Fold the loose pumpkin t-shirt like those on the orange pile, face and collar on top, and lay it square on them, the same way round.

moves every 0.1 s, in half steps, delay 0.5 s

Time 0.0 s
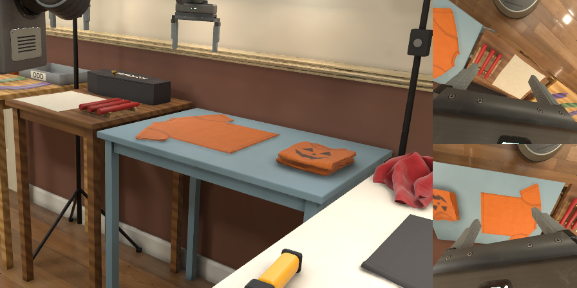C516 R487537628500600500403500525110e486441570 L381531684500600500403500525110e327436647

hold
B500500497
B500500491
B500500481
B500500472
R502500496 B500500462
B500500454
L502500498 B500500447
R500500498 B500500441
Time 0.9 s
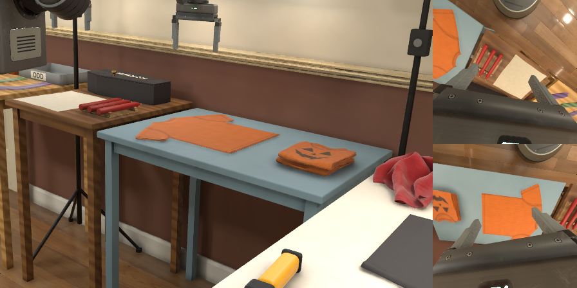C516 R488537626500600500404500527110e486441568 L383531683500600500404500527110e328436648

R500500498 B500500435
L500498498 B500500428
B500500424
B500500421
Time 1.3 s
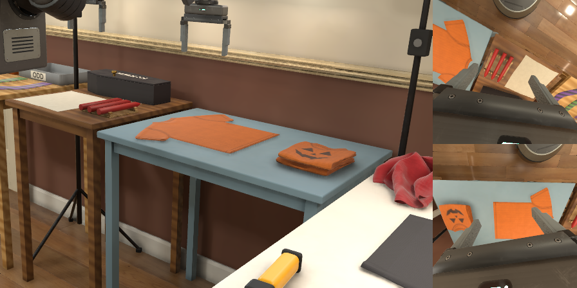C516 R495537608500600500408500539110e486441553 L398531678500600500408500538110e338436649

R500498498 L500500498 B500500420
R498498498 B500500419
B500500417
B500500419
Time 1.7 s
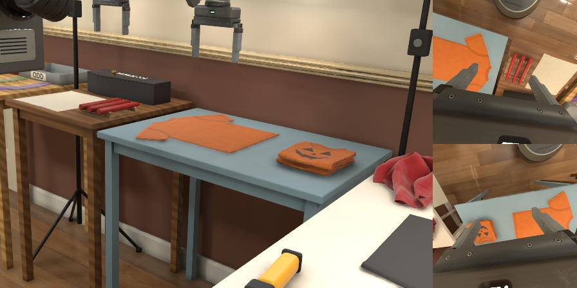C516 R502537576500600500417500556110e483441526 L422531665500600500417500556110e356436648

B500500422
B500500425
B500500430
B500500434
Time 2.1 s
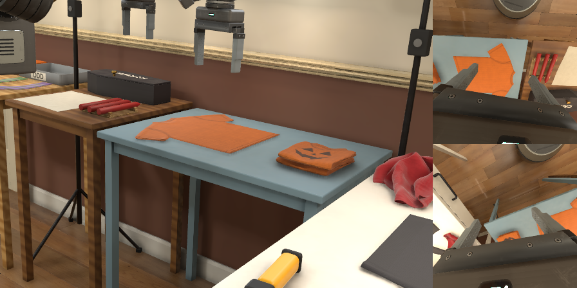C516 R502537537500600500433500575110e471441493 L446531643500600500433500575110e378437643

B500500440
R500500502 B500500448
B500500456
L500500504 B500500464
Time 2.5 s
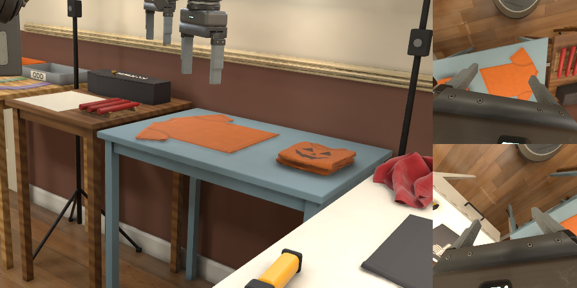C516 R494537501500600500452500588110e453441465 L463531617500600500452500588110e397437633

R500498504 B500500473
B500500482
B500500491
R502500504 L498500504 B504500498
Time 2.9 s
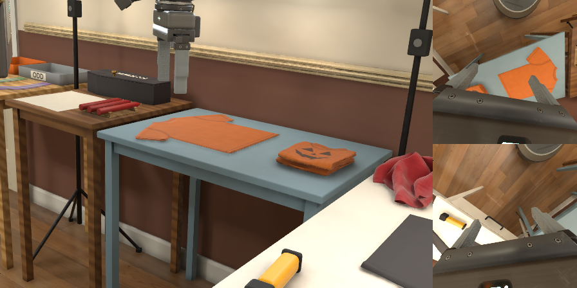C516 R482537477500600500468500595110e434441447 L471531596500600500468500595110e410437622

B514500501
B527500501
B539500501
B550500501
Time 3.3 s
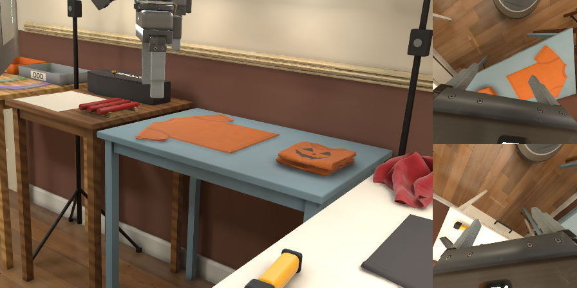C516 R476537467500600500475500597110e425441440 L474531587500600500475500597110e416437616

B558500501
B561500501
B563500502
B563500502
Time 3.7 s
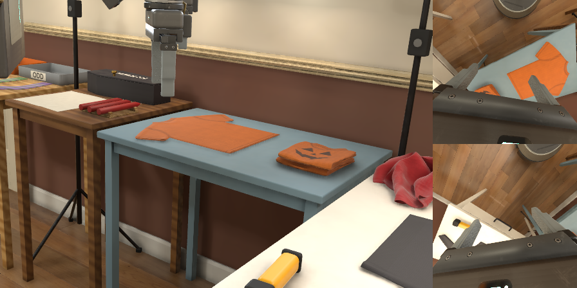C516 R482536469501600500475500597110e430441442 L480531589501600500475500597110e421436618

B560500501
B554500501
B545500501
B535500501
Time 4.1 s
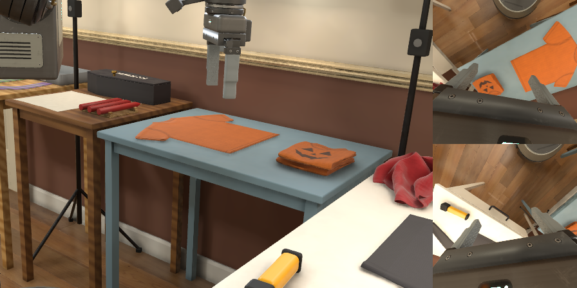C516 R508537476500600500475500597110e454441448 L506531596500600500475500597110e444436624

B523500500
B511500501
B502500507
B499500520
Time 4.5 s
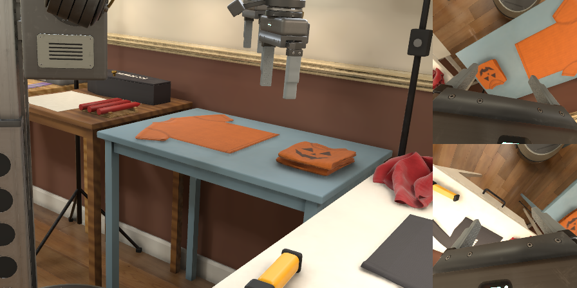C516 R533537483500600500475500597110e479441455 L530532602500600500475500597110e469436630

L496498502 B499500536
R504498506 B500500549
L504502508 B500500560
R502500506 L502500506 B500500568
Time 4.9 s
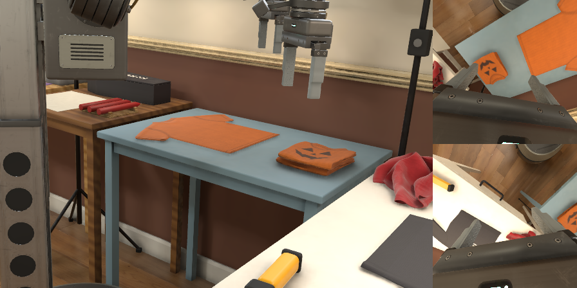C516 R542537485500600500474500597110e490441458 L538532605500600500474500597110e480436633

B500500571
R496498500 L496498500 B500500571
B500500568
B500500561
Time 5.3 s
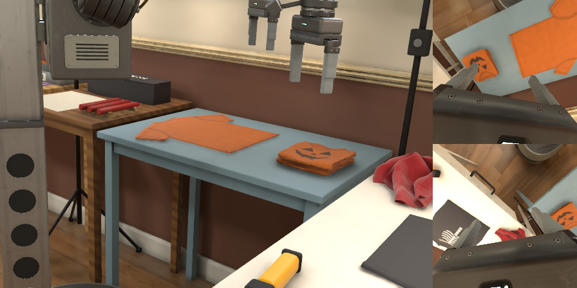C516 R550537501500600500463500593110e500441466 L533531619500600500463500593110e473436640

B500500551
B500500538
L500498496 B500500522
R498500494 B500500508
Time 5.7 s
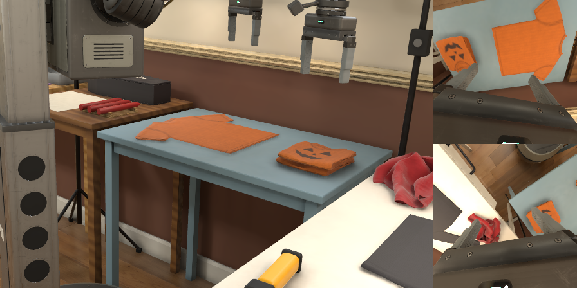C516 R562537533500600500445500583110e521441487 L520531645500600500445500583110e458436652

R500500492 L502500494
L502500496
hold
hold
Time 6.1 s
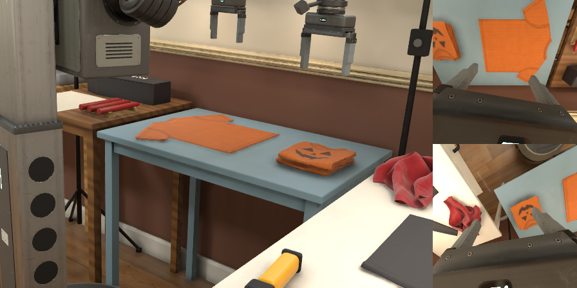C516 R566537555500600500434500575110e533441506 L509531660500600500433500575110e445436659

hold
hold
R500500500
hold
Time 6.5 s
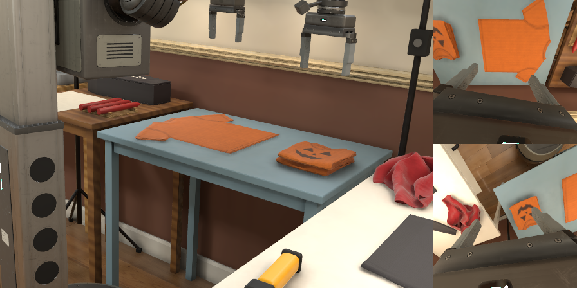C516 R567537555500600500433500574110e534441507 L509531659500600500433500574110e444436659

hold
hold
hold
R500500496
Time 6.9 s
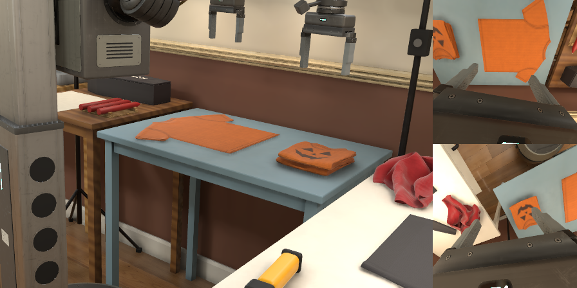C516 R566537555500600500433500574110e534441507 L509531660500600500433500574110e444436659

R502502490502502500500
R504502482504504500500
R504504472506506500500
R506508464506508500500
R504512458508508500500
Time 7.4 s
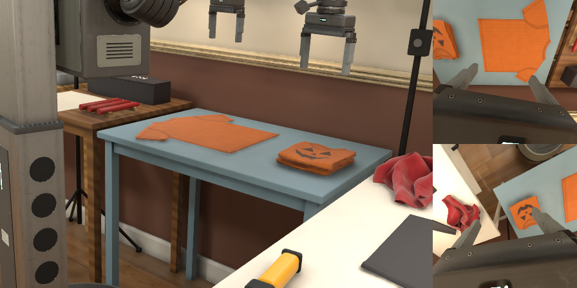C516 R566537555500600500433500574110e534441507 L509531660500600500433500574110e444436659

R502518454510508502500e488528442
R500526450512510502500e486534436
R496534450512510504500e486546432
R490544454514508506500e488560428
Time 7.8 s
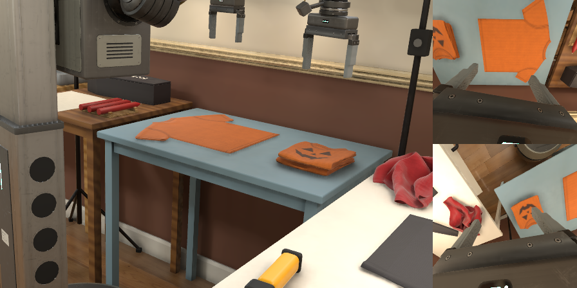C516 R567537551500600503435498576110e533443503 L509531660500600500433500574110e444436659

R486554462516506508500
R480564474518504508500
R472572488520502510500e496594438
R464578504520498510500e502606450
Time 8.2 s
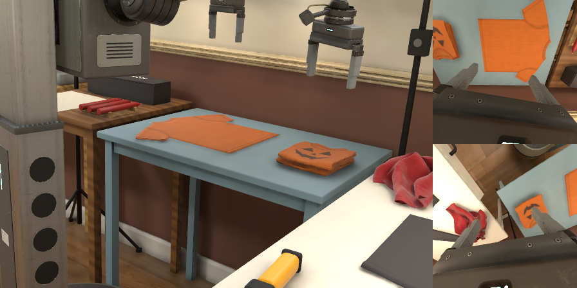C516 R568542541499599510441491580110e531448491 L509531660500600500433500574110e444436659

R458584524520492512500e508616460
R452588546522486512500e516622480
R448584568522482512500e524620498
R442578586522476512500e530618518
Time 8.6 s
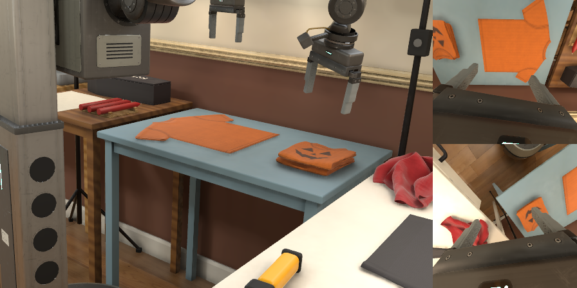C516 R565553535494597522444478580110e529462477 L509531660500600500433500574110e444436659

R436572602522470510500e540620534
R430562614520464508500e544612554
R428548624520460504500e550594572
R426536626518454500500e556580592
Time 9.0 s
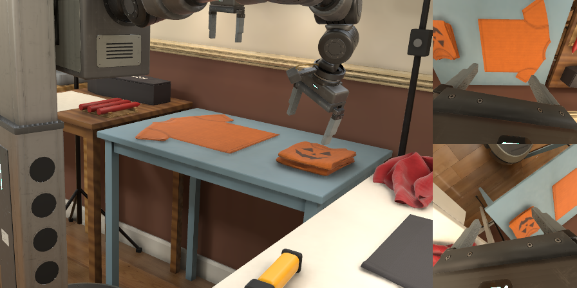C516 R556570540485592536442462572110e530485468 L509531660500600500433500574110e444436659

R426524622516452496500e556562604
R426514616512450492500e556542616
R426508610510446488500e554526626
R434502598508444484500e550506630
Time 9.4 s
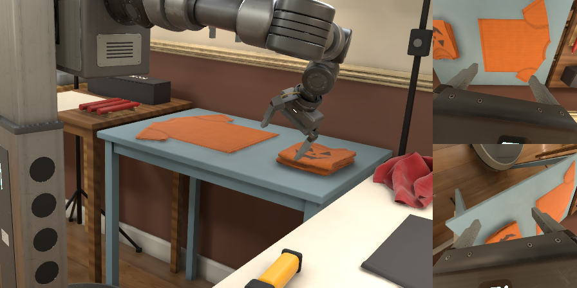C516 R543584561470585544431449552110e537508475 L509531660500600500433500574110e444436659

R440498584506444480500e544488632
R450494570504446476500e536472630
R460492556502448474500e528458624
R472492546500450472500e520446620
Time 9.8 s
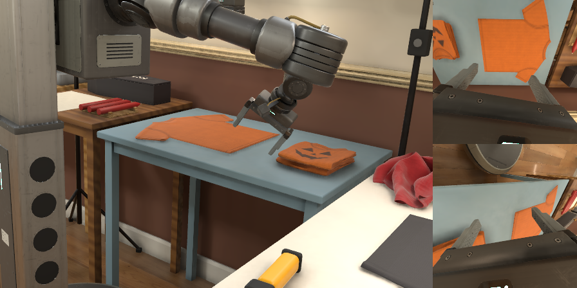C516 R528589585458582540417447520110e548521495 L509531660500600500433500574110e444436659

R484492536498452470500e512438614
R496490528496456468500e504434608
R506490520494460468500e498432596
R512488514494464470500e492430584 Le500500500
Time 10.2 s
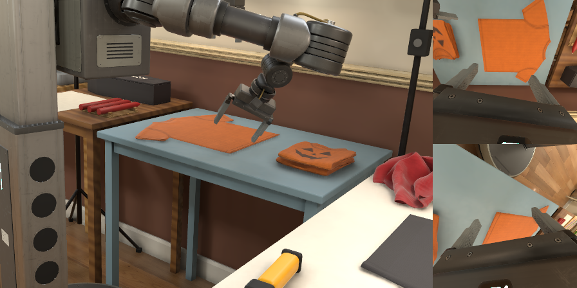C516 R517588602457586526410460485110e557520521 L509531660500600500433500574110e444436659

R518488510494468472500e488430572
R522486508494472472500e486434564
R524488504494476474500e484444554
R524486504496480478500e482452544
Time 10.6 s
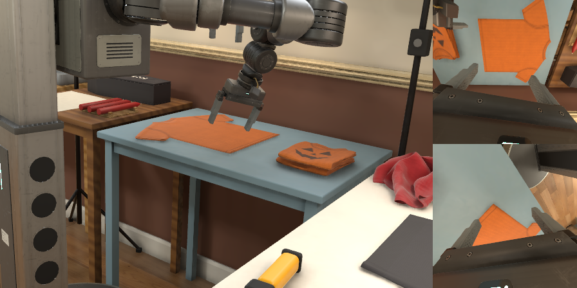C516 R515587608470595512413478456110e560509544 L509531660500600500433500574110e444436659

R522488502496484482500e486462532
R516490500496488486500e488470526
R512492500e492480514
R506496500498496496500
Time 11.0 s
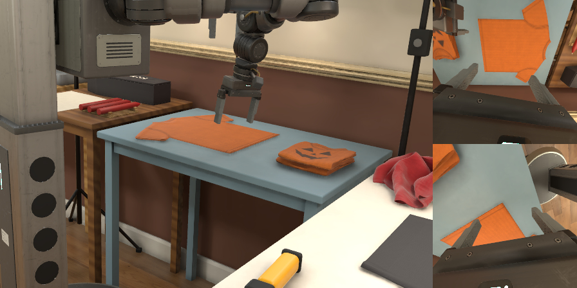C516 R518584610487599504422492438110e558495559 L509531660500600500433500574110e444436659

hold
hold
R498502500500500500497 L486508496500492500500
R498506502500500500494 L472516494500486500495
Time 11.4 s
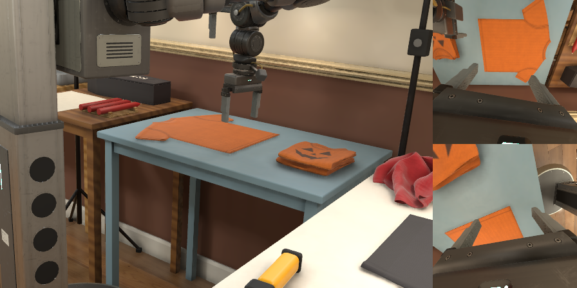C516 R522582611499600500428499431110e555487566 L509531660500600500433500574110e444436659

R496510504 L462522492500480500500
R496510504500498500491 L458522492500478500491
R496510504 L454526488500474500500e484500534
R498512504500496500495 L452530488500474500496e484506544
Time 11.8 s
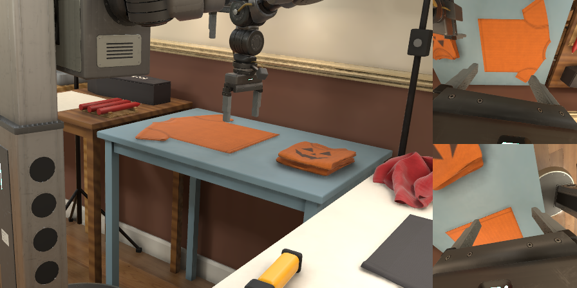C516 R523582611500600500429500430110e554486567 L509531660500600500433500574110e444436659

R498514504 L450534488500472500500e486510542
R496514504500498500496 L448536488500470500496
R496512504500498500500 L446538486500468500500
R496514504500496500494 L446540486500466500496
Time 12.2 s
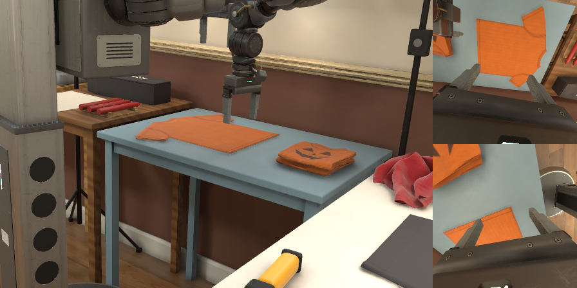C516 R522584611500600500429500429100e554487568 L501536658500600500423500564101e441435662

R496516504 L446544486500464500500
R494516504500496500495 L446544488500464500495
R496516506 L446546486498464502500
R496516506502496500495 L448548486498462502495
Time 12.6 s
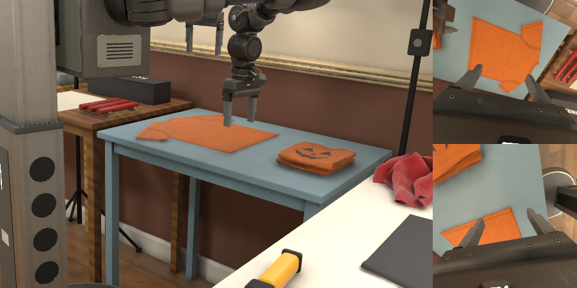C516 R522586612500600500431500428091e554489569 L491543656500600500412500547093e439437670

R496516506 L450550486500462500500
R494516504500496500494 L450552486500462500495
R496516506 L454552486500460500500
R496518506500496500494 L456554488500460500495
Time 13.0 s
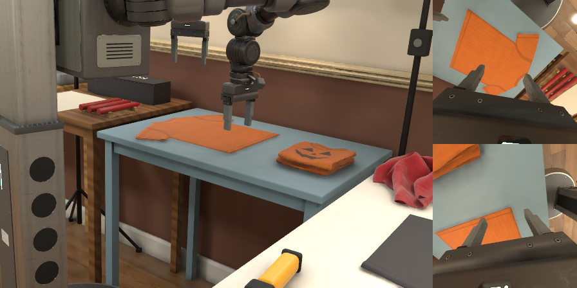C516 R521589613500600500432499426080e554491571 L480551653500600500403500524084e438439675

R496518506500496500500 L460554488500460500500
R494518504500496500495 L462554488500462500495e526552518
R494516504500496500500 L466554488500464500500e528558518
R496516506500496500495 L468554488500466500495e528564520
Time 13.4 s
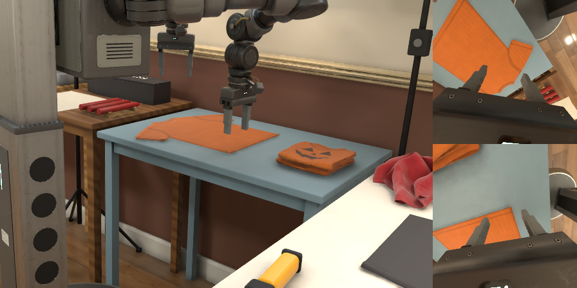C516 R520593614500600500434500425069e553494572 L470562650500600500400500498074e440445680

R496516506500496500500 L470554488500466500500e526564516
R496516504500496500495 L472554490500468500495e524568514
R496516504 L474554492500470500500e522566512
R496514504500498500496 L476552490500470500496e520572512
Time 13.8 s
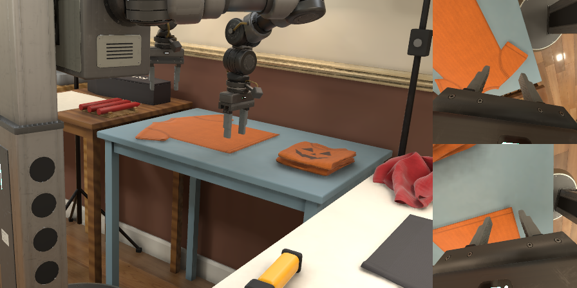C516 R519596615500600500436500423058e553497574 L463572648500600500404500471064e445453683

R494514504500496500500 L476552492500470500500e514580518
R496514504500496498496 L480550492500472500496e510580518
R496512506 L482548494500474500500e508570512
R496512504500498500496 L486546494500476500497e508558506
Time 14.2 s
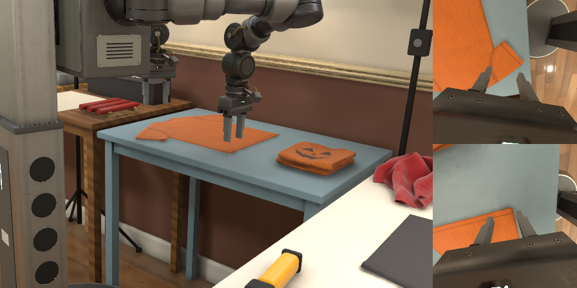C516 R518600616500600500438500421048e552499576 L457583646500600500414500450054e450466686

R496510504 L486544494500476500500e504560508
R498510502500498500500 L490540494500478500497e500566510
R498510504500498500500 L490536494500480500500e500560508
R498508502 L492530496500484500500e502544504
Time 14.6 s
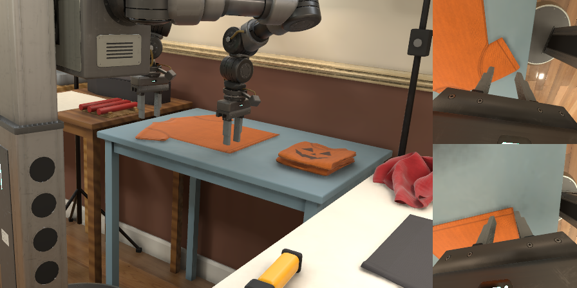C516 R518603617500600500440500420040e551501578 L453594644500600500425500433046e453481690

R498504502 L496518498500490500500
R498502500502500500497
hold
hold
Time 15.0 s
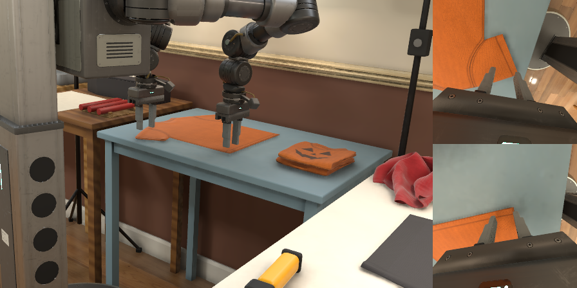C516 R517605618500600500441500419036e551503579 L450602643500600500437500422040e454494691

hold
hold
hold
R500502498 L498504500
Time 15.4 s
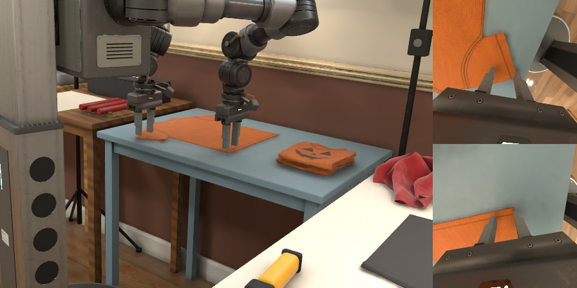C516 R517606618500600500441500419036e550504579 L449606642500600500442500419040e453500692

R500506498 L498506500
R500510500 L498510502
R500510500 L498512502e492524512
R500512500 L496512502e488530514
R498512498 L496512502e488530512
R498510498 L498510502e494518504
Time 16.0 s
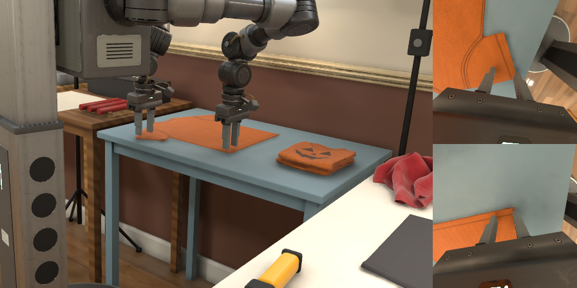C516 R517606618500600500441500419033e551504579 L449606643500600500442500419040e453500692

R500508498 L498510500e496516502
R500508498
hold
hold
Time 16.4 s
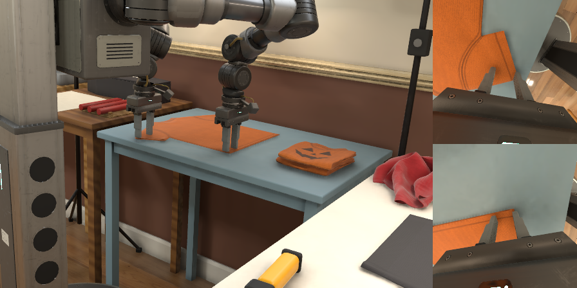C516 R517608618500600500441500419033e550506579 L449608643500600500442500419040e452504694

hold
R500506498498498502496 L498506500500500500494
R500504498498498502490 L498506500500500500490
R500504498498500500490
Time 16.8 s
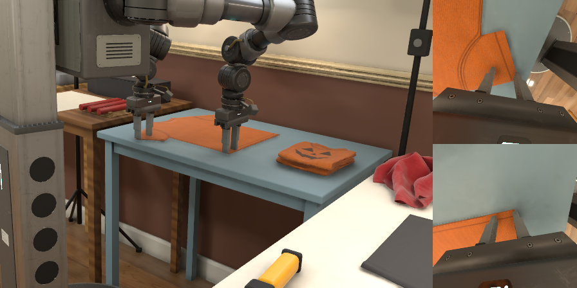C516 R517609618500600501441501419033e550507579 L449609643500600500442500419040e451506695

L500504502
R500506498498500500503
hold
R500504500500500502495 L500506502500500502495
hold
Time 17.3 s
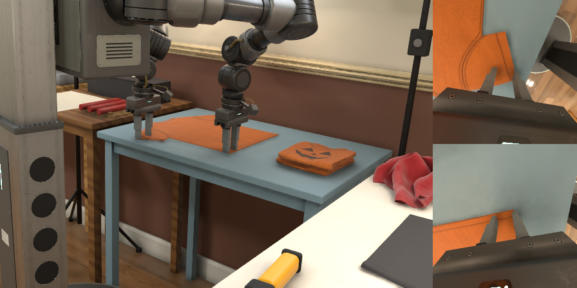C516 R517609618500600501442501419024e550507579 L448609643501600500442500419031e451506695

hold
hold
R500506498498500500497 L500504500502500500496
R500506498498500500497
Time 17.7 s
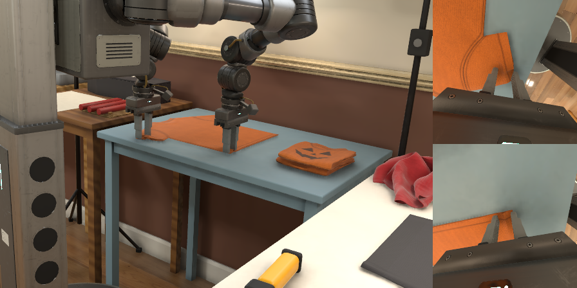C516 R517609618501600500442501419027e550507580 L448609643501600500442500419030e451506695

L500506500500500500500
hold
R500504498500500502495 L500504502500500500495
hold
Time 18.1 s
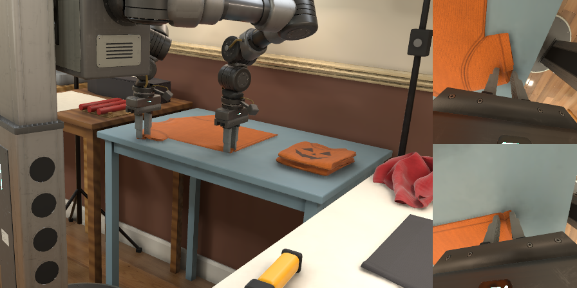C516 R517609618500600501442501419022e550507579 L448609643500600499442499419026e451506695

hold
R500506498498500500500
R500506498498500500496 L500506500500500500495
hold
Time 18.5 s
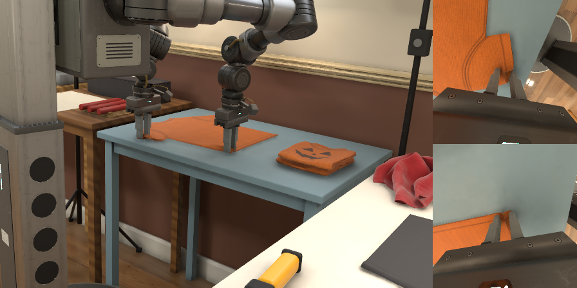C516 R517609618500600500442501419019e550507579 L448609643500600500442500419022e451506695

hold
hold
R500504498498502500497 L500504500500500500496
hold
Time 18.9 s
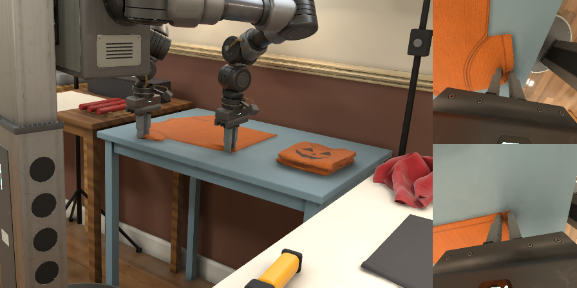C516 R517609618500600501442501419014e550507579 L448609643500600500442500419017e451506695

hold
hold
R500506498500500502497 L500506502500500500497
hold
hold
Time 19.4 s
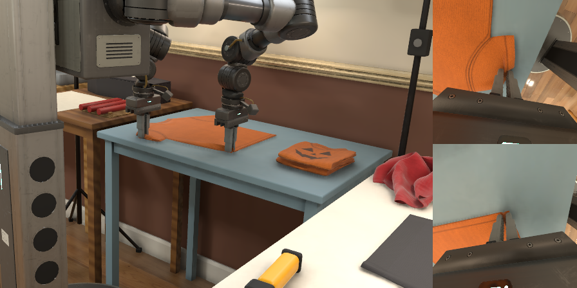C516 R517609618500600500442500419007e550507579 L448609643500600500442500419008e451506695

hold
hold
L500506502500500502490
hold
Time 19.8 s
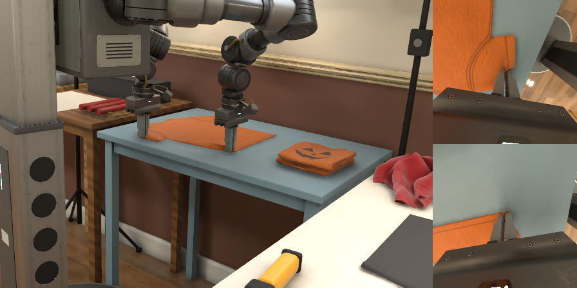C516 R517609618500600500441500419004e550507579 L448609643501600500442500419005e451506695

hold
hold
hold
hold
hold
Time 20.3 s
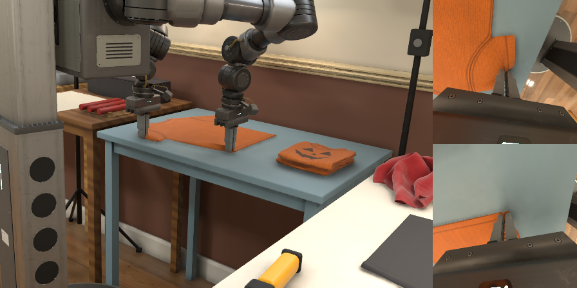C516 R516609618500600500441500419004e550507579 L448609643500600500442500419004e451506695

R498502496 L498500498
R496498492 L496496494
R494494488 L492492490
R490492486 L490488486
R488494484 L488490484
R488496484 L488492484496500502500
R488498482e500492500 L486494482494500504500
R486498482e502494498 L486494480494500504500
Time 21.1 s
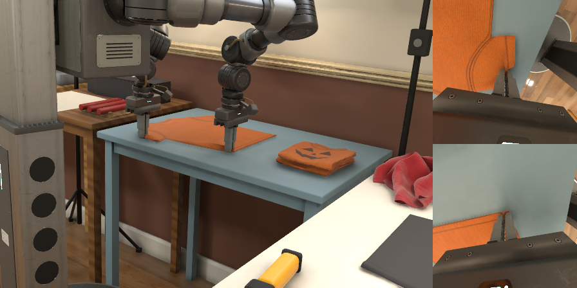C516 R516609618500600500441500419004e550507579 L448608643500600500442500419004e451506694

R484498480 L484496478496500504500
R484498478 L484496478496500504500
R486498478 L486498480
R486500480 L488498482496500502500
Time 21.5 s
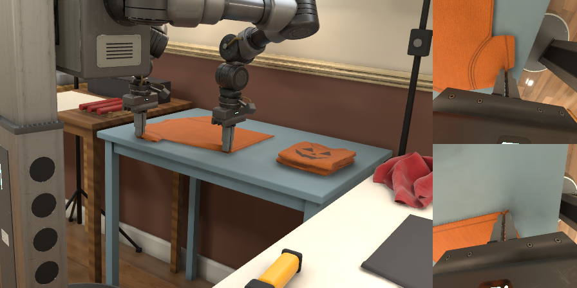C516 R514607615500600500441500419004e551506578 L446606640500600499441499419004e453505692

R490498488496500502500 L492490488496500504500
R496496496494500504500 L496480496494500504500
R500492502492500504500 L502474504494500504500
R500492502492500506500 L504472506492500504500
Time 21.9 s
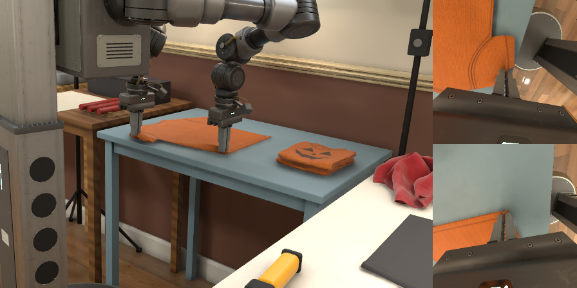C516 R511607611500600500441500419004e551506577 L443605636497600496442495419004e454506691

R502492502490500506500 L506470508492500506500
R502492502490500506500 L508470512492500506500
R504492504490500506500 L512470516494500506500
R504494506490500508500 L514472518494500504500
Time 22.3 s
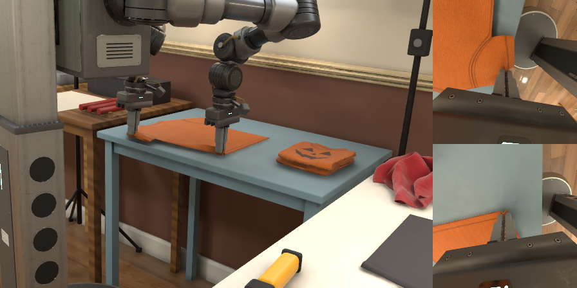C516 R509606608498600498441498419004e551506577 L441603633495600493442491419004e454505691

R504494506490500508500 L516472522492500506500e468466530
R504492506490500508500 L518472526492500506500
R506492508490500508500 L520474530492500506500
R506492508488500508500 L522476532492500506500
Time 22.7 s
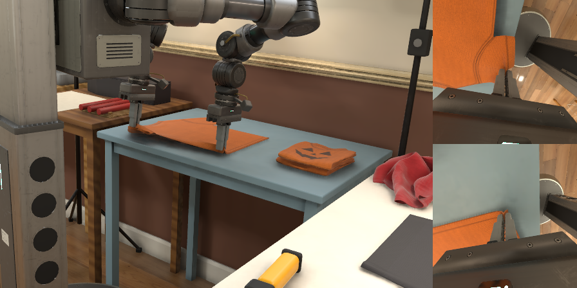C516 R510605608495600492442490419004e551504578 L443598635492599488442485420004e450499696

R506494510488500508500 L526480534490500506500
R506494512488500508500 L526482536490500506500
R508494512490500508500 L528486540492500506500
R510494510490500508500 L528490542492500506500
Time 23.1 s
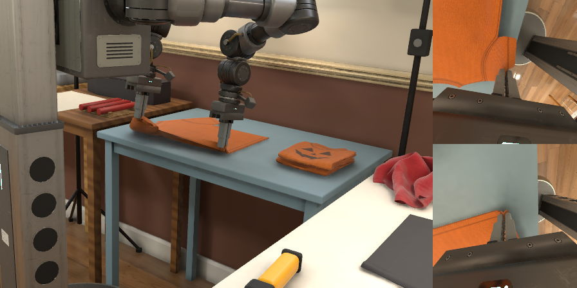C516 R511603610489598485442482420004e550503580 L446592639488598484443480420004e444493702

R510496510488500508500 L530494542492500506500
R508498512488500508500 L530498542492500506500
R508500512488500508500 L530502542492500506500
R508500512488500508500 L530506542492500506500
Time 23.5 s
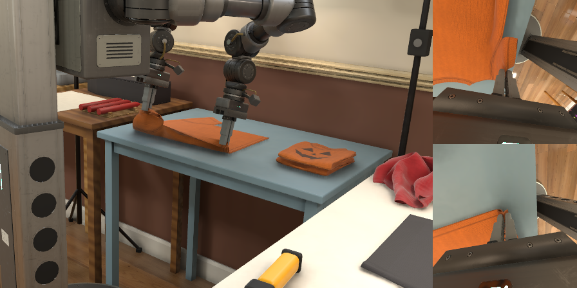C516 R512602612484596477444472422004e549503583 L451587646484596477444472422004e436489708

R508500510488500508500 L530510540492500506500e506504496
R508500510488500508500 L528514538492500506500
R508502508488500508500 L526518536492500504500
R506504510490500508500 L524522534492500504500
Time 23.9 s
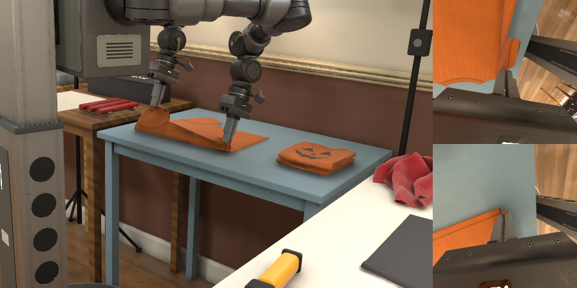C516 R514601614478593470445463425004e546503586 L457586654480594472445466424004e432488711

R504504508490500508500 L522524532492500506500
R504504508490500508500 L520524528494500506500
R504506506490500506500e470504538 L516526522494500506500
R506506506490500506500 L514528520494500504500
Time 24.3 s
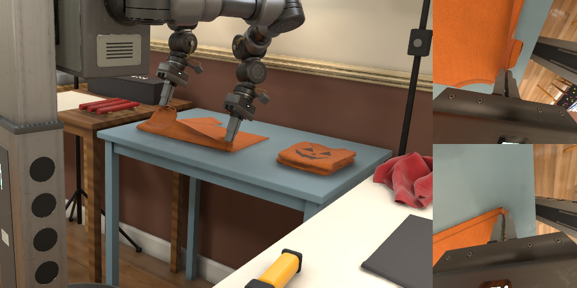C516 R515601616473589463448454428004e543504592 L462588663476591467447459426004e433489710

R504506504490498506500 L512530516492500504500
R502506504490498506500e464508534 L510530514492500504500
R502506502490500506500 L508528510494500506500
R502506502492500506500 L506528508494500506500
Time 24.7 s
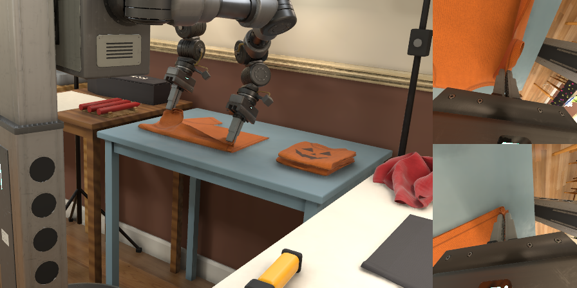C516 R516602618468584457451446432004e538506598 L467592669473588462448453428004e436493709

R500506500492500506500 L504526504494500504500e512534488
R500506500492500506500 L502524502496500502500e506536494
L500516500498500502500
L498508500498500502500
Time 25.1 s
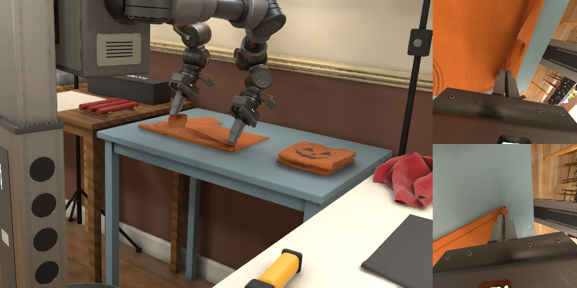C516 R517603619465579451454439435004e531508605 L470598672470585457450448431004e440498706

L500500500
hold
R500500500
L500500500
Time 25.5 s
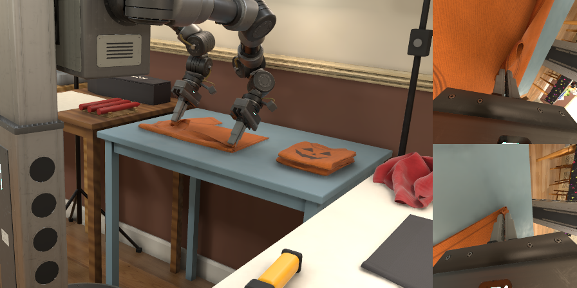C516 R518604619461575446456434439004e525511610 L471603674467583454452444433004e442505704

hold
R500500500500500500510 L500500500500500500510
R500500498502500498503 L500500500502500500504
R500500500504500496506 L502500502502500498507
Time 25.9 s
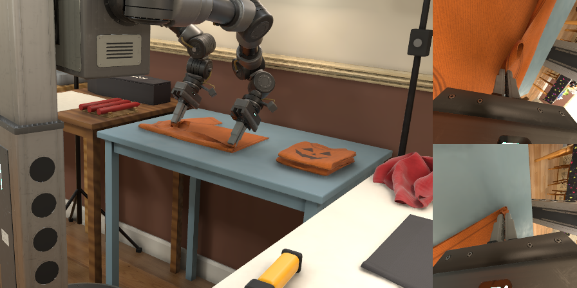C516 R518605619461574446457433440004e524511611 L471604674467582453452443433004e443506703

R502500502506500496500 L502498502504500498500
R502498504508500496500 L502498502504500498505
R502498504508500494510 L502498502504500496500
R502498502510500494509 L502500504504500496507
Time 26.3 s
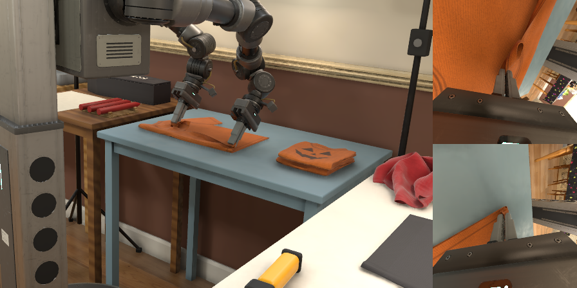C516 R518605619461574446457433440004e524511611 L471604674467582453452443433004e443506703

R502500502508500494500 L502500504504500496500
R502498502508500494505 L502500504504500498505
R502500504508500494500 L502498502504500498500
R502500504508500494500 L502498502504500498500
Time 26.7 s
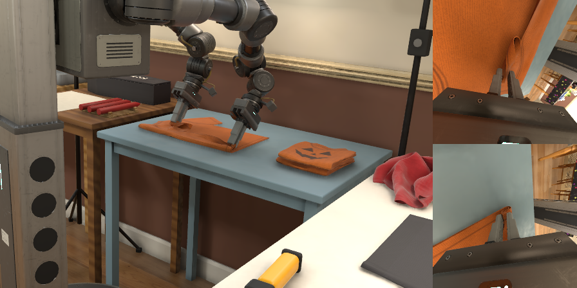C516 R518605620463577449455437437010e527510608 L471604674468583455452445432014e442505703

R502500502506500496500
R500498500504500498500 L500500502502500498500
hold
hold
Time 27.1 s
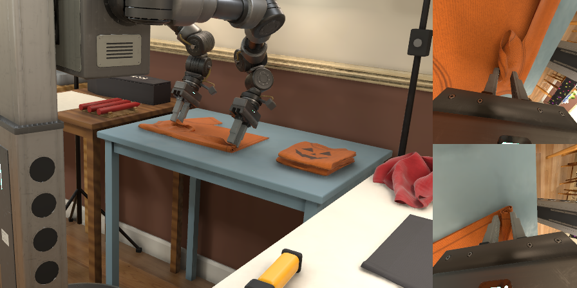C516 R518604620467582453452442434024e532507604 L471604675470585458450448431026e441505704

hold
R504500502502500498500 L502500504504500498500
R506500506506500496500 L506502508508500494500
R506500510510500494500 L510502512510500492500
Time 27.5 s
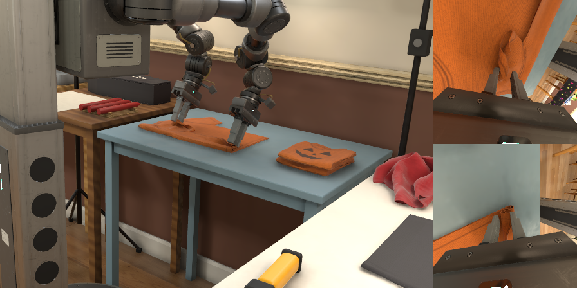C516 R519604621469585457451447431024e535506601 L472604675471587459450450430026e441504705

R506500510510500492500 L510500512512500492500
R506500512510500492500 L510500512512500490500
R508498512510500492500 L510500514514500490500
R510498514512500492500 L510500516512500490500
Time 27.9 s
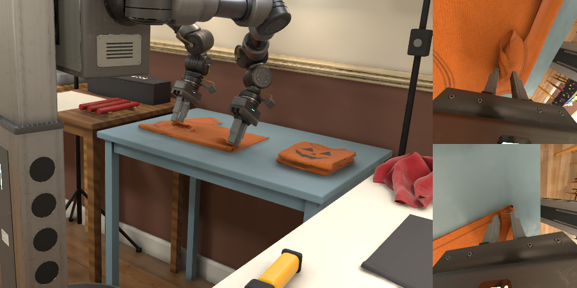C516 R519604621470585458450448431024e535506601 L472604676472588461449452429026e441504705

R510500514512500492500 L512500516512500492500
R512500514510500492500 L512502518512500492500
R512500514510500494500 L512500518512500492500
R512500516510500494500 L512500518510500492500
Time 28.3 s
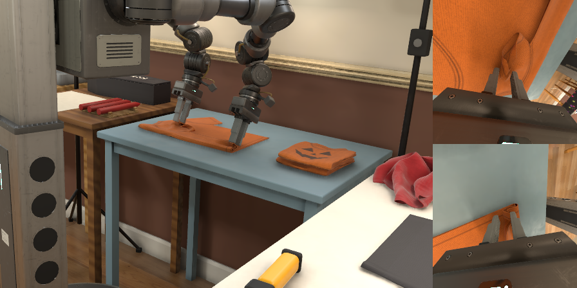C516 R520604623474590464448456427024e537504599 L474604678477592468446461425026e440502706

R510500516510500492500 L514500518510500492500
R510498516510500492500 L514500518510500494500
R512498516510500494500 L512498518510500494500
R514498518508500494500 L512496518508500494500
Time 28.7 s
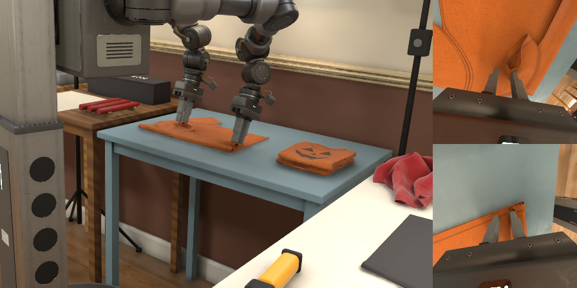C516 R522604626479593470446464424024e539503596 L476605682483596476444471422026e439500707

R512496516508500496500 L512494516506500494500
R512492516506500496500 L512492516506500496500
R510492514506500496500 L510492514506500496500
R506494510 L506494508
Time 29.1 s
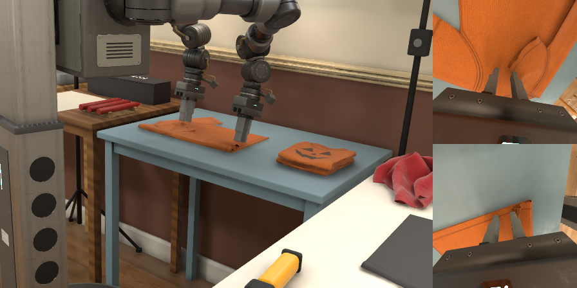C516 R525604629484596477444472422024e540502595 L479605686487598483443479421026e438499707

hold
L500498500
hold
hold
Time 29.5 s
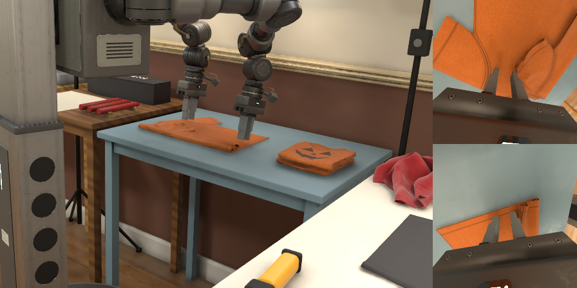C516 R527603633487597482443477421024e541501594 L481603689491599487442484420026e438498707

R508498510502500498500 L510498512502500498500
R516496522504500496500 L518496524504500498500
R522496534506500494500 L526496536506500496500
R526496538508500494500 L528496540506500496500
R528498540510500494500 L530496544506500496500
R530498542510500494503 L532498546506500496500e510514494
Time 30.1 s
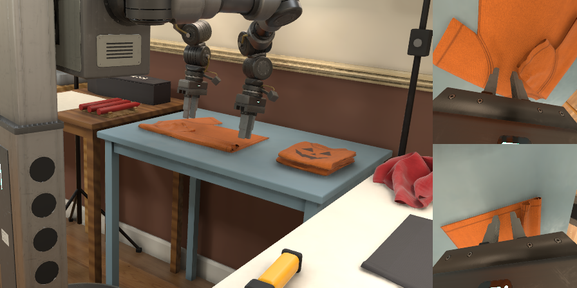C516 R528603634488598483443479420024e541500594 L482603690492599488442486420026e438497707

R530500542510500492500 L532500544506500494500
R530502544510500492500 L532502544506500494503
R530504542508500494500 L532504544506500496500e516518484
R528510538508500496500 L530510540506500498500e520530482
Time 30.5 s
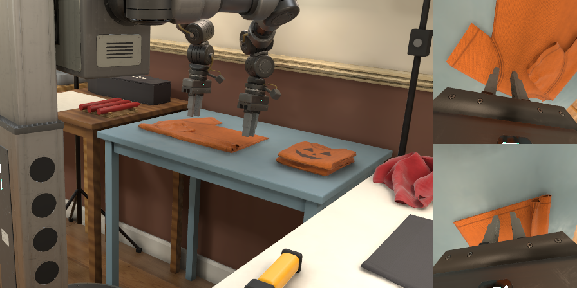C516 R532602639491599487443484420024e539500596 L486602696494599492442490419026e440497706

R526514534506500496500 L526514536506500498500e516532482
R522516532506500494500 L524516532504500496500e516524484
R520512528506500494500 L520512528504500496500e514520486
R514512522e488524508 L514512522e512524484
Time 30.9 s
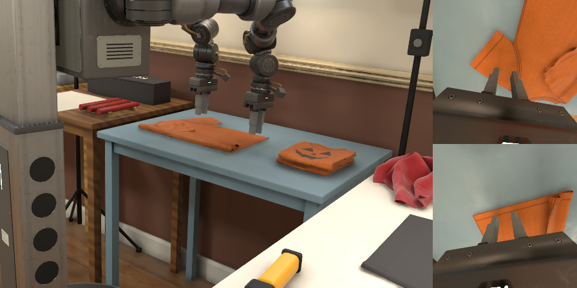C516 R538602648495600493442492419027e537501599 L493602705497600495442495419026e442499704

R508508512504500498500 L508508512
hold
hold
hold
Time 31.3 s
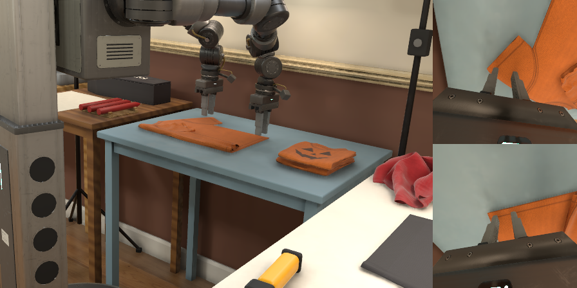C516 R543604655498600498442497419027e533504603 L498604712499600499442498419029e445505701

hold
R500504500 L498502500
R500506500 L498506500
R500508500 L498510500
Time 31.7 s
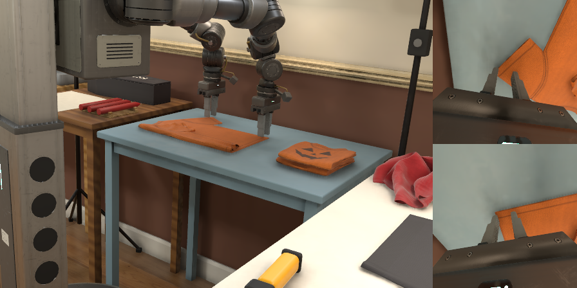C516 R545606658500600500442500419027e532507604 L500606715500600500442500419029e447508699

R500508502 L498510502
R500510500 L496508502
R500510500 L496508502
R500508500 L498508502
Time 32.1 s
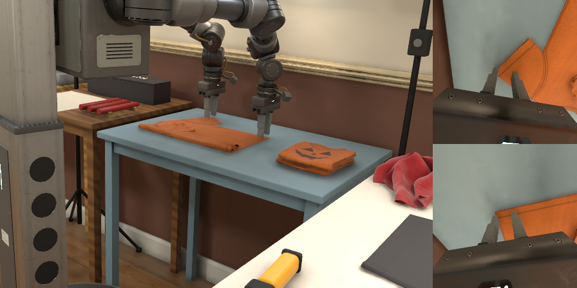C516 R545606658500600500442500419027e532507604 L500606715500600500442500419029e447508699

R500506500 L498508500
R500506500 L498506500
R500506500500500500496 L498506500500500500495
R498506500 L498506500
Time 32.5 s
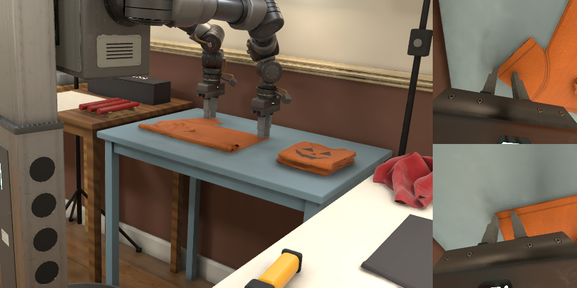C516 R545608658500600500442500419027e531509605 L500608715500600500442500419029e447509699

R498506498500502500490 L496506498500500500490
R498506496500502500495 L496506496
R498506496500500500497 L496506496500500502497
R498506494 L496506496
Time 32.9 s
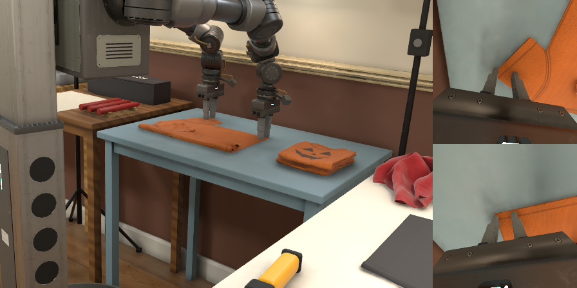C516 R545609658500600500442500419027e531510605 L499609715500600500442500419029e447510699

R496506494500500502491 L496506496500500500495
L496506494
R498506496500500500497 L496506496500500500497
R496506496 L496506496
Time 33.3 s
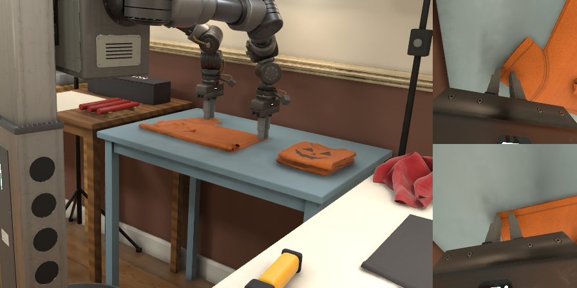C516 R545609658500600500441501419017e531509605 L499609715501600500441501419019e446509700

R496506494 L496506494498500502497
L496506494
R496506494 L496506494500500502504
hold
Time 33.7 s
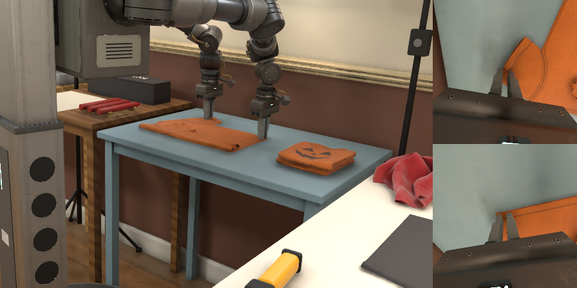C516 R544609657500600501441500419010e532509604 L498609714501600500442501419012e445509700

hold
R500506498 L498506500498500500497
R500506498498500502495
hold
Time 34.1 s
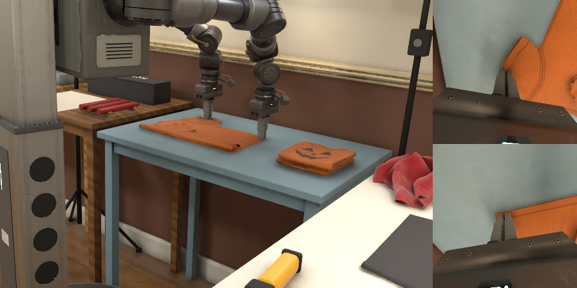C516 R543609656501600501442501419004e533509603 L498609714500600500442500419003e445509701

hold
hold
hold
hold
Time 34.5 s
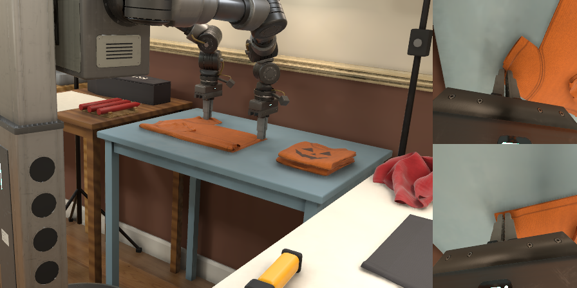C516 R543609656500600501442501419004e533508603 L498609713500600500442500419004e445508701

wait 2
R502500500
R502494500
R502490500
R502490502500500500513
R502492504
R502496504500500500527
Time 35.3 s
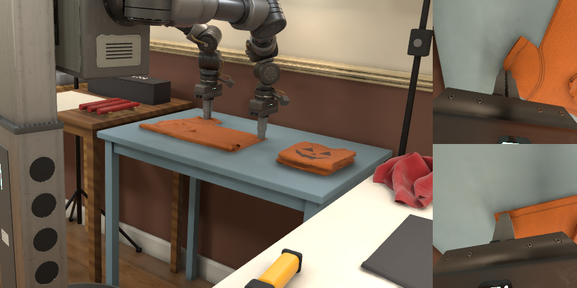C516 R543609656500600500442500419000e533509603 L498609713500600500441500419003e445509701

R502498504
R502498504500500500520
R502500504
R502500504
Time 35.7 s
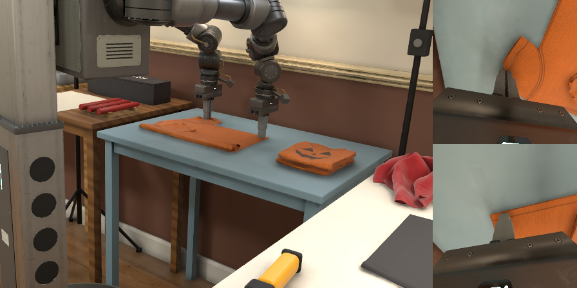C516 R543607656500600500442500419000e533507603 L498609713500600500441500419003e445508701

hold
hold
R502500500
hold
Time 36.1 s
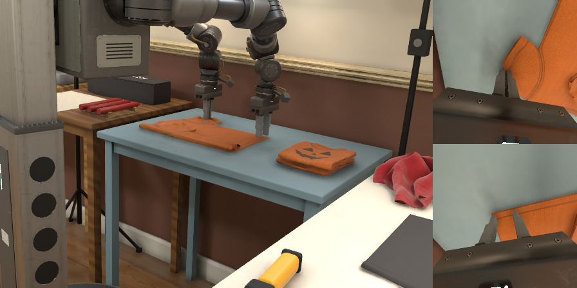C516 R544606657500600500442500419040e533507603 L498609713500600500441500419003e445508701

hold
R500504502
R498508502
R498512502
R498514502
R498514502
R498510502
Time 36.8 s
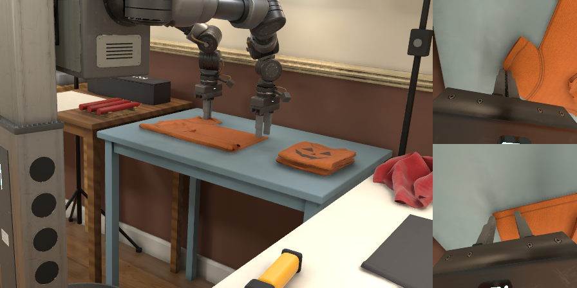C516 R544606657500600500442500419041e532507604 L498609713500600500441500419003e445508701

hold
R500508500500500500495
R500506500
R498506500500500500496
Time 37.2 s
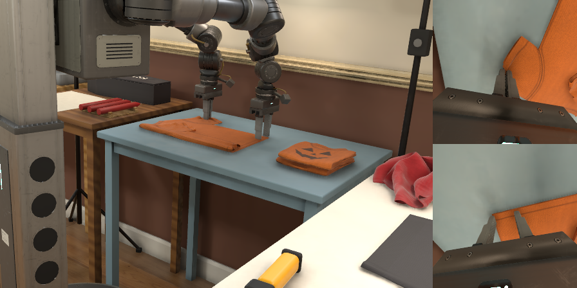C516 R544608657500600500442500419041e532509604 L498609713500600500441500419003e445508701

hold
hold
R500506500502500500496
hold
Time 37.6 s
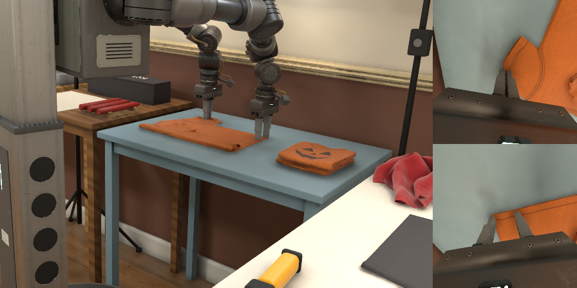C516 R544609657500600500442500419036e531509605 L498609713500600500441500419003e445509701

R500506500500500500496
hold
R500506500
hold
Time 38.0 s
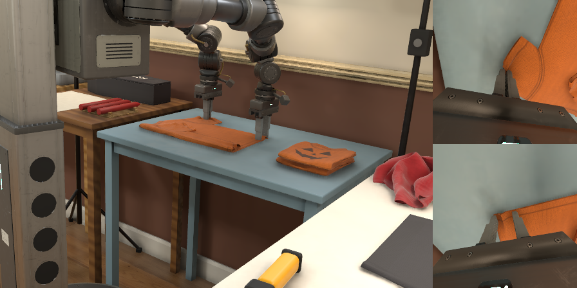C516 R544609657500600499442500419033e531509605 L498609713500600500441500419003e445509701

R500506500502500500496
R498506500
R500506500500500500500
R500506500
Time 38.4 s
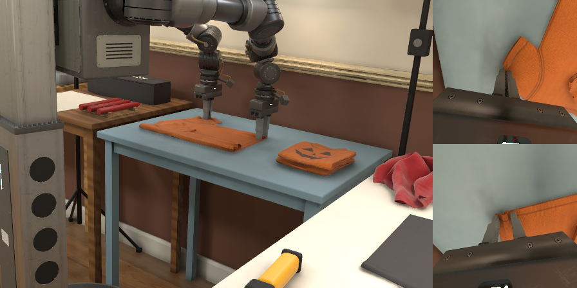C516 R543609657500600500442500419025e532509604 L498609713500600500441500419003e445509701

hold
hold
R500506500500500500497
hold
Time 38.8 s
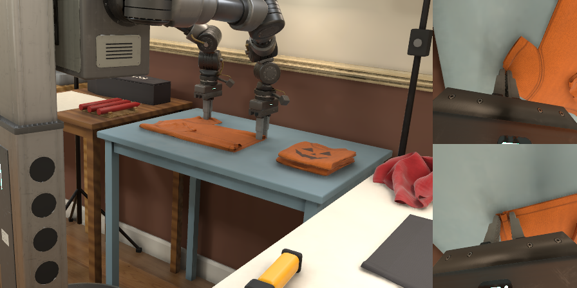C516 R543609657500600500442500419021e532509604 L498609713500600500441500419003e445509701

hold
R500506500
R500506500500500500495
hold
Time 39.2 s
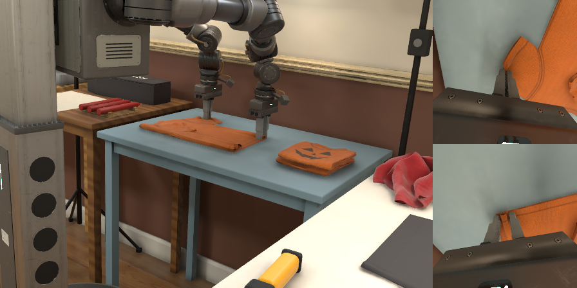C516 R543609657500600500442500419021e532509604 L498609713500600500441500419003e445509701

R500506500
hold
R500506500502500500497
hold
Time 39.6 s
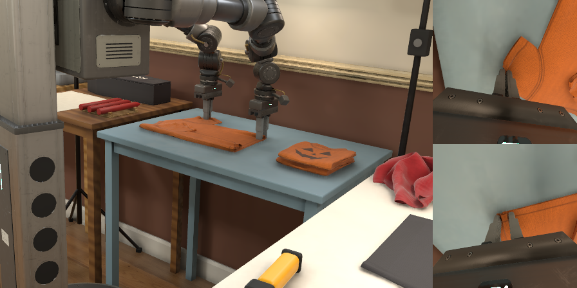C516 R543609657500600500442500419014e532509604 L498609713500600500441500419003e445509701

R500506498
hold
R500506500500500502497
hold
R500506498
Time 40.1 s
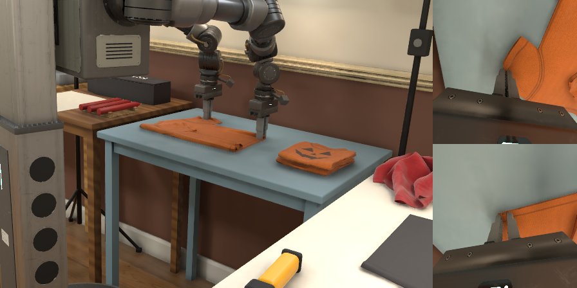C516 R543609657500600500442500419011e532509604 L498609713500600500441500419003e445509701

hold
R500506498498500500497
hold
hold
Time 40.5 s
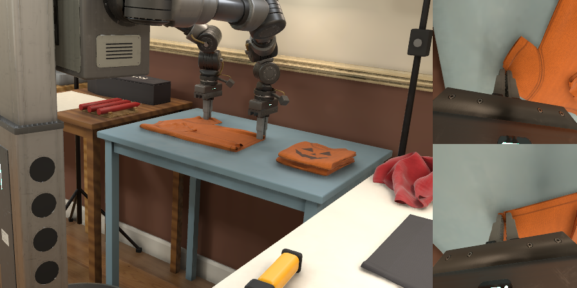C516 R543609657500600500442500419008e533509603 L498609713500600500441500419003e445509701

hold
hold
R500506498500500500490
hold
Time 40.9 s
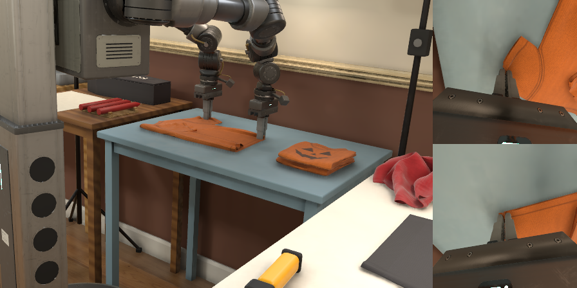C516 R543609656500600500442500419004e533509603 L498609713500600500441500419003e445509701

hold
hold
hold
hold
hold
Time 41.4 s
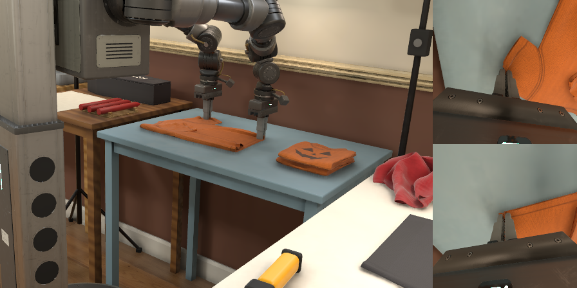C516 R543609656500600500442500419004e533509603 L498609713500600500441500419003e445509701

R500500498502500498500 L498492498502500500500
R500494498506500496500 L498480498506500498500
R500492498508500494500 L498472496508498496500
R498490498510500494500 L496470494506498494500
R498492498510500494500 L494470492506500494500
R498492498510500494500 L492472490506500494500
R498494498508500494500 L492472486508500496500
R498492496510500494500 L488472484508500496500
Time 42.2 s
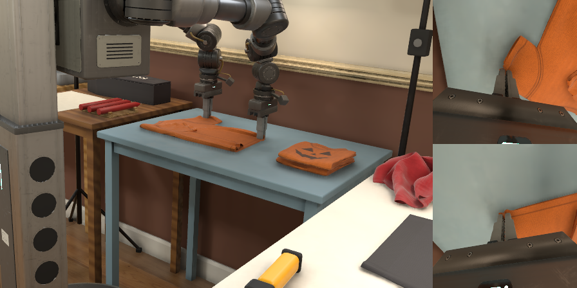C516 R543608656502600502442503419004e534508602 L497606713501600502442502419003e444507702

R496492494510500492500 L486472478508500494500
R496492492512498492500 L484472476508498494500
R496492492510498492500 L482474474508498494500
R496492492510500492500e514486480 L482476472508500494500
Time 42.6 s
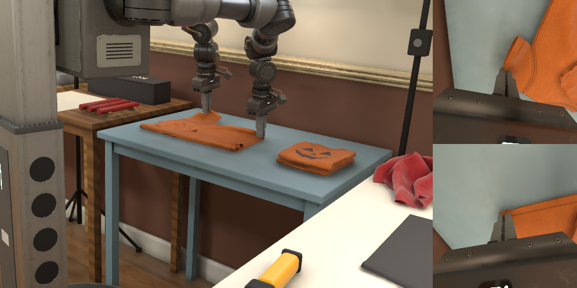C516 R542607656506599509442511419004e538506597 L496601711505600507442509419003e440501706

R494492494512500492500 L480478468508500494500
R492494492512500492500 L476478464508500494500
R494494490512500492500 L474480462508500494500
R494494490512500492500 L474484462508500494500
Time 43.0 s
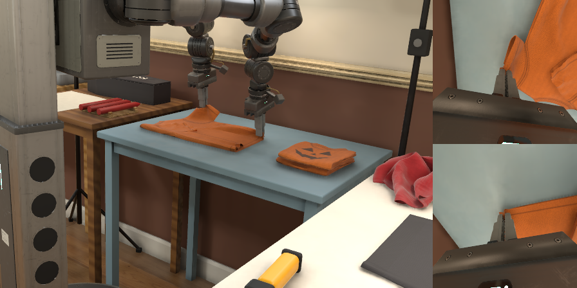C516 R542605655511598516444520420004e542505593 L493595707509599513443516419003e436496709

R494494490512498492500 L474488460508498494500
R494496490512498492500 L472490458508498494500
R494496490512500490500 L474492458510500494500
R492496488512500490500 L474496458510500494500
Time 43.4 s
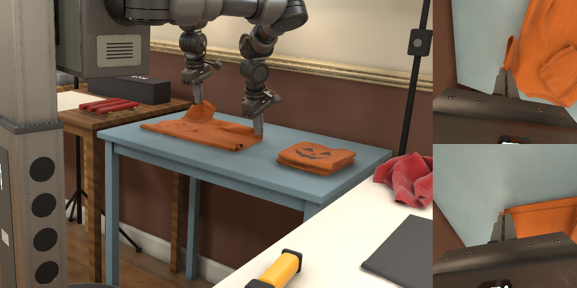C516 R541604653517596523445529422004e545503589 L489590700513597518444523420003e433492711

R492498490512500492500 L474500460510500494500
R494500490510498492500 L474504460508498494500
R494500490510500492500 L474508462508498494500
R494500490512500492500 L476512464508500494500e538502468
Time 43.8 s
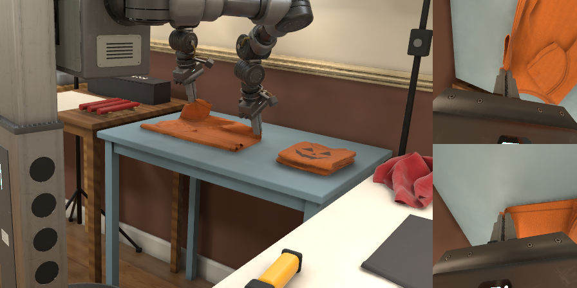C516 R540603651522592531448538424004e547503585 L484588692518595524446530421003e433490710

R494500492512500492500 L478514466510500494500e548494456
R494502492512498490500 L480514468510500494500e554490446
R496504492510498492500 L482518470508500494500e550500448
R496504494510500492500 L482520474508500494500e548506448
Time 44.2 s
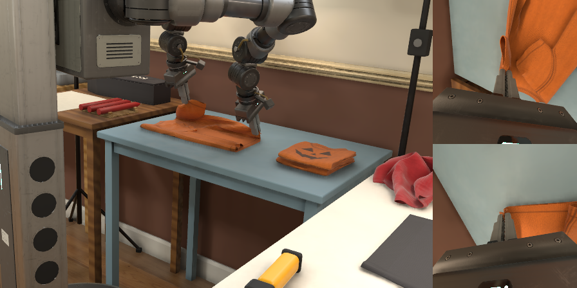C516 R538602649527588538450547427004e549504582 L479588684522593530448537423003e437490707

R496502496510500492500 L484522478508498494500e552506438
R496504496510500492500 L486522482508498494500e546512442
R496506496510500492500 L490524486508500496500e538524450
R498504496510500492500e508526482 L492524488508500496500
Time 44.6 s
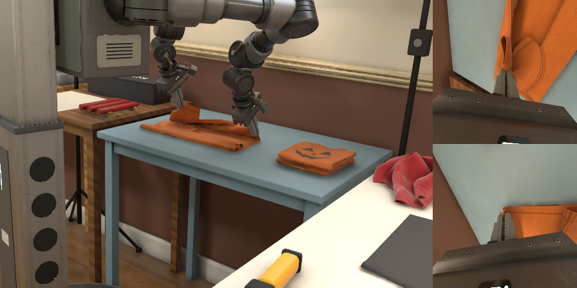C516 R537602648532583545454555431004e550506580 L474591678526590536450544426003e446490699

R498504498510498494500 L494524492508500494500
R498506498510500494500e508530476 L494524492506500494500
R500504498508500494500 L496524494506500496500
R498504500508500494500 L498522496506500496500
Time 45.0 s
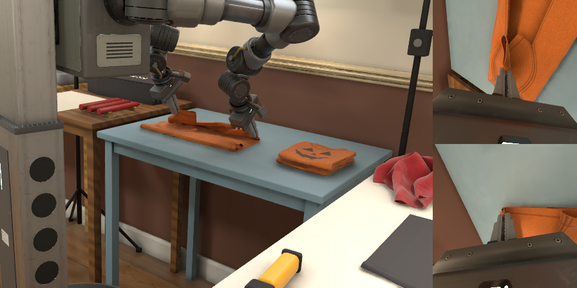C516 R536603647536578550457562435004e551508578 L471595673529587541452550428003e456491688

R500502500 L500514500
L500504500502500498500
hold
hold
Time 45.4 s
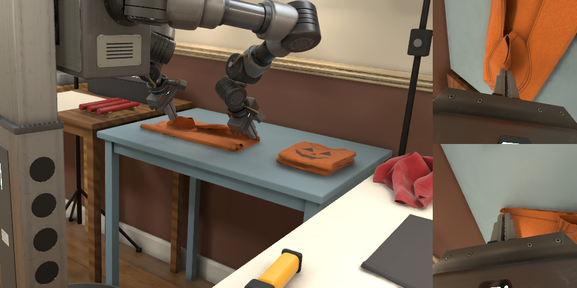C516 R536604646540573555460568439004e552513574 L470600671532584545454555430003e461497680

hold
hold
R500500500496500502510 L500500500498500502510
R500500500492500506505 L498500498496500504507
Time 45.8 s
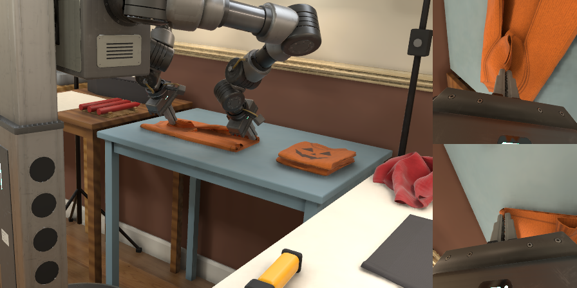C516 R536605646541571557461571441004e552515573 L470603671534582547455557432003e463502677

R498500500490500506500 L498498498494500504500
R498500498490500506500 L498498498494500504506
R496498496490500508504 L498498498494500504500
R498498496490500508508 L496500496494500504510
R496500496490500508500 L496500494494500504500
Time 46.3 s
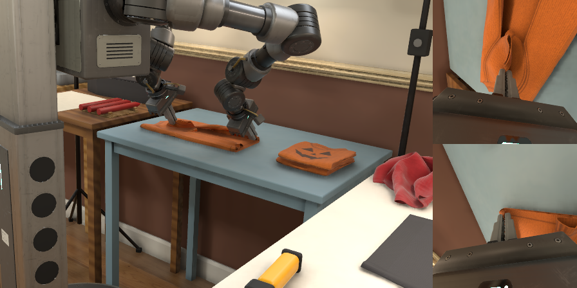C516 R536605646540572556461569440004e552515573 L470602671533582546454557431003e463501677

R496500494490500506504 L496500494494500504505
R496500494488500506500 L496500494494500504500
R496500494488500508500 L496500494492500504500
R494500494488500510500 L494502494490500506500
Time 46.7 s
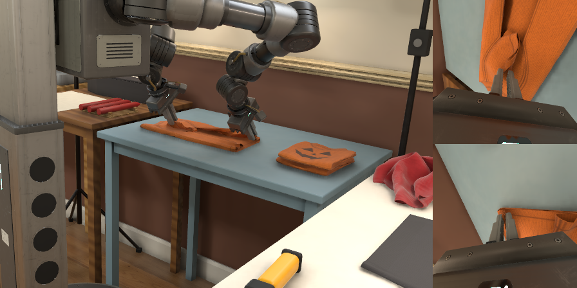C516 R536605645537578551457563435008e552513574 L470602671531585543453552429017e461500681

R494502492486500510500 L494502494490500508500
R494502490484500510500 L492502490488500508500
R492502488484500510500 L492502488488500508500
R492502488486500512500 L492502486488500508500
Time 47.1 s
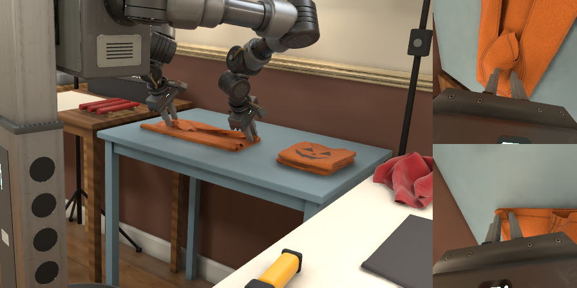C516 R535605644533583545455556431018e551511576 L469602670528588539452548427024e459499684

R490502488486500512500 L492502486488500508500
R492500486486500510500 L492500486488500508500
R492500486488500508500 L492500486490500508500
R492500488490500506500 L490500486490500508500
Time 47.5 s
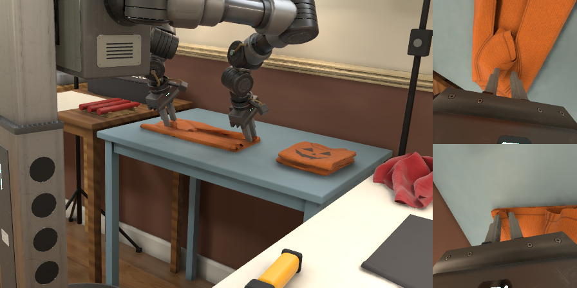C516 R534605643527589537451546426018e551509578 L468603668524592532449540424024e455498689

R492500486492500504500 L490500484490500508500
R490500486494500504500 L490500484490500506500
R490500486494500506500 L490500486490500506500
R492500488492500506500 L490500486490500506500
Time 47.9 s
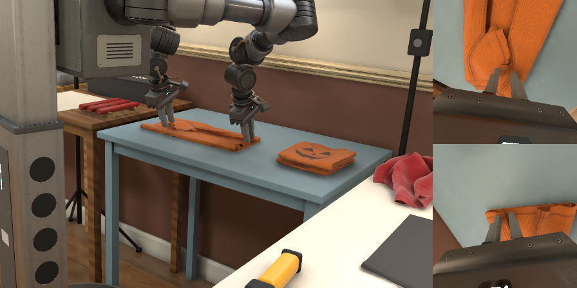C516 R532605640520594528448535422018e550508579 L466603665518595525447531421024e452497694

R494498490492500504500 L490498486492500506500
R492496490494500504500 L490498486492500506500
R494490490496500504500 L492496488492500506500
R494484492496500504500 L492492488492500506500
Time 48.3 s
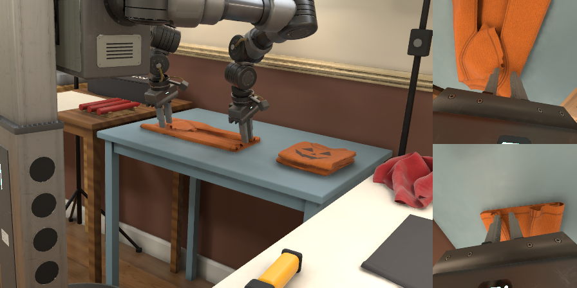C516 R530605637517596523447529420018e550507579 L464603662514597519446523419024e450497696

R496480494496500502500 L492490490492500506500
R496486496 L494492494
hold
hold
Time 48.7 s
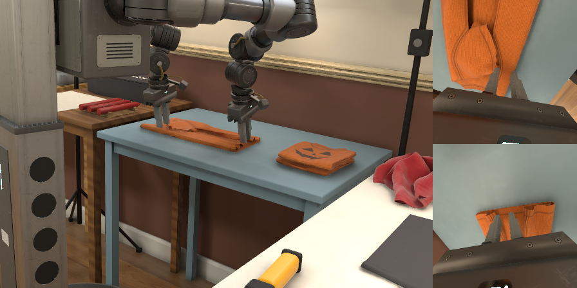C516 R529605635514597519446523419018e550506580 L462603660510599513445516418024e448497698

hold
R500498500
R500490500e500484502 L500490500e504484496
R500474500e500468502 L500474500e504468496
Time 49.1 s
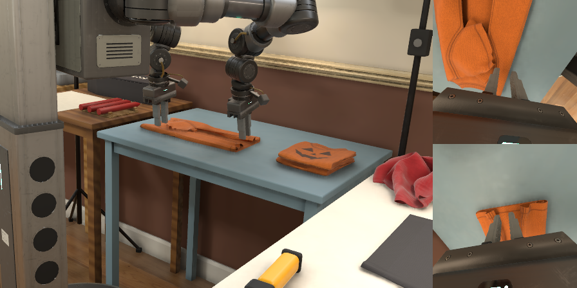C516 R528602634512598517446521419018e550504579 L461601658506599509445511417024e446496700

R500456500e500454500 L500456500e502454498
R500446498e500448500 L498446498e500448500
R500442500e500444498 L498442500e498444502
R500448500e500448500 L500448500e500448500
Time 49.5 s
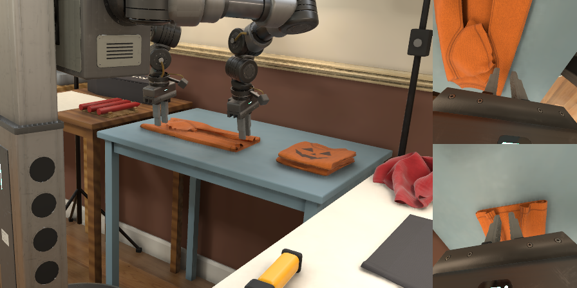C516 R528602634512598517446521419018e550503579 L461601658506599508445511417024e446496700

R500458500e500456500 L500460500e500460500
R500476500e500474500 L500476500e502474498
L500492500e502492498
hold
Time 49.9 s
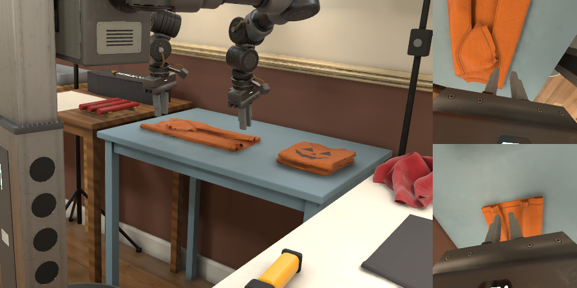C516 R528593634512598517446521419018e550495580 L461592658506599509445511417024e446488700

hold
hold
hold
B500500502
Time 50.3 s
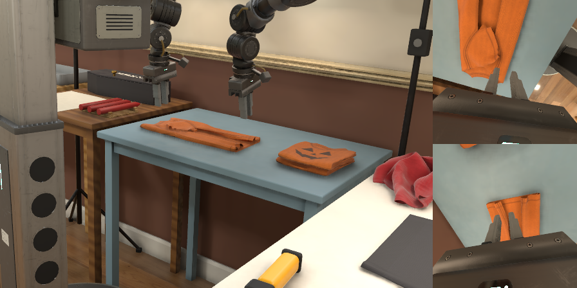C516 R528586634512598517446521419018e550487580 L461585658506599509445511417024e446479700

B500500513
B500500530
R498500504 L498500502 B500500543
L496500504 B500500543
B500500531
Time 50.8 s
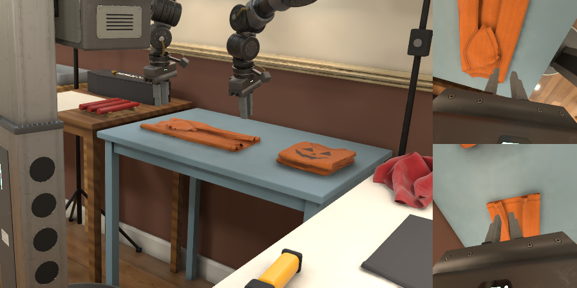C516 R528586634512598517446521419018e550487580 L461585658506599509445511417024e447479699

hold
R504500494 L504498494
hold
hold
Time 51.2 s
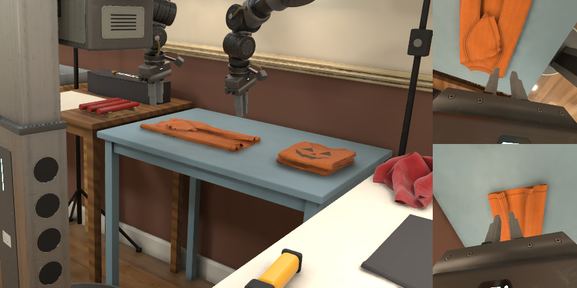C516 R524586643511598518452521415018e549487590 L455585661505599509451511413024e437479702

hold
hold
hold
hold
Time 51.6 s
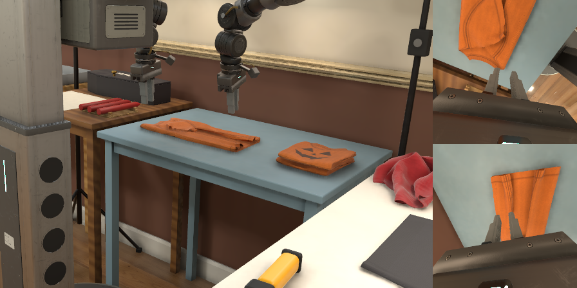C516 R519586650510598518457521412018e548487598 L449585664505599509456511411024e429479703

hold
hold
hold
R490502502500494500500 L506502510498492500500
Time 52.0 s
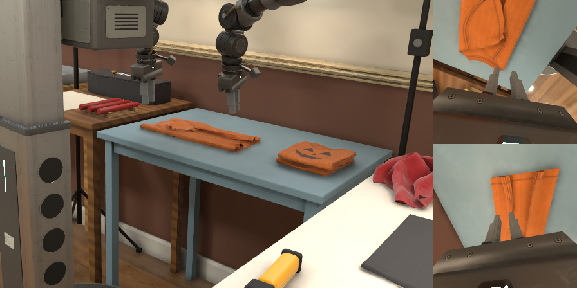C516 R519586649510598518457521412018e548487598 L449585664505599509456511411024e430479703

R480502504498490498503 L514504520498484500503
R472504506498486498500 L518504526498478500500
R468504508496484496505 L518504528498478500500
R464506508496480496500 L520504530496476500500
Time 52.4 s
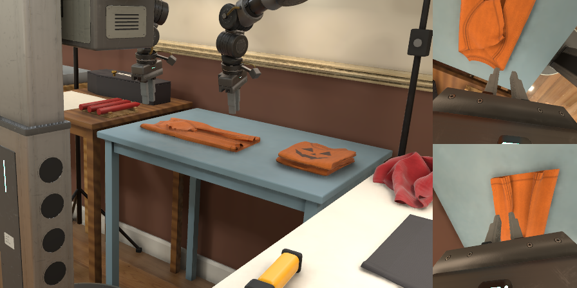C516 R519586649510598518457521412018e548487598 L450585664505599509456511411024e430479703

R462506508496480496500 L520506530496476500503
R460508508498478498500 L522506530496474500500
R458508508496478496504 L522506528496474500500
R458508508496476496500 L520506530496474500500
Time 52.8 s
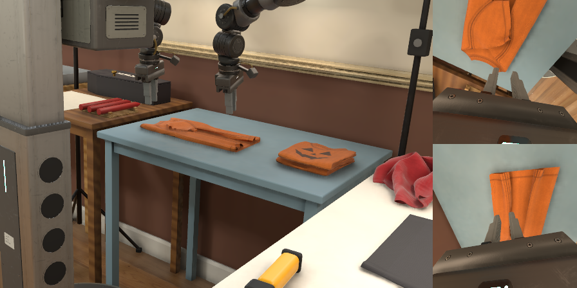C516 R516586650510598518462520410021e546487600 L452586667504600509464510407027e428479705

R454506510496474496500 L520508530496472500504
R454508512496474496500 L518508528496472500500
R452508512496474496505 L520508526496470500500
R452510512496474496500e456500538 L518508526498470500500
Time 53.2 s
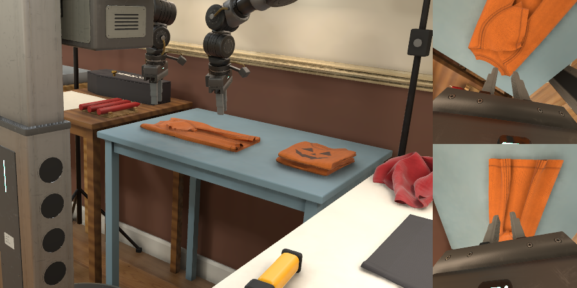C516 R509587652510598517476519405023e542488606 L456587673503600507480507402030e425481707

R450510512496472496500 L518508526498470500505
R450508512496472494500 L516508524496470500500
R450508512496472494504 L514510520496470500500
R450510512496470494500 L512510518496470500500
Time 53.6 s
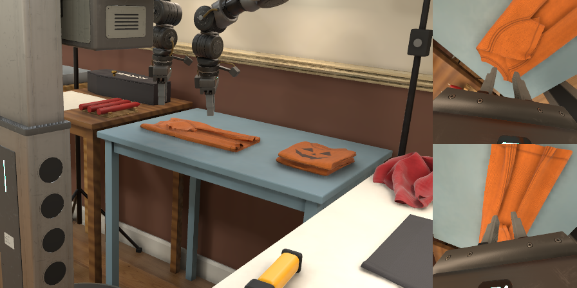C516 R500589653510598516493517402027e536489612 L460588679501600504499504400034e423482709

R450512512496470496500 L512510516498472500500
R450510512496470496500 L512510516498474500500
R450510512496470496500 L512510514500474500503
R450510512498470494500 L510510514500474500500e502508498
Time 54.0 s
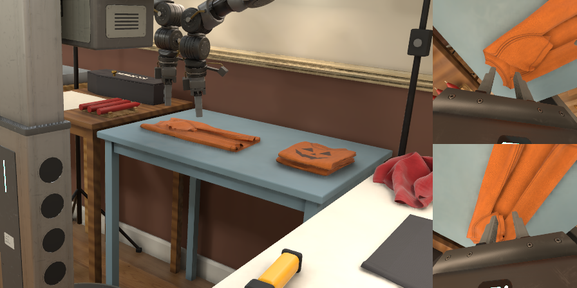C516 R490591656510598515512514402032e527489620 L464590684501600502520502402039e422485709

R452510514498470494504 L510510514500476500500e502508498
R452510514498470494500 L510510512500476500500e500508498
R454510512498472494504e462524514 L510512512500476500500e502512498
R456510512498474496500e468528510 L508512512500476498500
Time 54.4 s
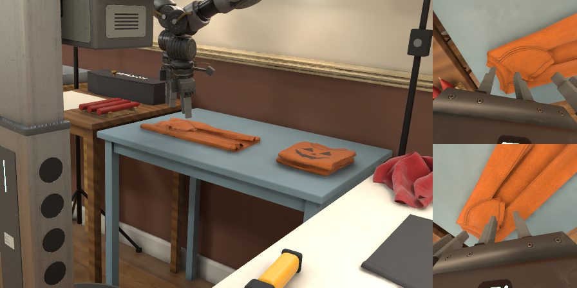C516 R480593658511598514532510406036e518491626 L466592687500600500539500408039e421488710

R460512510498474496500e466528510 L506514510500478500500
R462508512498474496500e462516512 L508510510500478500500
R460510510498476494500e460512512 L506510508500478500500
R462508510500478496503e466520508 L506510506500478498500
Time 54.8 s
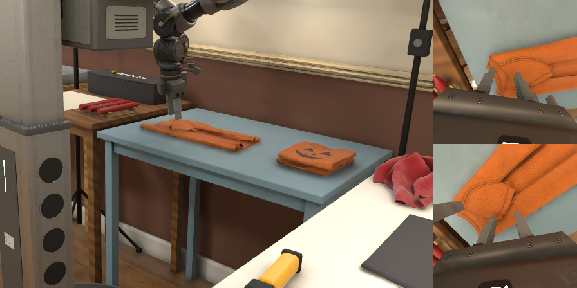C516 R471595661511598515552507415040e508492631 L468594690500600499554500416042e421490709

R466508508500478496500e472528504 L504510504500480498500
R470508508500480496500 L504510504500482500500
R472508508498482496500 L504510504500482500500
R474506508498484498500 L502510502500482500500
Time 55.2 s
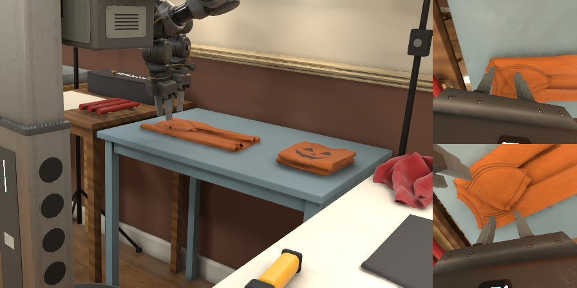C516 R462597663512598515567503426041e501497633 L470597692500600499567499426042e422493709

R478506506498486498500 L500508502500484500500
R486504504500490498500 L500506500500490500500
hold
hold
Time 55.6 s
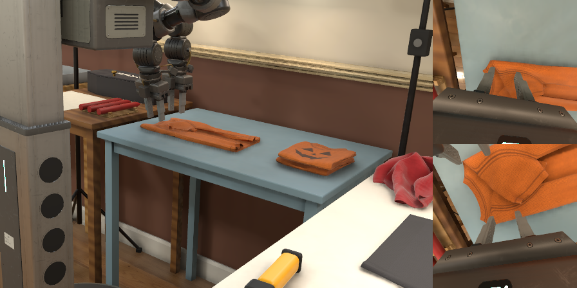C516 R455599665513598516577501436044e495501634 L470599693501600499577499436042e421495709

hold
hold
R500502500 L500502500
R500506500e504516496 L500506500
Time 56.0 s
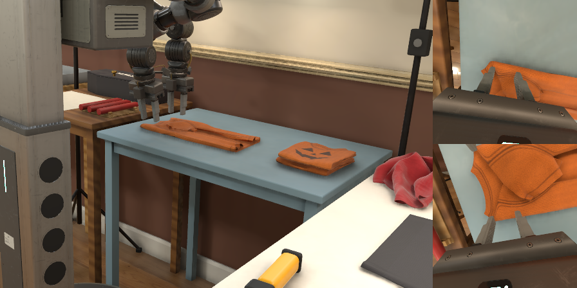C516 R451600667513598516583498444044e490502635 L471601694501600499583499444042e421497708

R500512500e504526494 L500512500
R500514500e508526492 L500514500
R502516500 L500516500
R502516500 L500516502
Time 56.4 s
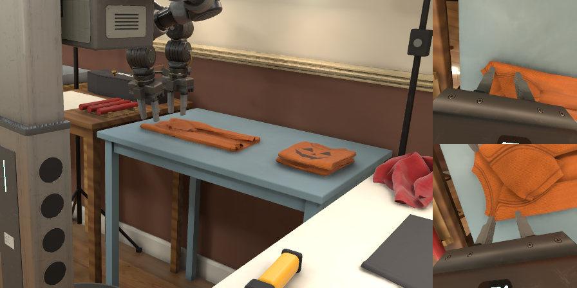C516 R451600667513598517583499445044e490502635 L471601694501600499583499445042e421497708

R500516498 L500516502
R500516498 L500516502
R500514500 L500516500
R500514500 L500516500
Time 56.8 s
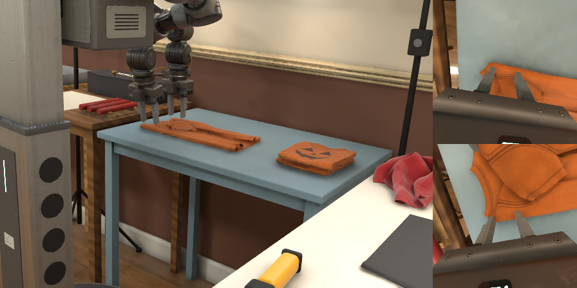C516 R451603667513598517583499445044e491506634 L471603694501600499583499445042e422499708

R500512500 L500512500
R500510500e502518494 L500510500
R500506500
L500506500
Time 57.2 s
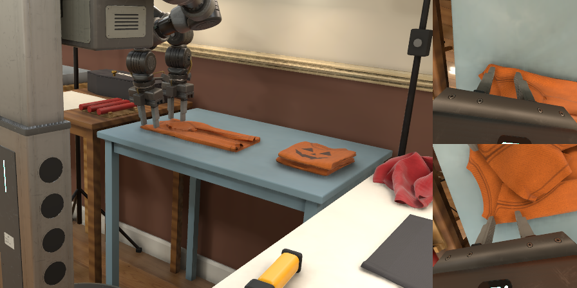C516 R451606667513598517583499445044e491508634 L471606694501600499583499444042e422501707

hold
hold
hold
hold
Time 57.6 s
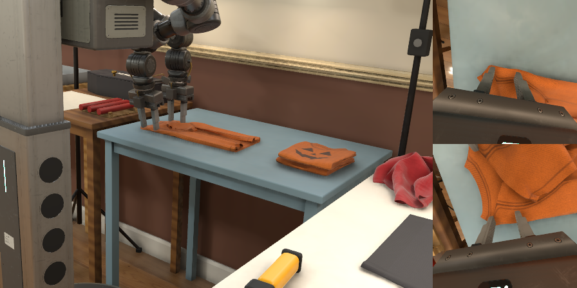C516 R451608667513598517583499445043e490510633 L471608694501600499583499445042e422503707

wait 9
R500506500500500500496 L500506500500500500497
hold
hold
R502506500
R502506500498500500495 L498506500498500502495
hold
hold
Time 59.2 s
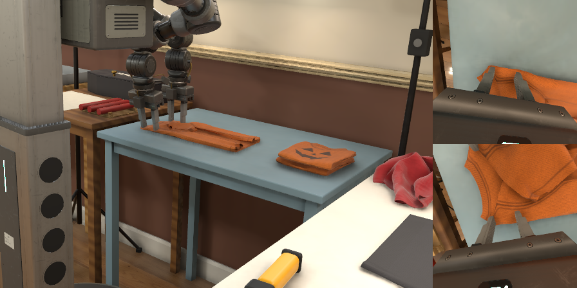C516 R451608667513598517583499444042e491511633 L471608694502600500583499445040e422503707

L500506500500500500500
R502506500500500500496 L500506500500500500496
hold
hold
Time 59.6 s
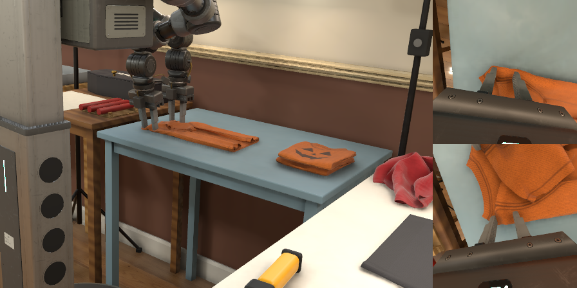C516 R451608667512598517583499444035e491511633 L471608694501600499583499445035e422503707

hold
R502506500498500500496 L498506500500500500496
hold
hold
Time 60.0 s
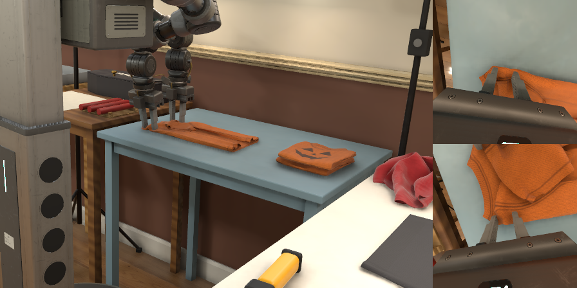C516 R451608667512598517583499445032e491511633 L471608694502600499583498445032e422503707

L498506500500500502500
R502506500500500498495 L498506500500500502495
hold
hold
hold
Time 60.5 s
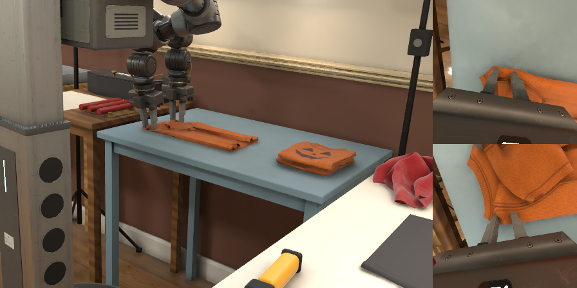C516 R451608667512598517583499445028e491511633 L471608694502600499583498445028e422503707

R502506500500500500496 L498506502500500500495
hold
hold
hold
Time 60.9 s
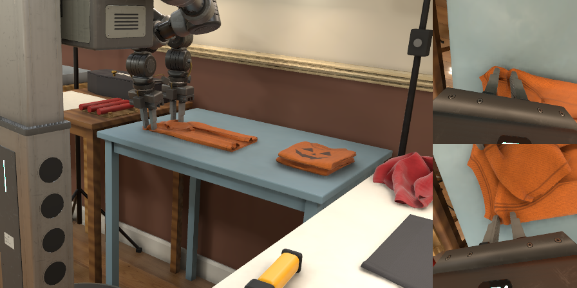C516 R451608667513598517583499445024e491511633 L471608694502600500583499445024e422503707

R502506500498500500495 L498506500500500502496
hold
hold
hold
R500506500500500500495 L498506500498500502494
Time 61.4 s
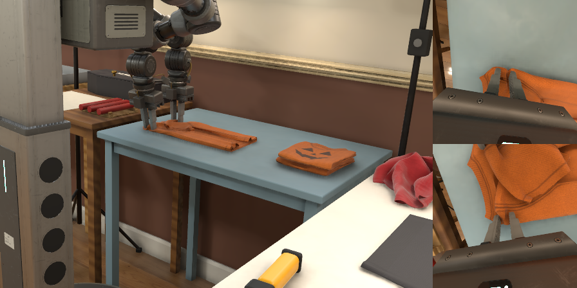C516 R451608667513598517583499445020e491511633 L471608694502600500583498445020e422503707

hold
hold
L500506500500500500500
R500506500500500500497 L500506500500500500497
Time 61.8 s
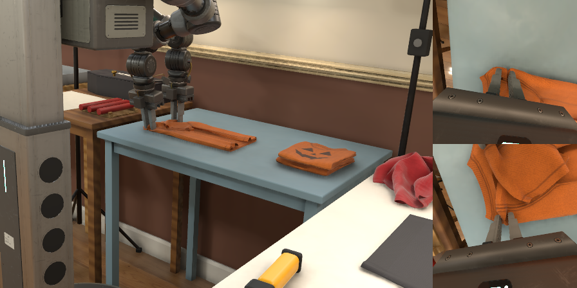C516 R451608667513598517583499445016e491511633 L471608694502600500583499445016e422503707

R500506500500500500497
hold
hold
R500506500498500500497 L498506500500500500497
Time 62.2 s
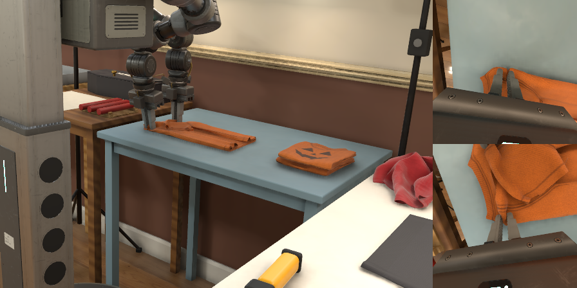C516 R451608667513598517583499445012e491511633 L471608694501600499583499445012e422503707

hold
hold
hold
hold
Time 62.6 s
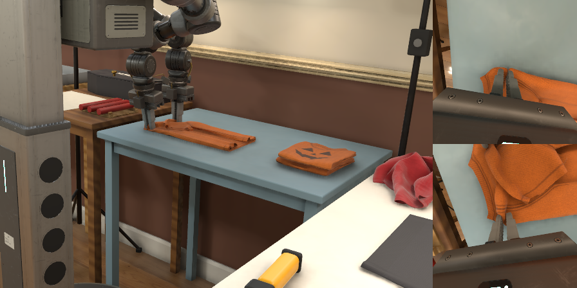C516 R451608667513598517583499444009e491511633 L471608694501600499583498445008e422503707

L498506500500502502490
hold
hold
hold
hold
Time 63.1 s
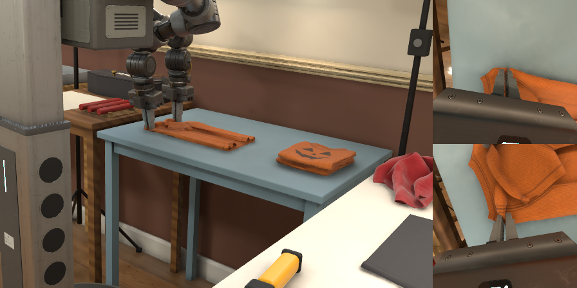C516 R451608667513598517583498444006e490511633 L471608694502600499583498445005e422503707

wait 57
R502500498500500502500 L500500500
R504496498502500504500 L500496500
R504492498502500504490 L502492498
R504488496502500504500 L504488496500500502500
R506484494502500504500 L506484494
R508484494502500504500 L506484494502500502500
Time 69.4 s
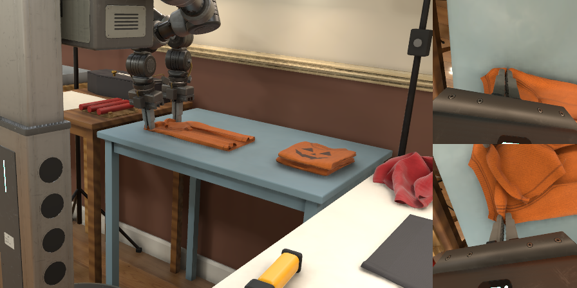C516 R451608667513598517583498445006e490511633 L471608694501600500583499444004e423503707

R508484494502500504500 L508484494
R510486494502500504500 L508484494
R510486492504500504500 L508484494502500502500
R510484492504500504500 L510484494
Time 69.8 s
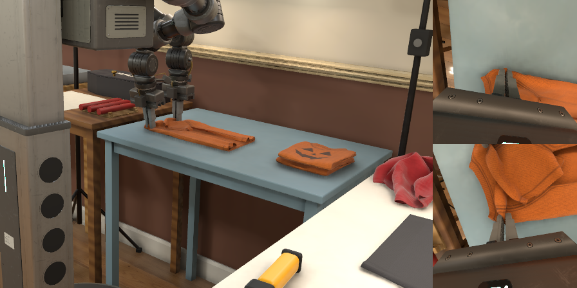C516 R452606666511598518583501445005e494510632 L471607694501600499583499444004e423502707

R512484490504500504500 L512484492
R514484490502500506500 L514484490500500502500
R518484488504500506500 L516484488
R520484486504500506500 L518482488502500502500
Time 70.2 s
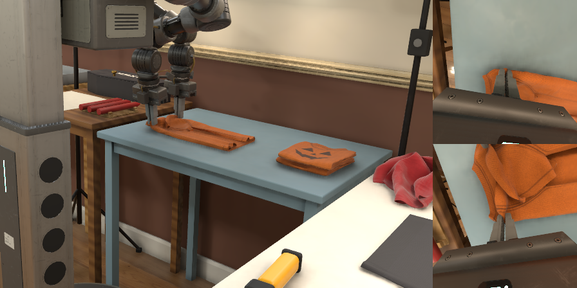C516 R453603665508598519583504445005e499509631 L473603693500600500583500444004e425500706

R522484482504500506500 L522482484502500502500
R524484482504500508500 L524482482502500504500
R526484480504500508500 L524484482
R528484480504500508500 L526486480502500502500
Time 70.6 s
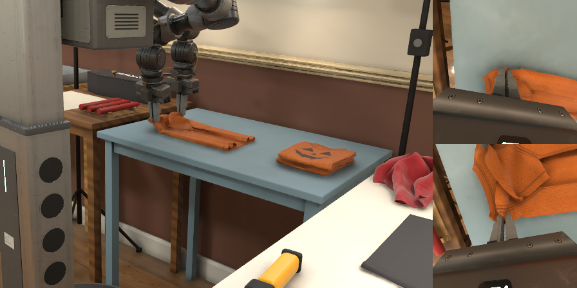C516 R456600663505597522583508445005e504507630 L475600691498600501583502445004e427498704

R528486480504500506500 L526486480502500502500
R526488480504500506500 L528488480502500502500
R526492480504500508500 L528490480502500502500
R526494480504500508500 L526494482502500502500
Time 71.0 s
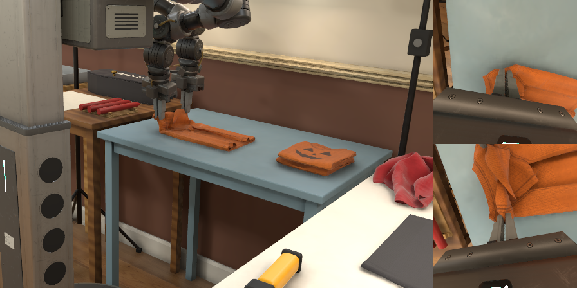C516 R460597660500597525582514445005e513505626 L479597688497600502583504445004e432496701

R526496480506500508500 L526496482502500502500
R526496480506500508500 L526496482
R524498480506500508500 L524496482502500502500
R524498482506500508500 L524498482
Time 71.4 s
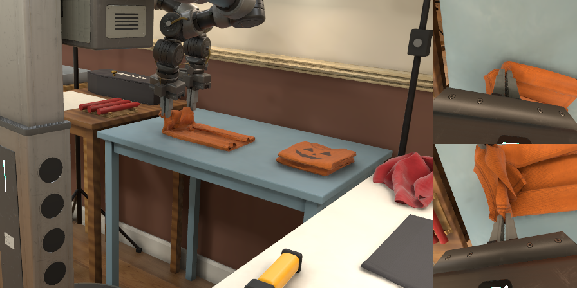C516 R466594656496596528582519445005e523504621 L484594685495600503583506445004e437494696

R526498482506500508500e542500456 L524498482502500502500
R526498482506500510500e540502452 L524498484
R524498482504500508500e542506450 L524498484502500502500
R522498482504500508500e536510450 L522498484
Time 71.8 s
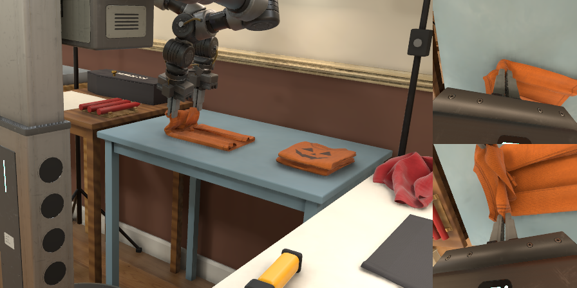C516 R471593652491595531580525446005e532505613 L490593681494600504583508445004e443494691

R522498484506500508500 L522498484502502502500
R522500484506500508500 L520500486
R520500484504500506500 L520500486502500502500
R520498486504500506500 L518500486
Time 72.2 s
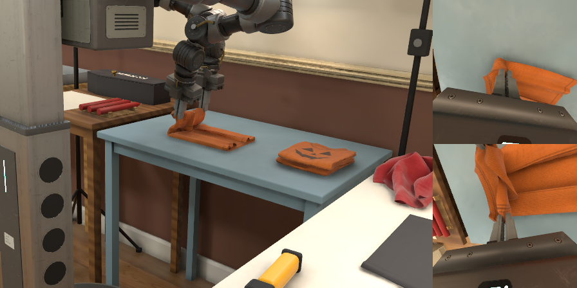C516 R476592649486593535579532447005e541506604 L495592677492600505583509445004e447495685

R516498488504500506500 L518500486
R516500488504500506500 L516500490
L510500492
R504500496
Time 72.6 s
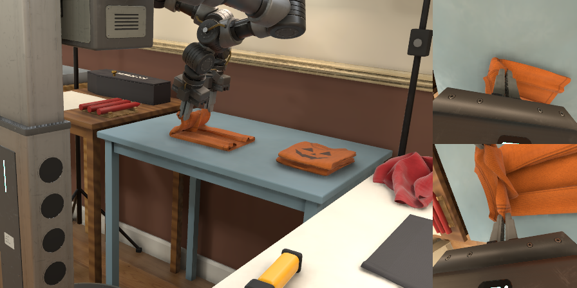C516 R481592646481591538577538448005e547508594 L499592674491599506583511445004e452495678

hold
hold
hold
hold
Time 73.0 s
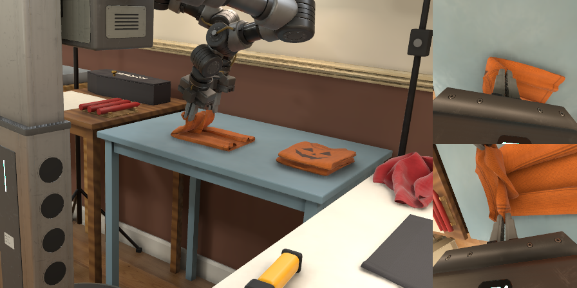C516 R484592643478589540575542449005e552509586 L503592672490599507583512445004e455496672

L500498500500500502500
hold
hold
hold
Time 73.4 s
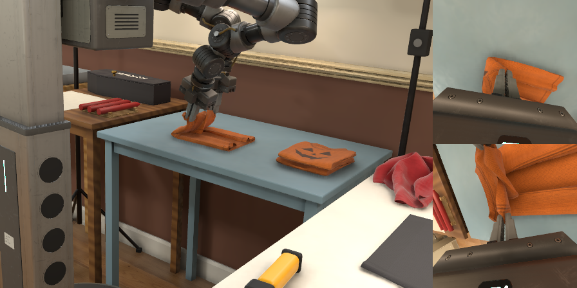C516 R485592643477589541575542450005e552510584 L503592671491599507583512445004e455497672

hold
hold
L500500500
hold
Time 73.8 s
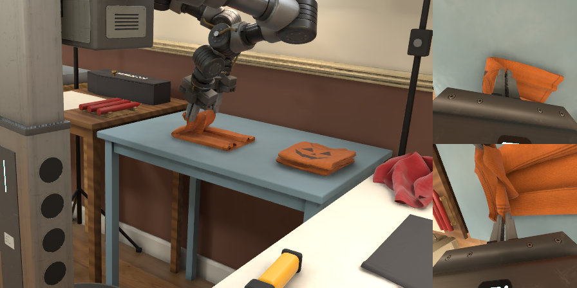C516 R485592643477589541575542450005e552509584 L503592671490599507583512445004e456497671

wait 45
R498500502 L498500502 B500500499
R498500502500498500500 B500500497
R496500502 L496500504 B500500495
R496500502 L496500504500498500500 B500500493
R496500504500498500500 L494500506 B500500492
R494500506 L492500506500498500500 B500500490
R492498508500496500500 L488500510500498500500 B500500489
R490498510 L486500514500496500500 B500500488
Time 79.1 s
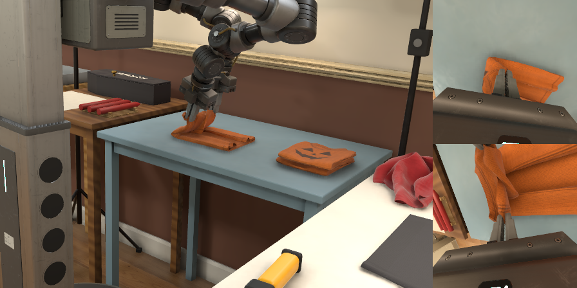C516 R485592643477589541575542450005e552510584 L503592672490599507583512445004e456497671

R488498512500496502500 L484500516500494500500 B500500487
R486500514500494502500 L482500516500494500500 B500500485
R486500514500494500500 L480498518500494500500 B500500484
R486500516500494500500 L480498520500494500500 B500500483
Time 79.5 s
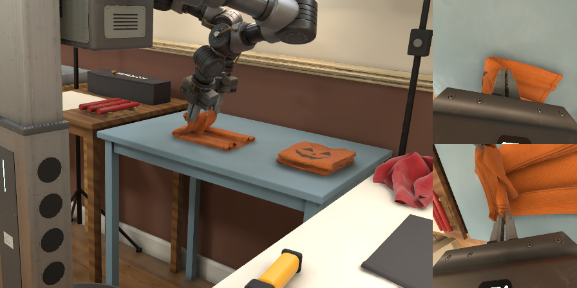C516 R486592642478589541575542449005e552510582 L504592670490599507582512444004e457497672

R484500518500494500500 L476500524500494500500 B500500482
R482500520500492500500 L474500524500494500500e486490532 B500500480
R482500520500492500500 L474500526500494500500 B500500480
R480498520500492500500 L472500526500492500500 B500500479
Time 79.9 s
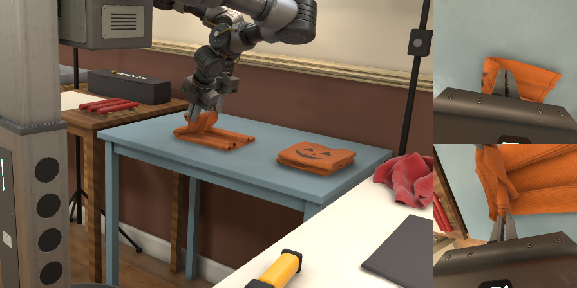C516 R486592641478589541574542448005e551510579 L505592670490599507582512443004e459496674

R480500522500492500500 L470500528500490500500 B500500478
R478500524500492500500 L470498530500490500500 B500500477
R476500526500490500500 L468498532500492502500 B500500477
R476498526500490500500e486496532 L468500534500492502500 B500500476
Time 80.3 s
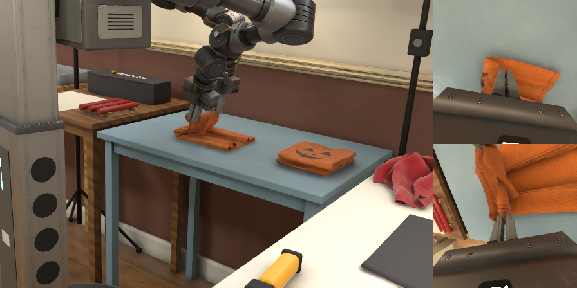C516 R487592640479589541574542447005e549510576 L506592669490599507581512442004e461495678

R476498526500490500500e486496532 L466500534500490500500 B500500476
R476500526502490502500e484496532 L464500534500490500500 B500500475
R474500528502490502500e484498532 L464500534500490500500 B500500475
R476500528500490500500e484500532 L464500536500490500500 B500500475
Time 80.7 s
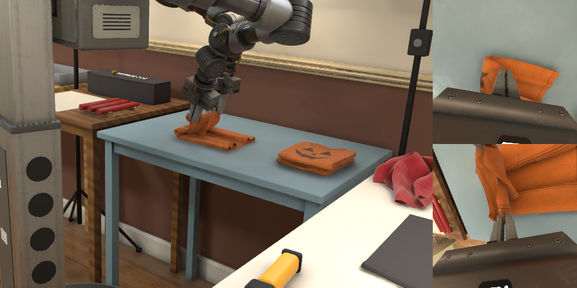C516 R487592640479589541573542447005e546510572 L507592668491599507581512442004e464494682

R474498528500490500500 L464500536500488500500 B500500476
R474500528500488500500 L464500536500488500500 B500500476
R474500528500488500500 L462500536500490502500 B500500475
R474500528500490500500 L464500534500490502500 B500500476
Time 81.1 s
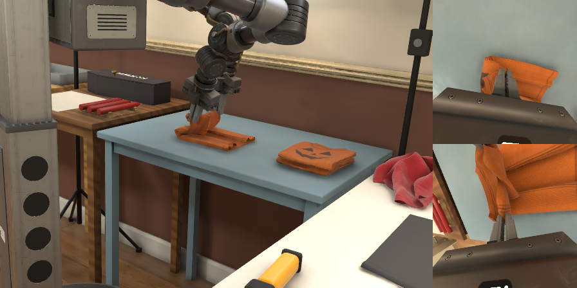C516 R487592639479589541573542447005e543509569 L507592668490599507580512442004e467494687

R476498528500490500500 L466498534502490500500 B500500476
R474498528500490500500 L466500534502490500500 B500500476
R474500528500490500500 L464500534500490500500 B500500477
R474500526500490500500 L464500534500490500500 B500500478
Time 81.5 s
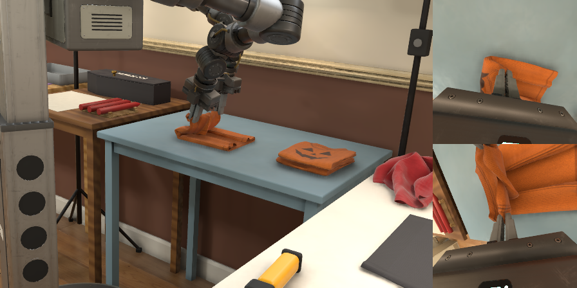C516 R488592639479589541573542447005e540509566 L507592668490599507581512442004e470494691

R476500526500490500500 L466500534500490500500 B500500479
R478498526502490500500 L468500532500490500500 B500500479
R478500524502492502500 L468500530500490500500 B500500480
R478500524500492502500 L470498530500492500500 B500500481
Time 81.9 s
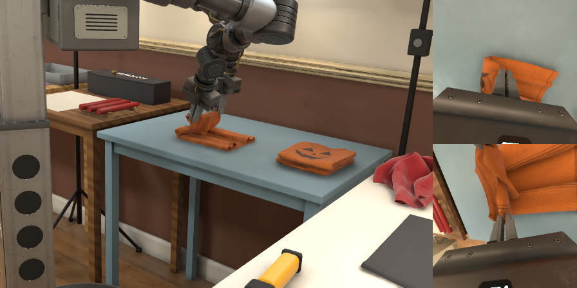C516 R488592640479589541573542447005e536509563 L507592668490599508580512442004e473494695

R478500522500492500500 L470500530500492502500 B500500483
R480498522500492500500 L472500528500492502500 B500500484
R480500520500492500500 L472500526500492500500 B500500485
R482500518500492500500 L476498524500494500500 B500500486
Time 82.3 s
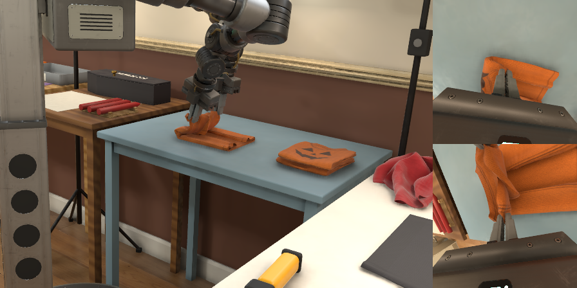C516 R487592640479589541574542447005e532509561 L507592668490599507581512442004e475494698

R484500516500492500500 L478500522500494500500e484492520 B500500487
R486498516500494500500 L480500520500494500500e482492520 B500500488
R488498514500494500500 L480500518500494500500 B500500490
R488500514 L482500516500494500500 B500500492
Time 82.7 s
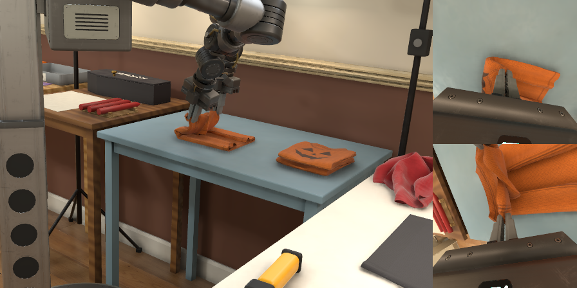C516 R487592640479589541574542447005e528510560 L506592669490599507581512443004e477494701

R486502512500496500500 L484500514 B500500494
R490500510500496500500 L486498512500496500500 B500500495
R494500508 L490498510 B500500496
R494498506 L492500508
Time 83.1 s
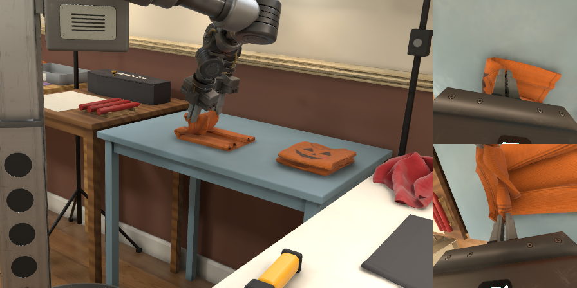C516 R486592641478589541574542448005e526510560 L505592670490599507581512443004e478493703

R494498504502498502500 L494500506500498500500
R496500504 L494500506
R498500502500498500500 L496500504
hold
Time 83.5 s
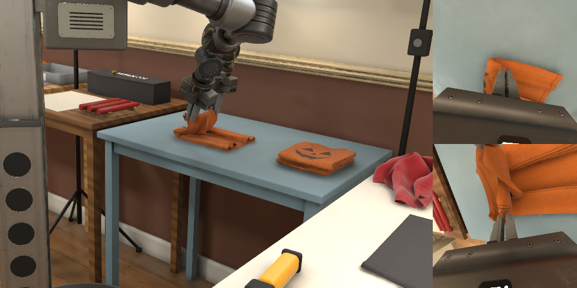C516 R485592642478589540575542449005e523509560 L504592671490599507582512444004e477493705

hold
hold
hold
R506500496502500502500 L506500496502500502500
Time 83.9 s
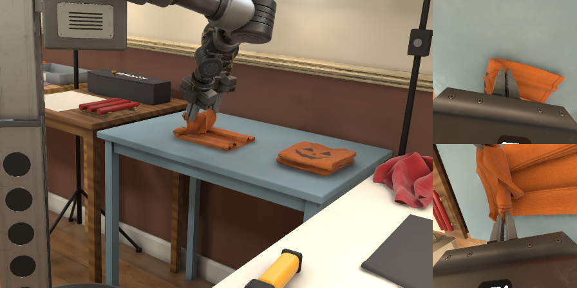C516 R485592643477588541575543450005e523509561 L503592672490599506583512445004e476493707

R512500490502500504500 L512500490504500504500
R518502486504500506500 L516502486504500508500
R520502484504500506500 L520502484506500508500e538492458
R522504484504500508500 L522502484506500508500e542486452
R522504484504500508500 L522502484508500508500e542492448
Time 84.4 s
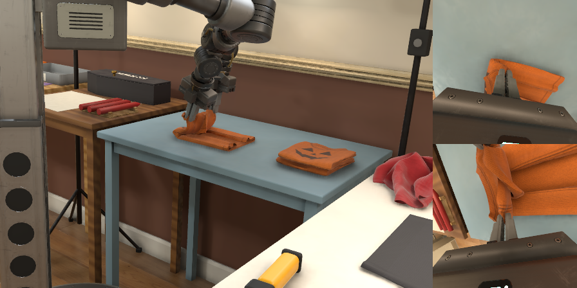C516 R485592643477589540576542450005e523509561 L503592672490599506583512445004e476493707

R524506482506500508500 L522504484508500510500e536500448
R524506482506500508500 L522506482508502512500e534504444
R526506480506500508500 L524508482508502512500e538502436
R526508480506500508500 L524508480508500512500e536498432
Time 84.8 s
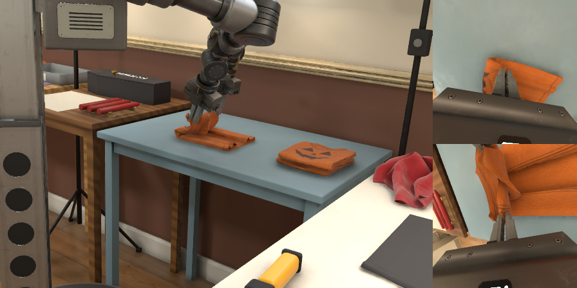C516 R488592640474587542574546451005e525510557 L506593669485598510582518446004e481493701

R524508482506500510500 L524508482508500510500e536504432
R522508482506500510500 L524508484508500510500e530512434
R522510484506500508500 L522510486508500512500e524518432
R522512484506500508500 L520512486508500510500e524522432
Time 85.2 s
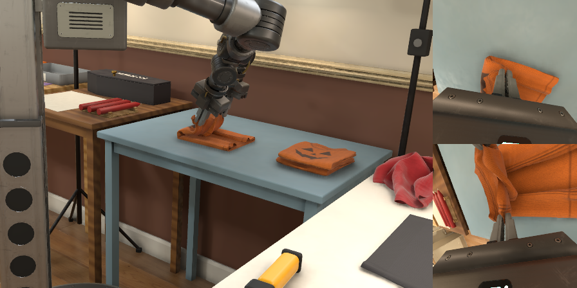C516 R493594637469584545571552453005e527512550 L511594666478596515580526447004e489492691

R520512484506500508500 L518512486508500510500
R518512484504500506500 L518512486506500508500
R518512486504500506500 L516512488506500508500
R516512490504500506500 L514514488506500508500
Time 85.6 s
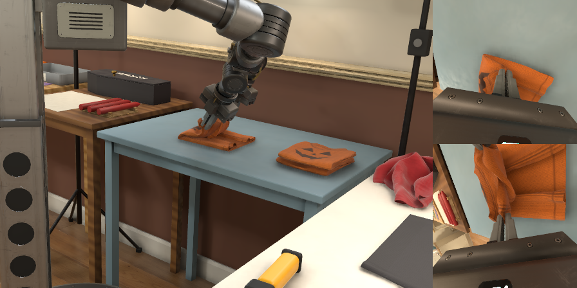C516 R498595633464580548568558455005e529515543 L515596663471594520578535448004e496493677

R514514490504500506500 L514514490506500508500
R512512490504500506500 L512512492504500506500
R512512490 L510512492504502506500
R510508494502500504500 L508510494504502504500
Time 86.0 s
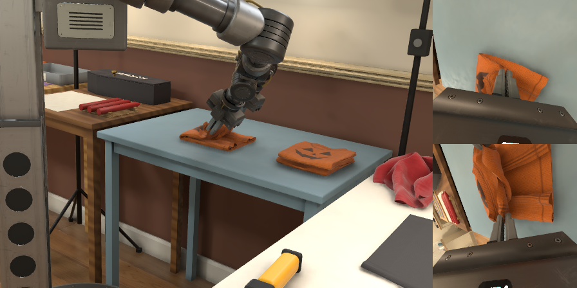C516 R502598630461577551565562457005e530517538 L519598660464590524576543450004e500497664

R504506496 L506506496
hold
R498500500
hold
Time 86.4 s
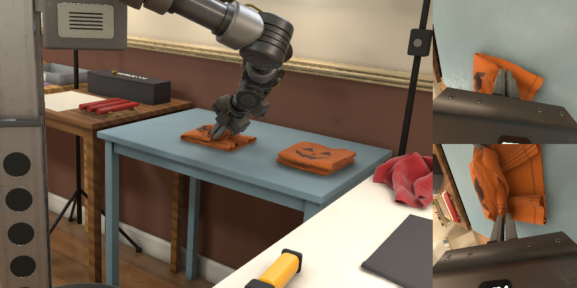C516 R505600628458573553563566458005e529519536 L522601658460588526573548452004e501504651

hold
hold
R500500500498500496509 L500500500498498498510
R502500498494500490510 L502500498496498496506
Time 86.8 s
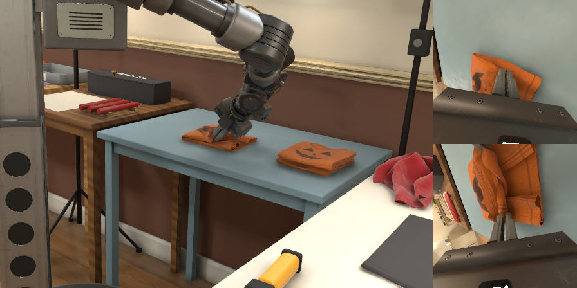C516 R506601627457573554562567459005e529520535 L523602657459587528572550452004e500508644

R504502498492500488504 L502500498494500492500
R504502498492500488500 L502502496494502492493
R504502498492500488497 L504500498494500492505
R502500498492500488503 L504500496494500492513
R504500496492500488500 L504500496494500490500
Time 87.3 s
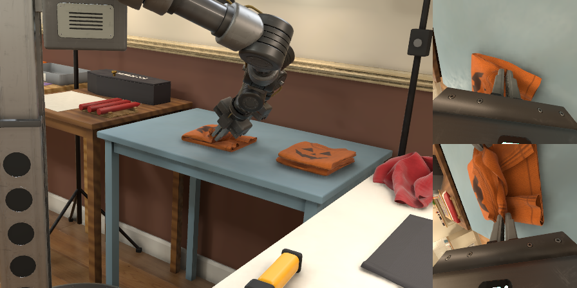C516 R506601627458574553563566458006e529520535 L523602657460587527573549452012e500507645

R502500498492500488510 L504502496494500490513
R502502498492500488500 L504500498494500492500
R502502498492500490500 L504500498494500492500
R504502498494500492500
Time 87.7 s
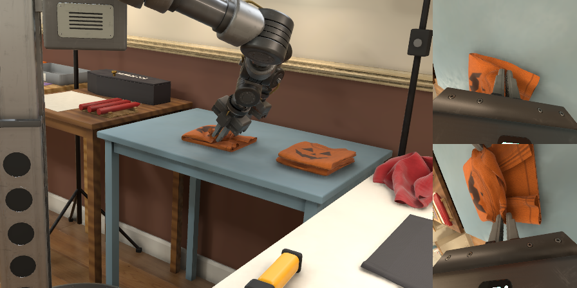C516 R506602627465580549568558455009e530517537 L524602657464590524575543450005e501504652

L500500498
R500500500
hold
hold
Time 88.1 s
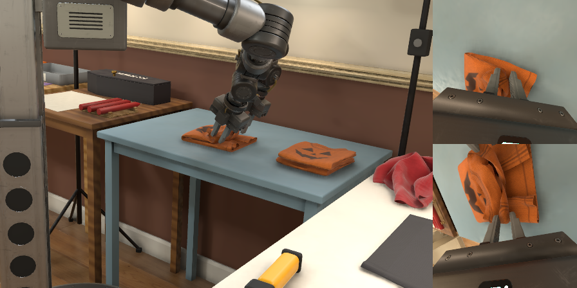C516 R507602627471585544572549452022e530515540 L525602656470593520578536448022e500501659

hold
R500498500498500496503 L498496500498500496504
R500498500494500490505 L498490500494500492509
R500498500492500488500 L498488498494500490500
R500500500492500488503 L498490498494500490506
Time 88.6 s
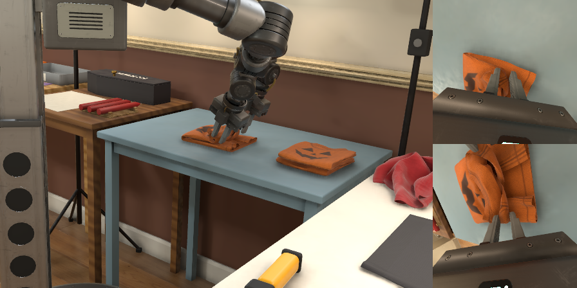C516 R507602626473586543574547451022e530514541 L525602656472594519578534448022e500501662

R502500500492500488500 L498490496494500490500
R502498498490500486500 L498492496492500492504
R502498498490500486500 L496494496492500492500
R500500500492500488505 L496496496494500490506
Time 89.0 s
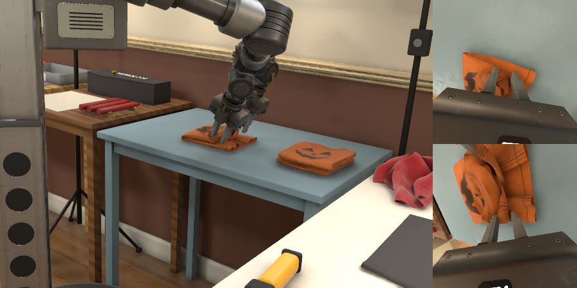C516 R507602626477589541575542450027e530513543 L525601656475595517579530447031e499499665

R502500500492500488500 L494498494494500488500e488486532
R504500500492500486503 L494500492492500488507
R502498500492500486500 L494500492490500488500
R502500498490500488500 L492502492490500486505
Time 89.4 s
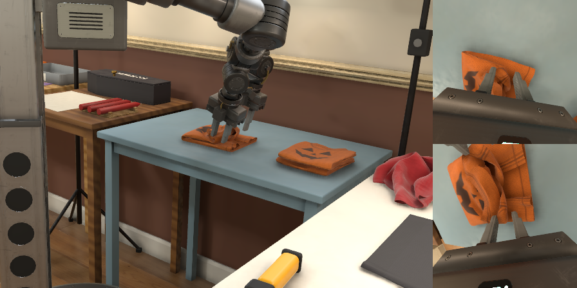C516 R508602626485592535579533448030e529510547 L524599655481597513581523446038e497496673

R500500500490500488500 L494502494490500486500
R502502500492500488500 L496504494490500486500
R502502500492500486500 L498506496492500488500
R502502498492500486500 L498510498492500490500
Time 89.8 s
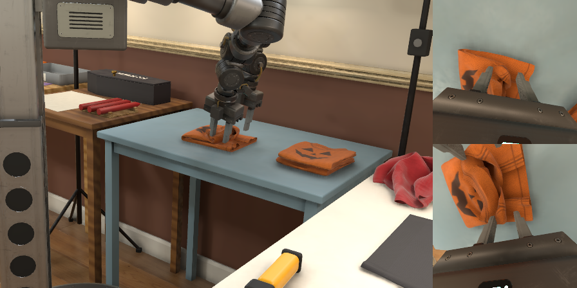C516 R508602626493595530581523446038e528508552 L523599654489599508582514445051e495494679

R500500500490500488500 L500510498494500490500
R502502500492500488500 L500512498494498490500
R502502500494500490500 L502508496
R504502496494500492500 L504506496496500496500
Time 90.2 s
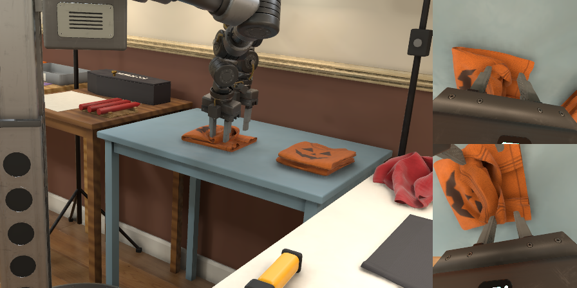C516 R509602626501597524583512445038e526506557 L522600653498600501583502444056e490494687

R506500494 L508502494
R508502494498500496500 L510502494498500498500
R510502492498500496500 L512502492
R510502492498500496500 L514502490
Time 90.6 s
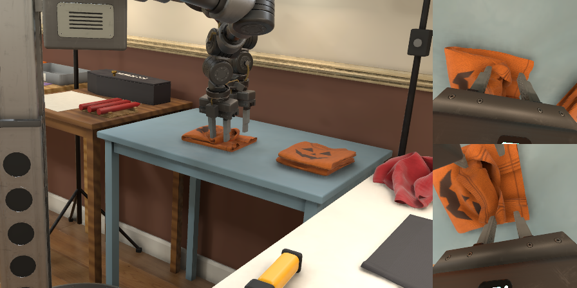C516 R509602626510598519583502445038e523504563 L522602652505600497583494445056e487496692

R512500490498500496500 L516502488500500498500
R514500490498500496500 L516502488
R516500488496500496500 L516502488
R516502490 L518500488498500498500
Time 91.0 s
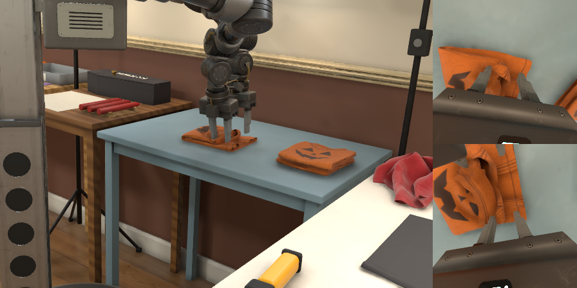C516 R510603625513598516583498445038e522504565 L524603651506600496583492445057e487497692

R514502490498500498500 L520500486
R516500488498500496500 L520500488
R516500488498500496500 L518502486
R516500490498500496500 L518500486
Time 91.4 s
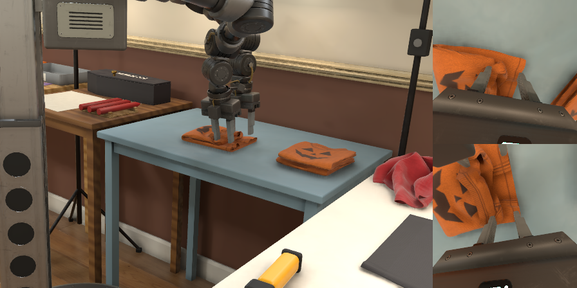C516 R513603623516598515583495445038e522504565 L527603649507600496583492445057e488498690

R514500490 L516500488500500498500
R512500492498500498500 L516500490
R512500490 L516502490
R512500492 L516500488
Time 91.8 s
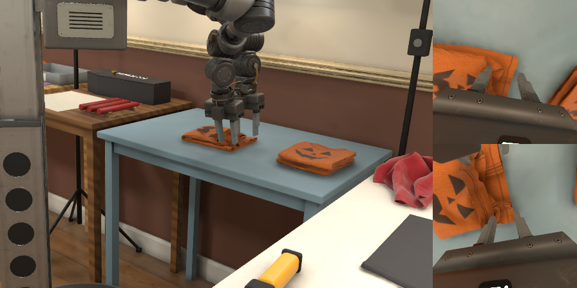C516 R516603621518598513583492445038e523503564 L531603647508600495583490445057e490499687

R512500490 L516500490
R512500490 L516500488
R512500490 L516500488
R512502490 L514500490
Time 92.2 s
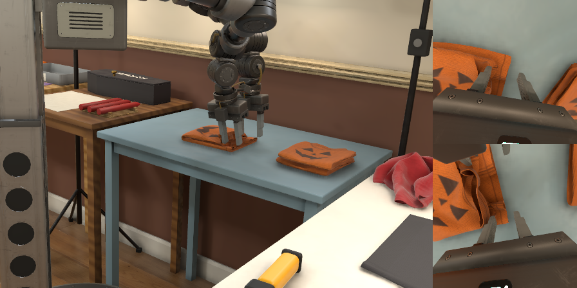C516 R519603619520597512583490445038e524503563 L534603644509599495583490445056e492499684

R512502492 L514500490
R512500490 L514500490
R512500490 L516500488
R512500490 L514500490
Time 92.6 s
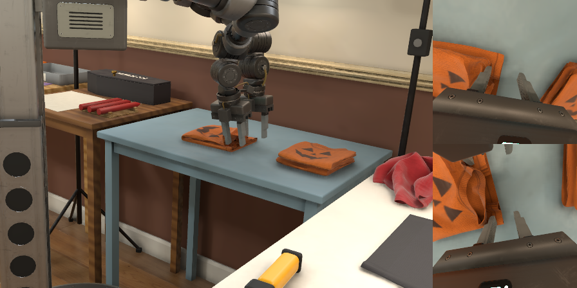C516 R521603617520597512583490445038e525502561 L537603642509599495583490445056e493500680

R508500494 L510498492
hold
hold
hold
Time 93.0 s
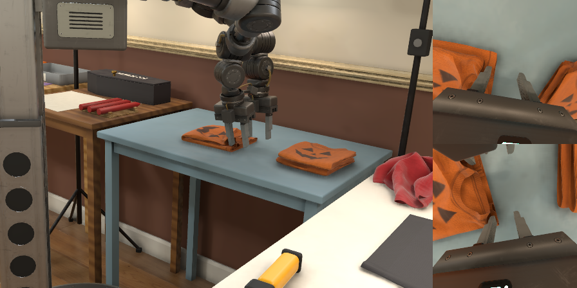C516 R523603616520597512583490445038e526502559 L540603640509599495583490445056e495500677

R500490500502500500503 L500492502500500502500
R500482500504500502504 L500482502502500504497
R500476500504500504500e510480488 L500476502
R498476500504500504505e508478492 L498476502502500504500
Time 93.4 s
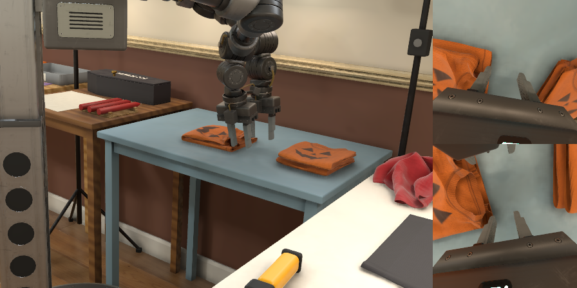C516 R525603614520597512583490445038e527502558 L542603639509599495583490445056e496501675

R498478502504500504500 L496480504504500504500
R498482502504500504500 L496482504504500506500
R498486502504500504500 L494488504504500506500
R496490502504500506503 L492492508504500506500
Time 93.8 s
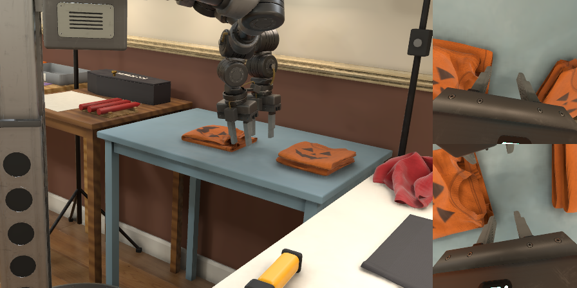C516 R525601615519597513583491445042e527501557 L542601639507600495583491445053e496500675

R486494508506500508500 L484496514504500508500
R476496516506500508500 L476496524506500508497
R466496524506500508500 L468498530506500508500
R462496528506500508503 L464498532506500508500
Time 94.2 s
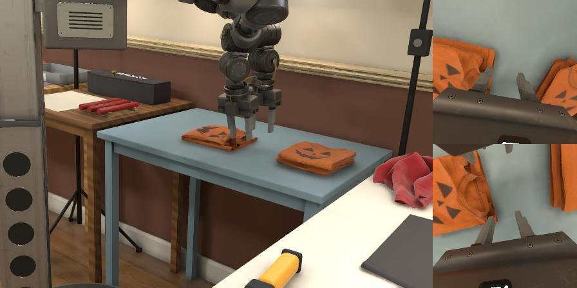C516 R525597615516597516583495445044e529497555 L541597640504600497583495445053e497496674

R466498526506500510500 L466498530506500510500
R472500520506500508500 L472500524506500510500e498488504
R480504514504500506500 L480502516e500494504
R486506508 L486506510
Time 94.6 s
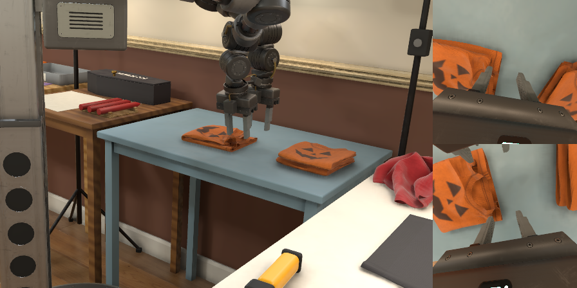C516 R521596617511597519583501445047e530497553 L538596643499600501583501445053e497495674

R492510506 L490510508
R494510506 L492512506
R496508502 L496508504
R498504500
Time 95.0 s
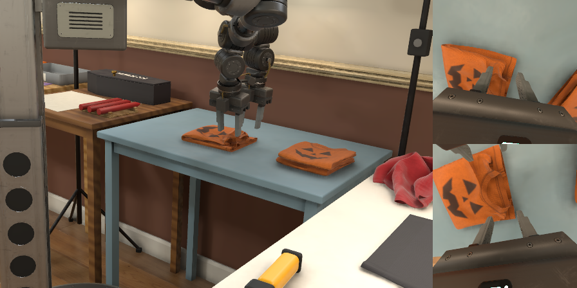C516 R515596622506597523583508445050e529499554 L531596649493600505583508445050e496494677

L502500500
hold
hold
R500502500 L498504500
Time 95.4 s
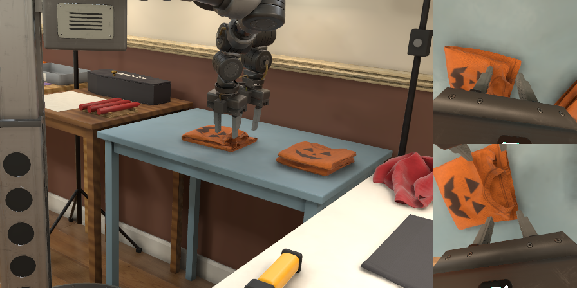C516 R513598623505597523583509445050e528501555 L529598650493600505583509445050e495495678

R500508500 L500508500
R498512500 L500510502
R498514500 L500512502
R498514500 L498516502
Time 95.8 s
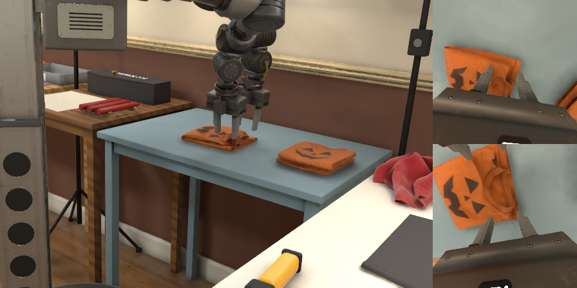C516 R513598623505597524583509445050e528501555 L530598650493600505583509445050e495495678

R500516498 L498516500
R500516498 L500516500
R500518498 L500516500
R498516500 L500516502
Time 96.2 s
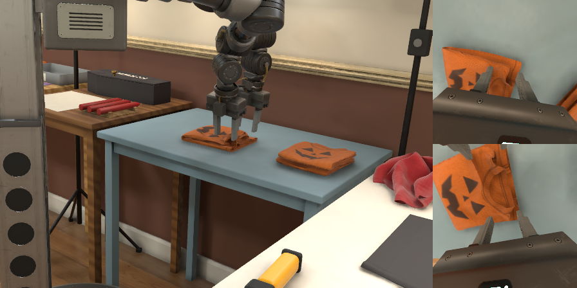C516 R513600623505597524583509445050e528502556 L530600650493600505583509445050e495496678

R498516500 L500516502
R498514500 L500516502
R498514500 L500514500
R498512500 L500512500
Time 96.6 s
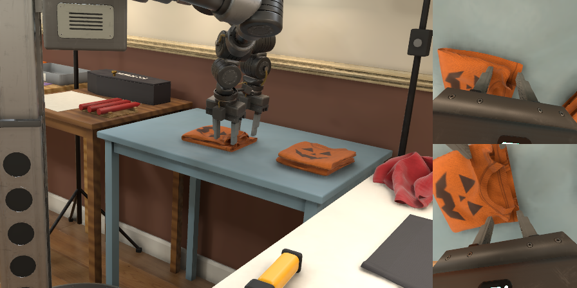C516 R513603623505597523583509445050e527505556 L529603651493600505583509445050e495498677

R498512500 L500510500
hold
hold
hold
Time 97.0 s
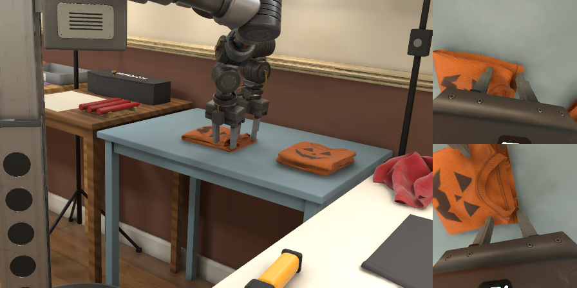C516 R513606623505597524583509445050e526507556 L529607651493600505583509445051e495500677

R500504498500500502495 L500506500500500502494
R500504498500500502490 L500504500500500502490
R500506500500500502490 L498504500502500502500
R500506500502500502492 L498504500502500502490
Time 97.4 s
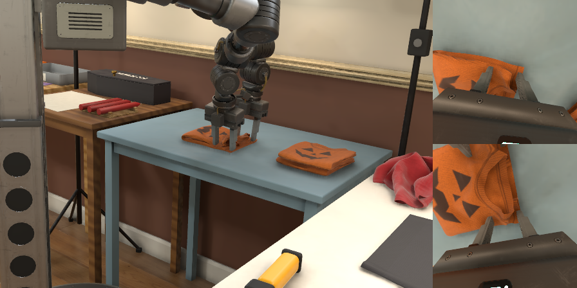C516 R512607623506597524583509445050e526508556 L530607651493600505583508445050e495502676

R500504500 L500504500502500502496
R500504500502500504490 L500504502502500504493
hold
R500504500502500504497 L500504502502500504497
R500504500502500504500
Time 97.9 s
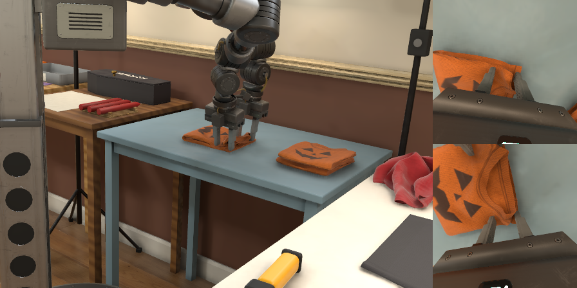C516 R512607623505597524583509445040e526508556 L529607651493600505583509445039e495502676

R500504500502500504496 L498504500502500504494
R500504500502500504500 L498506500502500504500
R500504500502500504495 L500506500502500504496
R500504500502500504500 L500506502502500504500
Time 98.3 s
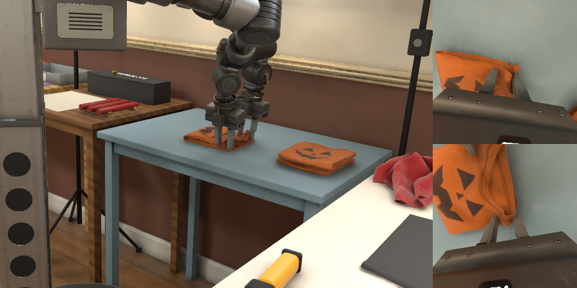C516 R512607623504597525583511445028e526509555 L530607651491599506583511445029e496502674

R502504500502500504500 L498506502
L498506502502500502500
hold
hold
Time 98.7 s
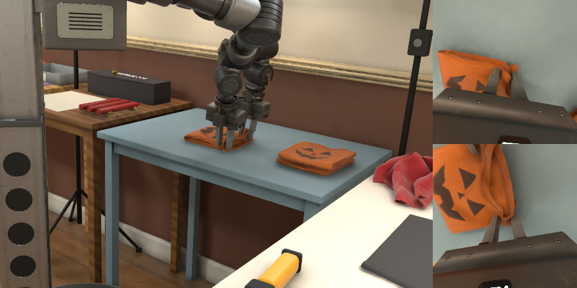C516 R512607623501596526583514445020e527509554 L530607651489599507583514445021e496502672

R500504500500500500496 L498506502500500500494
hold
hold
hold
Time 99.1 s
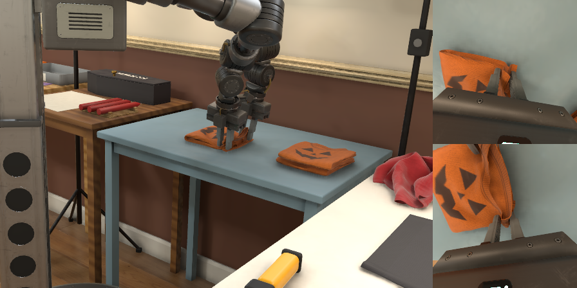C516 R512607623500596527582516445020e527509552 L530607651487599508582515445021e497502671

R500504502500500500494 L500506500500500502495
hold
hold
hold
R500504500500500500497 L500506502500500500494
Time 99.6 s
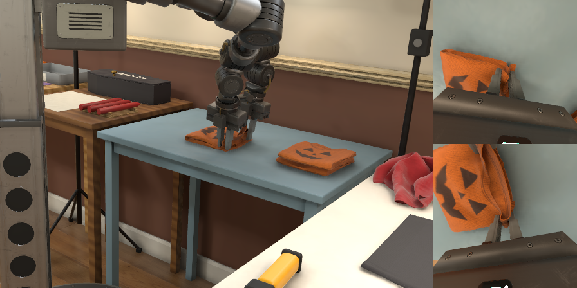C516 R512607623500596527582516445017e527509552 L529607651488599508582515445017e497502671

R502504500500500500497
hold
R502506500498500502496
hold
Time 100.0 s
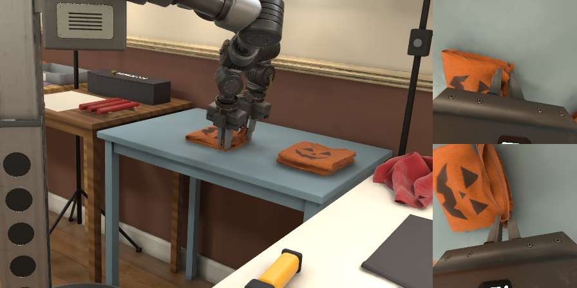C516 R512607623500596528582516445012e527509552 L529607651487599509582516445014e497502670

L500506500500500498490
hold
L500506500500500500496
hold
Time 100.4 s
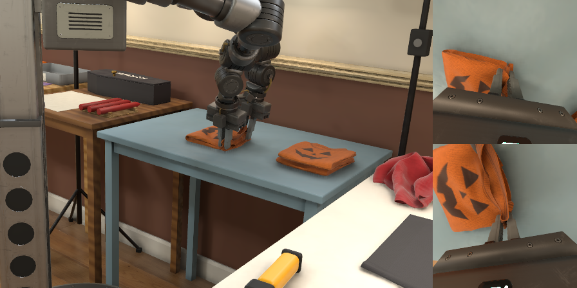C516 R512607623500596528582516445010e527509552 L529607651487599509582516445012e497502670

L500508500500500500495
hold
hold
hold
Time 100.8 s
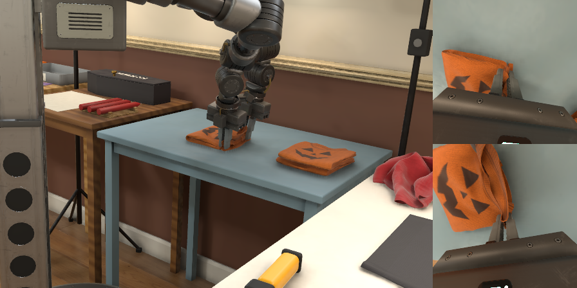C516 R512607623499596527582516445008e527509552 L529607651487599509582516445011e497502670

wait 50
R500498500 L500500502
R500492500 L500494502
R500486500 L500486502
R500480500 L498480500
R498474502 L498476500
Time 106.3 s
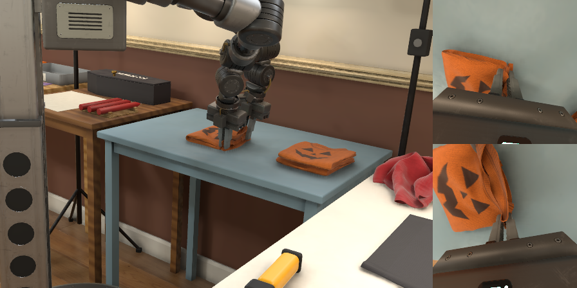C516 R512607623499596527582516445008e527509552 L529607651487599509582516445011e497502670

R498474502 L498474502
R498472502 L498472502
R498472502 L498470502
R498472500 L498470500
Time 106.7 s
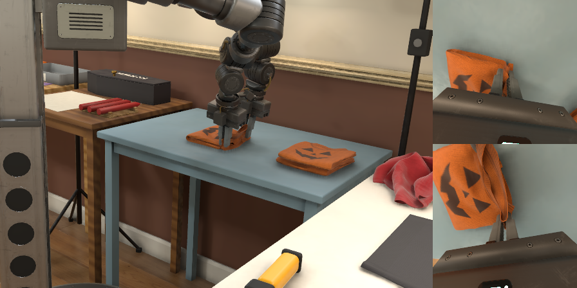C516 R512605623499596527582516445007e528508552 L529605651487599509582516445010e497501671

R498472500 L496472500
R498472500e504474502 L496474500
R498476502 L498476502
R498480502 L498480502
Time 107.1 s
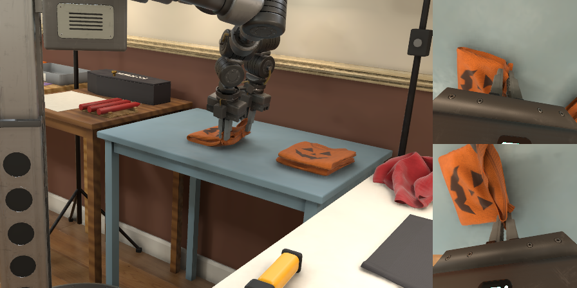C516 R512600623499596527582516445007e529505552 L529600652487599509582516445010e497497673

R498484502 L498484502
R498490500 L500490500
hold
hold
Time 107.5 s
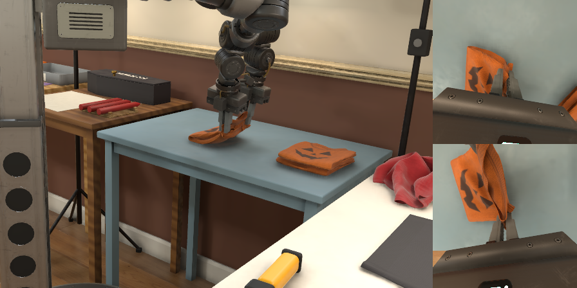C516 R512594623500596527582516445007e529501552 L528594652487599509582516445010e496493676

hold
hold
hold
hold
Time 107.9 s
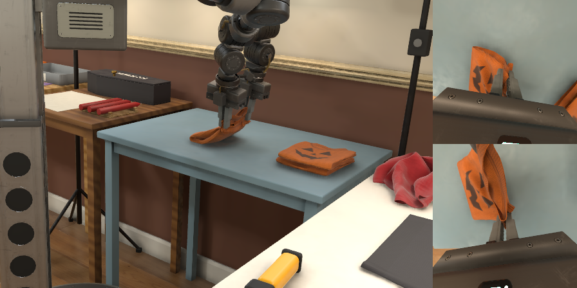C516 R511592624499596527582516445007e530498553 L528592652487599509582516445010e496491677

hold
hold
R500500500
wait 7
R498490500 L496488502
R496478502 L494478502
R494472504 L494472504e498476510
R492472504 L492472504e498476510
R494472502500498500500 L494472502500498500500e496478510
R496472500 L494472500e498480510
R496472498500498500500 L494472500500496502500e498478506
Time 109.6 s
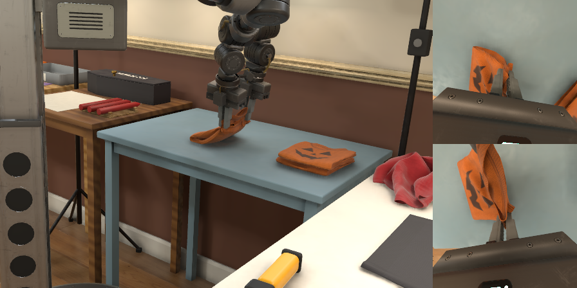C516 R511591624499596527582516445007e530498553 L528591652487599509582516445010e496490677

R496472498500498500500 L494472500
R496472496500496500500 L492472500500496500500
R498470496500496500500 L494470498e496472508
R498476496500496500500 L494474498500496500500e498470504
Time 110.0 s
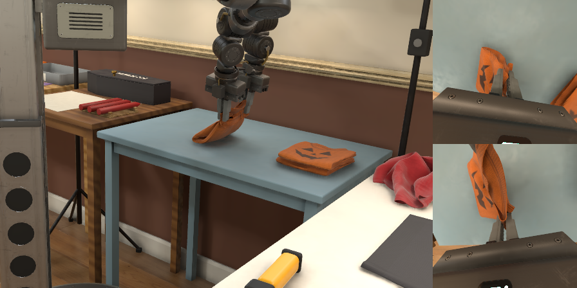C516 R510586624499596527582516446007e530494553 L527586653487599509582515445010e495486679

R498476496500496500500 L494476496500496500500e500470496
R498478494500496500500 L492478496500494502500
R498476492500494500500 L494478496500494500500
R500478490500492502500 L494478496500494500500
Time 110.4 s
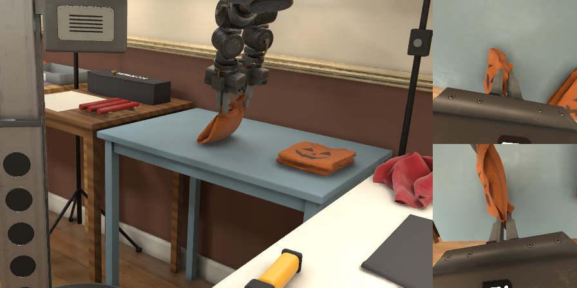C516 R510580624499596527583516447007e531490552 L526580653487599509583516447010e494482681

R500480488500492502500 L490480494500492500500
R502482482500488500500 L488482488500486502500
R504482474500482500500 L486482480500482500500e498478498
R508482466500476500500 L484482474500478500500e500474492
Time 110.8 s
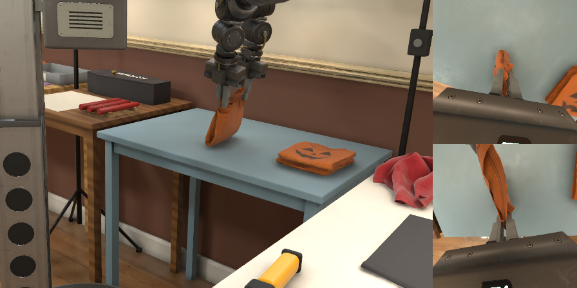C516 R509575623499596527585515449007e531486551 L524575652487599508585516450010e494476681

R510482460500474500500 L480482470500474500500e500478492
R512484456500470500500 L478482466500470502500e500492498
R512484452500468500500 L478484462500466500500
R514486452500466500500 L476486458500464500500
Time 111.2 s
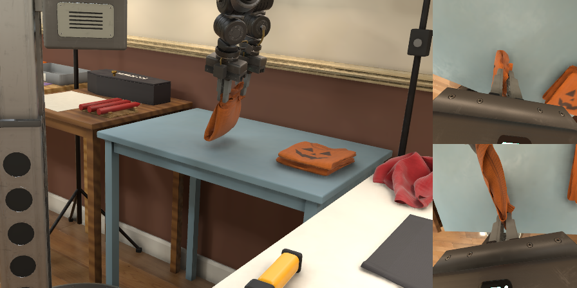C516 R509571621497596527588516455007e532483549 L523571651486599507588516455010e493474682

R516486450500464500500 L474486454500464500500e502492492
R516488450500462502500 L476486452500464500500e504482484
R516488450500464502500 L476488450500464502500e506486482
R518490452500466500500 L476490450500464502500
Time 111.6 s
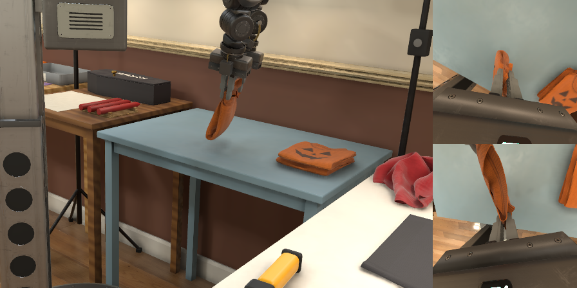C516 R511568613492596526594516471007e535479541 L519568645485599505594516471010e493470681

R516492454500466500500 L478492450500466500500
R514494460500468500500 L480494452500468500500
R514494462500472500500 L482494454500470500500
R514496464498474500500 L484494456498472500500
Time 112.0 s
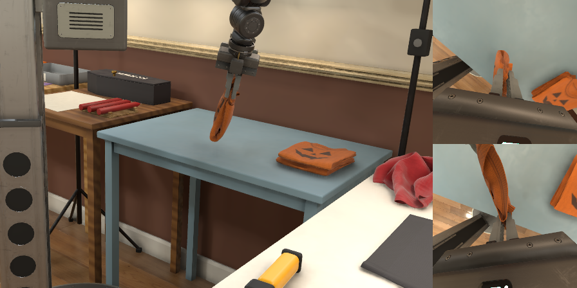C516 R514565603486596523599516495007e537476531 L514565636485599501599515494010e494469680

R514496464498474500500 L486496454498474500500
R514496466500474500500 L486498456500474500500
R514496466500476500500 L488498454500474500500
R514496466500476500500 L488496454500476500500
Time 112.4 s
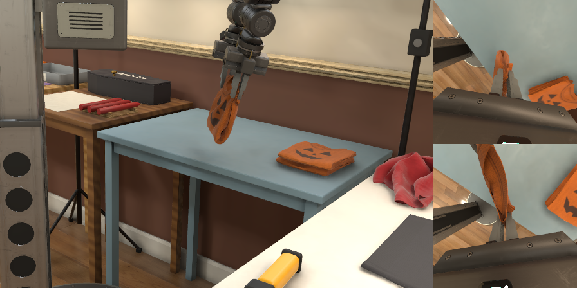C516 R517563594481596520597516518007e537473524 L510563626485599498597516517010e495469677

R512496466500476500500e498484484 L490496454500476500500
R512498468500476500500e498484486 L490496456500476500500
R512498468500478500500e498488486 L490498454500478500500
R512498470500478500500e498490488 L492498454498478500500
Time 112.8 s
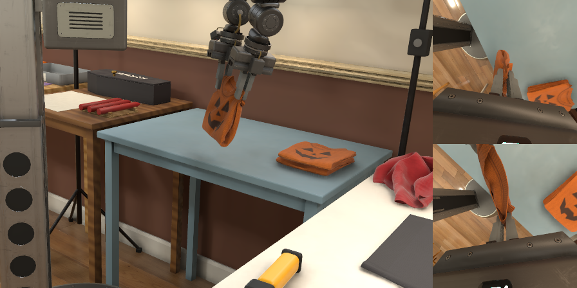C516 R520562587478596516592516535007e537470520 L507563617486599495592516535010e497471674

R512498470500478500500e498490488 L492498454498478500500
R512498472500480500500e498490490 L494498456500478500500
R512498472500480500500e498490490 L494498456500480500500
R512498472498480500500e498488492 L496498458500480500500
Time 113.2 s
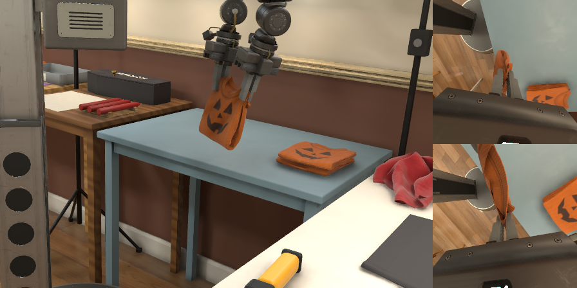C516 R523562580475596512585516550007e537468516 L505562608487599493585515550010e499473668

R510498472500482500500e498492490 L496498458500482500500
R510498474500482500500e498492490 L496498458500482500500
R510500474500482500500e498490492 L496500460500482500500
R510500476500484500500 L496500460500484500500
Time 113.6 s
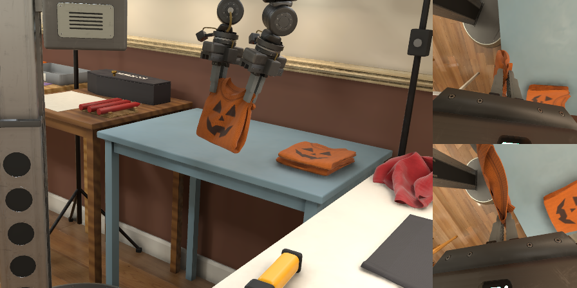C516 R525562575474596509577516562007e537466513 L503562599488599490577515562010e500474663

R508498480500486500500 L498500466498484500500
R504500486 L500500478
R502500494498496500500 L500500492
hold
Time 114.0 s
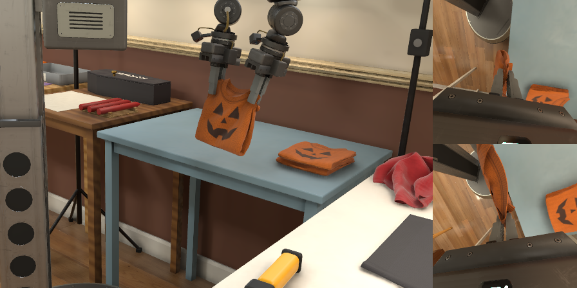C516 R528561569473596505568516571007e536464511 L503561591489599489568515571010e502475656

hold
hold
hold
hold
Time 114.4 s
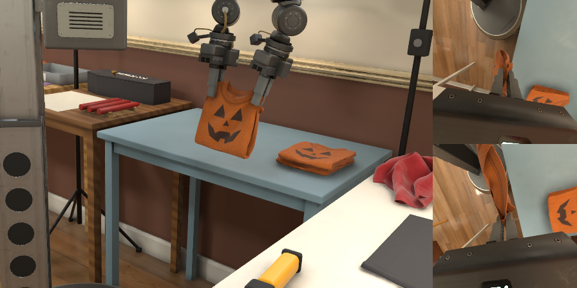C516 R529561565472596503562516577007e536463510 L502561584491599487561516578010e503476651

hold
hold
hold
hold
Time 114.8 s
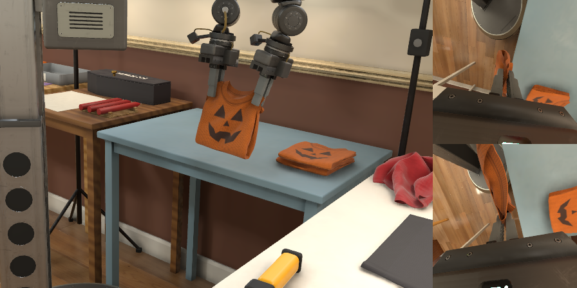C516 R529561565472596502561516577007e536463511 L502561584491599487561516577010e503477651

hold
hold
hold
hold
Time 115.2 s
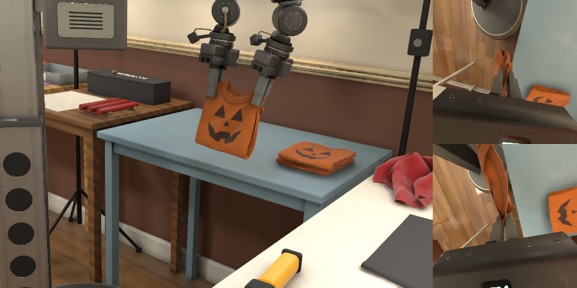C516 R529561565472596502561516577007e536463511 L502561584491599487561516577010e503477651

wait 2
B500500499
B500500497
B500500495
B500500494
B501500492
B501500490
B501500488
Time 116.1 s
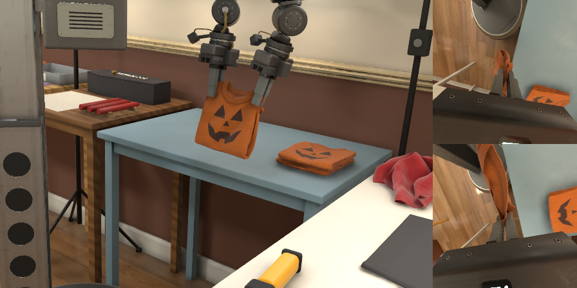C516 R529561565472596502561516577007e536463511 L502561584491599487561516577010e503476651

B500500487
B501500486
B501500485
B501500484
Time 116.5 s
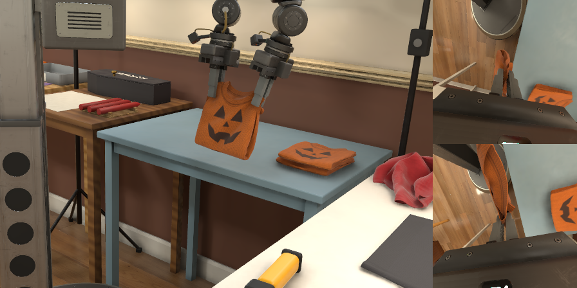C516 R529561562473596502563516576007e535463509 L503561582490599487563516576010e504476649

B501500483
B501500483
B501500483
B501500483
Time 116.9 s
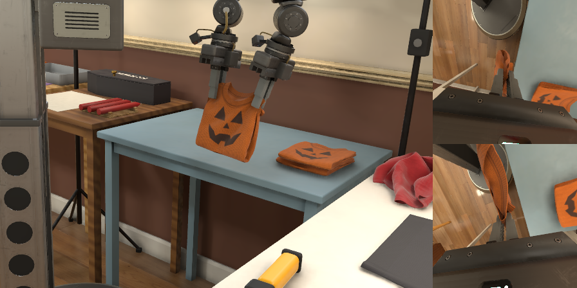C516 R529561557473596503566516573007e533463504 L503561578490599488566516574010e507477645

B501500483
B501500483
B501500483
B501500484
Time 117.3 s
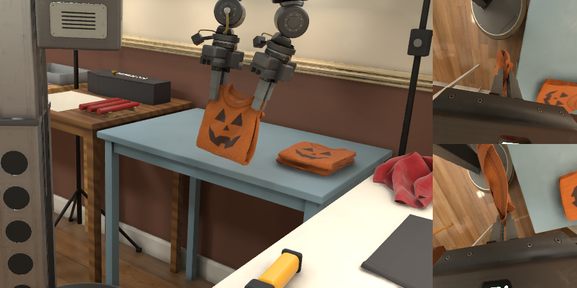C516 R529561552473596505569516570007e530463498 L504561573489599488569516570010e511476641

B500500486
B500500487
B501500488
B501500489
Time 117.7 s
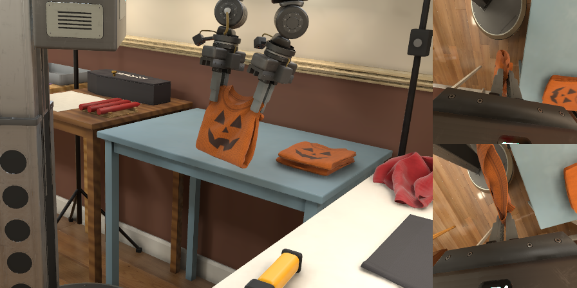C516 R528561546473596506573516566007e526463492 L504561569489599489573516567010e515476635

B500500491
B500500493
B501500495
hold
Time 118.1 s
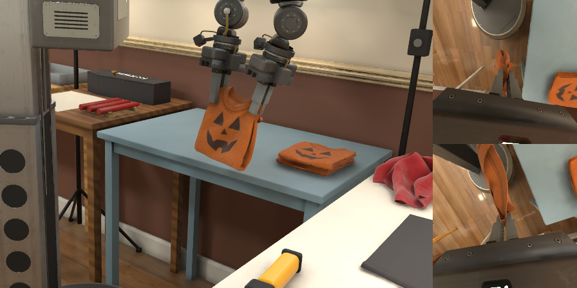C516 R527561541473596507576516563007e522463487 L504561565488599489576516563010e518476631

hold
hold
hold
hold
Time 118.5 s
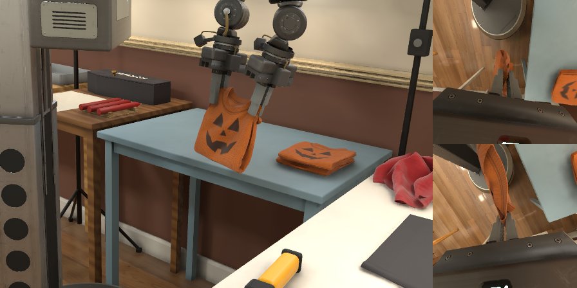C516 R526561538474596508577516561007e520463484 L504561562488599490577516562010e520477628

hold
hold
hold
hold
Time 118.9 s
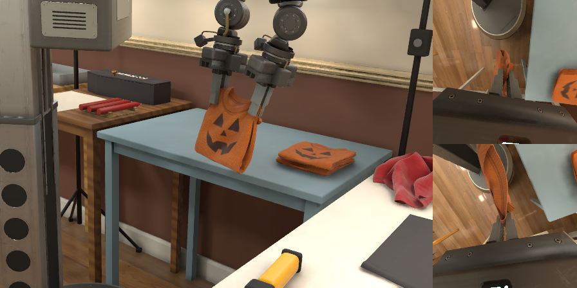C516 R526561537474596508577516561007e520463483 L504561562488599490577516561010e520477627

hold
hold
hold
hold
hold
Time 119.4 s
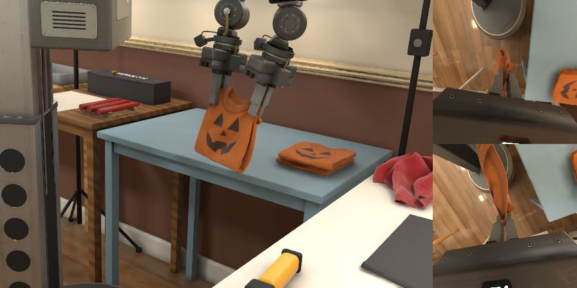C516 R526561537474596508577516561007e520463483 L504561562488599490577516561010e520477627

hold
hold
hold
hold
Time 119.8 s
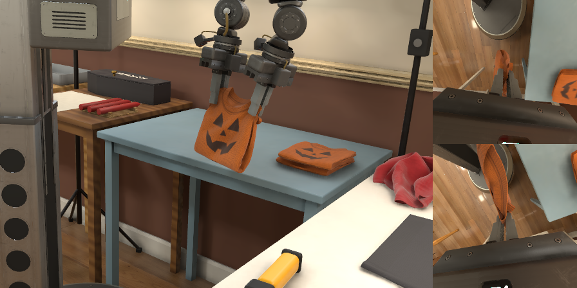C516 R526561537474596508577516561007e520463483 L504561562488599490577516561010e520477627

hold
hold
hold
hold
B500500499
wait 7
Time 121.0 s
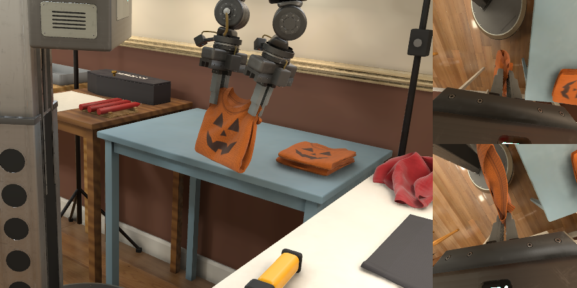C516 R526561537474596508577516561007e520463483 L504561562488599490577516561010e520477627

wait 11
B498500500
B489500500
B478500500
B474500500
B482500500
hold
B500500498
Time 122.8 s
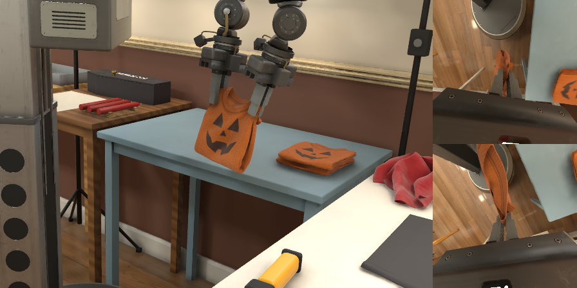C516 R526561537473596508577516561007e520463483 L504562562488599490577516561010e520476627

B502500495
B501500493
B500500491
B500500488
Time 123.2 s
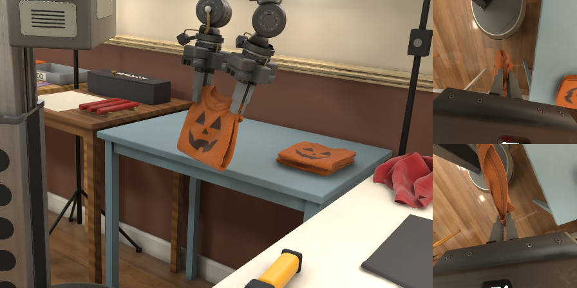C516 R515560537474596508578516561007e511463483 L493561562489599490578515561010e511476627

B500500486
B500500486
B500500485
B500500483
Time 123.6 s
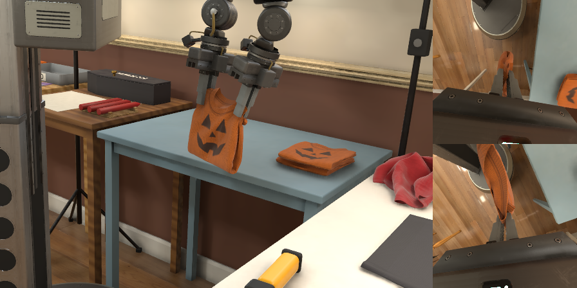C516 R517562535473596508578517560007e510463482 L496562560487599490578516560010e512477626

B500500483
B500500483
B500500483
B500500483
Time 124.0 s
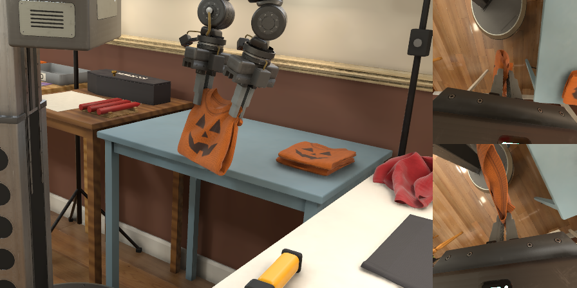C516 R515561531474596509581516557007e506463478 L495562557487599490581516557010e514476621

B500500484
B500500485
B500500487
B500500488
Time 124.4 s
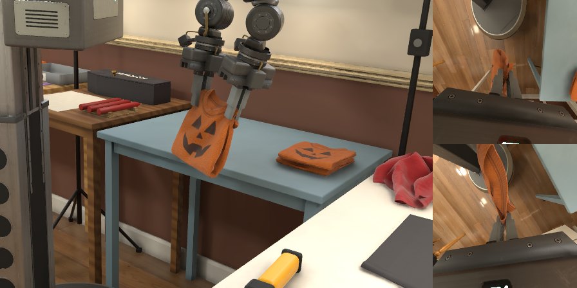C516 R512561525475596511584516553007e501463473 L493561552487599491583516553010e516476616

B500500490
B500500492
B500500495
B500500497
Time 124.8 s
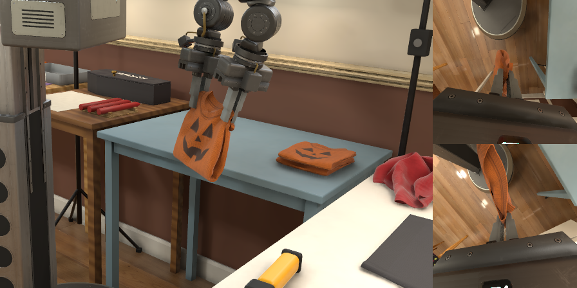C516 R510561520475596512586516549007e496463468 L492561548486599492586516549010e518477610

hold
hold
hold
hold
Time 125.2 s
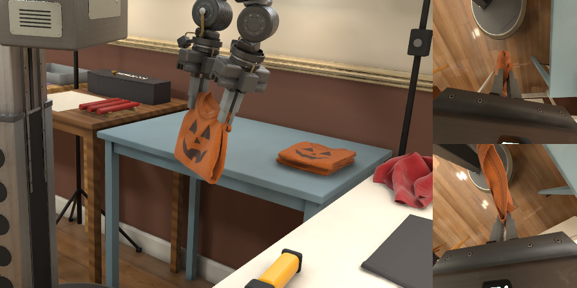C516 R509561517475596513587516546007e493463465 L492561545486599492587516546010e519477606

hold
hold
hold
hold
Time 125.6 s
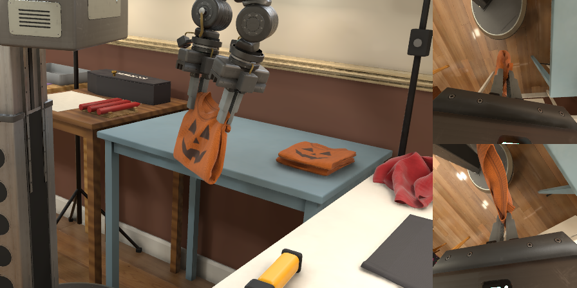C516 R508561516475596513587516546007e492463464 L491561545486599492587516546010e519477606

hold
hold
hold
hold
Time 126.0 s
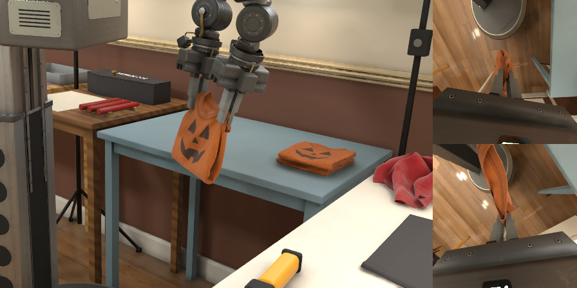C516 R508561516475596513587516546007e492463464 L491561545486599492587516546010e519477606

hold
hold
hold
hold
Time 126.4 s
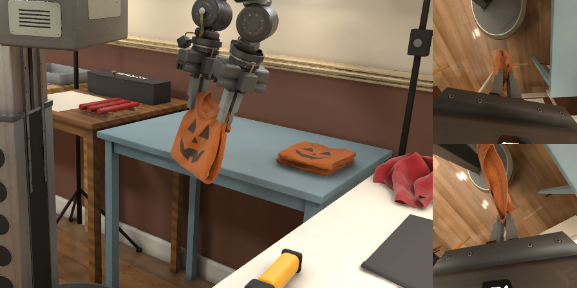C516 R508561516475596513587516546007e492463465 L492561545486599492587516546010e519477606

hold
hold
hold
B498500505
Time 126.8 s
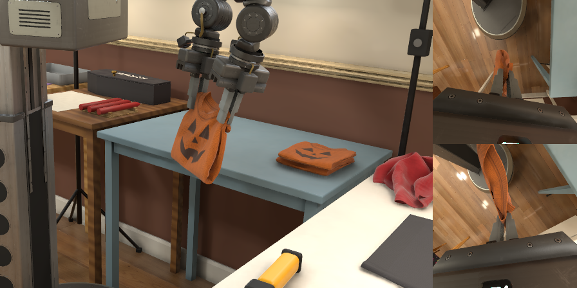C516 R508561516475596513587516546007e493463465 L492561545486599492587516546010e519477606

B495500515
B490500529
R498498504 L498498504 B486499543
R498498506 L498498506 B482499555
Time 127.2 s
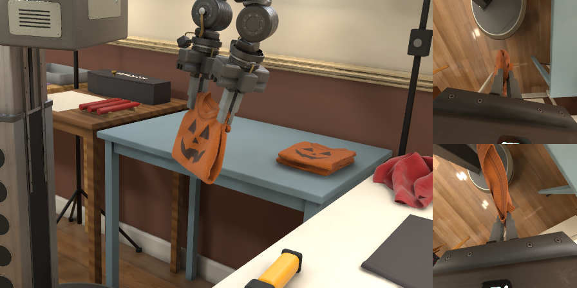C516 R508561516475596513587516546007e492463464 L491561545486599492587516546010e519477606

B479499563
B476499569
B474498574
R498498500 L498498500500498500500 B474498575
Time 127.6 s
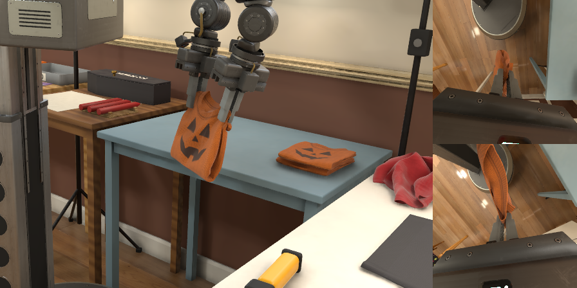C516 R509562523475596511585516551007e495463468 L490562550486599492584516551010e516477611

B475498572
B477498568
B479499562
B482499553
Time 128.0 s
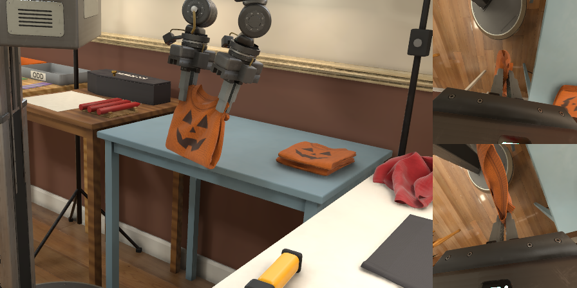C516 R507561546473596506573516566007e504463488 L484562569488599489573516566010e498476632

B485499542
L500500498 B490499530
R502500498 L502502498 B495500516
R504502496 L504502496 B499500502
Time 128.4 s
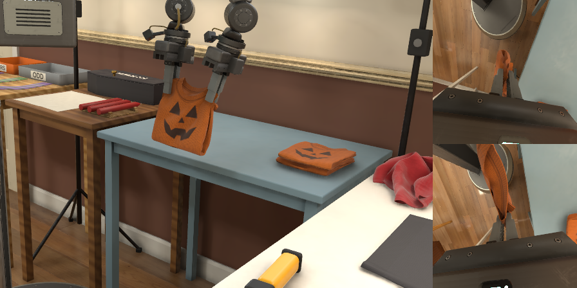C516 R500561570472596500557516580007e509463513 L472561587491599486557516581010e472476652

R504502496 B500500489
B500500476
R498498496 B500500463
R498498496 B500500452
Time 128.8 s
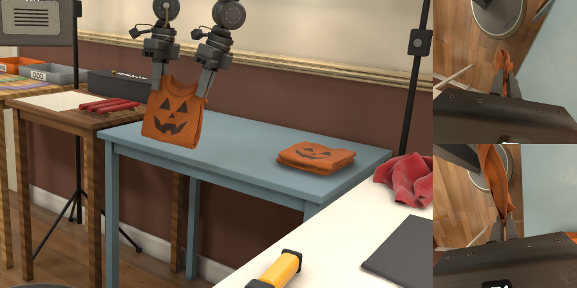C516 R494561581473596497548516586007e509463528 L464561595493599486547516587010e454477661

L498498496 B500500443
B500500435
R500500498 L500500498500502500500 B500500429
B500500425
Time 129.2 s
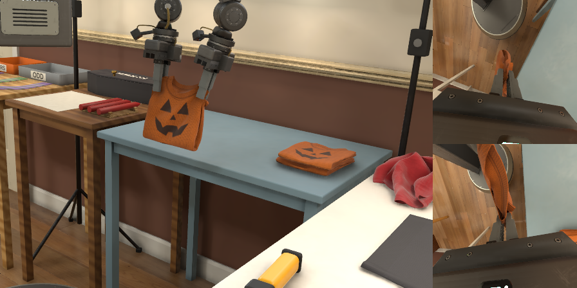C516 R495561575472596498551517584007e508463524 L466562591492599486551516585010e456477659

B500500423
B500500423
B500500424
R500500500 B500500428
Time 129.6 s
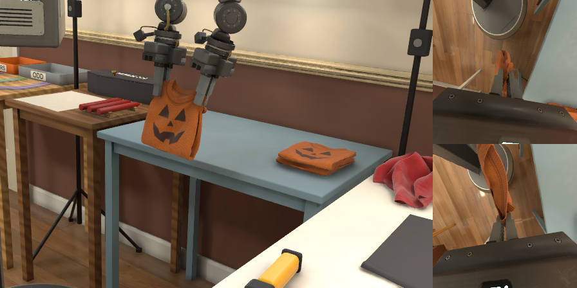C516 R494561554473596503565516574007e499463503 L468561574490599488565516574010e470477644

B500500435
B500500442
B500500451
B500500463
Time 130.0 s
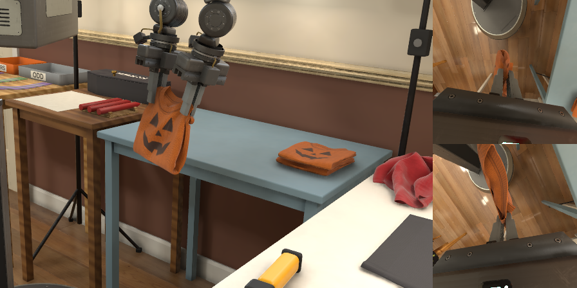C516 R487561526474596509581516557007e481463476 L466561552487599490581516557010e484477620

R500500504 B500500475
B500499487
R502498506 L502500504 B504499497
R502498504 B516500501
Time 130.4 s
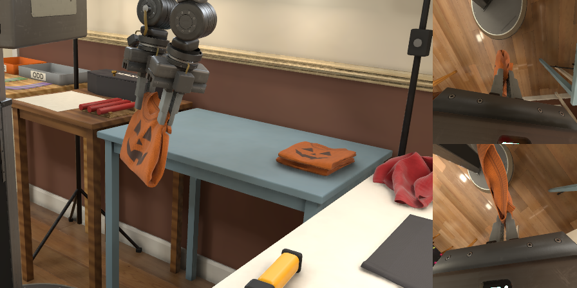C516 R477561506476596514590516541007e460463456 L462562535486599493590516541010e492477597

B531500501
B545500501
B553500501
B556500502
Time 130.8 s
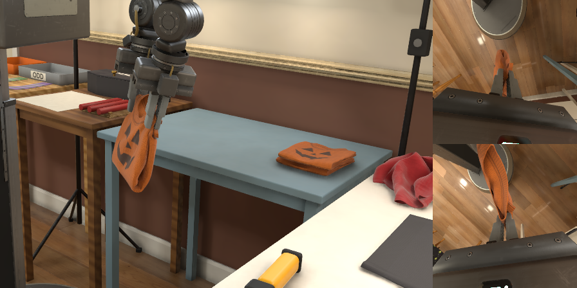C516 R472561499477596516592516535007e450463450 L459561529485599494592516535010e494477587

B553500501
B544500501
B533500501
B517500501
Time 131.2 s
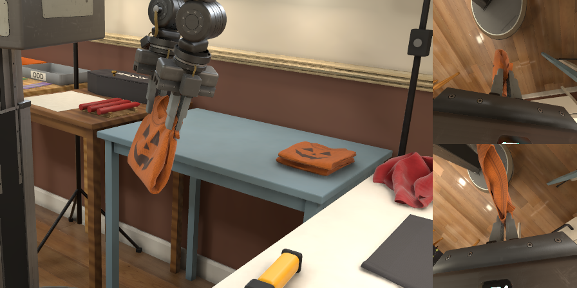C516 R486561496478596516592516535007e461463447 L473561526486599494592516535010e506477584

B507500504
B506500512
B512500525
R506502502 L504500502 B518500539
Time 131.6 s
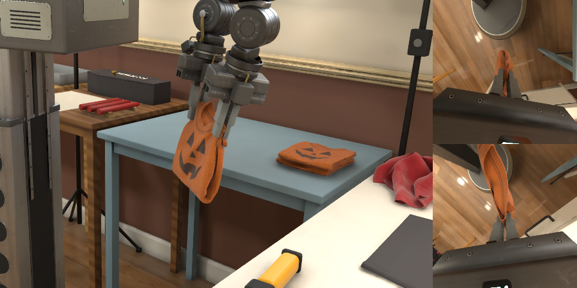C516 R508562490477596516592517535007e483463441 L495562520485599494592516535010e527477578

B524501551
L508502504 B530501562
R502498506 B534502569
B535502574
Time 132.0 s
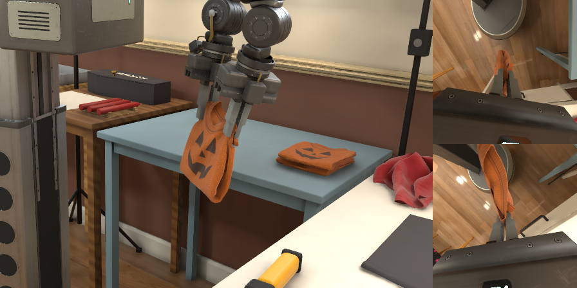C516 R512561491477596515591516537007e491463441 L498561521486599494592516537010e532477578

L500500502500498500500 B536503577
L500500502 B536503577
B536503575
B534502569
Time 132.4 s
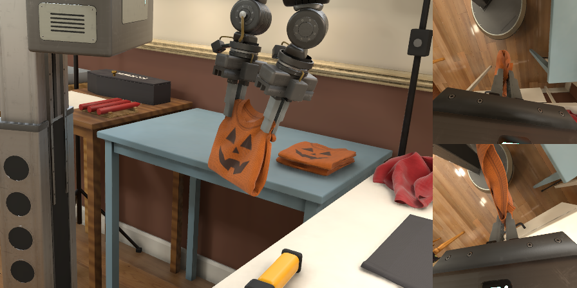C516 R534562506475596511585516551007e516463451 L515562533486599491585516551010e538477594

B531502563
B526502554
B520501542
R496498496 B515501529
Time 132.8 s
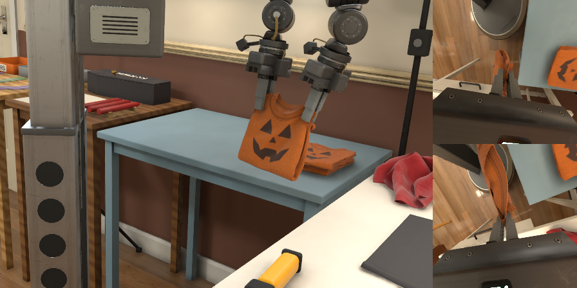C516 R558561533473596505571516569007e553463475 L533562555489599489570516569010e542477619

L498498494 B509501516
R498500494
hold
R498498496
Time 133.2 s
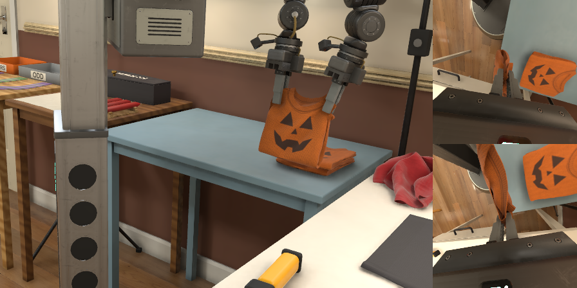C516 R573561558472596500557517580007e580463502 L545562575491599486557516581010e541477640

hold
L500500502
hold
hold
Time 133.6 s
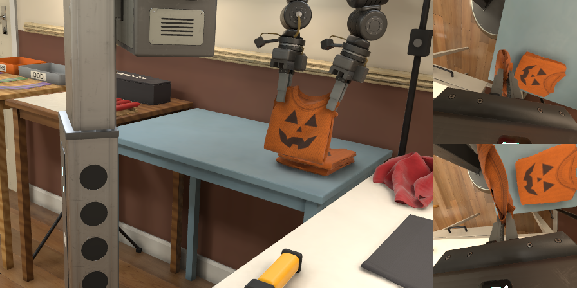C516 R575562563472596499554517583007e587463510 L547562580492599486553516583010e541477647

hold
hold
hold
hold
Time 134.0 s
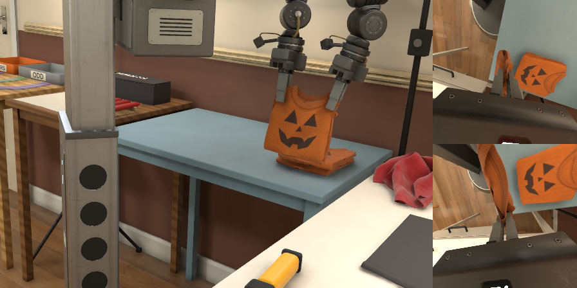C516 R575561563472596499554516583007e587463510 L547561580492599486553516583010e541477646

hold
hold
hold
hold
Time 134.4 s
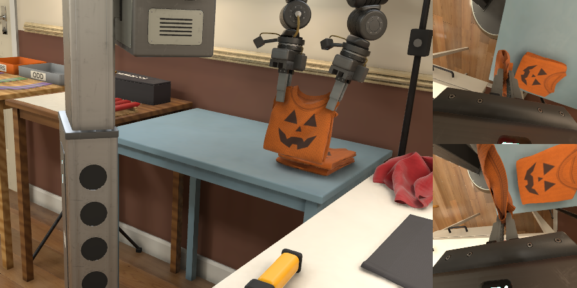C516 R575561563472596499554516583007e587463510 L546561579492599486553516583010e541477646

hold
L500500502
R502502506 L504502506
R506502512 L506502512500500500500
R508504516500502500500 L508504518500502500500
R508504518 L510504520
R508506518500502500500 L510506520
R508506518500502500500 L510506520500502500500
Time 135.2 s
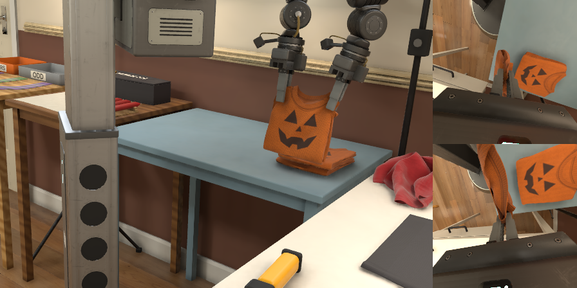C516 R575561563472596499554516583007e587463510 L547561580492599486553516583010e541477646

R508506518 L510506520
R510506518500502500500 L510506520
R510508518 L510508520500500500500
R510510518500502500500 L512508520500502500500
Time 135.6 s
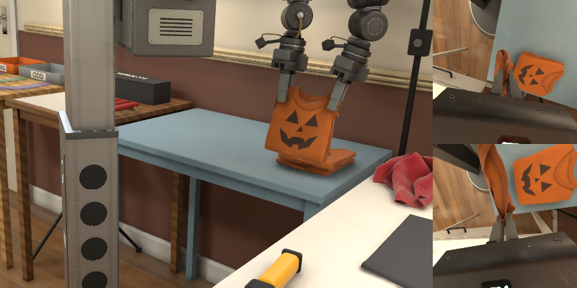C516 R577562566472596499555516582007e587464512 L548562583492599486554516582010e540477649

R510510520 L512510522
R512508520 L512510522
R512510520500502498500 L512512522
R510510520 L512510520500500500500
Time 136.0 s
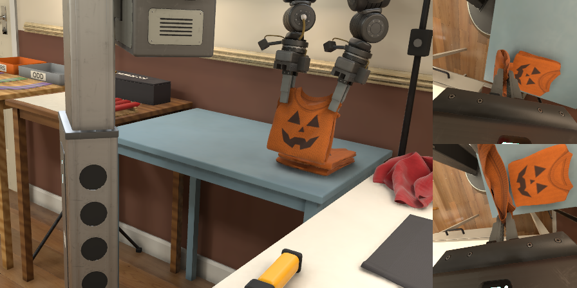C516 R578563569472596500556517581007e587465516 L550564587491599487555516582010e540478652

R512512520 L512512520
R512512520 L512512520
R512514520 L512514522
R512514520502500500500 L512514520
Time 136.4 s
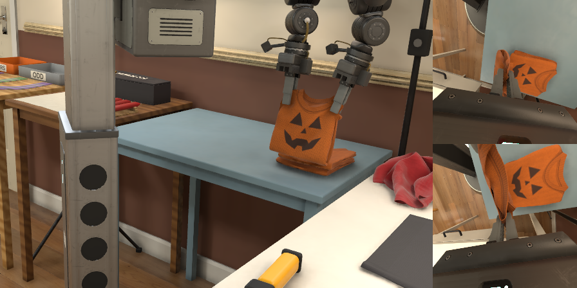C516 R581565573472596500557517581007e586467520 L553565591491599487556516581010e539479655

R512514520 L512514520
R512516518 L514516520
R512516518 L512516518
R512518520 L512518518
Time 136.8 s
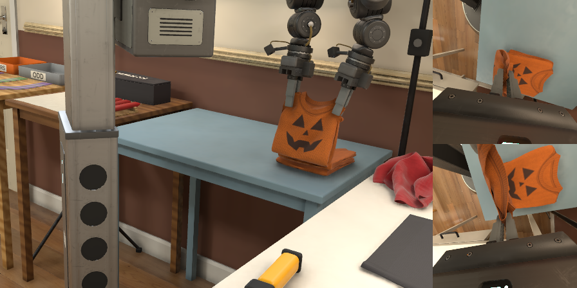C516 R583568577473596500557516580007e586469525 L555568595491599487556516581010e538480657

R512520518 L512518518
R512520518 L512520518
R512520518 L512520518
R512520518 L512520516
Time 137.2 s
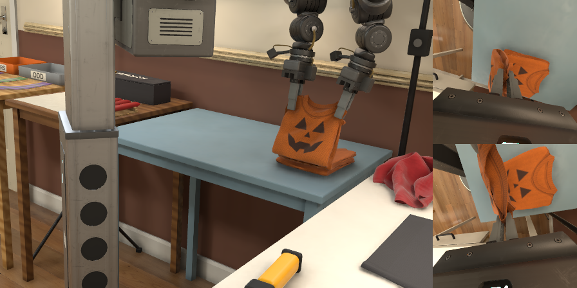C516 R585571581472596501558516580007e585472529 L558571599491599487557516581010e538482659

R510522516 L512522518
R512522516 L510522518
R512522516 L510524518
R512524518 L512524516e500508500
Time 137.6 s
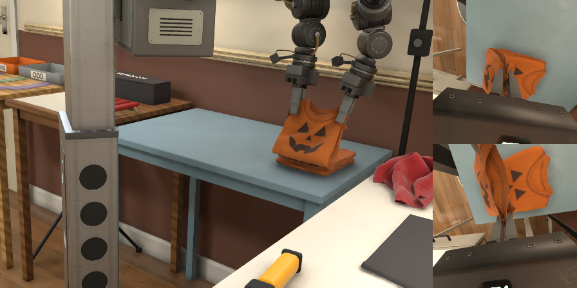C516 R588575585472596501558516580007e584475534 L560575603491599487556516581010e537484661

R510524516 L512524516
R510524516 L510522516
R508524514 L510522514
R510522514 L510522514
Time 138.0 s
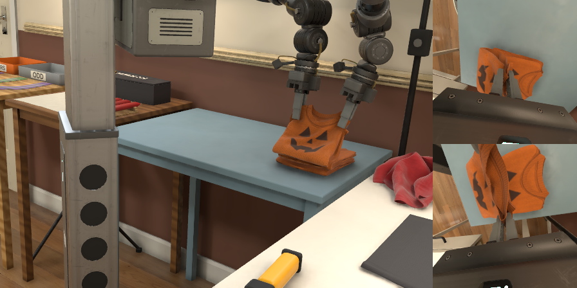C516 R590579588472596501557516580007e583479539 L563579606491599487557516581010e537487662

R510520512 L508522512
R508520512 L506520510
R506518510 L506518510
R506518510 L506516510
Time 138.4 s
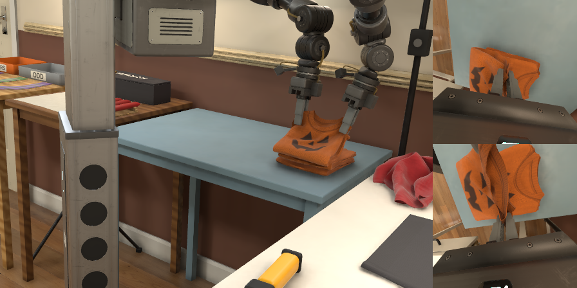C516 R593584592472596501558516580007e581484545 L565584609491599487557516581010e537489662

R506516508 L508516510
R506516508 L506516508
R506514508 L506516508
R504516508 L504514506
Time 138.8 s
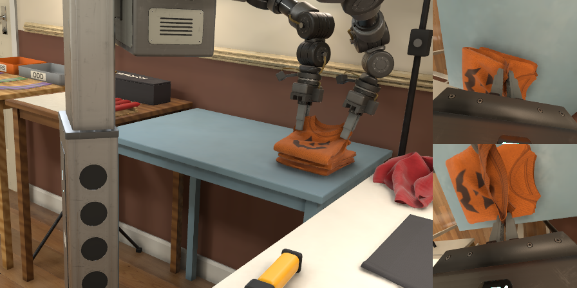C516 R594588594473596501558516580007e579488549 L567588612491599487556516581010e536492662

R504514508 L504512506
R504512506 L504512506
R504510504 L504512506500500500500
R504510504 L502510504
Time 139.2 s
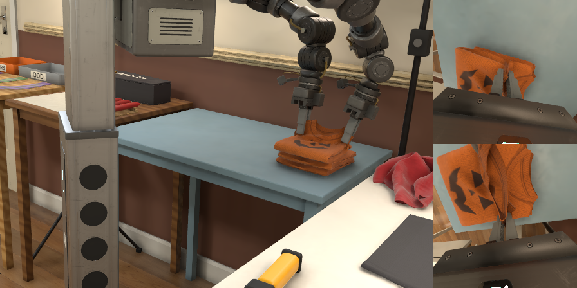C516 R596591596473596501558516580007e576492553 L568592614491599486557516581010e536494662

hold
L502504502
hold
hold
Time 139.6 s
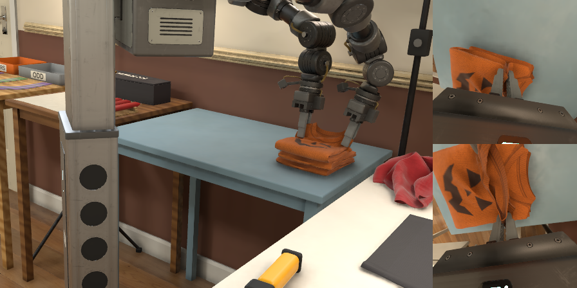C516 R597594597473596501558516580007e574496556 L569594615491599487557516581010e536496661

hold
hold
hold
hold
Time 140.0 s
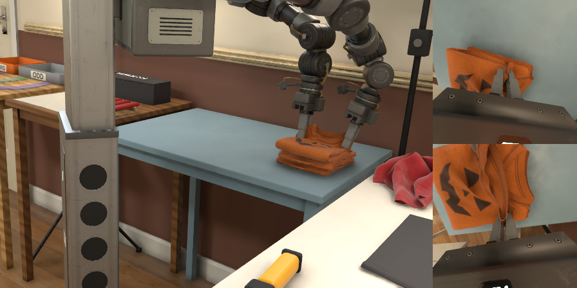C516 R597595598473596501558516580007e573497557 L569595616491599486557516581010e536497661

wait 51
R502502504
R506502506500498500500 L502504502
R508504508 L504504504502498500500
R510504508500498500500 L506504506502496500500
R508504508500496500500 L506506504500496500500
R506502506 L504506502500496500500
R504504504 L502506502
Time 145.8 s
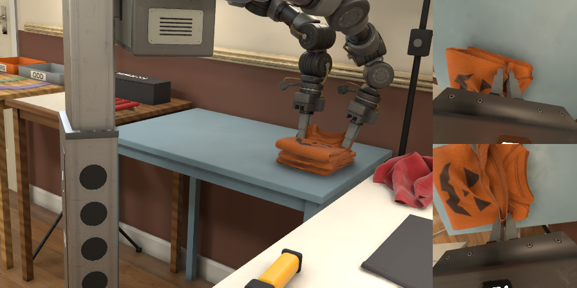C516 R597595598473596501557516580007e573497557 L569595616491599486557516581010e536497661

R504506504500498500500e488518512 L502508502
R502508502e486522512 L502510502500498500500
R502508502e488520510 L502510500
R500508500 L500510500
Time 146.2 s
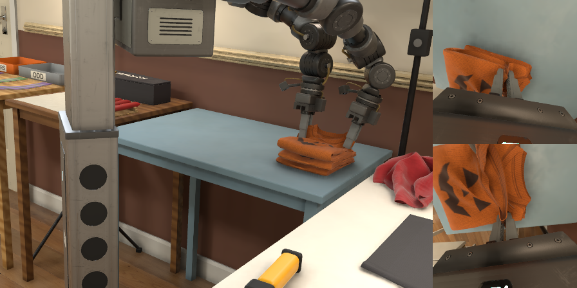C516 R599596599472596500556516582007e570500561 L570596616491599486555516582010e536497661

R500510500500500500504 L500512500502500500510
R502508502 L502512502502500498504
R504508504502500498509 L502510504502500498508
R504506506 L502506504
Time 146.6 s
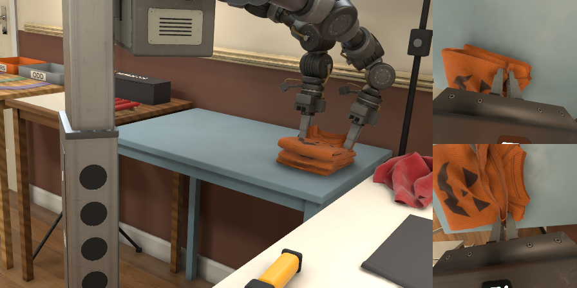C516 R599596600472596499555516582007e568503563 L570596617491599486554517582010e536498661

R504502506502500498505 L504506506504498498505
R504502506502500498500 L504506506
R504504506502500498505 L504504506502500500504
R504504506 L504504506502500498500
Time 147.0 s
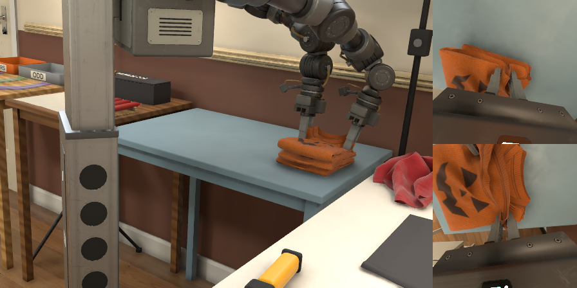C516 R599597600472596500555516582016e567505563 L571598617492599486555516582016e536498661

R504502506502500500504 L504504504504500498504
R504502506502500498500 L504504506
R504502504502500498505 L504504506502500500504
R504502504502500498500 L504504506502500498500
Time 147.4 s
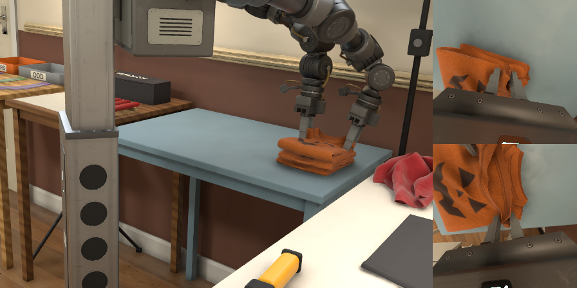C516 R600597601473596501555514582025e567505563 L571598618493599488554514583026e536498661

R504502506502500500504 L504504504502500498504
R504502506502500498500 L504504506504500498500
R504502506502500498505 L504504504504500498504
R506502504 L504504506
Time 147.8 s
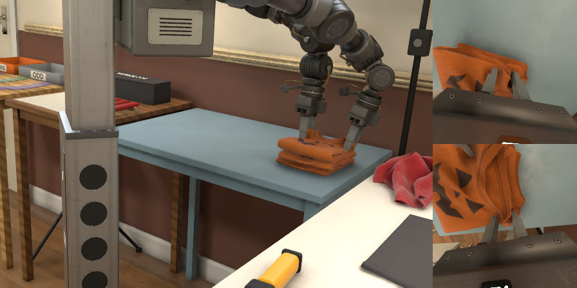C516 R600598602474597502555513583034e567505563 L572598619493599489554513583035e536498660

R506502504502500500504 L504504504502500498504
R506502506502500498500 L504504506
R504502506502500498500 L504504504502500498500
hold
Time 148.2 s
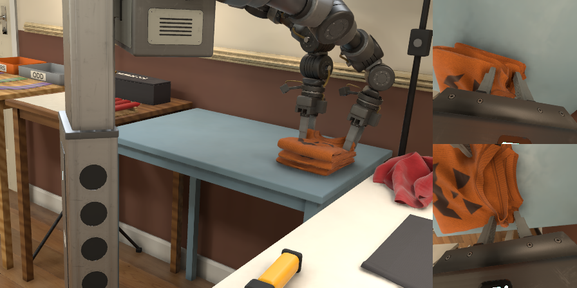C516 R601598603475597503555511583043e566506564 L572598619494599490555511583044e536498660

hold
hold
hold
hold
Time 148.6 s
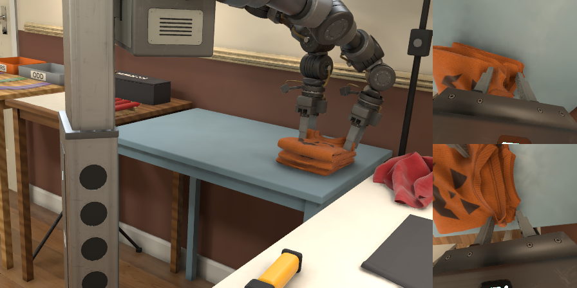C516 R602598604476597504555510583048e566506564 L573598620495599491555510583048e536498660

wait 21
R502498500502500498500 L502500504
R504494502e516478488 L502496504504498498500
R504492502504500498500e520476484 L504492504
R502490504504500498500 L504490504504500498500
R504490504506500496500 L504488506504500498500
R504490506506500496500 L504490506504500496500
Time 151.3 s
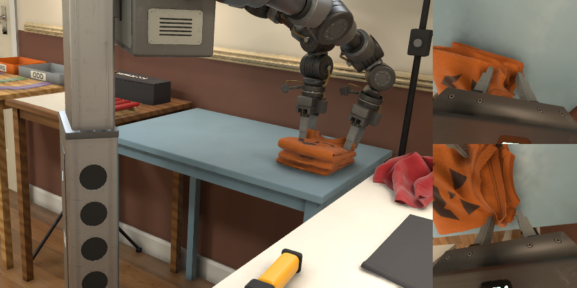C516 R602598604476597505555510583048e566506564 L573598620495599491555510583048e536498661

R504492506506500496500 L506492508504500496500e504488498
R506492510506500496500 L508494510504500496500e506488496
R510494512508500494500 L510496514506500498500
R512494516508500494500 L514496518506500496500
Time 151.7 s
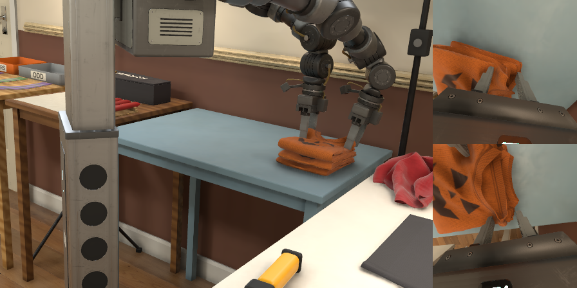C516 R602596605477597507555507583048e569502561 L574596621496600493554508583048e536497661

R514496518508500494500 L516496520506500496500
R512498520508500494500 L514498522504500496500
R508500512 L508498514
L504500506
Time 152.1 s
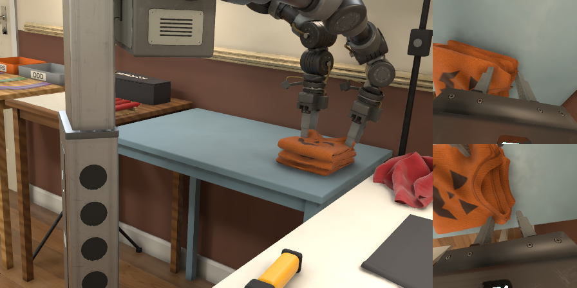C516 R603595606480597511555502583048e572499558 L575595623499600496555504584048e537494661

hold
R500498500
hold
hold
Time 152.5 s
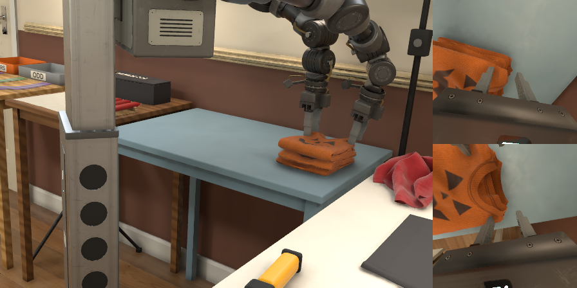C516 R606594609484597516555495583048e573499557 L578594626501600499555500584048e537493660

hold
R500494500 L500492500
R500484500 L500484500
R500476500 L500474500
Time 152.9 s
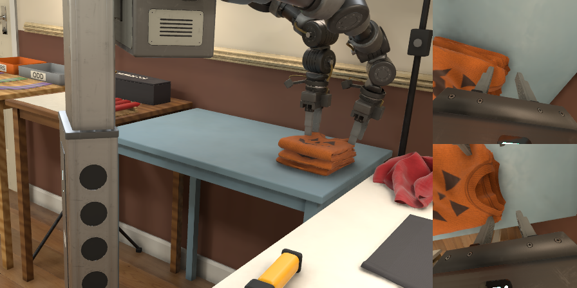C516 R606594610485597517555494583048e573499557 L578594627501600500555500584048e537493661

R498470500 L498470500
R500464500 L500464502
R498460498500500500509 L498462500502500500509
R496454496 L494454498
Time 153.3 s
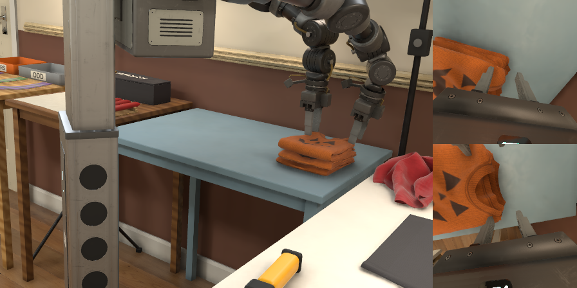C516 R606593610485597517555494583048e573498557 L578593627501600500555500584048e537493661

R494446492500500500518 L488446496500500500518
R492440486 L478442496e492452520
R488438480500500500508 L470440494500500500526e490452520
R486442476 L464442494
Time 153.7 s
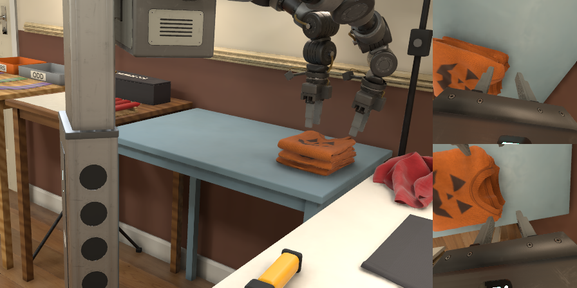C516 R606587610485597517555494583048e575493555 L578587627501600500555500584048e536489662

R482450472500500502507 L462448492500500502532
R478452468 L460450492
R476456462500500502506 L458456492500500500516
R470460454 L452460492e486454514
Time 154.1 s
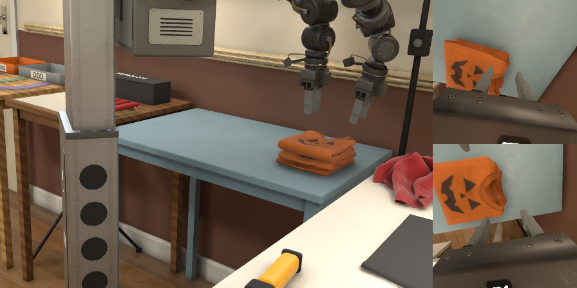C516 R605576608486598517555494583072e578484550 L575576626502600500555499584048e535482665

R466462450500500500506 L450462492500500500506e486444508
R464468446 L448468492
R464472446500500500504 L448472492500500502504
R466476446 L448476494
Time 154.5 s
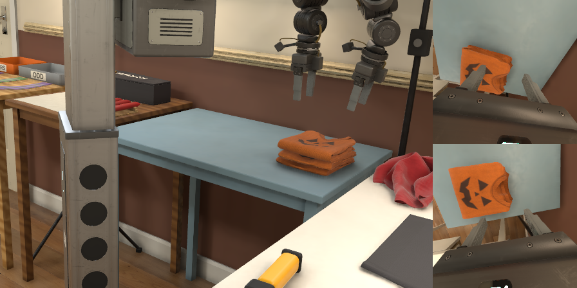C516 R601566602485597517555494583086e582474541 L567566625501600500555499584086e533474669

R466480450500500502504 L452478494500500502504
R468484452 L456484494
R472488458 L462488494
R482492474 L476492496
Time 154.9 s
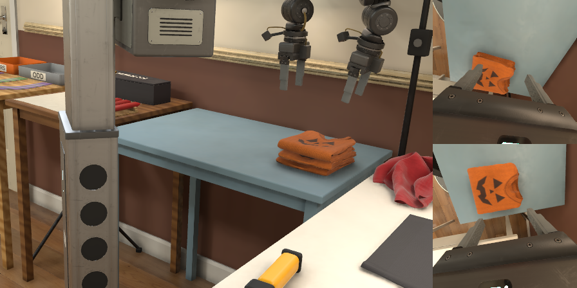C516 R595559592486597517555493583096e585467527 L557559623502600500555499584096e530465672

hold
R500500500
hold
hold
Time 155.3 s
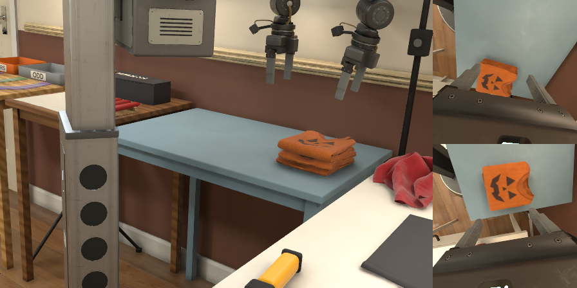C516 R588555582485597517555494583100e586463515 L548555622501600500555499584100e528462674

hold
hold
hold
hold
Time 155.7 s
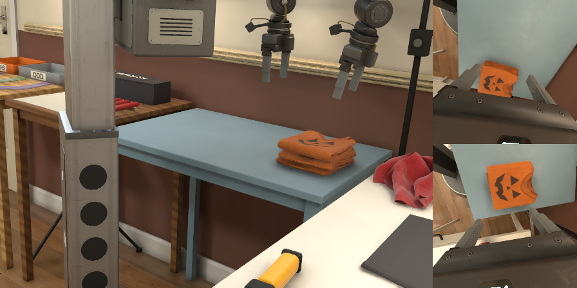C516 R587554580485597517556494583100e586462511 L546554622501600500555499584100e527461675

hold
hold
hold
hold
hold
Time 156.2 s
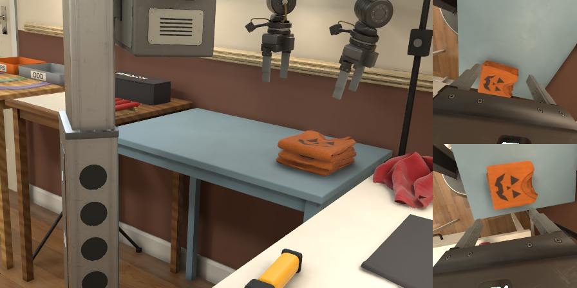C516 R587554580485597517555494583100e586462511 L546554622501600500555499584100e528461674

hold
hold
hold
hold
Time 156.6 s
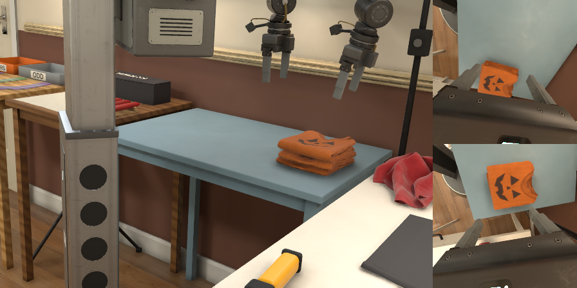C516 R587554580485597517555494583100e586462511 L546554622501600500555499584100e528461674

hold
hold
hold
hold
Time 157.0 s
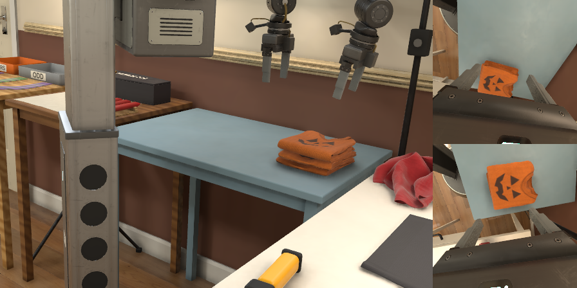C516 R587554580485597517555494583100e586462511 L546554622501600500555499584100e528461674

done
